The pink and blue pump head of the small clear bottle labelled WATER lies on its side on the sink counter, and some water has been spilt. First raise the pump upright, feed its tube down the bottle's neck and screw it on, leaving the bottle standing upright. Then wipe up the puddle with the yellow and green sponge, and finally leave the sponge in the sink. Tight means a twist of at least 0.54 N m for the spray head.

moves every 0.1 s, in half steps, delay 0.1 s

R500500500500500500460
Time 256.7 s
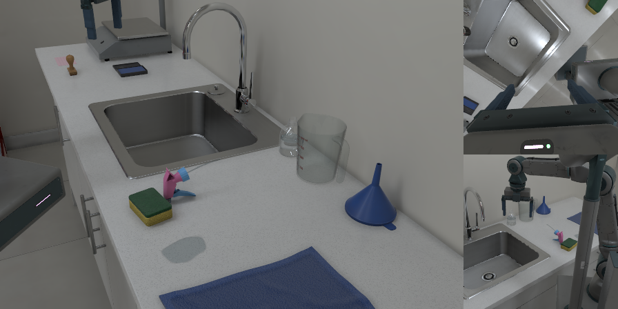C529 R422574544500600500469500405110e367516475

R518506497500498497460
R546514492501492493460
R580526487500488487480
R602532482500484484500
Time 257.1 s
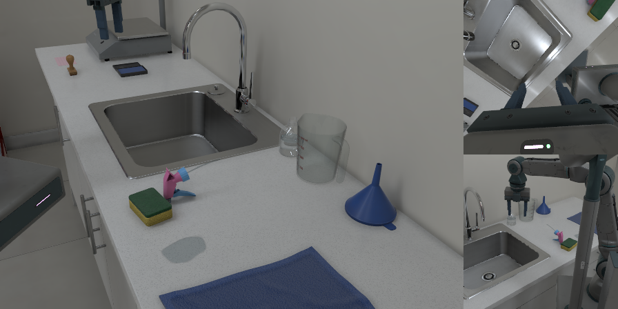C529 R430576542505600500474501403050e370517476

R616536481500482482500
R619538481501482480500
R619538481501482480500
R619536481501482480500
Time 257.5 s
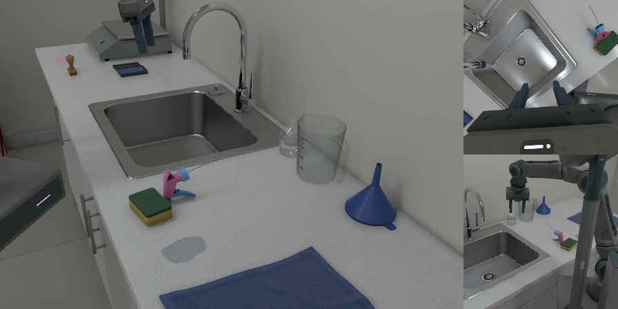C529 R455584539518598502487504401050e378520480

R619536481501480480500
R619536481501480480500
R619536481501482480500
R619536481503482479500
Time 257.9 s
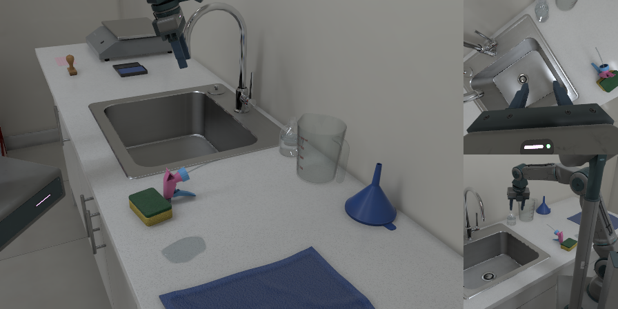C529 R483593534532595506503505400050e389525483

R618536482503482479500
R618534482501482480500
R619536483501482480500
R618536485501480480500
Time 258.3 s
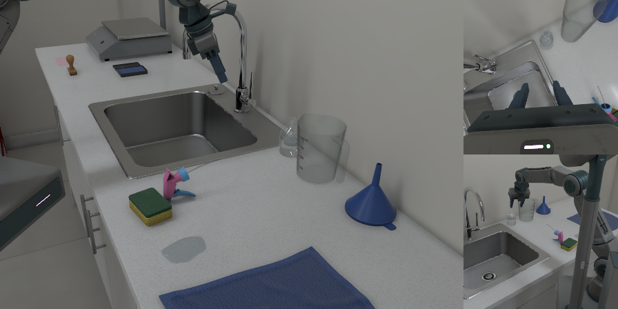C529 R504599531542590511516505401050e403532485

R616536484501480480500
R616534484503482479500
R611538487501482480500
R598544497501484483500
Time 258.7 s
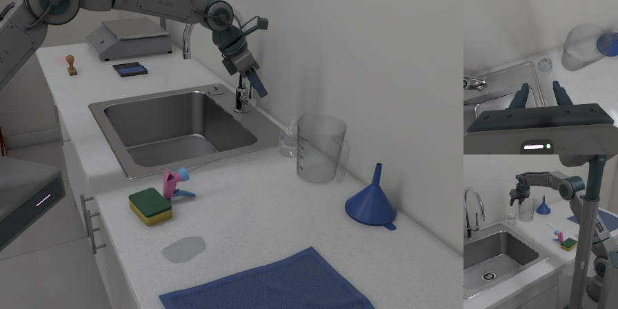C529 R528607528552584518530502405050e418544483

R573544504502486486500
R546538511502490488500
R523524509
R512514508501498496500
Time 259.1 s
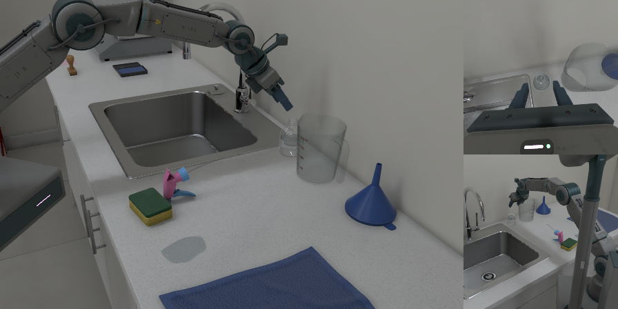C529 R540615529556580522537500407050e427554482

R506508505
hold
hold
hold
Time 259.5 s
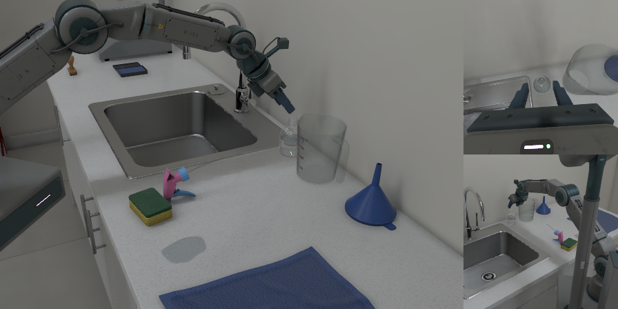C529 R541616529557579523537500407050e427555483

hold
R500502500500500500492
R504516501
R513532503
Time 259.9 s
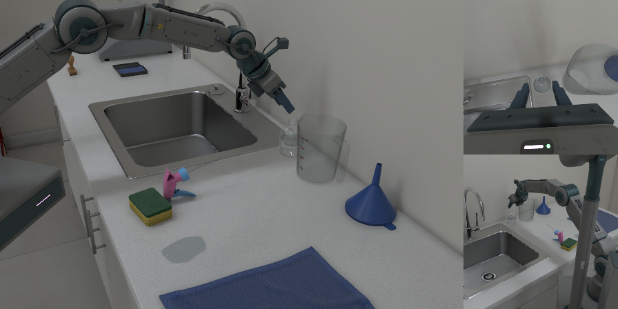C529 R541617529557579523537500407042e427555483

R520546507
R522548508
R520538507
R515522505
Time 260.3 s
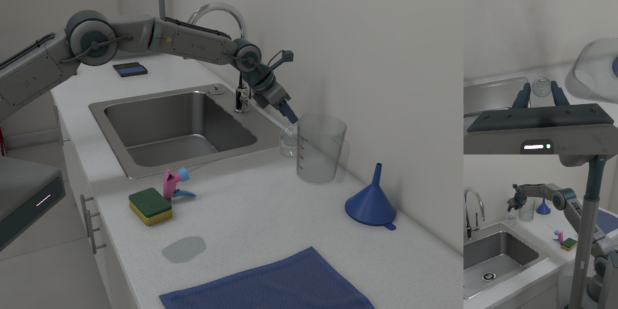C529 R546627531557579523537500407042e432563485

R509510502
R502504501
hold
hold
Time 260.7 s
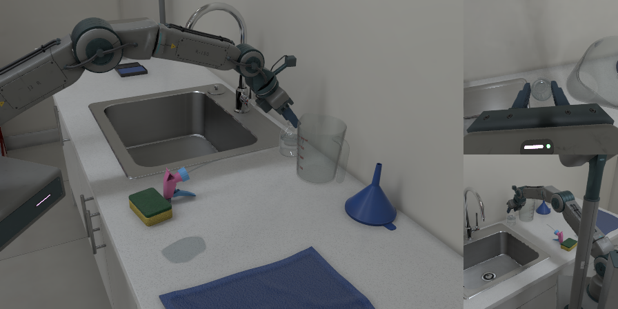C529 R546628531557579523537500407042e433565485

hold
hold
R500500500500498500479
hold
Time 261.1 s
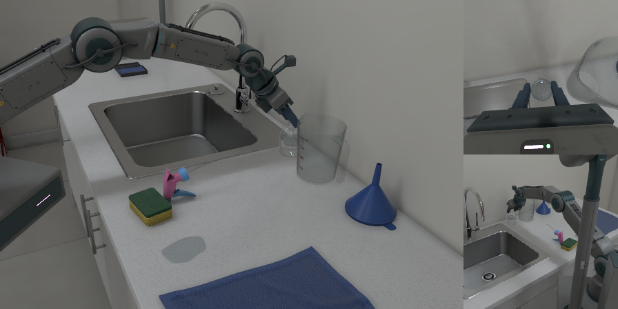C529 R546628531557579523537500407036e433565485

hold
hold
hold
R500500500500500500497
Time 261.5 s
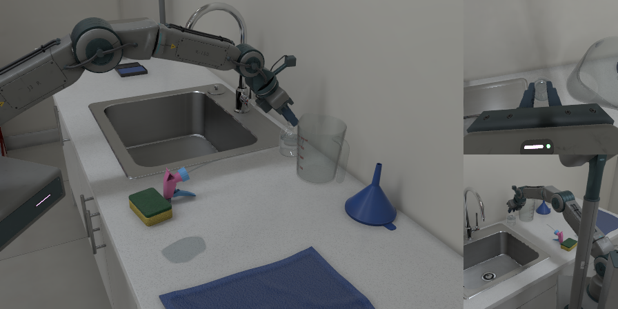C529 R546628531557579523538500407023e433565485

hold
hold
R500488497
R494478495500502500500
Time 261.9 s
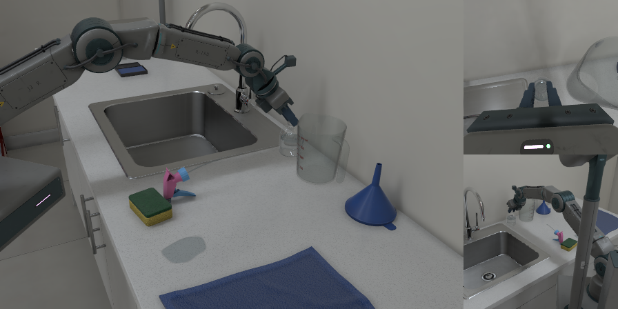C529 R546628531557579523538500407023e433565485

R474474481501504498500
R449480467
R435488455500504500500
R432494453
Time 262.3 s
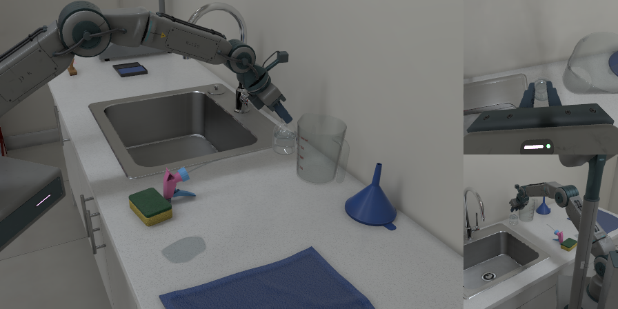C529 R538624526558578522536500407023e426552481

R431500452500504500500
R431498452
R430498453
R436502458500502503500
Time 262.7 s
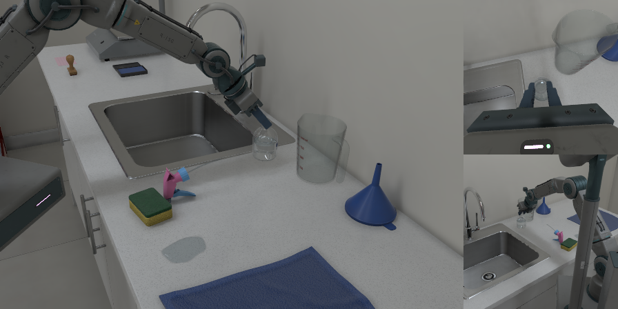C529 R523624516559578521534500406023e415539476

R455514470
R476522482500502500500
R491522492
R496512499
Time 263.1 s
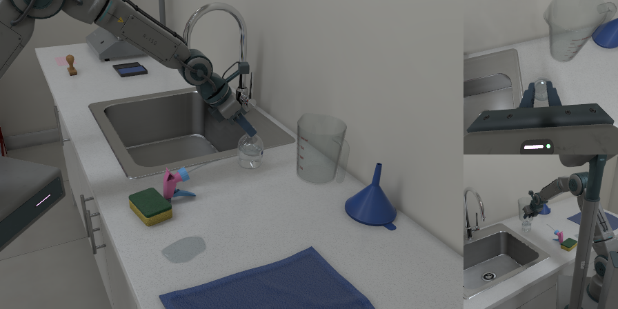C529 R517628511558578521533500406023e412536474

hold
hold
R500500500
hold
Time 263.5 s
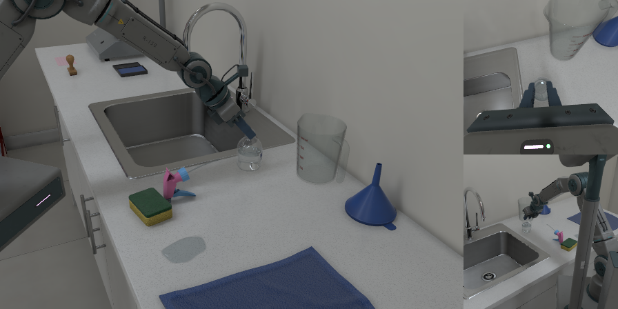C529 R517628511558579521533500406023e412536474

hold
hold
R500500500
R500502500
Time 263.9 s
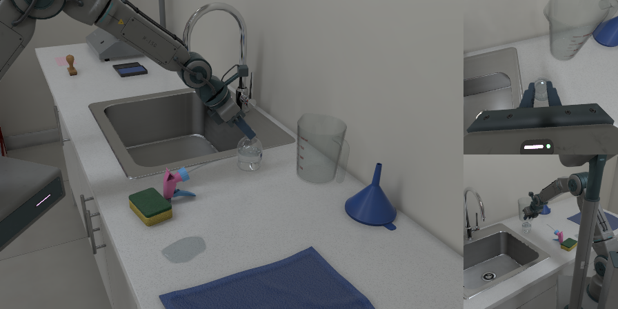C529 R517628511558579521533500406023e412536474

R500504500
R500498500
hold
hold
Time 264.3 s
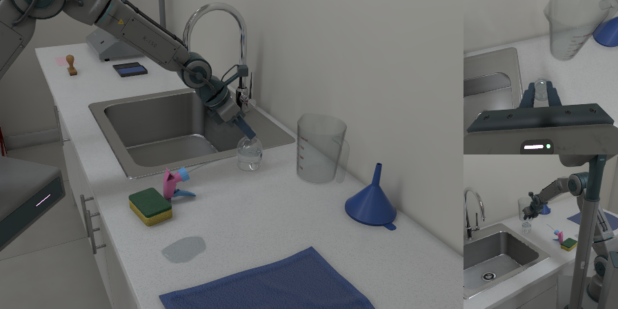C529 R517628512558579521533500406023e412536474

hold
hold
hold
R498500499500500500531
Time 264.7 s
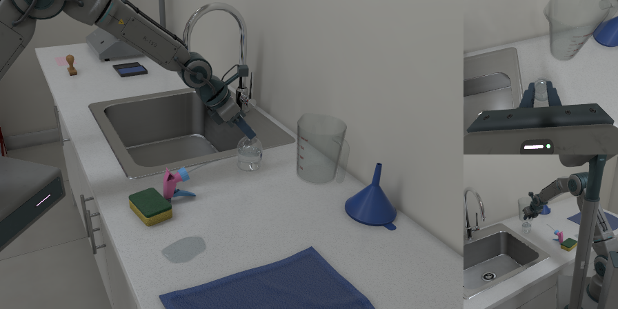C529 R517628512558579521533500406029e412536474

hold
hold
hold
R497496497
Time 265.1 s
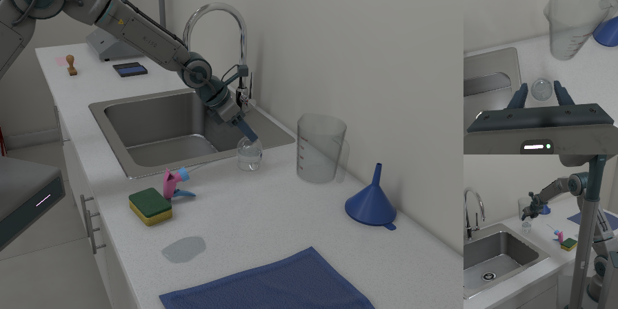C529 R517628511558579521533500406054e412536474

R485482495500502503500
R472468489503510508500
R462462480514530517500
R458468475525548524500
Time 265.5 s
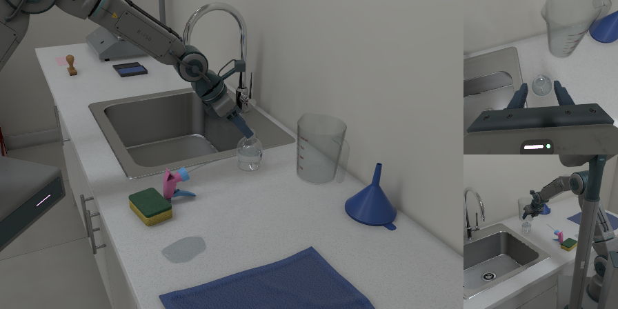C529 R512623509555581518523506403054e407532473

R462480473531560529500
R467490474535566530500
R470496474538568530500
R468496476536568528500
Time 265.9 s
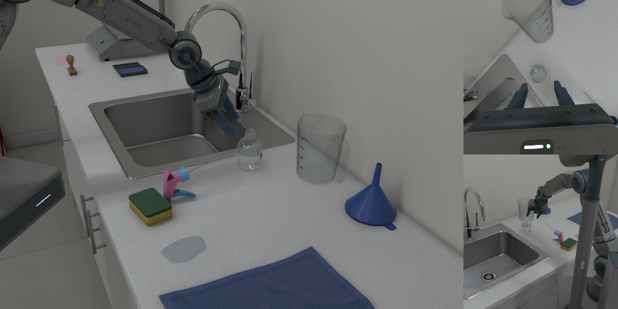C529 R503620503544588516468533411054e402529474

R470496474536568528500
R468496476538568527500
R468496473536568526500
R468496473536570523500
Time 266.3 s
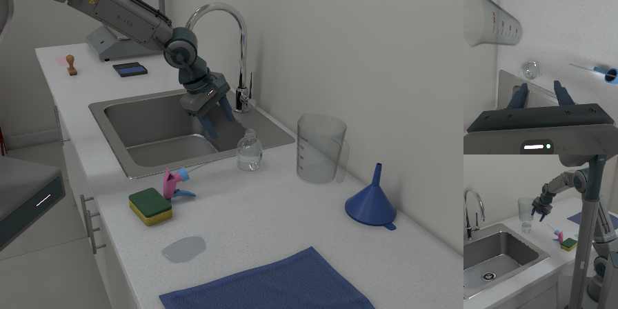C529 R497619498537591520429541443054e399526473

R467496474536570523500
R465498473536570523500
R466498469536572520500
R466496469534572519500
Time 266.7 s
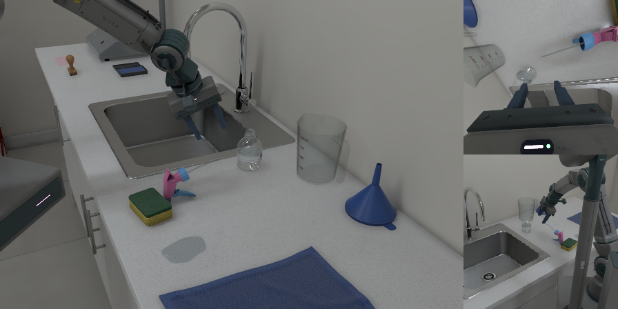C529 R490619493534590526407536497054e394523470

R465498467535572517500
R462500462538570514500
R454504453540570508500
R450506444541568504500
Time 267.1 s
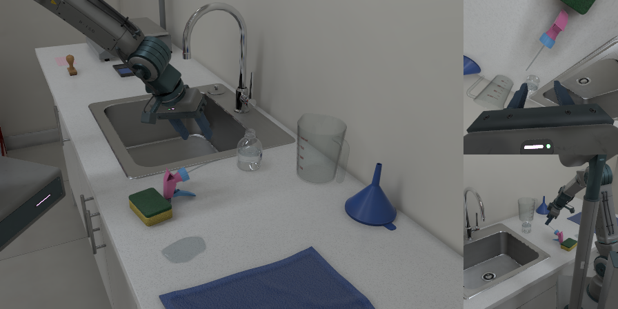C529 R482619485540586531417520552054e386519465

R448510440538562498500
R451512440536554494500
R453518450531542492500
R459524462523530488500
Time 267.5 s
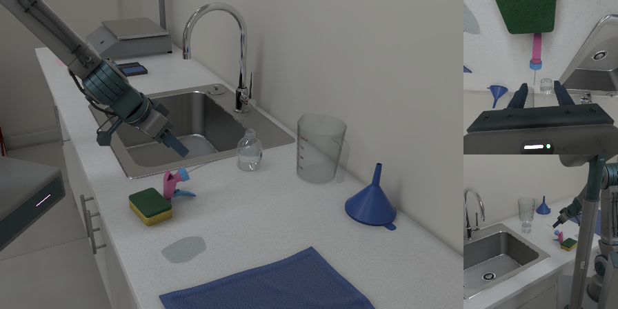C529 R472621473556575535444503583054e377516457

R462528470517524486500
R468528476513518485500
R474526481507512485500
R485518487503506490500
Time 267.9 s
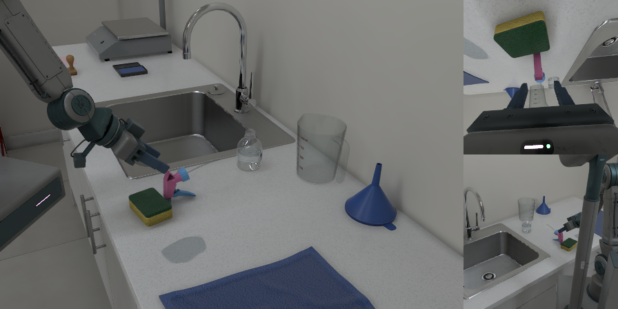C529 R465627468568565534456500590054e377516456

R494508495502502494500
hold
hold
R507512504501498496490
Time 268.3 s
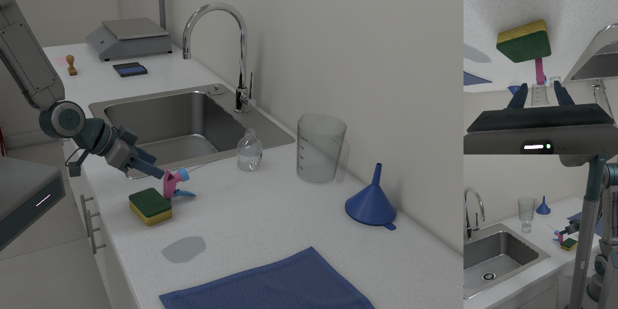C529 R465628467570563534457500590054e378516456

R515526507504498493500
R523540509506498487500
R528544511507496485500
R525542511507496485500
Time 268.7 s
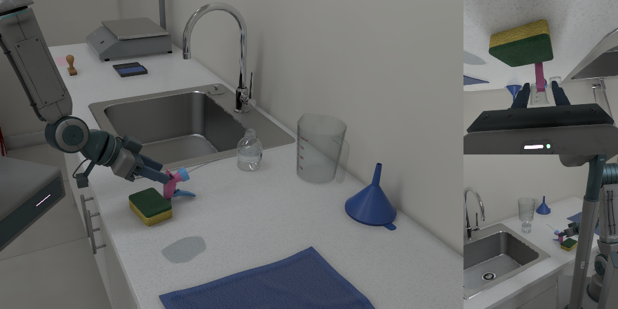C529 R469635469574556537455500589044e393521458

R521536510506498487500
R515526507505498491500
R509518505502498494500
R506510502
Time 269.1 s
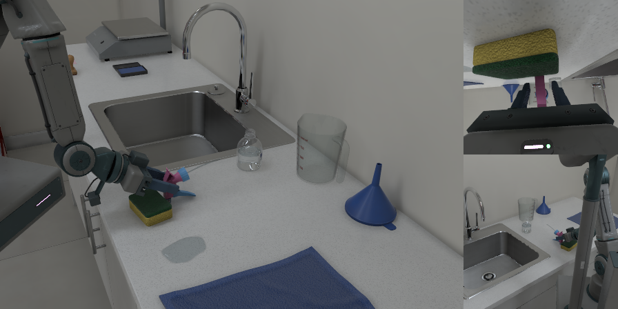C529 R472641471577549541453500588044e405528460

hold
hold
hold
R498500499500500500460
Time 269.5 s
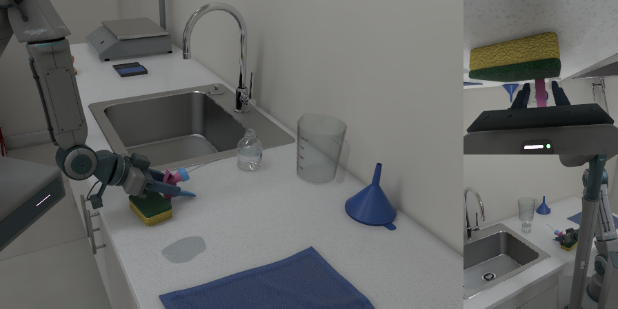C529 R473642471577549541453500588041e406529460

R500500500500500500460
R500500500500500500474
hold
hold
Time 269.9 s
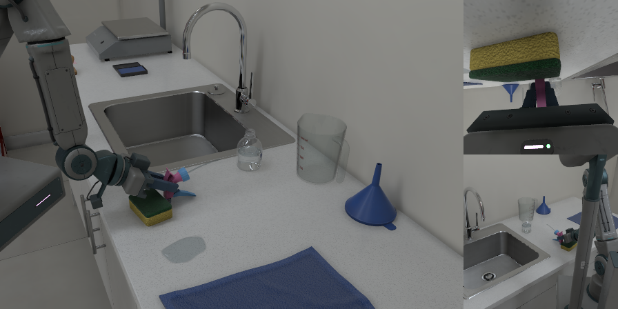C529 R473642471577549541453500588016e406529460

hold
R500480500493494496500
R500456500485486493500
R499432502475476489500
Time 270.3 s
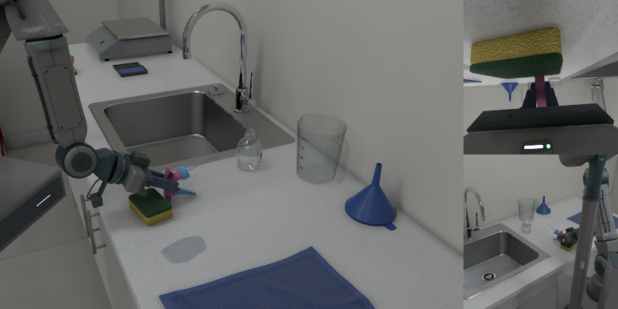C529 R472636471576549542448508585016e401526460

R502422507468468486500
R508422515457460482500
R513430522452456480500
R518442526450456478500
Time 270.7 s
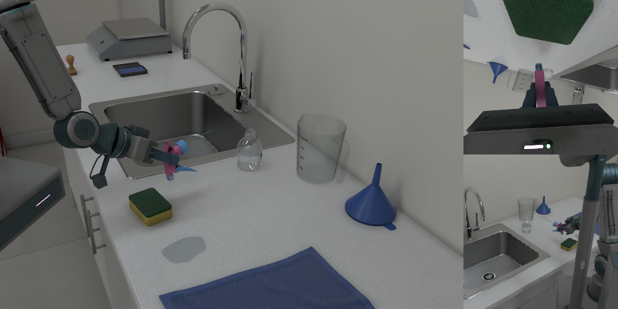C529 R474622474571553546432536564016e384518458

R519450530450456478500
R522454532450454478500
R521454531452454480500
R522456529452454480500
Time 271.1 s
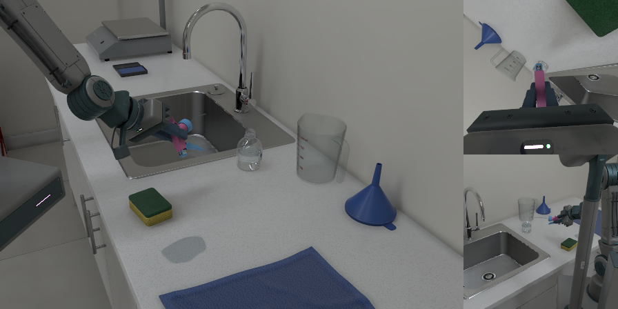C529 R478612480564559548426564521016e377516458

R522458529450456478500
R522460529451456477500
R522462529450454478500
R522466529450454478500
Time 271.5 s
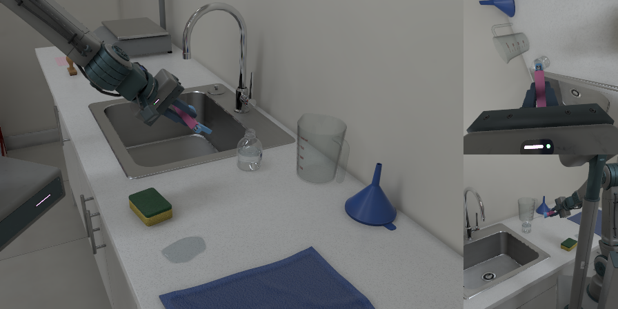C529 R482604486559567545438574473016e375515459

R522470529450456478500
R522474529450456478500
R523474528450454478500
R524476531450454478500
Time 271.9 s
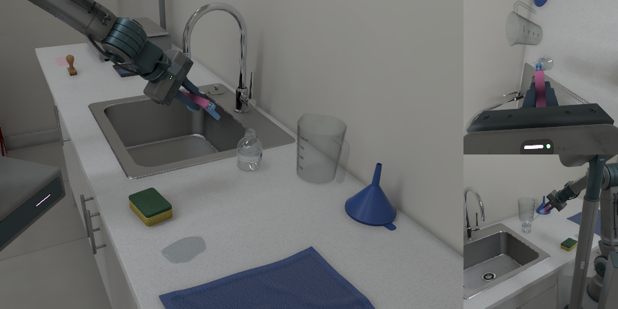C529 R488597493557573538470561427016e376516461

R524478531450456478500
R523478528450456478500
R523480528450456478500
R525478529450454478500
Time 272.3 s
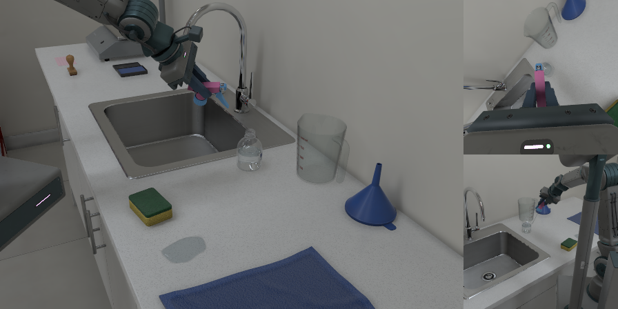C529 R492593498558576529500536407016e378517465

R525478529452456480500
R519482524460464482500
R514488517470474485500
R508490509481484492500
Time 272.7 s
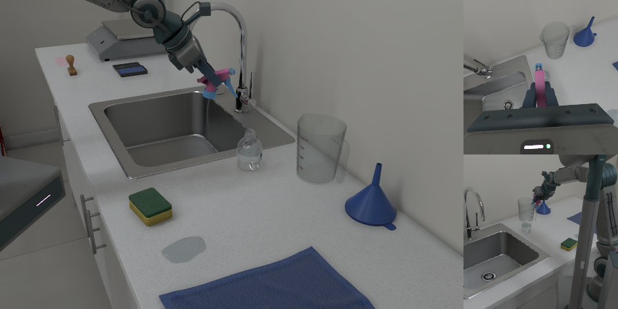C529 R497589504561576522530504405016e380518468

R506494505490492497500
R503498503496496499500
R500500500498498499500
hold
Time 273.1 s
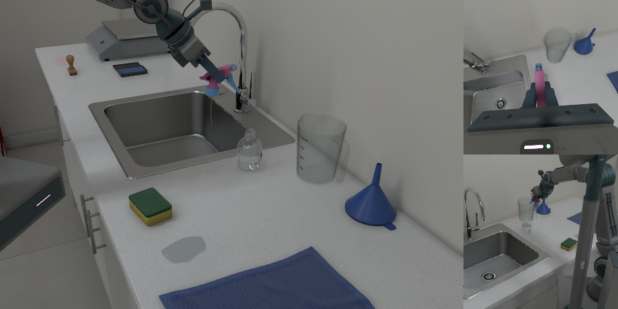C529 R497589504561576521533500406016e381518469

hold
hold
R520498507501500498500
R541496514501500496500
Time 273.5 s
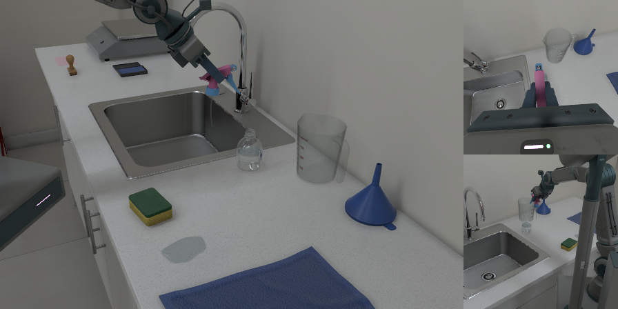C529 R498588504562576521533500406016e381518470

R563496522504500493500
R572494527503500490500e551526530
R570498526502500491500e551528530
R559506524504500493500e546526523
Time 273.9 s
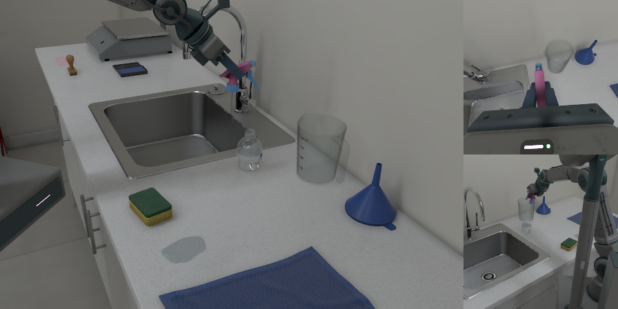C529 R512588510565572523533500406016e391523475

R535514511
R513522503
R500528500
R500532500
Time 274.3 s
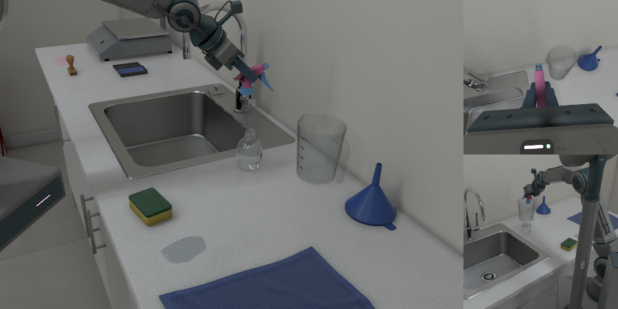C529 R517593512567570524533501406016e396526477

R506538500497500503500
R509544502496500507500
R512550505494500513500
R513552506493500518500
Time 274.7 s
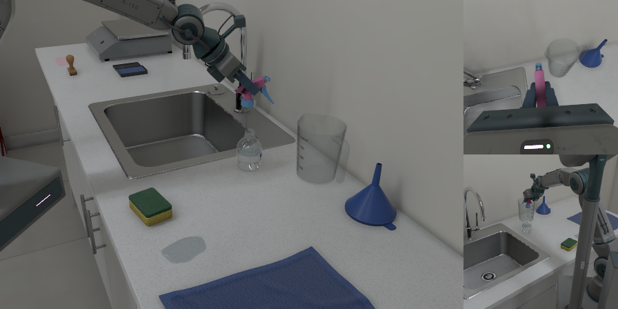C529 R519601512563574522533500405016e401529479

R513556506492500522500
R512556505493500523500
R510544503493500520500
R507530501495500515500
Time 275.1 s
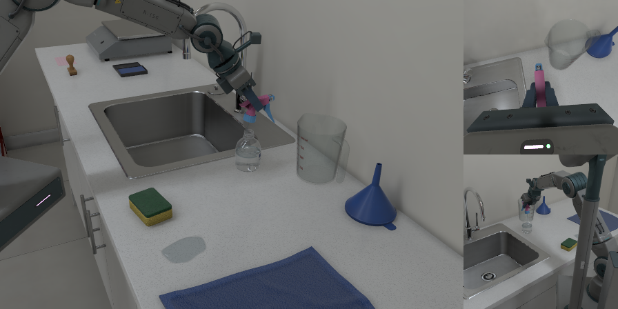C529 R521612513551584518533500405016e410537483

R504516501498500509500
hold
R500500500
hold
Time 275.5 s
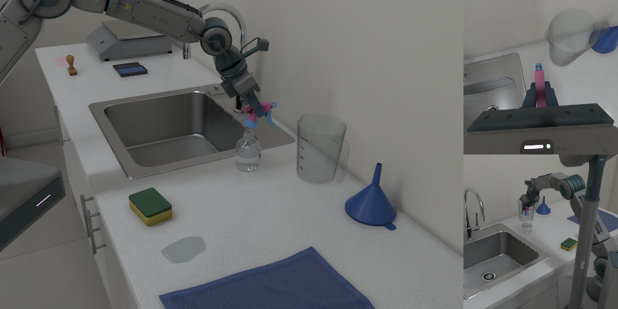C529 R522614513548586517533500405016e412539484

hold
hold
R501502498
R501506498
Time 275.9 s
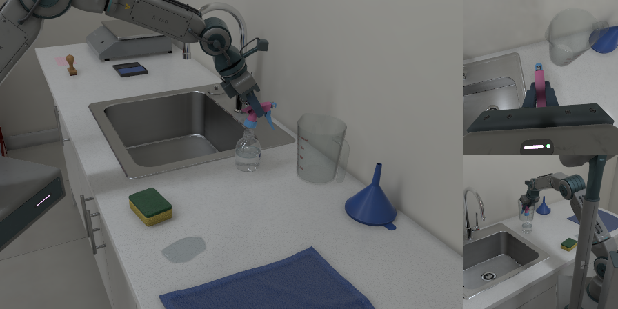C529 R522615513548586517533500405016e412539484

R501508498
R500508500
R498508499
R498510499
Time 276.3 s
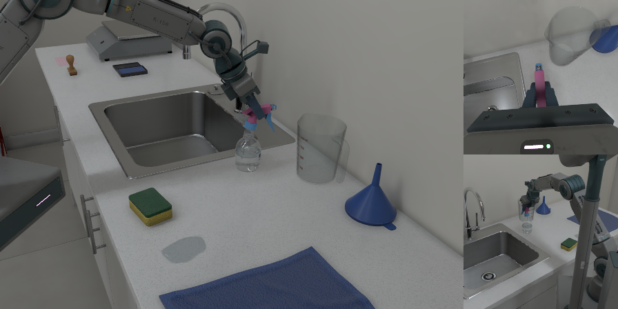C529 R522616513548586517533500405016e412539484

R500510500
R500508500
R500508500
R498508499
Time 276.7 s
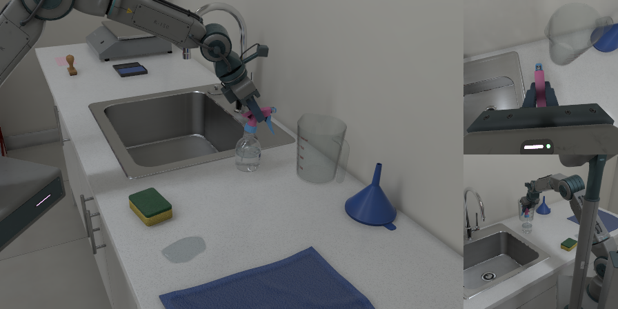C529 R522618513548586517533500405016e413540484

R500508500
R500500500
hold
hold
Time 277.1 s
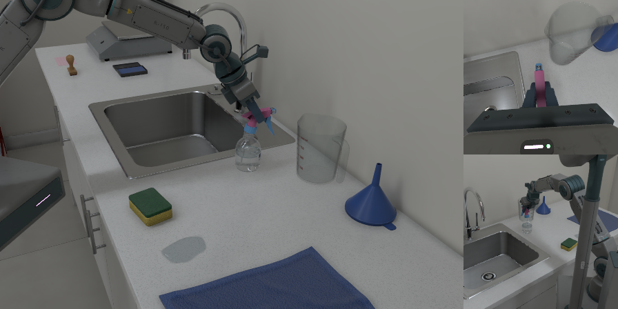C529 R522618513548586517533500405016e413540484

hold
hold
hold
R498498499
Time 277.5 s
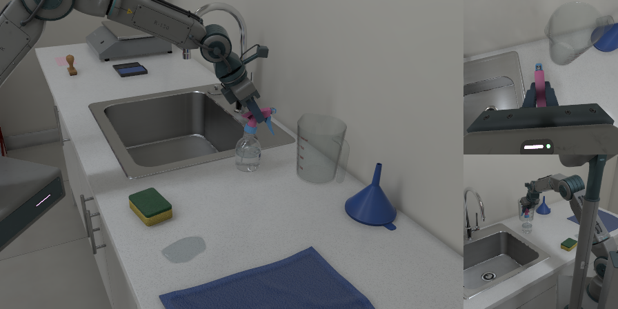C529 R522618513548586517533500405016e413540484

R498496499
R496496499
R493498496
R491500495
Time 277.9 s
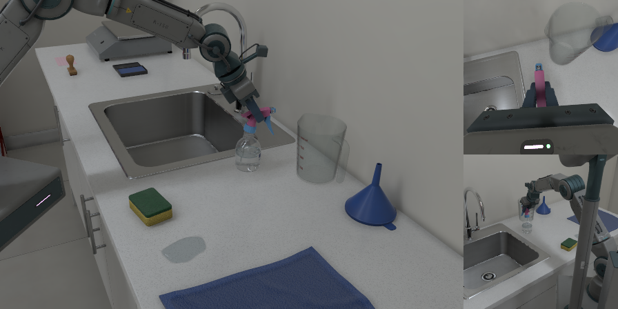C529 R521618513548586517533500405016e412539484

R493500496
R494502498500500497500
R494502498502500491500
R494500498505500485500
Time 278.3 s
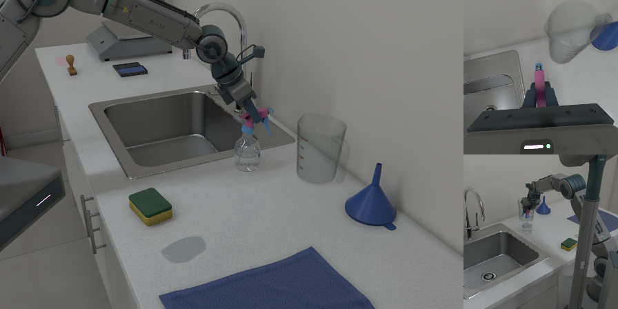C529 R520618512550585517533500405016e411538483

R494500498507500480500
R494502498508500478500
R495502496507500480500
R497502497506500484500
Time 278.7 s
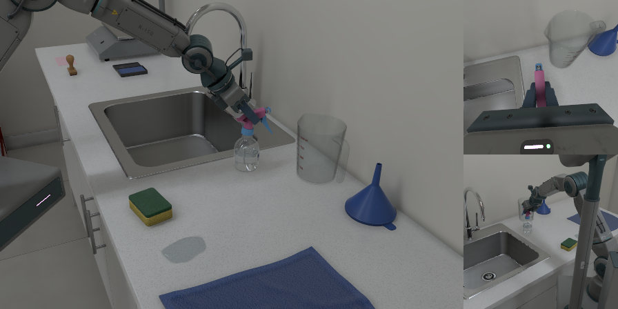C529 R519619512562575522533500406016e407534479

R498504499505500485500
hold
hold
R502504501500500500500
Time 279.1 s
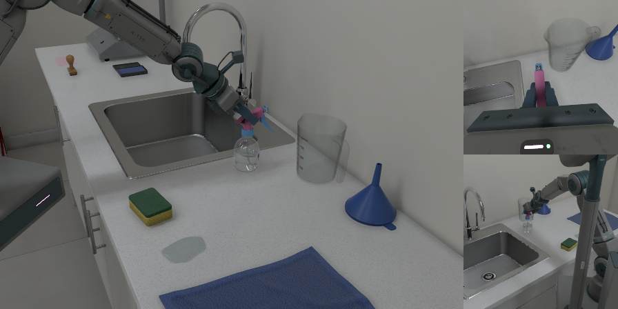C529 R519618512567571523533500406016e407533477

hold
hold
hold
hold
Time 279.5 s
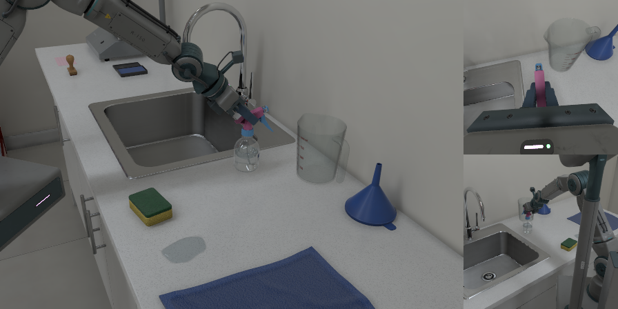C529 R518618512567570523533500406016e407532477

hold
hold
hold
hold
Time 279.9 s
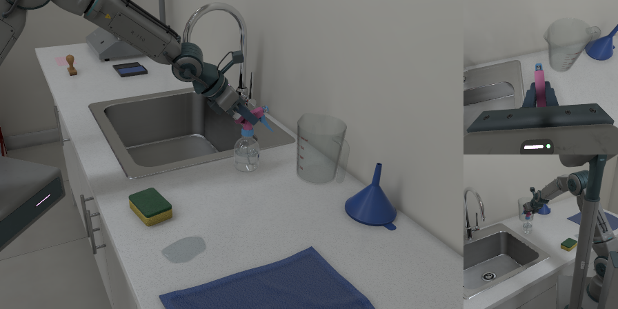C529 R518618512567570523533500406016e407533477

hold
hold
R500506500497500513520
R500506500492498525500
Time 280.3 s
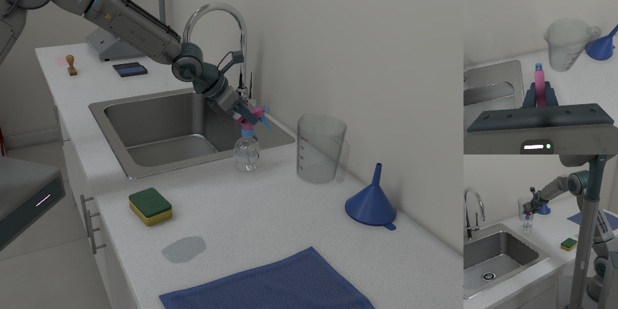C529 R518619512565573523533500406021e407533478

R496506502488498539500
R493500499485500545500
R493498496483500548500
R493498496483500551500
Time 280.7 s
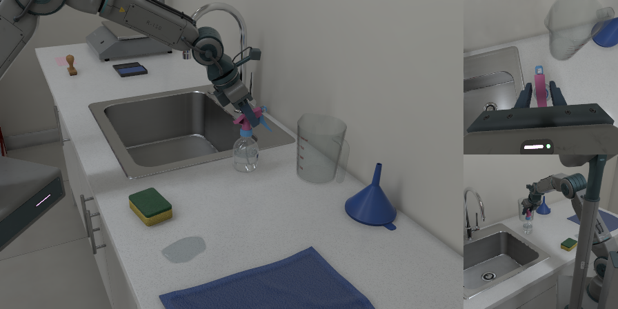C529 R517619512540591514533500406036e412540484

R493498496483500551500
R490498497484500549500
R488498498486500541500
R491498498491500529500
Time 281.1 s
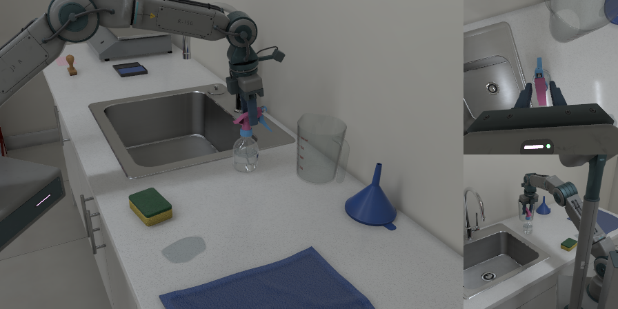C529 R516619511507600503533500405036e426556487

R494496500494498516500
hold
R498500499500500503500
R498500499
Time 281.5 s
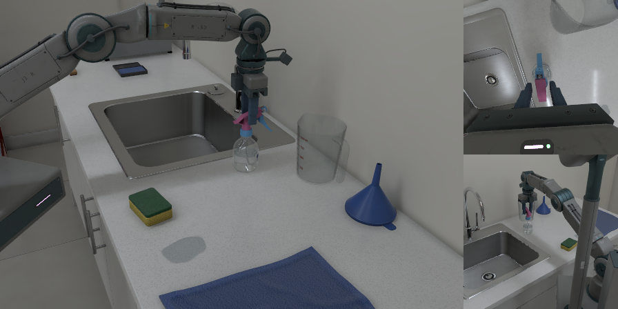C529 R515618511500600500533500406036e430562487

R500500500500500500500
hold
hold
hold
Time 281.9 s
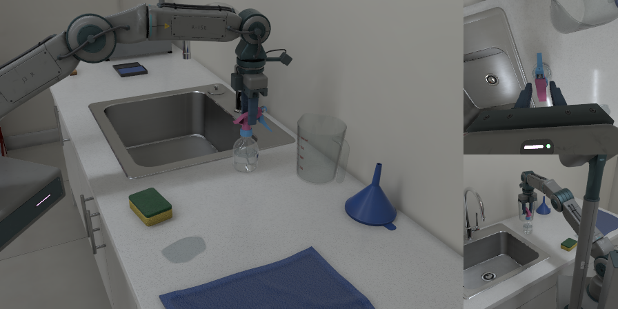C529 R515618511500600500533500406036e430562487

hold
hold
hold
hold
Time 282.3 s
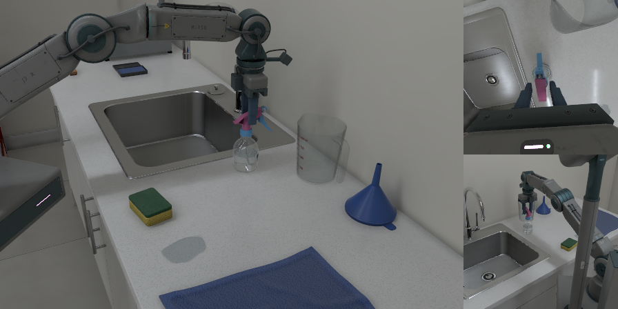C529 R515618511500600500533500406036e430562487

hold
R495506496
R490512494
R490510494500500497500
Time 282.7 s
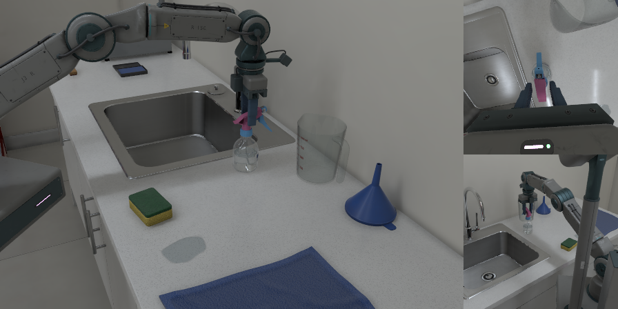C529 R514620510500600500533500406036e429561487

hold
R498500499500500500500
hold
hold
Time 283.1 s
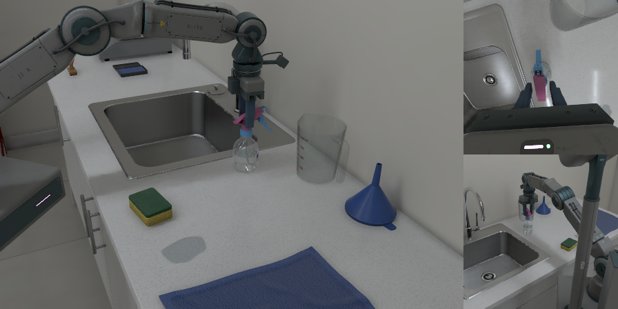C529 R513620510500600500533500406036e428559487

hold
R500498500500500500464
hold
R500500500
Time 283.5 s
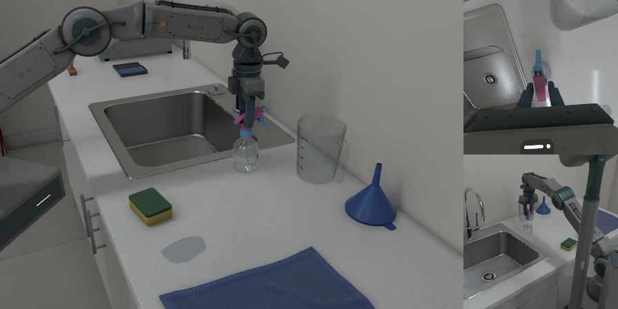C529 R513620510500600500533500406018e428559487

hold
R500506500
R500510500
R500516500
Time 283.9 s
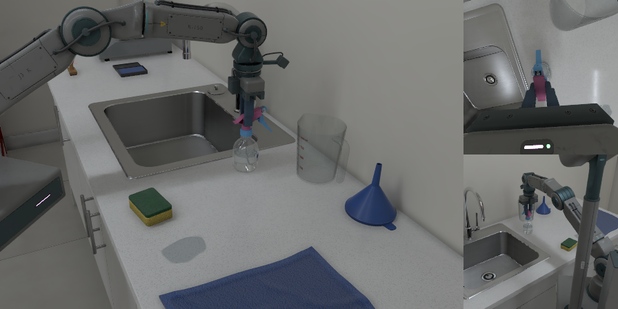C529 R513620510500600500533500406018e428559487

R500520500
R500522500
hold
R500524500499504502500
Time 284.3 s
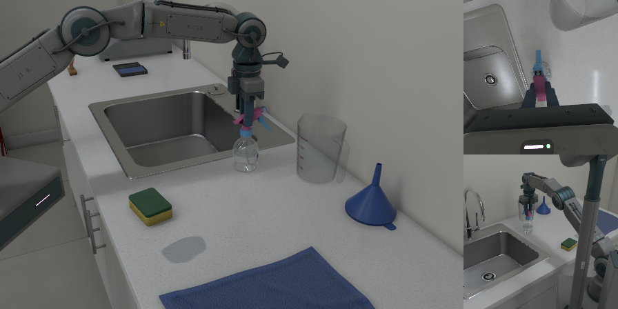C529 R513620510501600500533500406018e428559487

R500524500499536502500
R500524500499572502500
R501524498499594502500
R501524498500600503500
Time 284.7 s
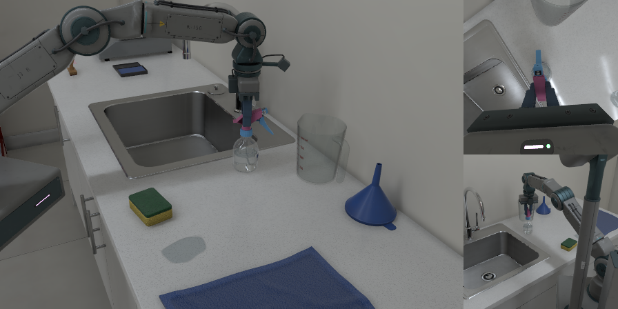C529 R513620510501600500492500400018e428559488

R501524498500600503500
R501524498500600503500
R501524498502600501500
R501524498502600501500
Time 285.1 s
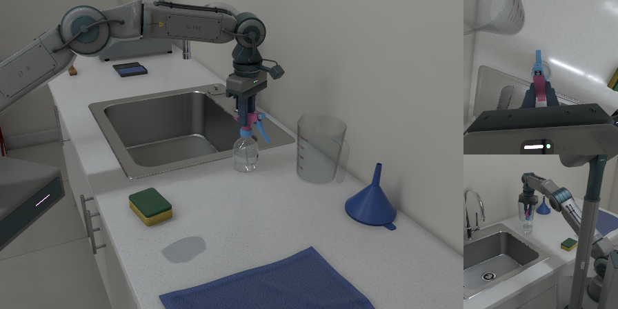C529 R513620510501600500429501430018e427560491

R501524498502600501500
R501524498502600501500
R500524500502600501500
R501524498502600501500
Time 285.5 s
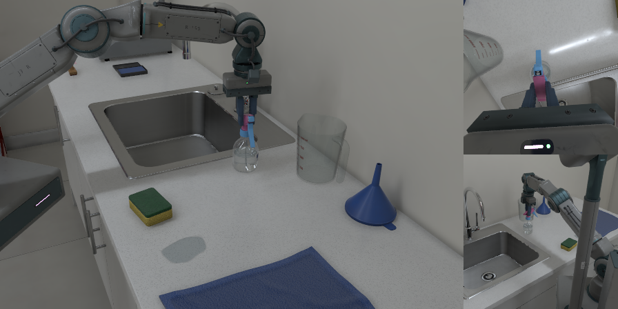C529 R513620510501600500400501493018e427561493

R501524498502600501500
R501524498502600501500
R501524498502600501500
R501524498500600503500
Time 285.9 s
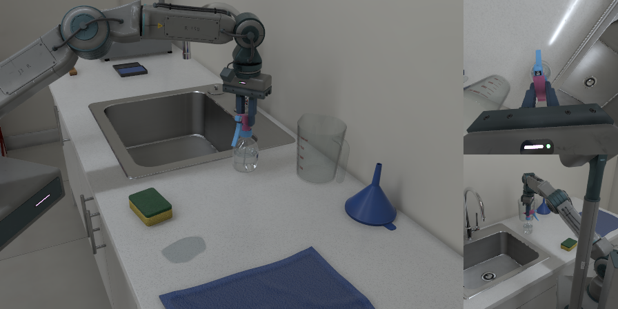C529 R513620510501600500420501560018e426562495

R501522498500600503500
R501522498500586503500
R500522500500548500500
R500522500500516500500
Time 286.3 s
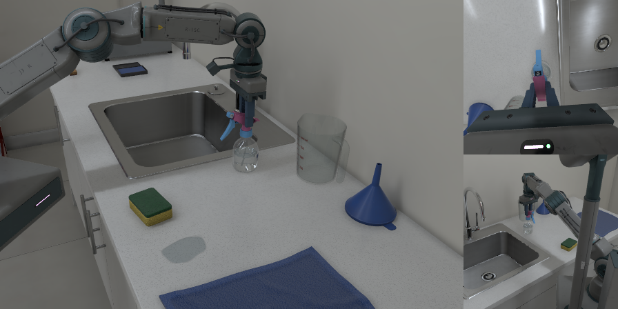C529 R513621510501600500464501593018e426564497

hold
hold
hold
R501502498500500503540
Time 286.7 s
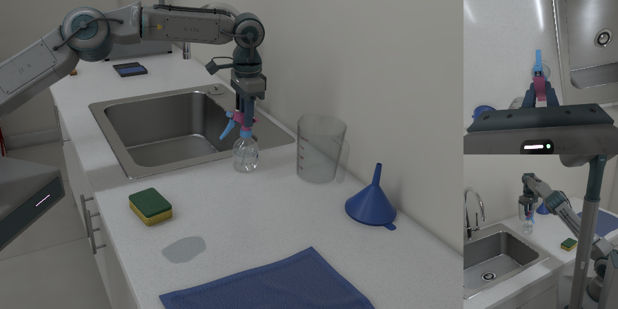C529 R513621510501600500465501594020e426563497

R498500499500500503540
R493494496500502500540
R483490496500494500540
R488492495500456500535
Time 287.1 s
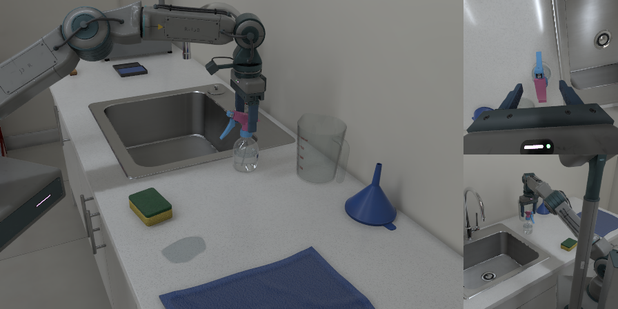C529 R512620509500600500464500593098e425562497

R495498496500414500500
R498500499500394500500
R500498500500390500500
R500500500500388500500
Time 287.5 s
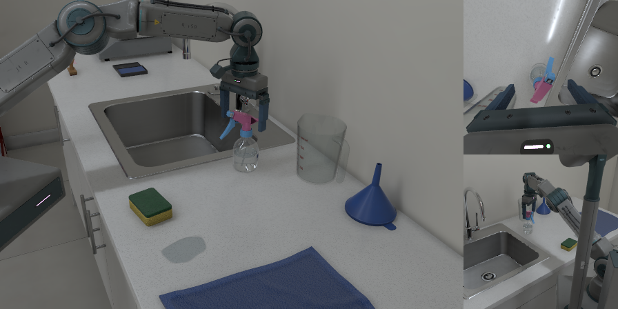C529 R511619509500600500413500549110e425559494

R500500500500388500500
R498500499500390500500
R500500500500390500500
R500502500500390500500
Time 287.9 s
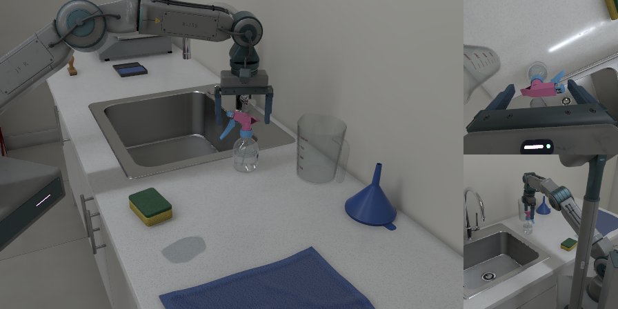C529 R511620509500600500404500471110e425557491

R499500502500388500500e502496491
R498500499500388500500
R500500500500390500500
R500500500500390500500
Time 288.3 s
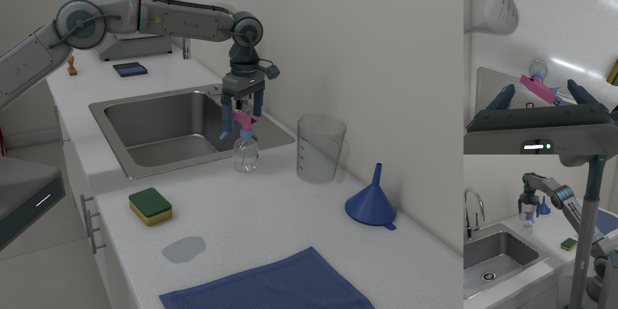C529 R511620509500600500454500411110e426556488

R500500500500390500500
R500500500500388500500
R500500500500388500500
R500500500500390500500
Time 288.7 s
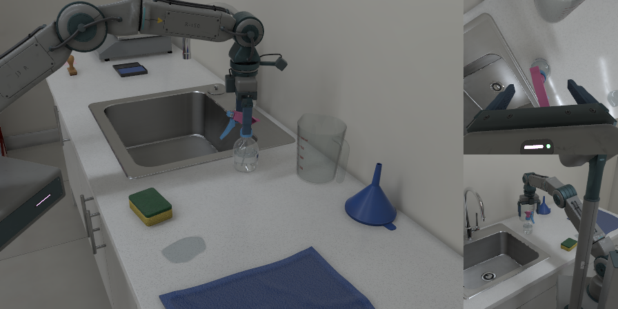C529 R511620509500600500533500406110e427556484

R498500499500390500500
R498500499500390500500
R500500500500390500500
R499500502501388498500
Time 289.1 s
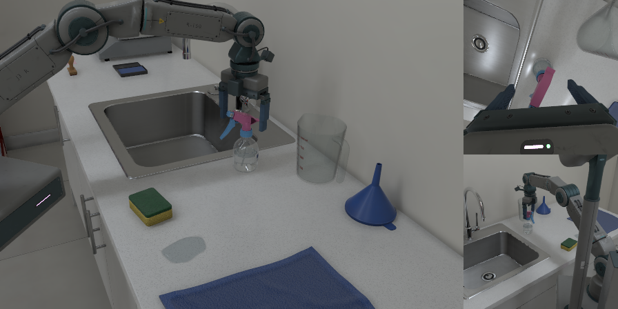C529 R511620509500600500594500467110e428555481

R500500500501388498500e502498488
R498500499500390500500
R500500500500390500500
R504502501500390500500
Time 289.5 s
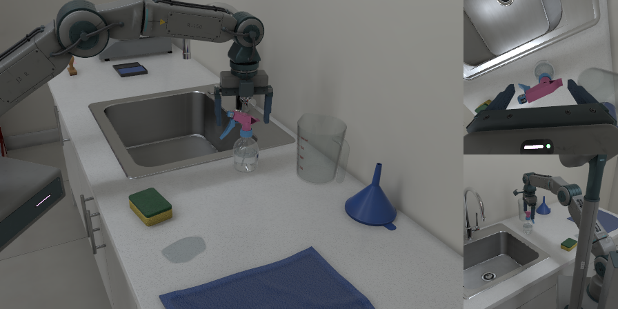C529 R511620509500600500593500536110e429556478

R509504502500388500500
R509508505500388500500
R509508505501390498500
R504502501501390498500
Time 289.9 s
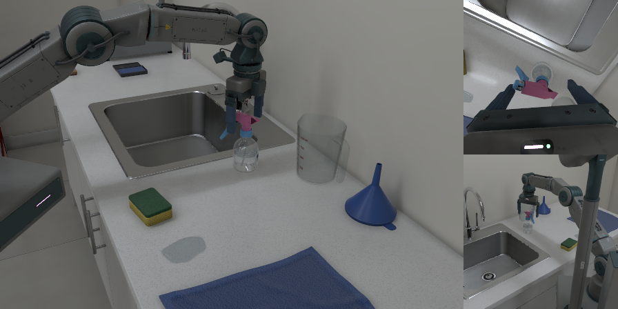C529 R513621510500600500539500592110e432559476

R502500501501396498500
R500500500500434500500
R500500500500474500500
hold
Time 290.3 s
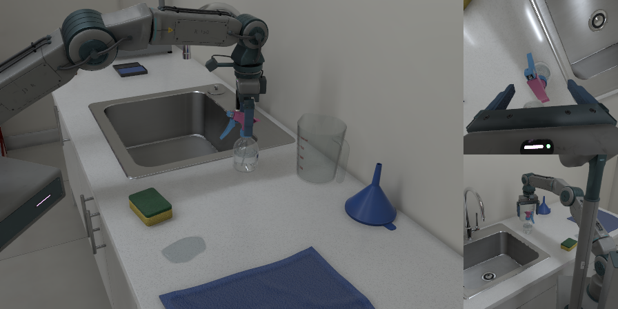C529 R513621510500600500490500600110e433560474

hold
hold
hold
hold
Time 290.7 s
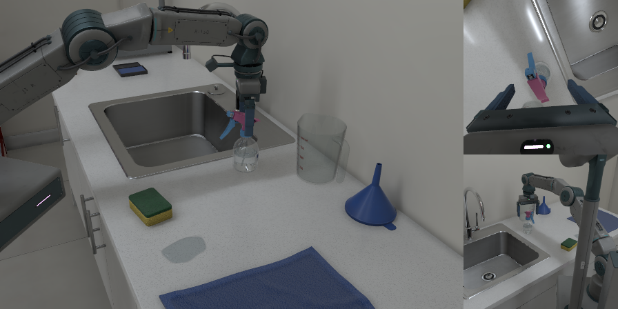C529 R513621510500600500490500600110e433560474

hold
hold
R501500498500500500460
R503498500500500500460
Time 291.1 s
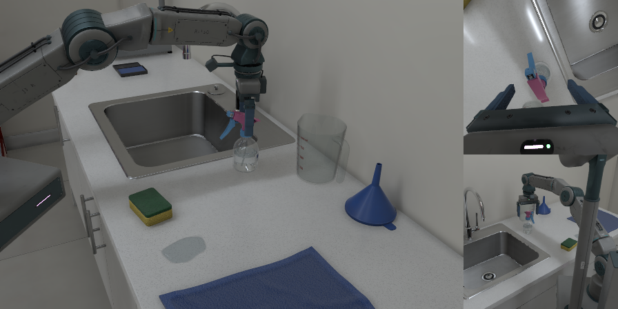C529 R513621510500600500490500600092e433560474

R503498500500500500460
R500498500500500500460
R500500500500522500460
R500500500500558500462
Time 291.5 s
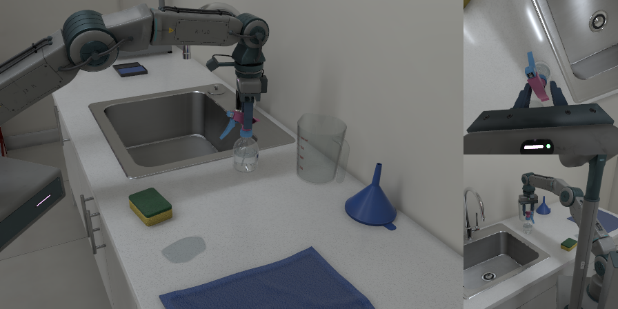C529 R514620510500600500496500600028e433560474

R500500500500586500500
R498502499499596502500
R500506497499596502500
R500512497500596500500
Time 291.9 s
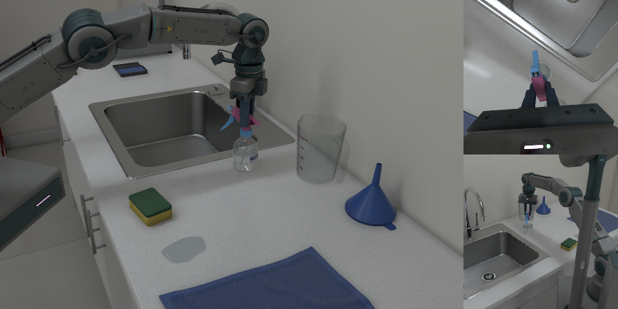C529 R514621510500600500557500582018e432560476

R500518500500596500500
R501522498500596503500
R501526498500596503500
R501528498500598503500
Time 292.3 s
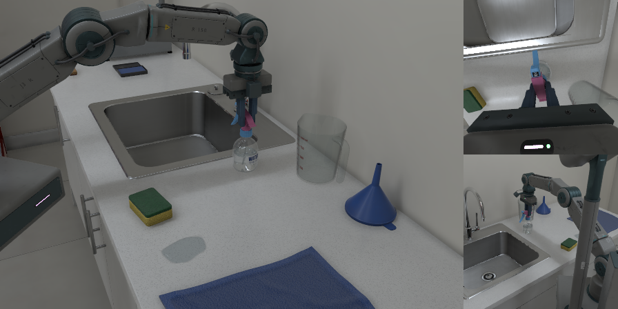C529 R513621510501600500598499518018e431559479

R501528498500598503500
R503530500500596503500
R501530498502596501500
R503528497502598501500
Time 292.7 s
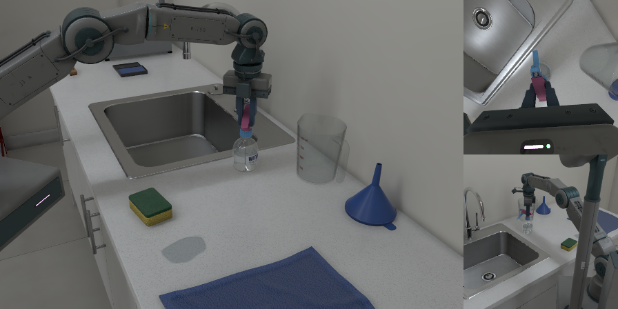C529 R513621510501600500591499458018e431559481

R503528497502598501500
R504530498500596503500
R503530497500596503500
R503530497500596503500
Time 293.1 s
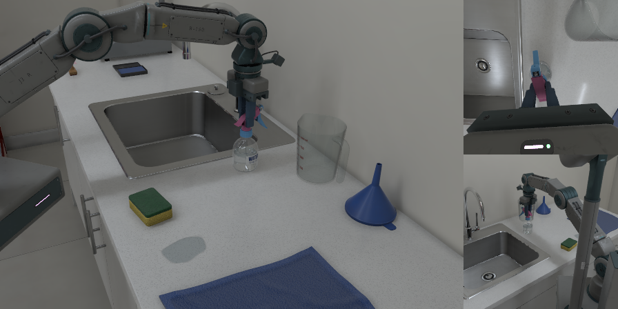C529 R513621510501600500535499406018e430560484

R503528497502598501500
R503530497502598501500
R504530498500596503500
R504528498500596503500
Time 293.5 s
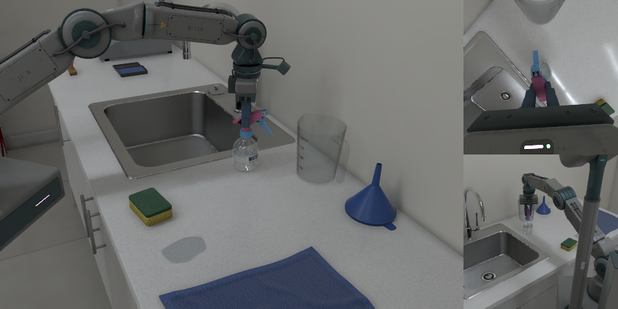C529 R513621510501600500475500403018e429560486

R504528498499598502500
R503528497500598500500
R504530495502596501500
R504530495502596501500
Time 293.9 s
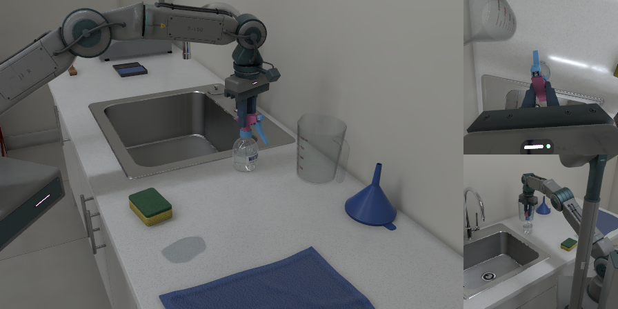C529 R513621510500600500418500442018e429560488

R504530498499598502500
R504530498499598502500
R504530495500596500500
R504530495500596500500
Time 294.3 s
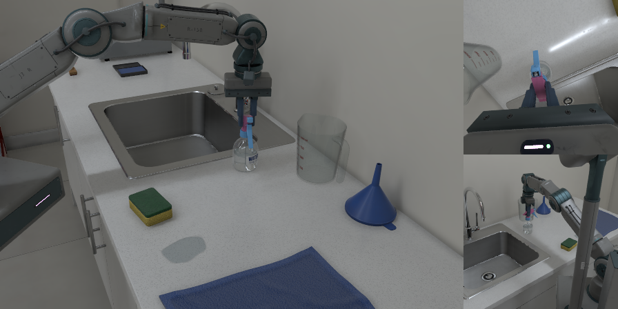C529 R513621510500600500400500508018e428561491

R504530495499598502500
R504530495499598502500
R504530495500598500500
R504528495500598500500
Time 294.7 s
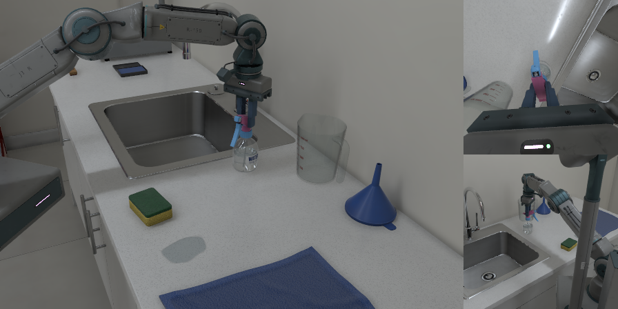C529 R513621510500600501429500570018e427562493

R504528495499590502500
R504528498499558502500
R503528497
hold
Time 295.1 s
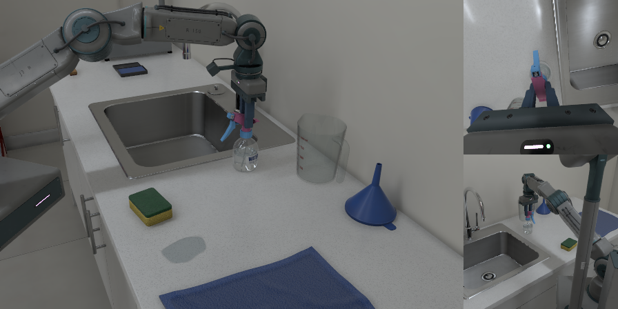C529 R513621510500600500465500594018e427563494

hold
hold
hold
hold
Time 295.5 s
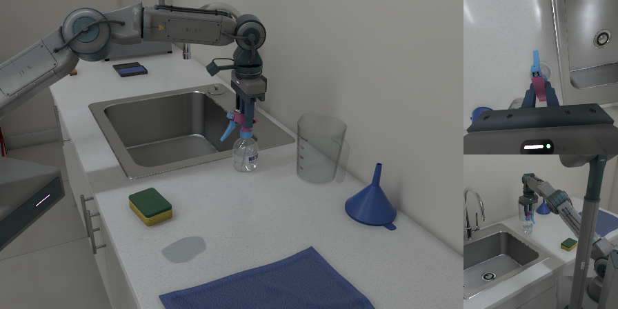C529 R513621510500600500465500594018e427563494

hold
hold
hold
hold
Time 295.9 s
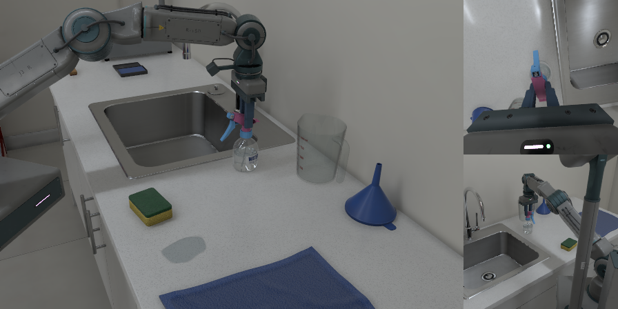C529 R513621510500600500465500594018e427563494

hold
hold
hold
hold
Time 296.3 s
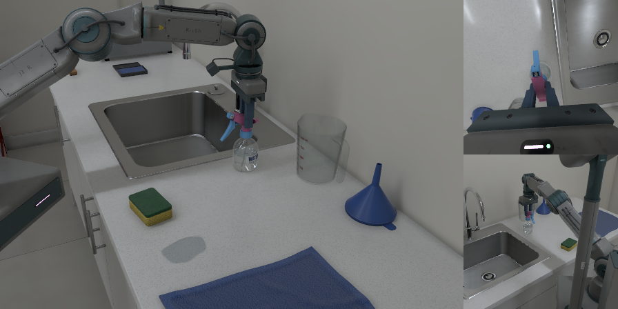C529 R513621510500600500465500594018e427563494

R503528497499500502500
hold
hold
hold
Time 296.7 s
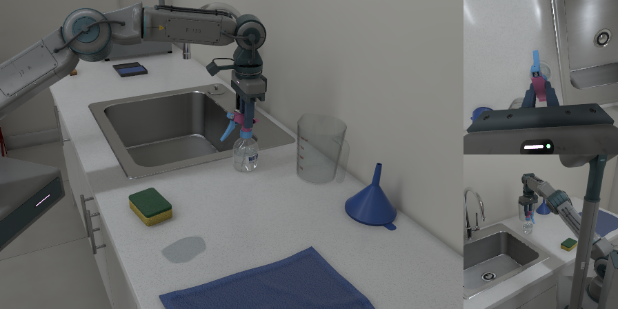C529 R513621510500600500465500594018e427563494

hold
hold
hold
hold
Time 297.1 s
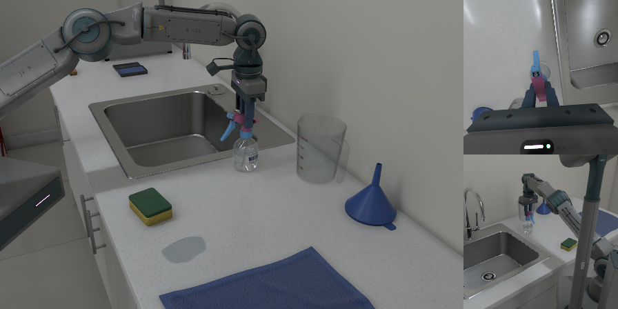C529 R513621510500600500465500594018e427563494

hold
hold
hold
hold
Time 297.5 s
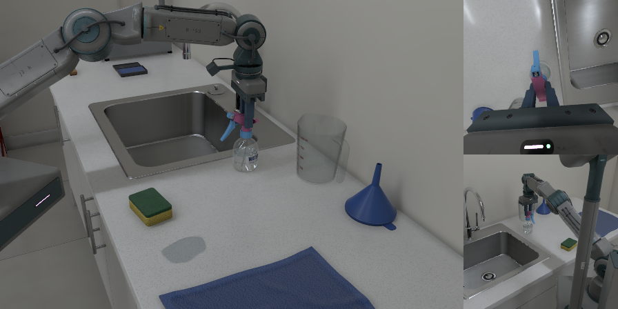C529 R513621510500600500466500594018e427563494

hold
hold
hold
hold
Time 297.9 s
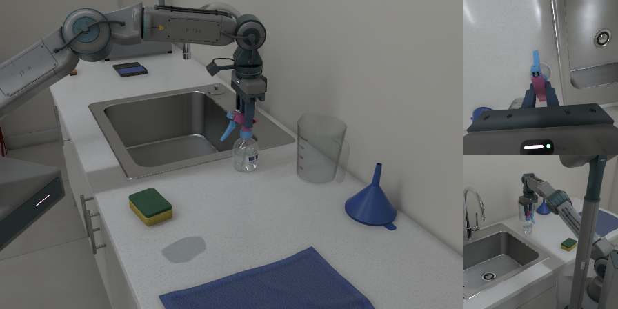C529 R513621510500600500466500594018e427563494

hold
hold
hold
hold
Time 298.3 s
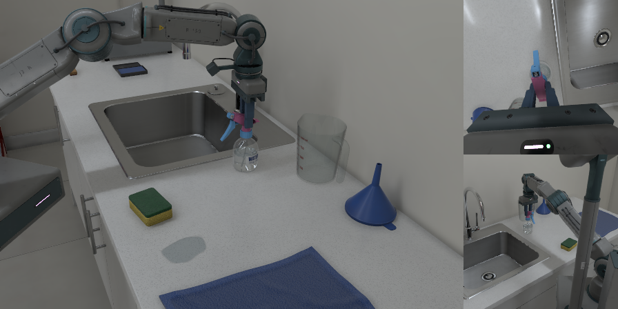C529 R513621510500600500466500594018e427563494

hold
hold
hold
hold
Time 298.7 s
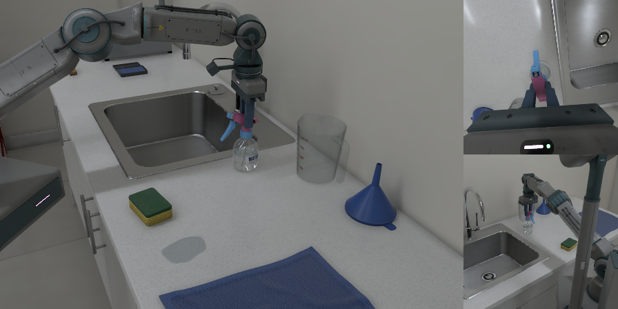C529 R513621510500600500466500594018e427563494

hold
hold
hold
hold
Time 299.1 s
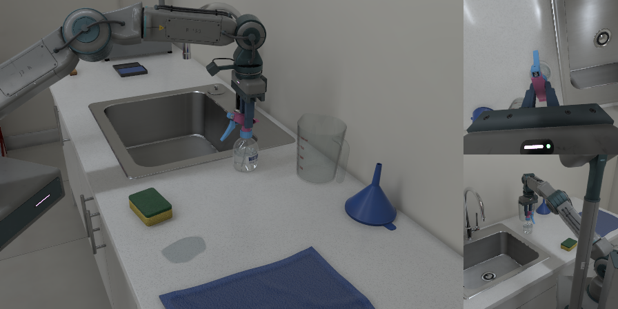C529 R513621510500600500466500594018e427563494

hold
hold
hold
hold
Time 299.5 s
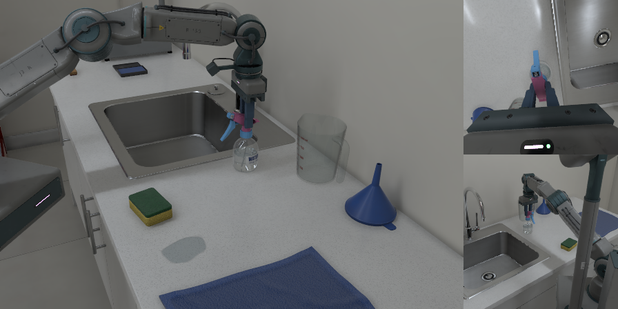C529 R513621510500600500466500594018e427563494

hold
hold
hold
hold
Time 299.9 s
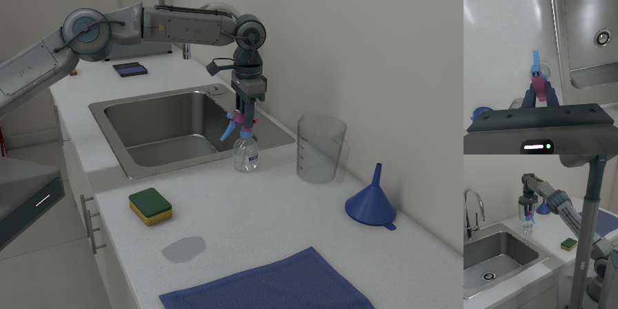C529 R513621510500600500466500594018e427563494

hold
hold
hold
hold
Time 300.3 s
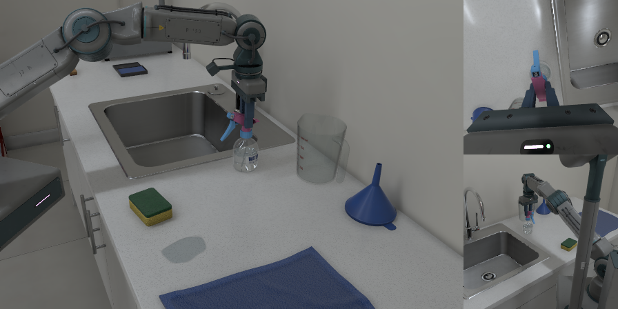C529 R513621510500600500466500594018e427563494

hold
hold
hold
hold
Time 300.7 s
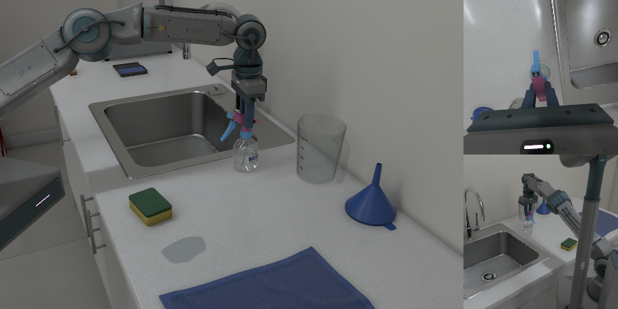C529 R513621510500600500466500594018e427563494

hold
hold
hold
hold
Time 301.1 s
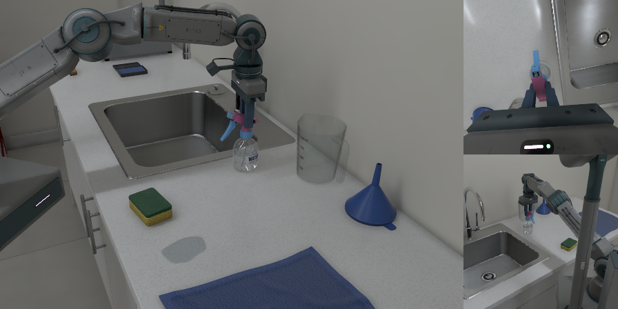C529 R513621510500600500466500594018e427563494

hold
hold
hold
hold
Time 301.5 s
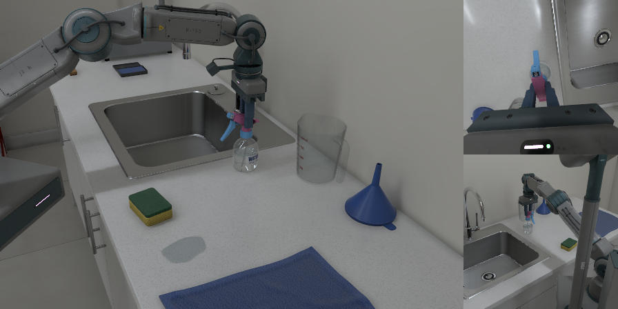C529 R513621510500600500466500594018e427563494

hold
R503498497497494500500
R503488497496488499500
R498464499494482498500
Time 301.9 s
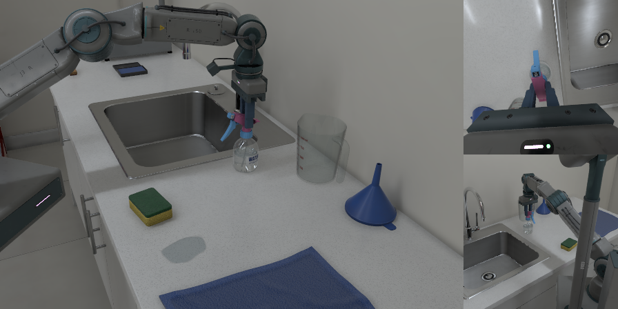C529 R514621510501600499462502593018e427563494

R490442502491474498500
R481438513485458495500
R469456521478444495500
R456474530475436492500
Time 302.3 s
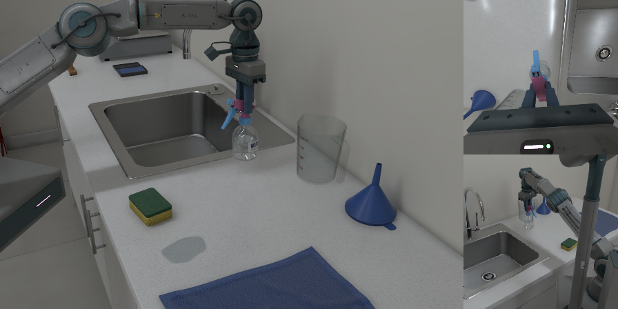C529 R510610512505599489438512578018e422558497

R450488534475434492500
R451494532475434492500
R454496532475434492500
R453496534477434493500
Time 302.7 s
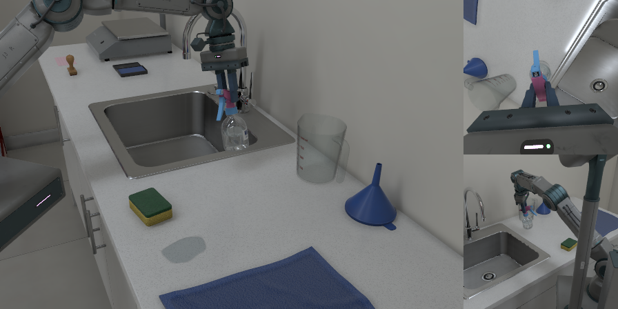C529 R501609519520595477411527537018e406547505

R452496535475434495500
R453496536474434494500
R453496539475434492500
R453496539477436493500
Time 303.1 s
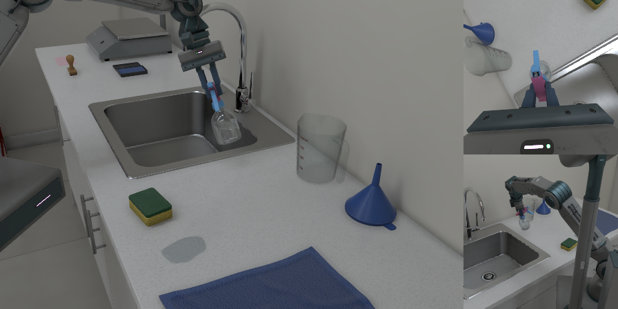C529 R491608527537589474407534486018e391538507

R455498538477436493500
R459506536475436492500
R465512535475436492500
R469522534475436492500
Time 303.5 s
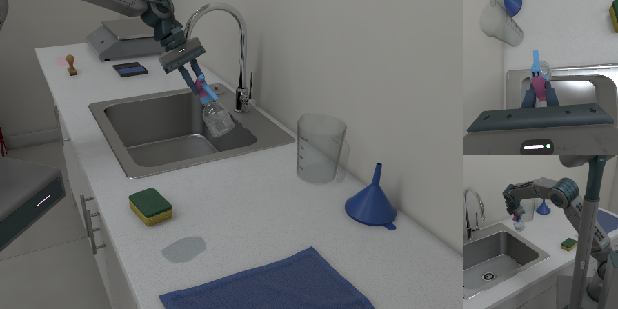C529 R482609534553583480427532440018e380532505

R474530533475434495500
R481542531475434495500
R488552529475436492500
R495566527475436492500
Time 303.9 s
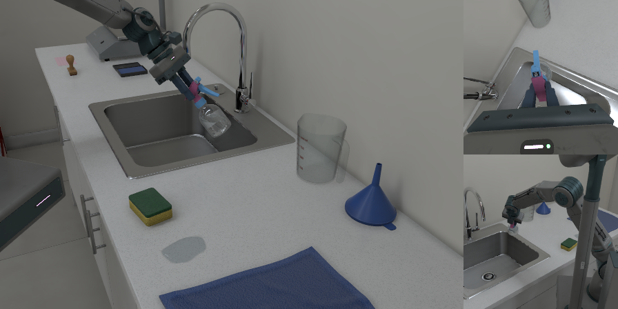C529 R479618541563577494466521408018e376530504

R499574526475434492500
R503580524477434493500
R505582522477436493500
R505584522475436492500
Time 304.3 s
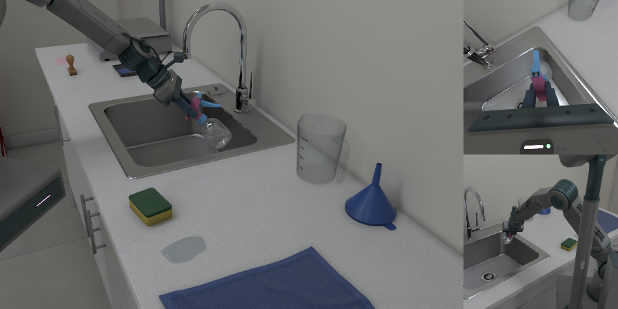C529 R479634547566575512514504401018e380535509

R505584522477436491500
R507584522480442493500
R515582523484454494500
R523572519490472497500
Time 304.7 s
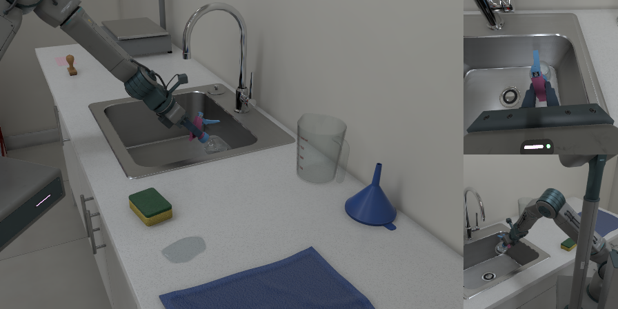C529 R482655552560575528555487417018e385547520

R524558515495488496500
R521540510
R515528507
R510514503
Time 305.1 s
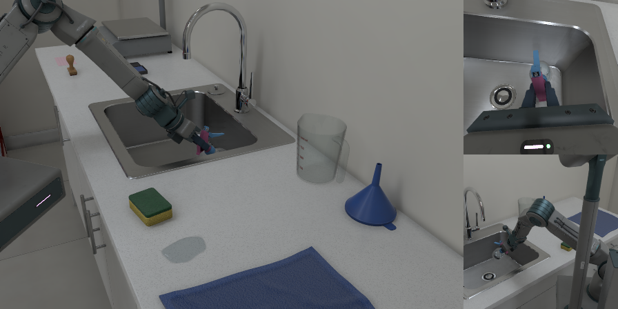C529 R485663555560574529557486419018e389557526

R504504501
hold
hold
hold
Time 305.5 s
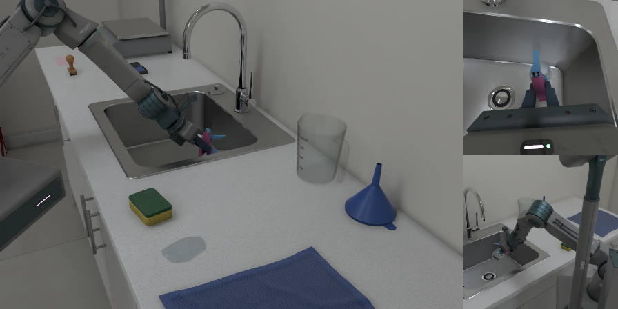C529 R486664555560574529557486419018e389558527

hold
hold
hold
hold
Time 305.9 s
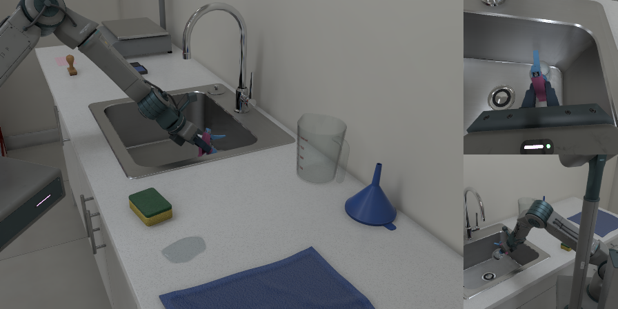C529 R486663555560574529557486419018e389558527

hold
hold
hold
R502504501
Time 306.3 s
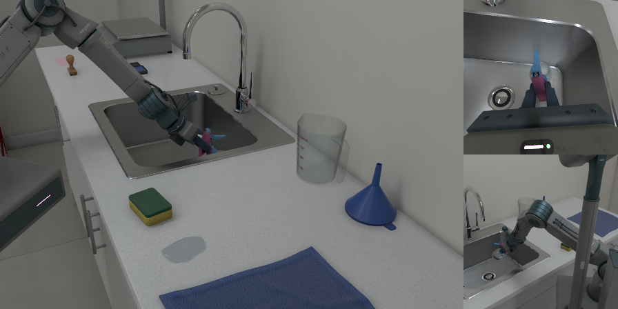C529 R486663555560574529557486419018e389558527

R506512502
R507518504
R510516503
R509512505
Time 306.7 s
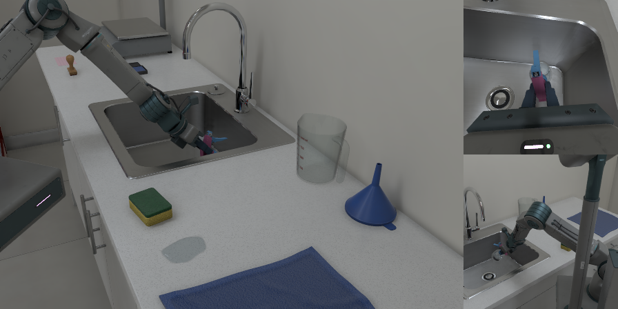C529 R487667556560575529557486419018e391561528

R509510505
R506510502
R506514502
R506518502502502501500
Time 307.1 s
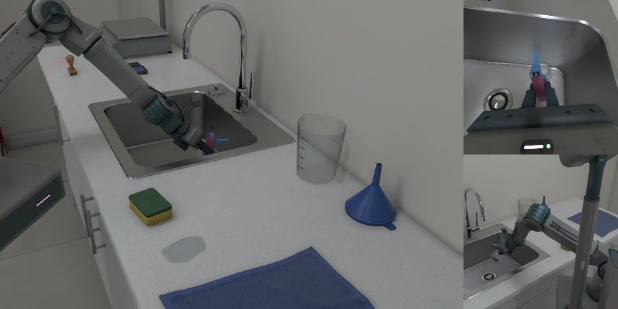C529 R489668556561573530557486419018e391564530

R507522504506508505500
R506524502509514511500
R507526504511516512500
R510528503511516512500
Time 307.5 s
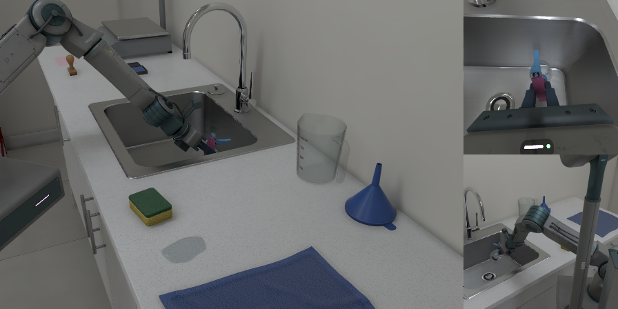C529 R490668557562572530549495413018e393564529

R512532505511516512500
R513532506511516512500
R513534506509516511500
R515534507509516511500
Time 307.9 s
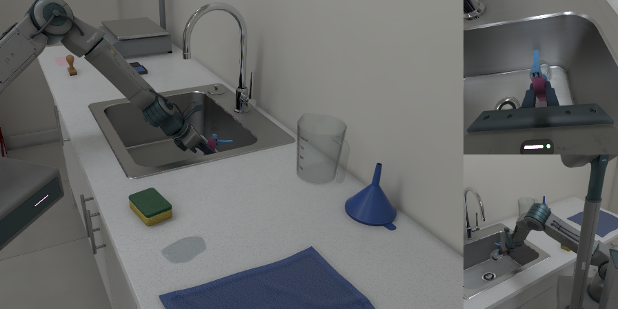C529 R490668557562572530540504408018e394563528

R515536507509516511500
R515536507511516512500
R518538507511516512500
R518538507509516511500
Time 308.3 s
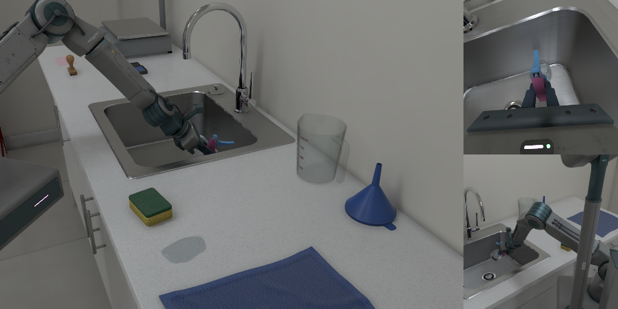C529 R489668557562572531529515406018e396563526

R518538507509516511500
R518538507511516512500
R518540507511516512500
R519540508511518512500
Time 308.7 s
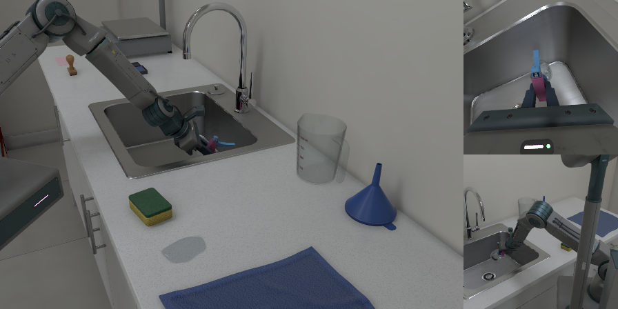C529 R489668557562572531519524405018e397562525

R519540508511518512500
R519540508511516512500
R520540507507512511500
R519538508505510510500
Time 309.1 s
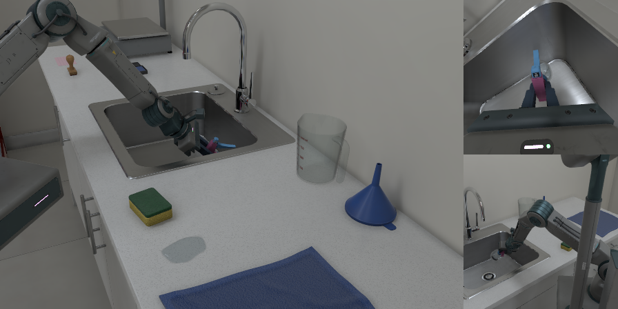C529 R490668557562572531510532406018e398561524

R519538508503510508500
R519538508503510508500
R507506504500500500500
hold
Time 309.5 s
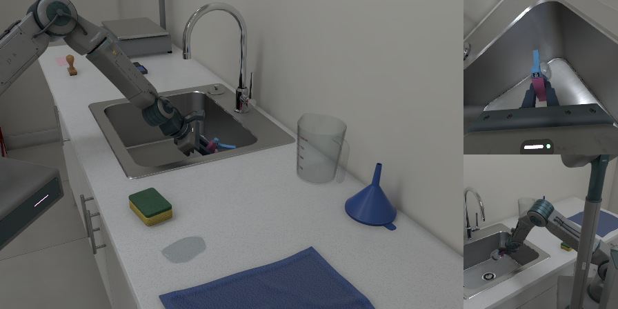C529 R489668557562572531507534406018e397561524

hold
hold
hold
R507508504
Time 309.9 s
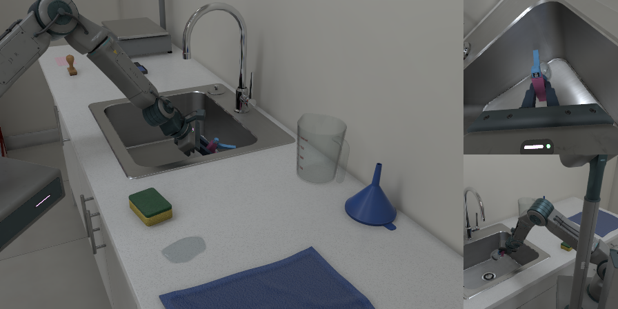C529 R490668557561573531507533406018e398560523

hold
hold
hold
hold
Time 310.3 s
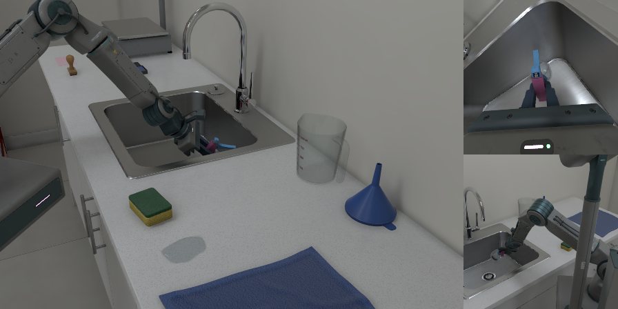C529 R490668557562573531507533406018e398560524

hold
hold
R496488499
R485468493
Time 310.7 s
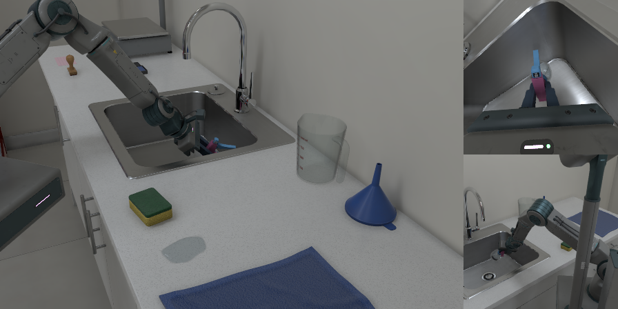C529 R489668557561573530507533406018e397559523

R470442485
R460426479500500500500
R460414476496498505500
R464410477494494510500
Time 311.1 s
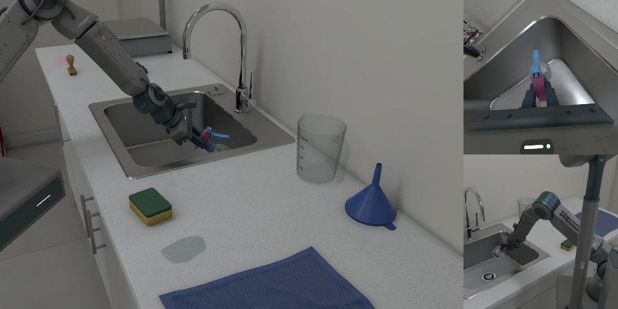C529 R482654553560574530507532406018e391546515

R475412476491492513500
R485414477489490517500
R488412480487488518500e537450374
R490396475485486521500e521462389
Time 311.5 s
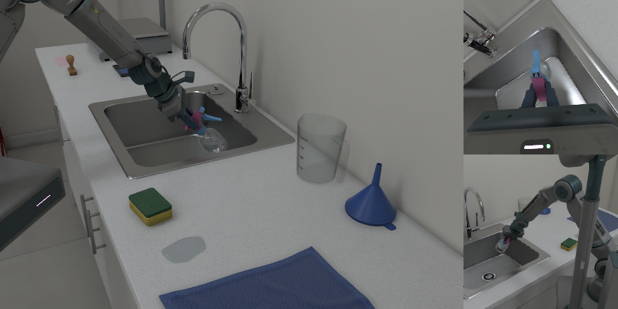C529 R478636548549583526510525404018e397531489

R486388473482484527500e511472410
R501386462480482530500
R521400447480482530500
R551430434481482528500
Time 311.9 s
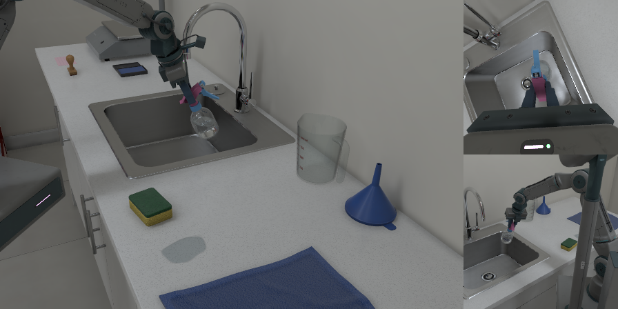C529 R479612538525595517519512403018e400528474

R576462423481484526500
R593490419482486524500
R596502421485488521500
R596506424486488520500
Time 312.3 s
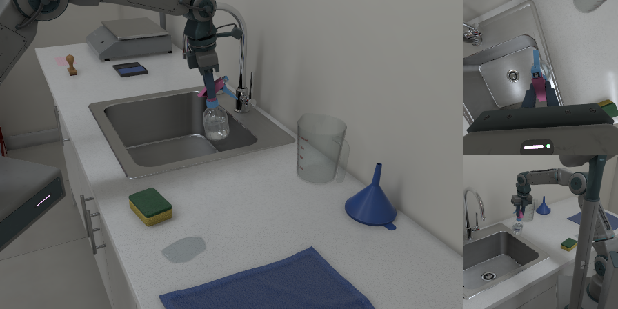C529 R498609522506600506527504404018e417540472

R594508427487488518500
R579522441488490514500
R562534458492494509500
R538542483495496503500
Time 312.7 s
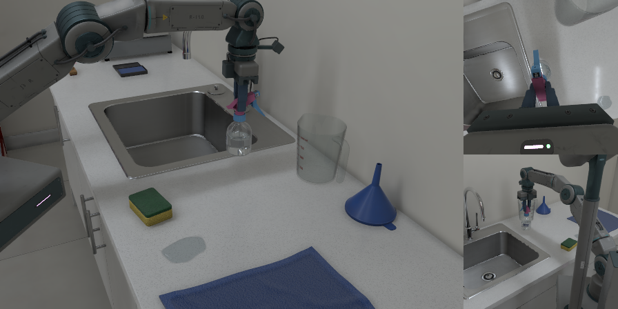C529 R513615511496600499533500405018e434561476

R522542495
R509530502500500500500
R502518501
R500510500
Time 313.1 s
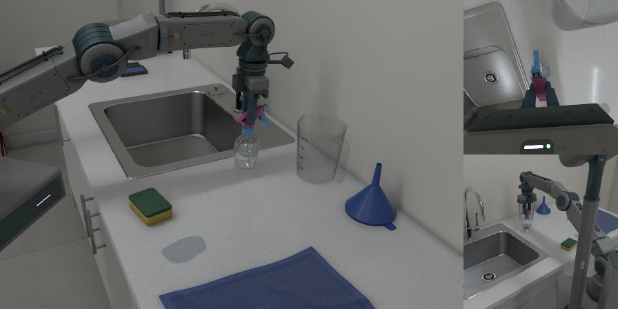C529 R515621511496600498533500406018e436568477

R498504499
hold
hold
R500500500
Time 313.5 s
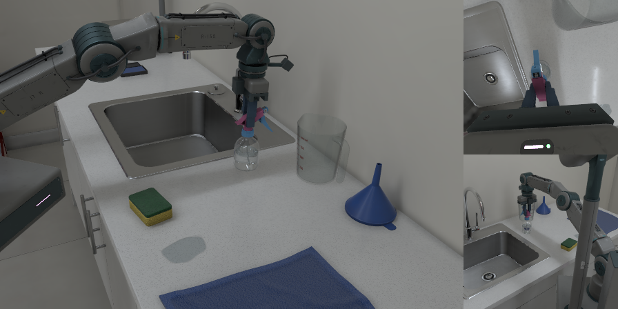C529 R515621511496600499533500406018e436567477

hold
hold
hold
hold
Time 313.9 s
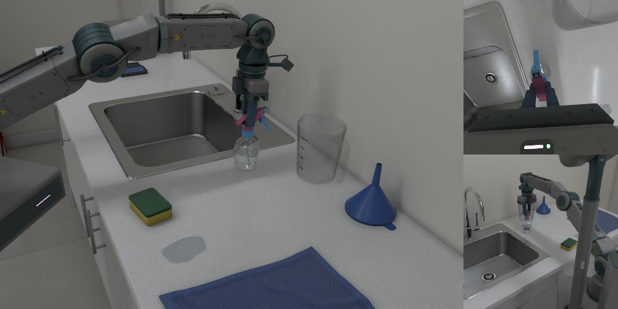C529 R515621511496600499533500406018e436567477

hold
hold
hold
hold
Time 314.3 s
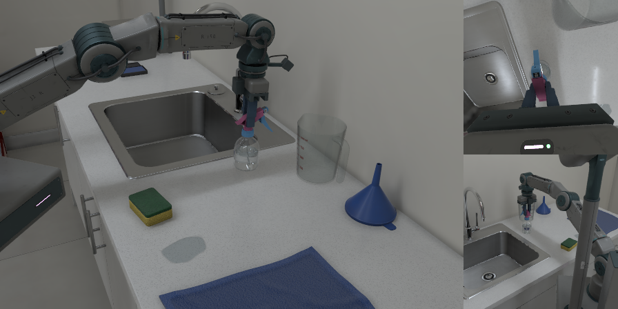C529 R515621511496600499533500406018e436567477

R500502500500500500516
hold
hold
hold
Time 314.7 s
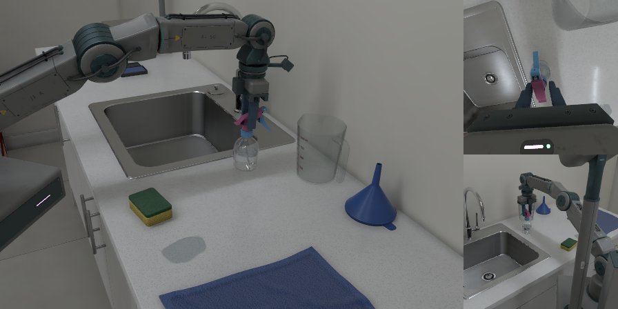C529 R515622511496600498533500406034e436567477

R501500498502500494500
R504500501506500481500
R507496501510500467500
R507494504515500458500
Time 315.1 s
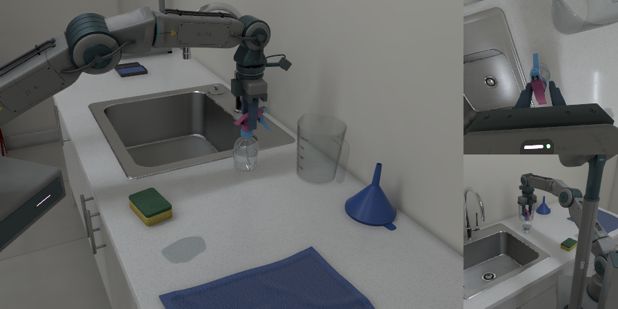C529 R516622511508600502533499406034e431557473

R509496502517500452500
R510496503517502449500
R509494502516500453500
R506494502513500464500
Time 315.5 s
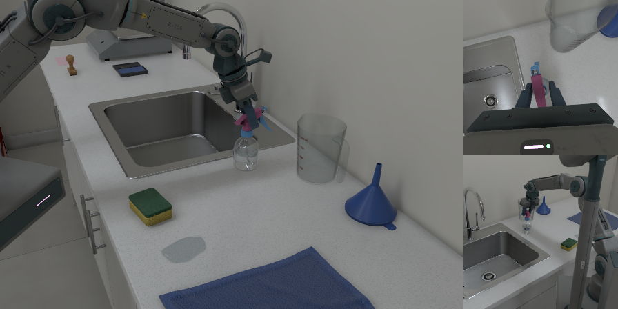C529 R518621512541590514533499405034e419540466

R504496501509500477500
R503498503505500488500
hold
hold
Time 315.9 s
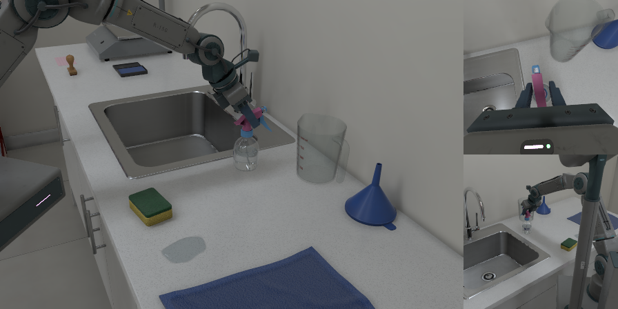C529 R518620512551584517533499406034e416537466

hold
hold
hold
hold
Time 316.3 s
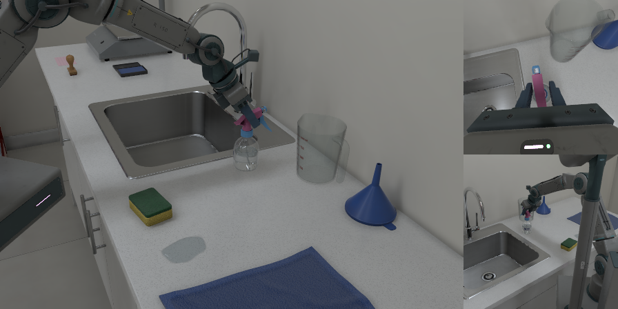C529 R518620512551584517533499406034e416537466

hold
hold
hold
hold
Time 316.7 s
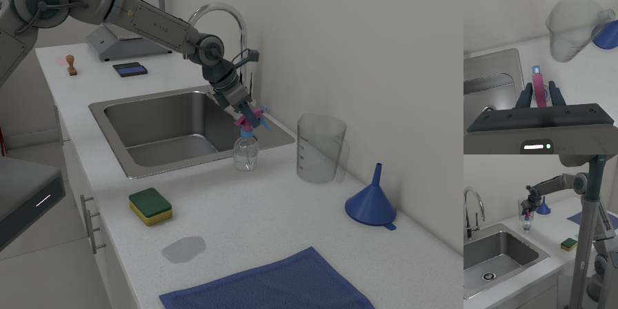C529 R518620512551584517533499406034e416537466

hold
hold
hold
hold
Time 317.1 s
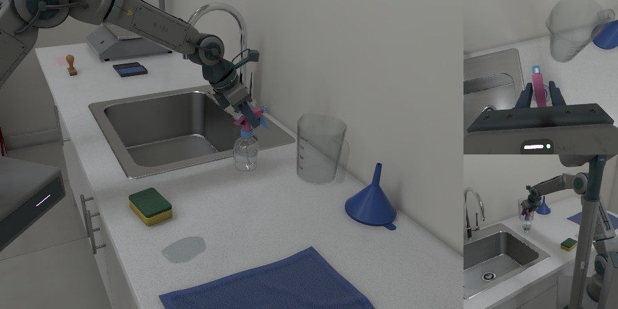C529 R518620512551584517533499406034e416537466

R500500500501500498466
hold
R500500497500500500500
hold
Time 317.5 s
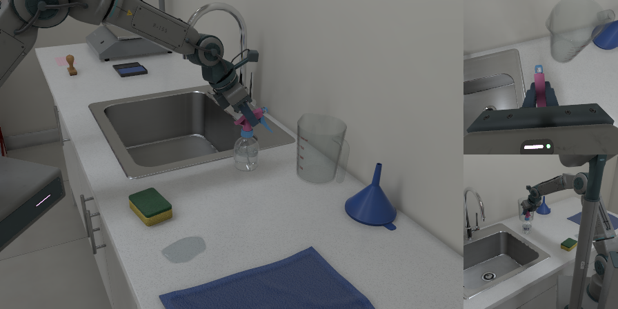C529 R519620512551584518533500406016e416537466

hold
hold
hold
hold
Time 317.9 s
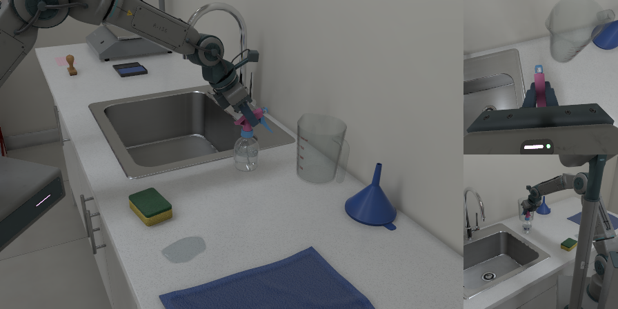C529 R519620512551584518533500406016e416537466

hold
hold
hold
hold
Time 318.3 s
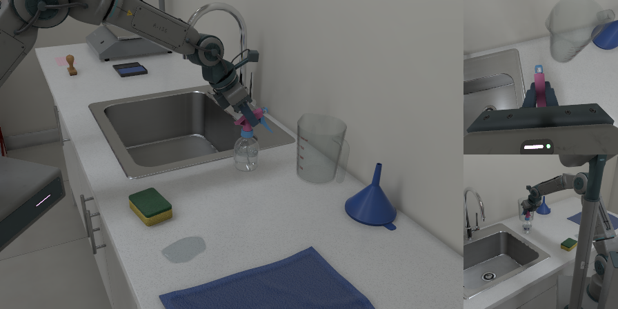C529 R519620512551584518533500406016e416537466

hold
hold
hold
hold
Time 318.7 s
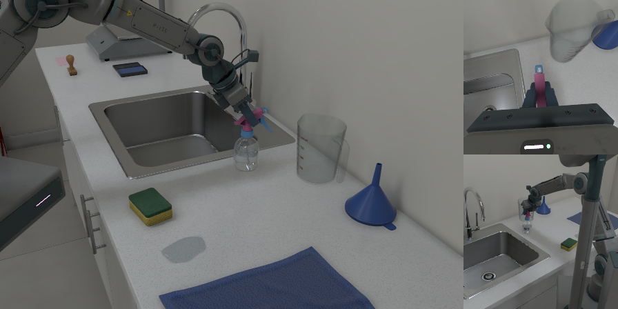C529 R519620512551584518533500406016e416537466

hold
hold
hold
hold
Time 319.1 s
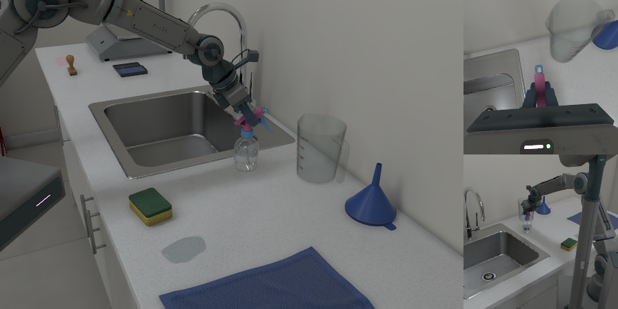C529 R519620512551584518533500406016e416537466

hold
hold
hold
hold
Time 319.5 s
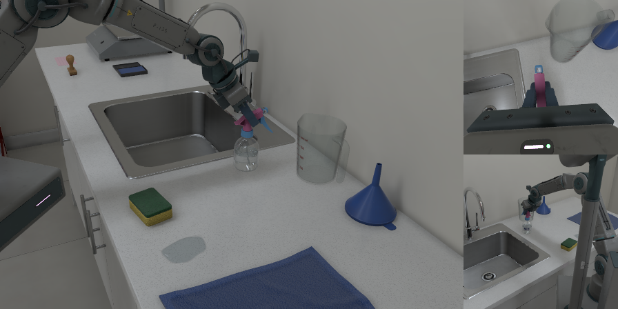C529 R519620512551584518533500406016e416537466

hold
hold
hold
hold
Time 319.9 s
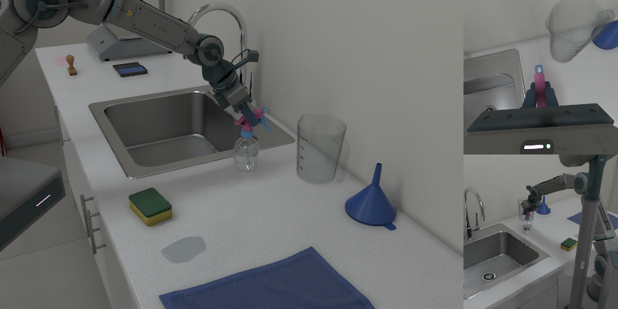C529 R519620512551584518533500406016e416537466

hold
hold
hold
hold
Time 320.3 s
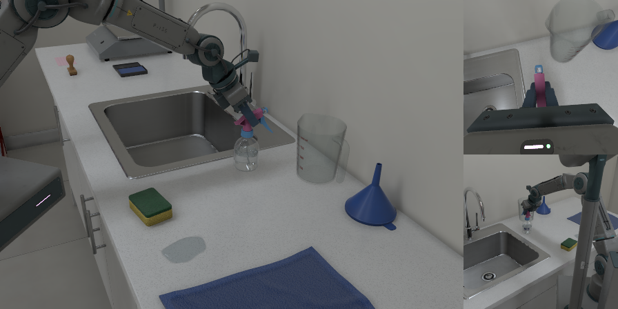C529 R519620512551584518533500406016e416537466

hold
hold
hold
R502488501
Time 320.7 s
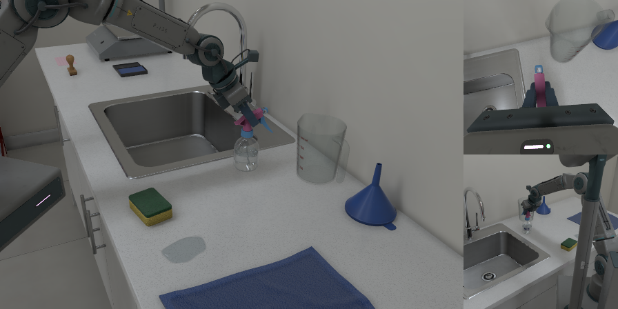C529 R519620512551584518533500406016e416537466

R508476506
R532474522500498500500
R557484538
R572496548500498500500
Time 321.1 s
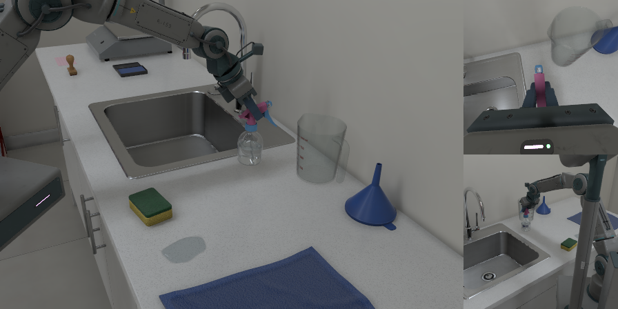C529 R527616518550585518534500406016e420541468

R574498552501496498500
R575496551
R572500548500498497500
R556512540500498497500
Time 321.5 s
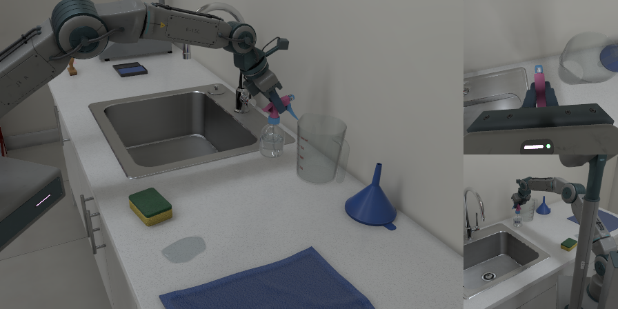C529 R540617527550584519535500406016e432559476

R536518526
R519512508
R507508501
hold
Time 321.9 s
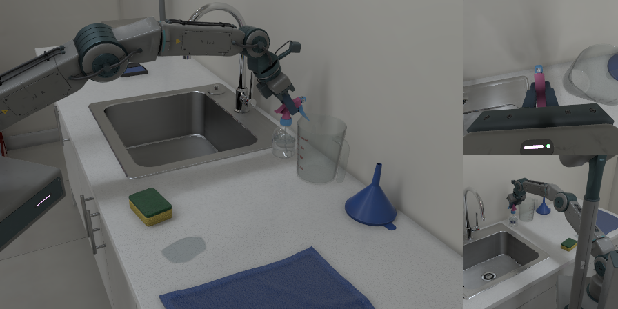C529 R545620530551584519536499407016e436568480

hold
hold
hold
hold
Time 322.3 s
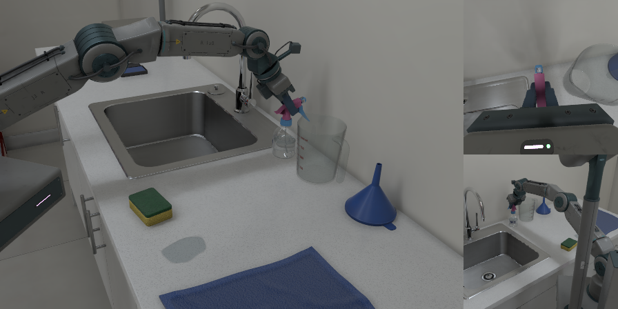C529 R545620530551584519536499407016e436568480

hold
hold
hold
hold
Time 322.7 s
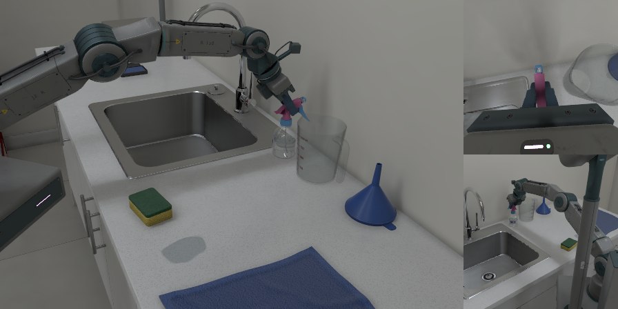C529 R545620530551584519536499407016e436568480

hold
hold
hold
hold
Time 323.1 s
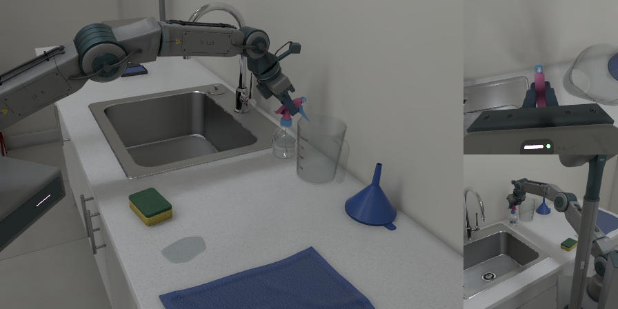C529 R545620530551584519536499407016e436568480

hold
hold
R500500500
R500502500
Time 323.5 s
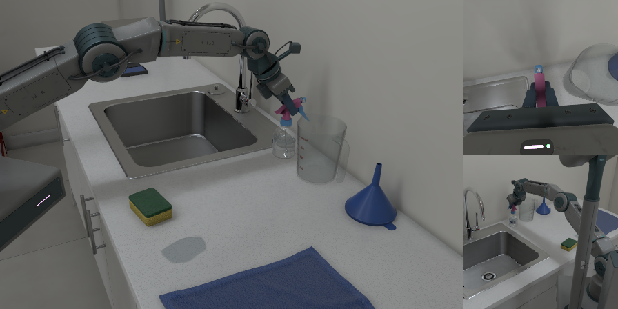C529 R545620530551584519536499407016e436568480

R500504500499498502500
R500498500500500500500
hold
R498498499500500500500
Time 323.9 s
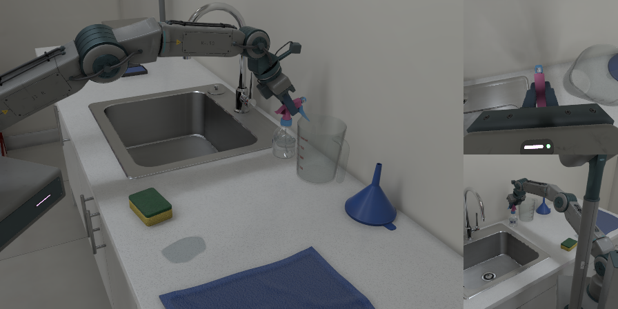C529 R545620530551584519536499407016e436568480

hold
hold
hold
hold
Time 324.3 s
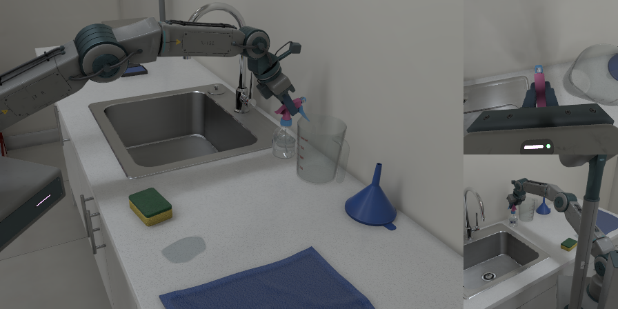C529 R545620530551584519536499407016e436568480

hold
hold
R500500500500500500540
R500500500500500500540
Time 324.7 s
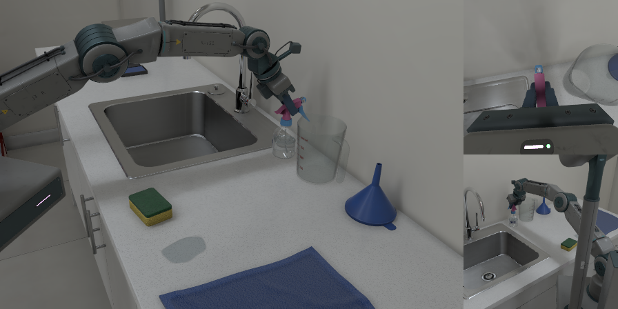C529 R545620530551584519536499407016e436569480

R500500500500500500540
R500500500500500500516
hold
hold
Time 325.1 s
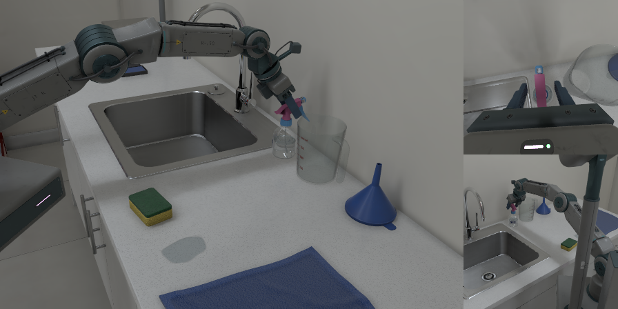C529 R545620530551584519536499407062e436569480

R494496498
R482484493
R468468486
R450456476500504503500
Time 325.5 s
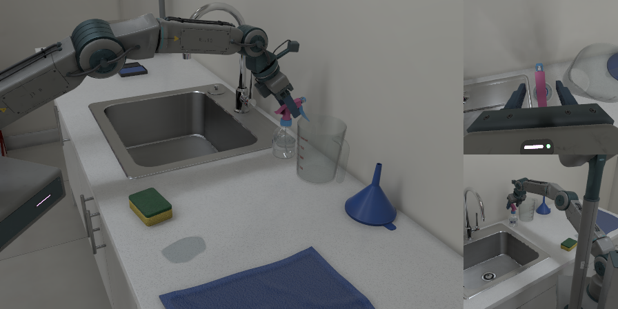C529 R541616528551584519536499407062e433562478

R436458461502514507500
R422472441504530514500
R410490423506542521500
R407504415506546524500
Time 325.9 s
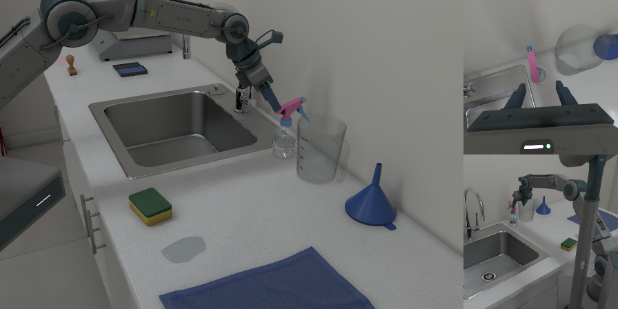C529 R524611516545588511514505401062e421544472

R407510412506544524500
R405516411505544522500
R404518413506544521500
R404520413506542521500
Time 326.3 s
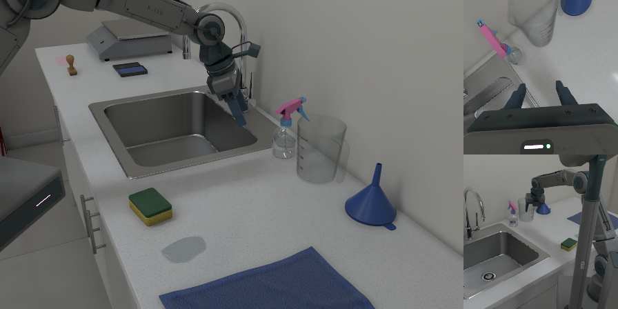C529 R506614500536593504485509402062e408531467

R405518411506542521500
R405518414505542522500
R405518414505542522500
R405518414506542521500
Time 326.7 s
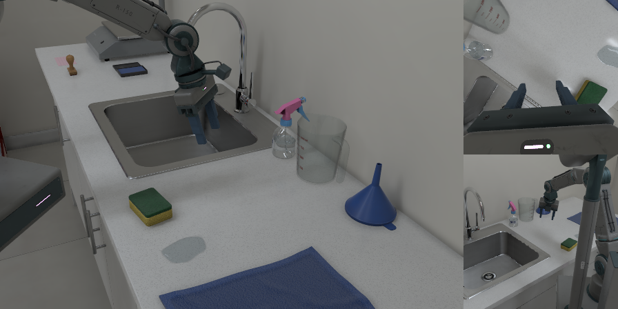C529 R484619479521598499452509413062e397524461

R405518414506542521500
R405518417506542521500
R413526423506540521500
R430544440504534517500
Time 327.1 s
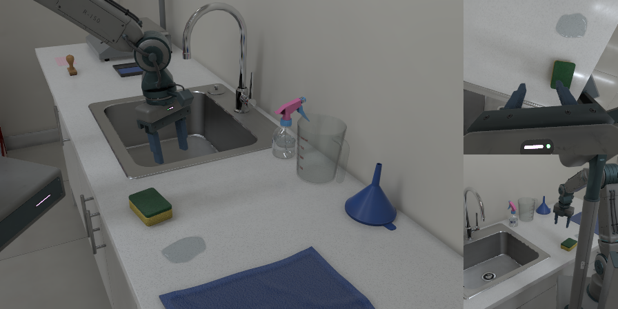C529 R467622464508600499430505429062e388519456

R451556458503528515500
R471554478501520511500
R486540488502512507500
R493520496
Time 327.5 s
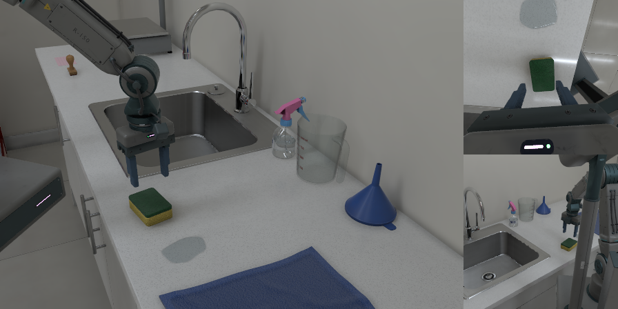C529 R460633458500600500419500441062e391520455

R497508497500502500500
hold
hold
hold
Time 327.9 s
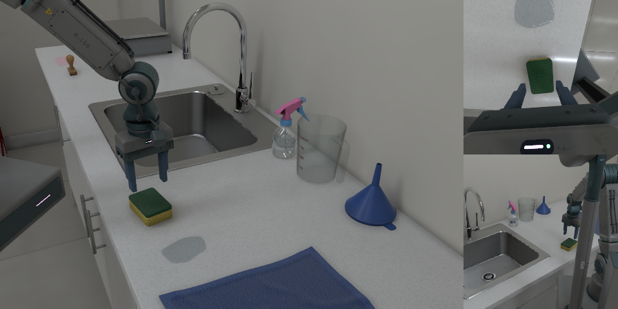C529 R460634458500600500419500441062e391521455

hold
hold
hold
hold
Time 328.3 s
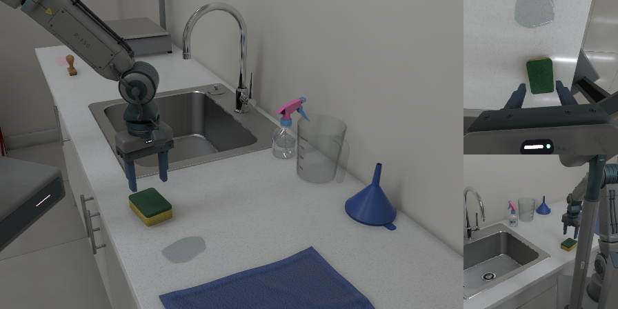C529 R460634458500600500419500441062e391521455

hold
hold
hold
hold
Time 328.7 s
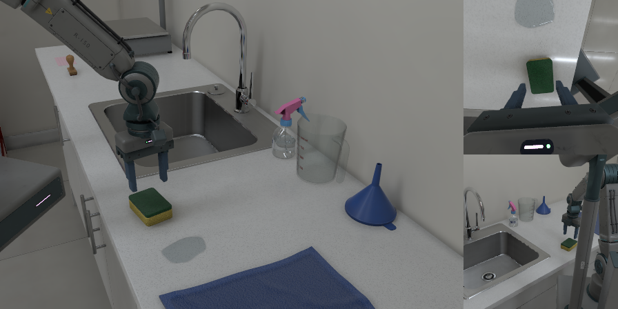C529 R460634458500600500419500441062e391521455

hold
hold
hold
hold
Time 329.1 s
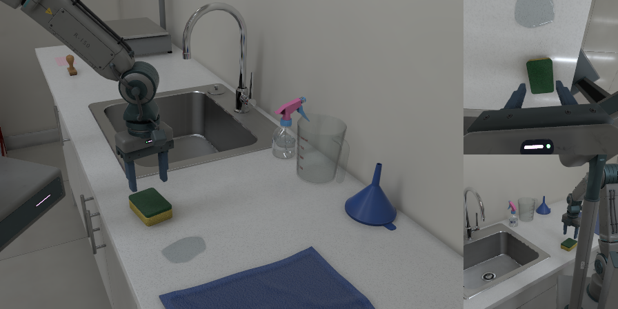C529 R460634458500600500419500441062e391521455

hold
hold
R499512502500498500530
R499524502
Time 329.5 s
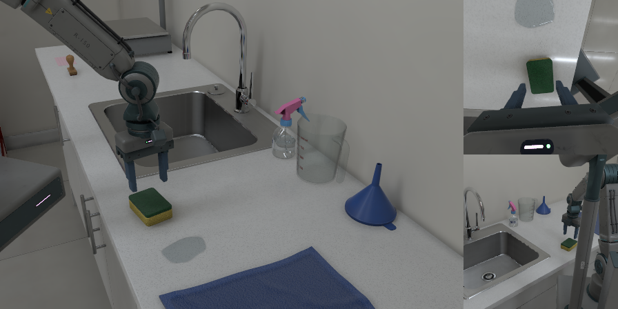C529 R460635458500600500419500441077e391521455

R499536502499496502500
R499542502500496500500
R499546502
R497542500
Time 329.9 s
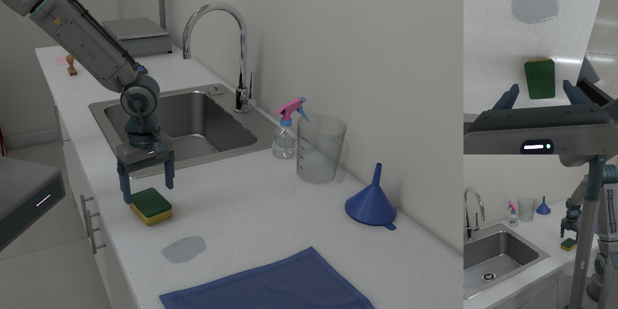C529 R459644459500600500421500439092e397523455

R498534499
R500524500
R500514500
hold
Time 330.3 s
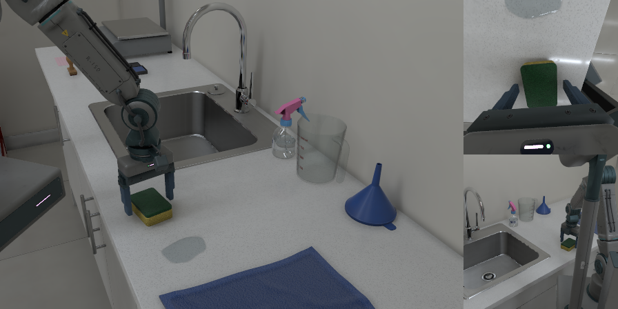C529 R459649459500600500421500439092e400525455

hold
hold
hold
R500498500500500500460
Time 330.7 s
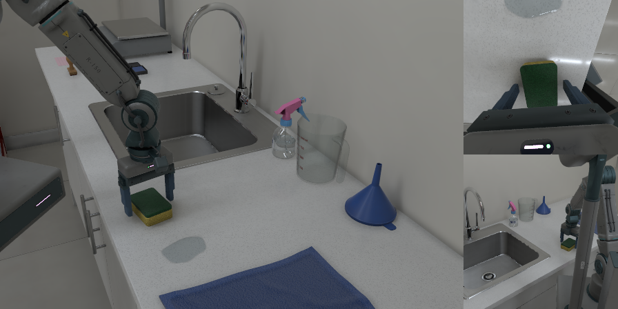C529 R459649459500600500421500439092e400525455

R500498500500500500460
R500500500500500500464
hold
hold
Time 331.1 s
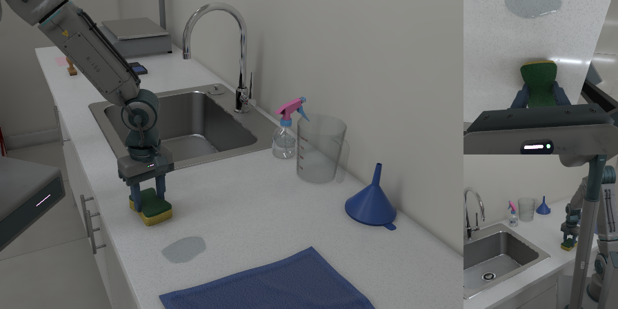C529 R459649459500600500421500439045e400525455

hold
hold
hold
hold
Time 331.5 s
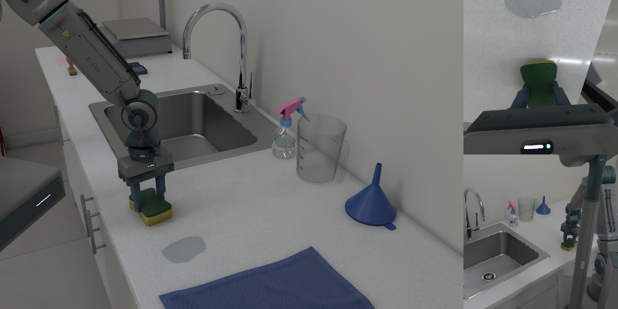C529 R459649459500600500421500439045e400525456

R500486500
R502470494
R516468469
R529478438
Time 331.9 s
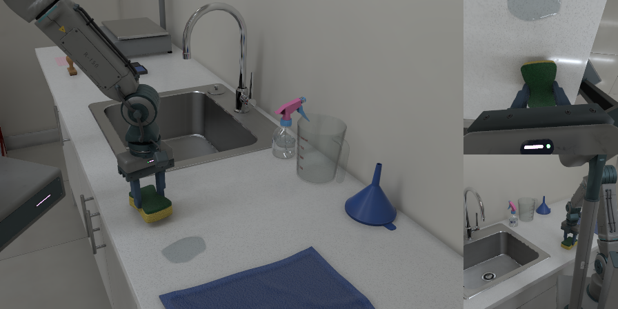C529 R460644456500600500421500439045e398524455

R541494414
R545502407
R545506404499498502500
R544508406
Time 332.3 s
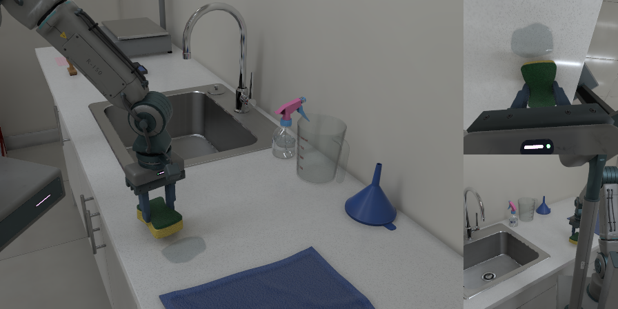C529 R469644438499600500421500439045e404528447

R541514409
R536518421
R523524451
R513528485
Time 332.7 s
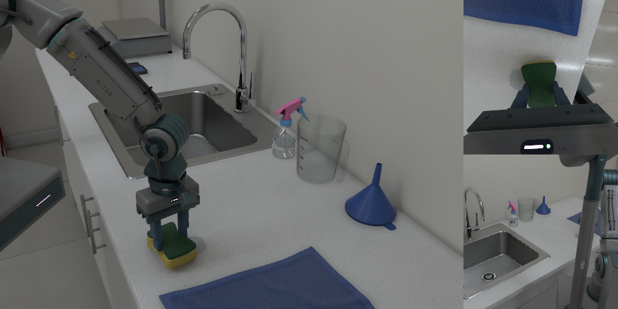C529 R477648422499600500421499438045e411534440

R515520510
R527510521
R535508527
R535506530
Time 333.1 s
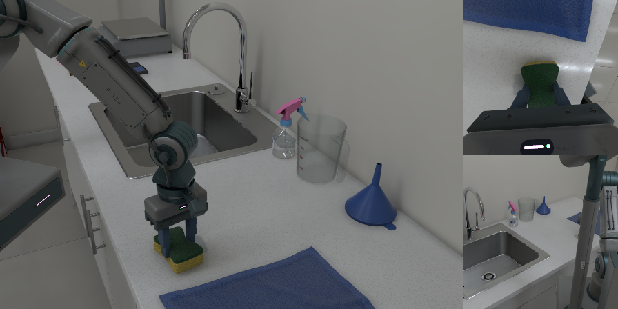C529 R481649425499600500421499439045e415537441

R535504530
R537504531501500498500
R534506531
R527504531
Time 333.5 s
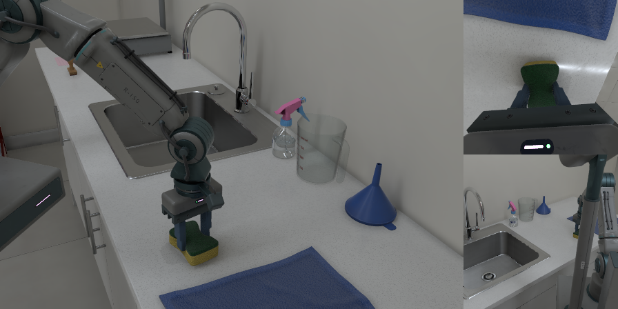C529 R488650430499600500421499439045e419540443

R507504522
R485504511
R471504497
R465504486
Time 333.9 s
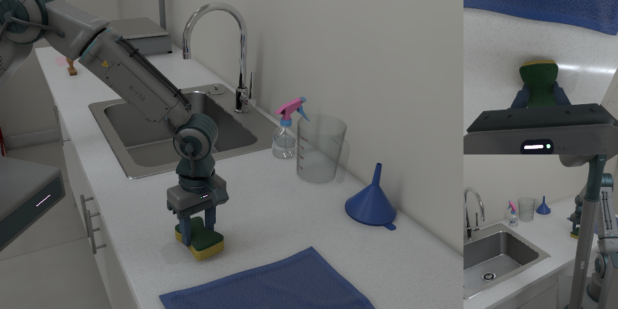C529 R487650432500600500421500438045e418539444

R463504476
R461504472
R462502473
R464502474
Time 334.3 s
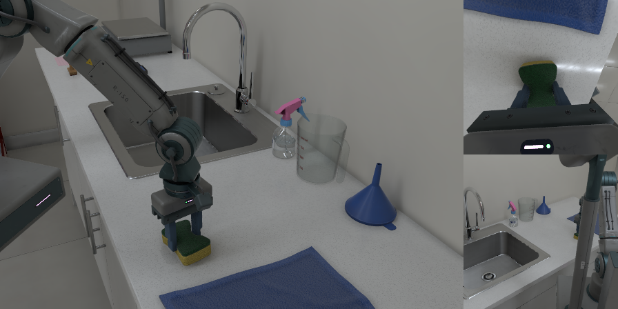C529 R479649427500600500421500438045e414535442

R468504478
R476504485
R485504493
hold
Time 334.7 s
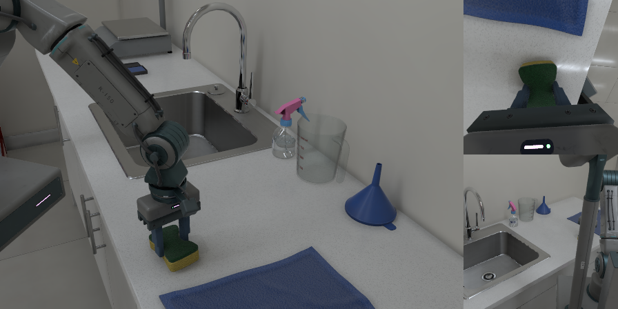C529 R476649424500600500421500438045e411534440

R496504499
hold
hold
hold
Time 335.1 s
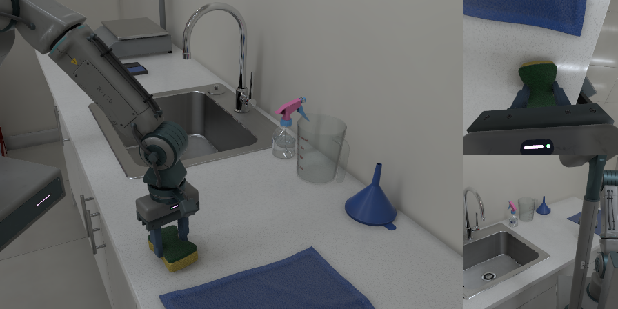C529 R476649424500600500421500438045e411534440

hold
hold
hold
R497484500
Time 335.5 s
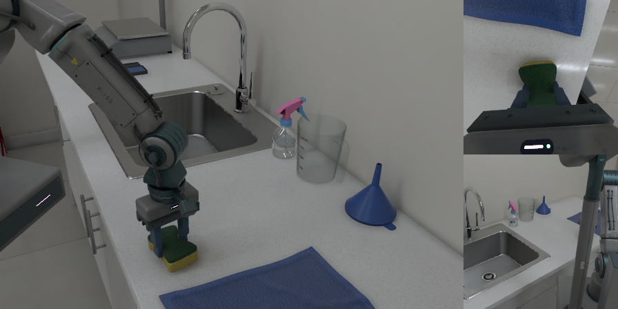C529 R476649424500600500421500438045e411534440

R496462505
R488446526
R479444556
R469460589
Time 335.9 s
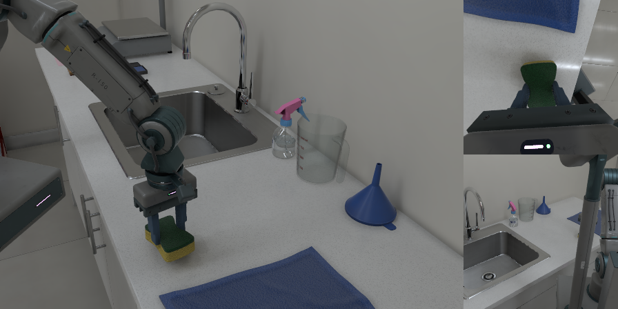C529 R472639431500600500421500439045e405529444

R459480610
R456492620
R454494621
R456494620
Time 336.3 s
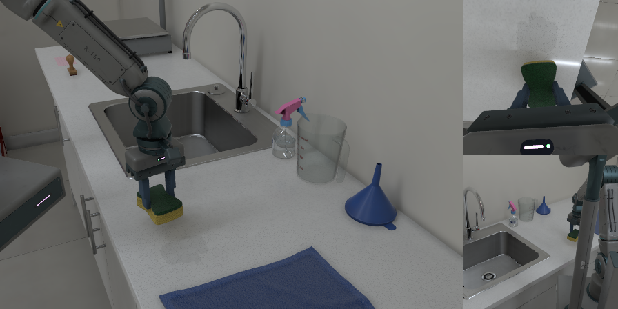C529 R464637453500600500421500438045e396523454

R457494621
R466494623
R474496625
R484498626
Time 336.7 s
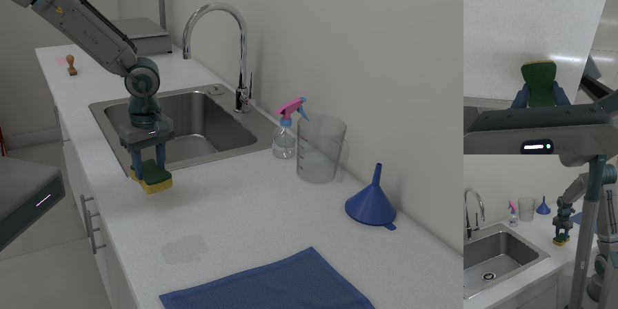C529 R457636479500600500421500439045e392521462

R494500627
R502500628e525518542
R509500628
R510500627
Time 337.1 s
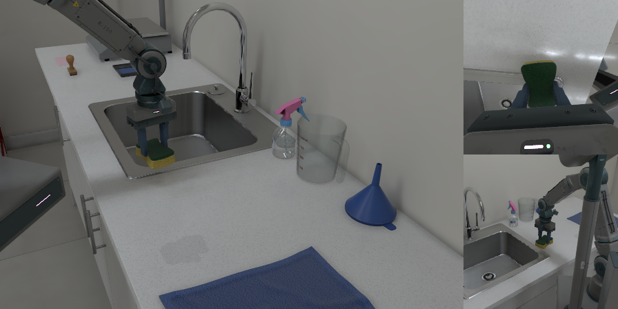C529 R457636506500600499421499439045e396525472

R509502628
R509510626
R508524620500500500500
R506554597
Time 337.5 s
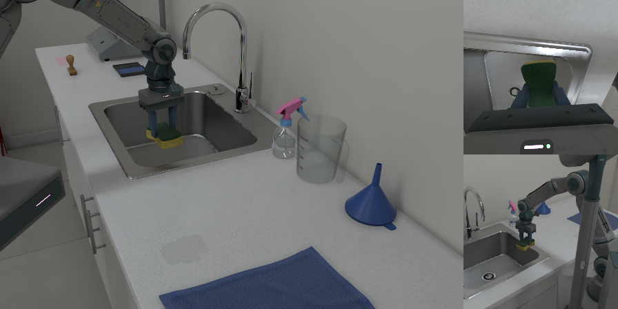C529 R459639535499600499421499439045e402532485

R504584569
R503606534
R501614511
R500618500
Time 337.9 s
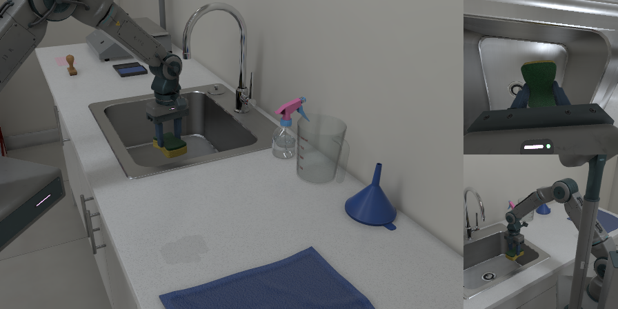C529 R459659542499600499421499439045e411544496

R500618497
R498616499
R498608499
R498582499
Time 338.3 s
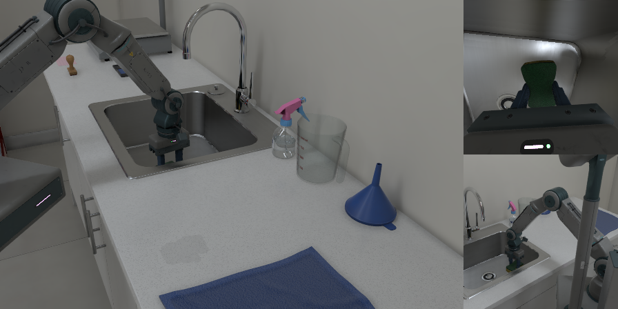C529 R459685542499600499421499439045e418558502

R500552497
R500530497
R498520499
R500510500
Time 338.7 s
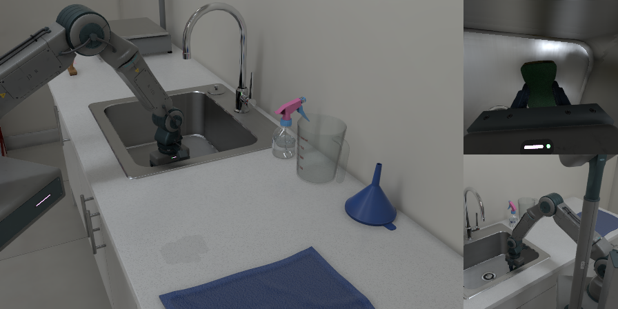C529 R459691542500600500421499439045e421563505

hold
hold
hold
hold
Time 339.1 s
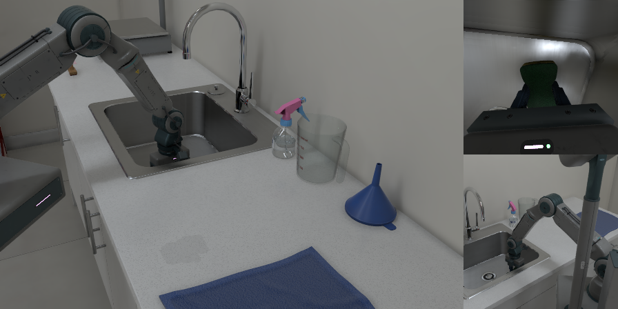C529 R459691542500600500421500439045e421563505

hold
hold
hold
hold
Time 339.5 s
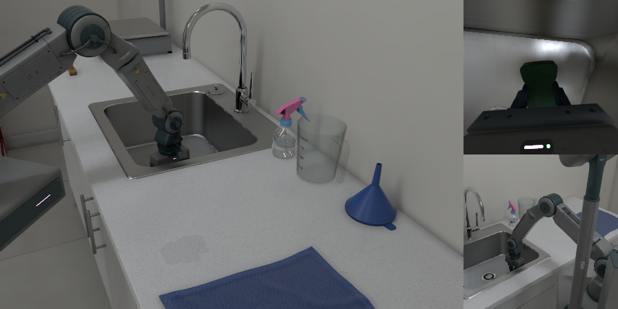C529 R459691542500600500421500439045e421563505

hold
hold
hold
hold
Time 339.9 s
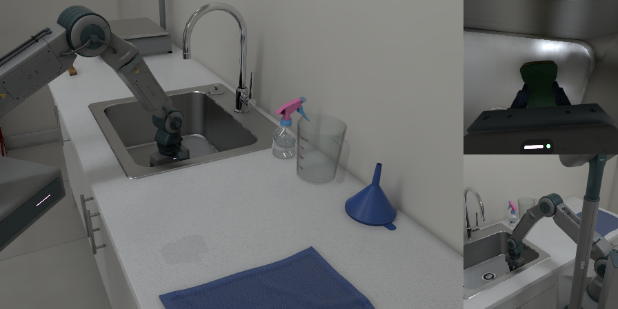C529 R459692542500600500421500439045e421563505

hold
hold
R500502500500500500540
R500502500500500500540
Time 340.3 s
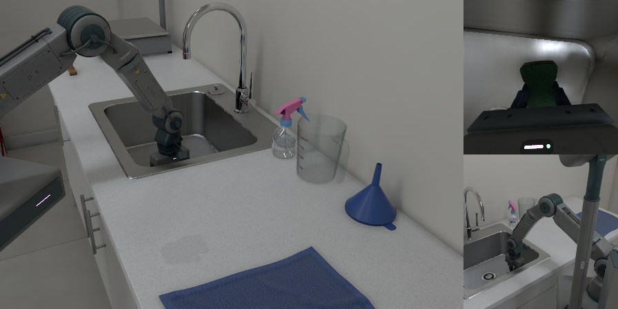C529 R459692542500600500421500439079e421563505

R500502500500500500527
hold
hold
hold
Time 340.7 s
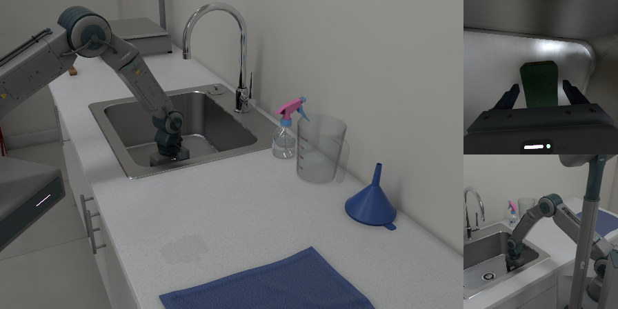C529 R459692542500600500421500439090e421564505

R498490499
R498472499e496480486
R500446500
R500422500
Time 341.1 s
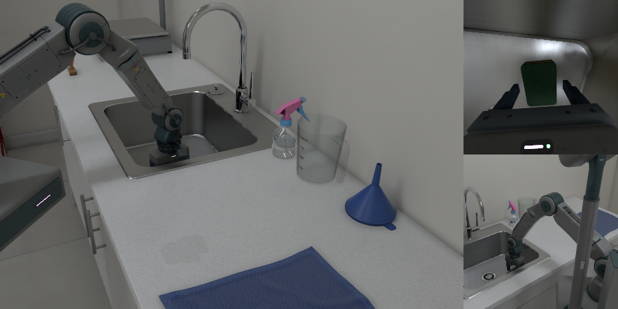C529 R459686542500600500421500439090e420560502

R496404499
R494392498
R494388498
R493388496
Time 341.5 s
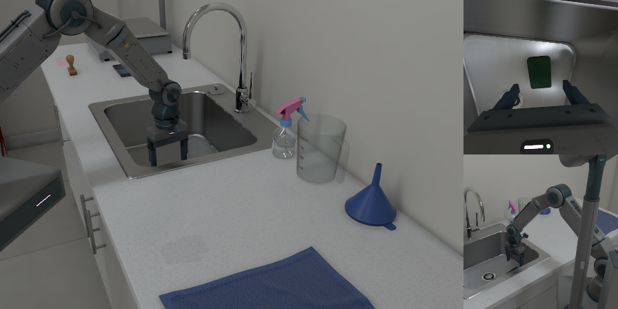C529 R458662541500600500421500439090e412546497

R493386496
R494386498
R497398497
R497420497
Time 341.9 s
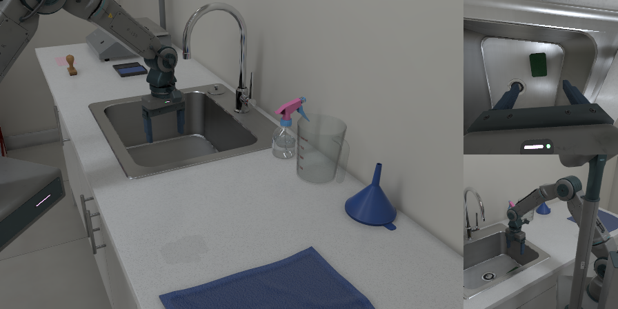C529 R457639540500600500421500439090e403535490

R497448497
R498476499
hold
hold
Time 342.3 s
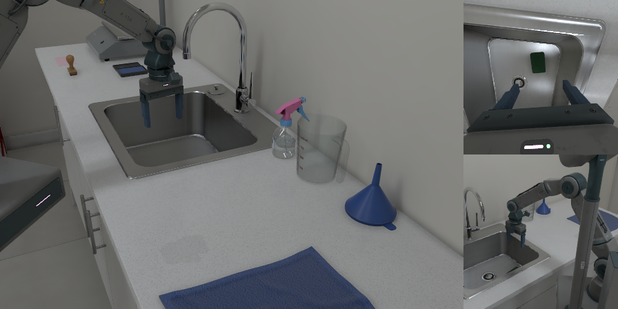C529 R456635540500600500421500439090e401533488

hold
hold
hold
hold
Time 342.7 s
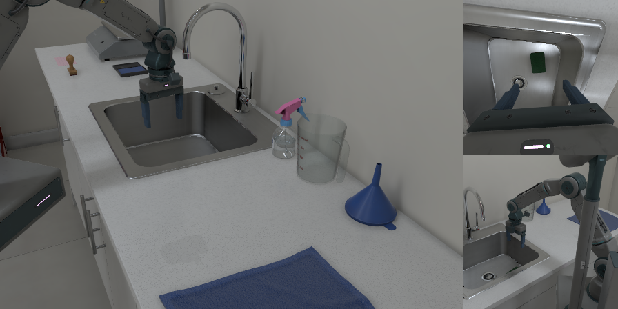C529 R456635540500600500421500439090e401533488

hold
hold
hold
hold
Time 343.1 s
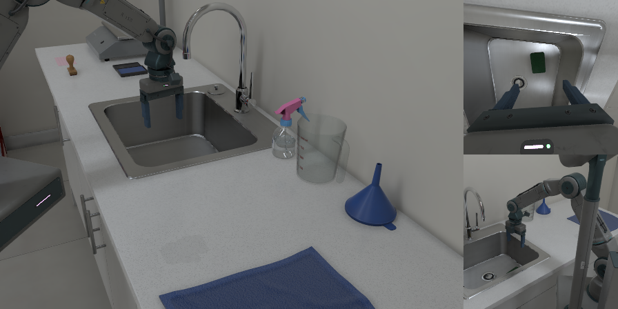C529 R456635540500600500421500439090e401533488

hold
hold
hold
hold
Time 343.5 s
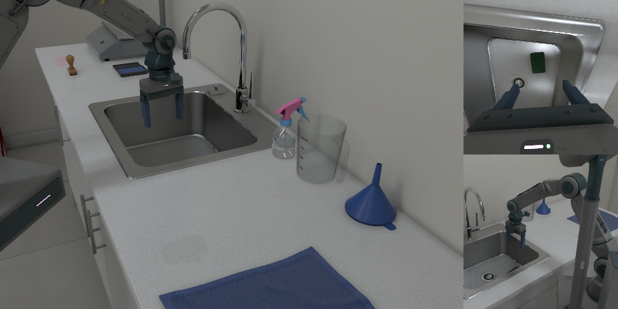C529 R456635540500600500421500439090e401533488

hold
hold
hold
hold
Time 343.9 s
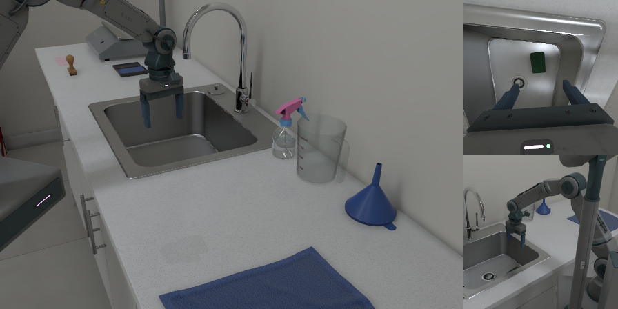C529 R456635540500600500421500439090e401533488

hold
hold
hold
hold
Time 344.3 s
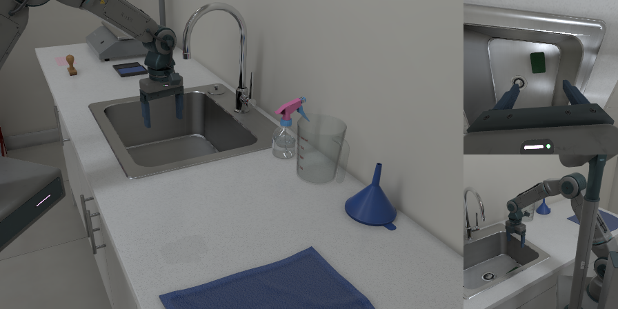C529 R456635540500600500421500439090e401533488

hold
hold
hold
hold
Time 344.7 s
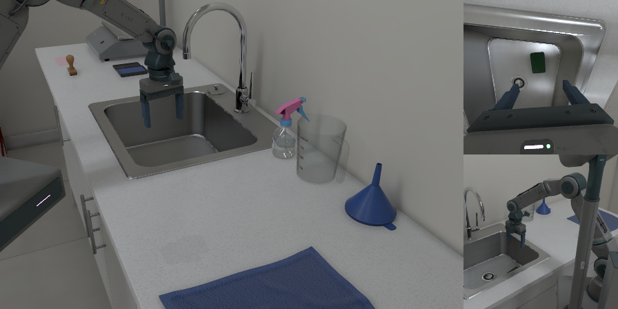C529 R456635540500600500421500439090e401533488

hold
hold
hold
hold
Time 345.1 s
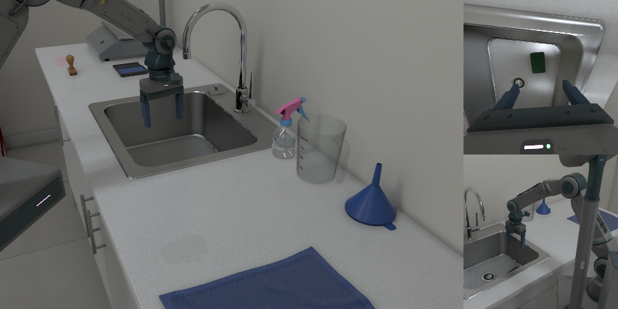C529 R456635540500600500421500439090e401533488

hold
hold
hold
hold
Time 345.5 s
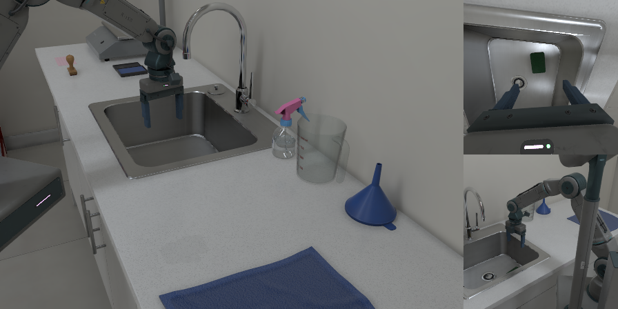C529 R456635540500600500421500439090e401533488

done
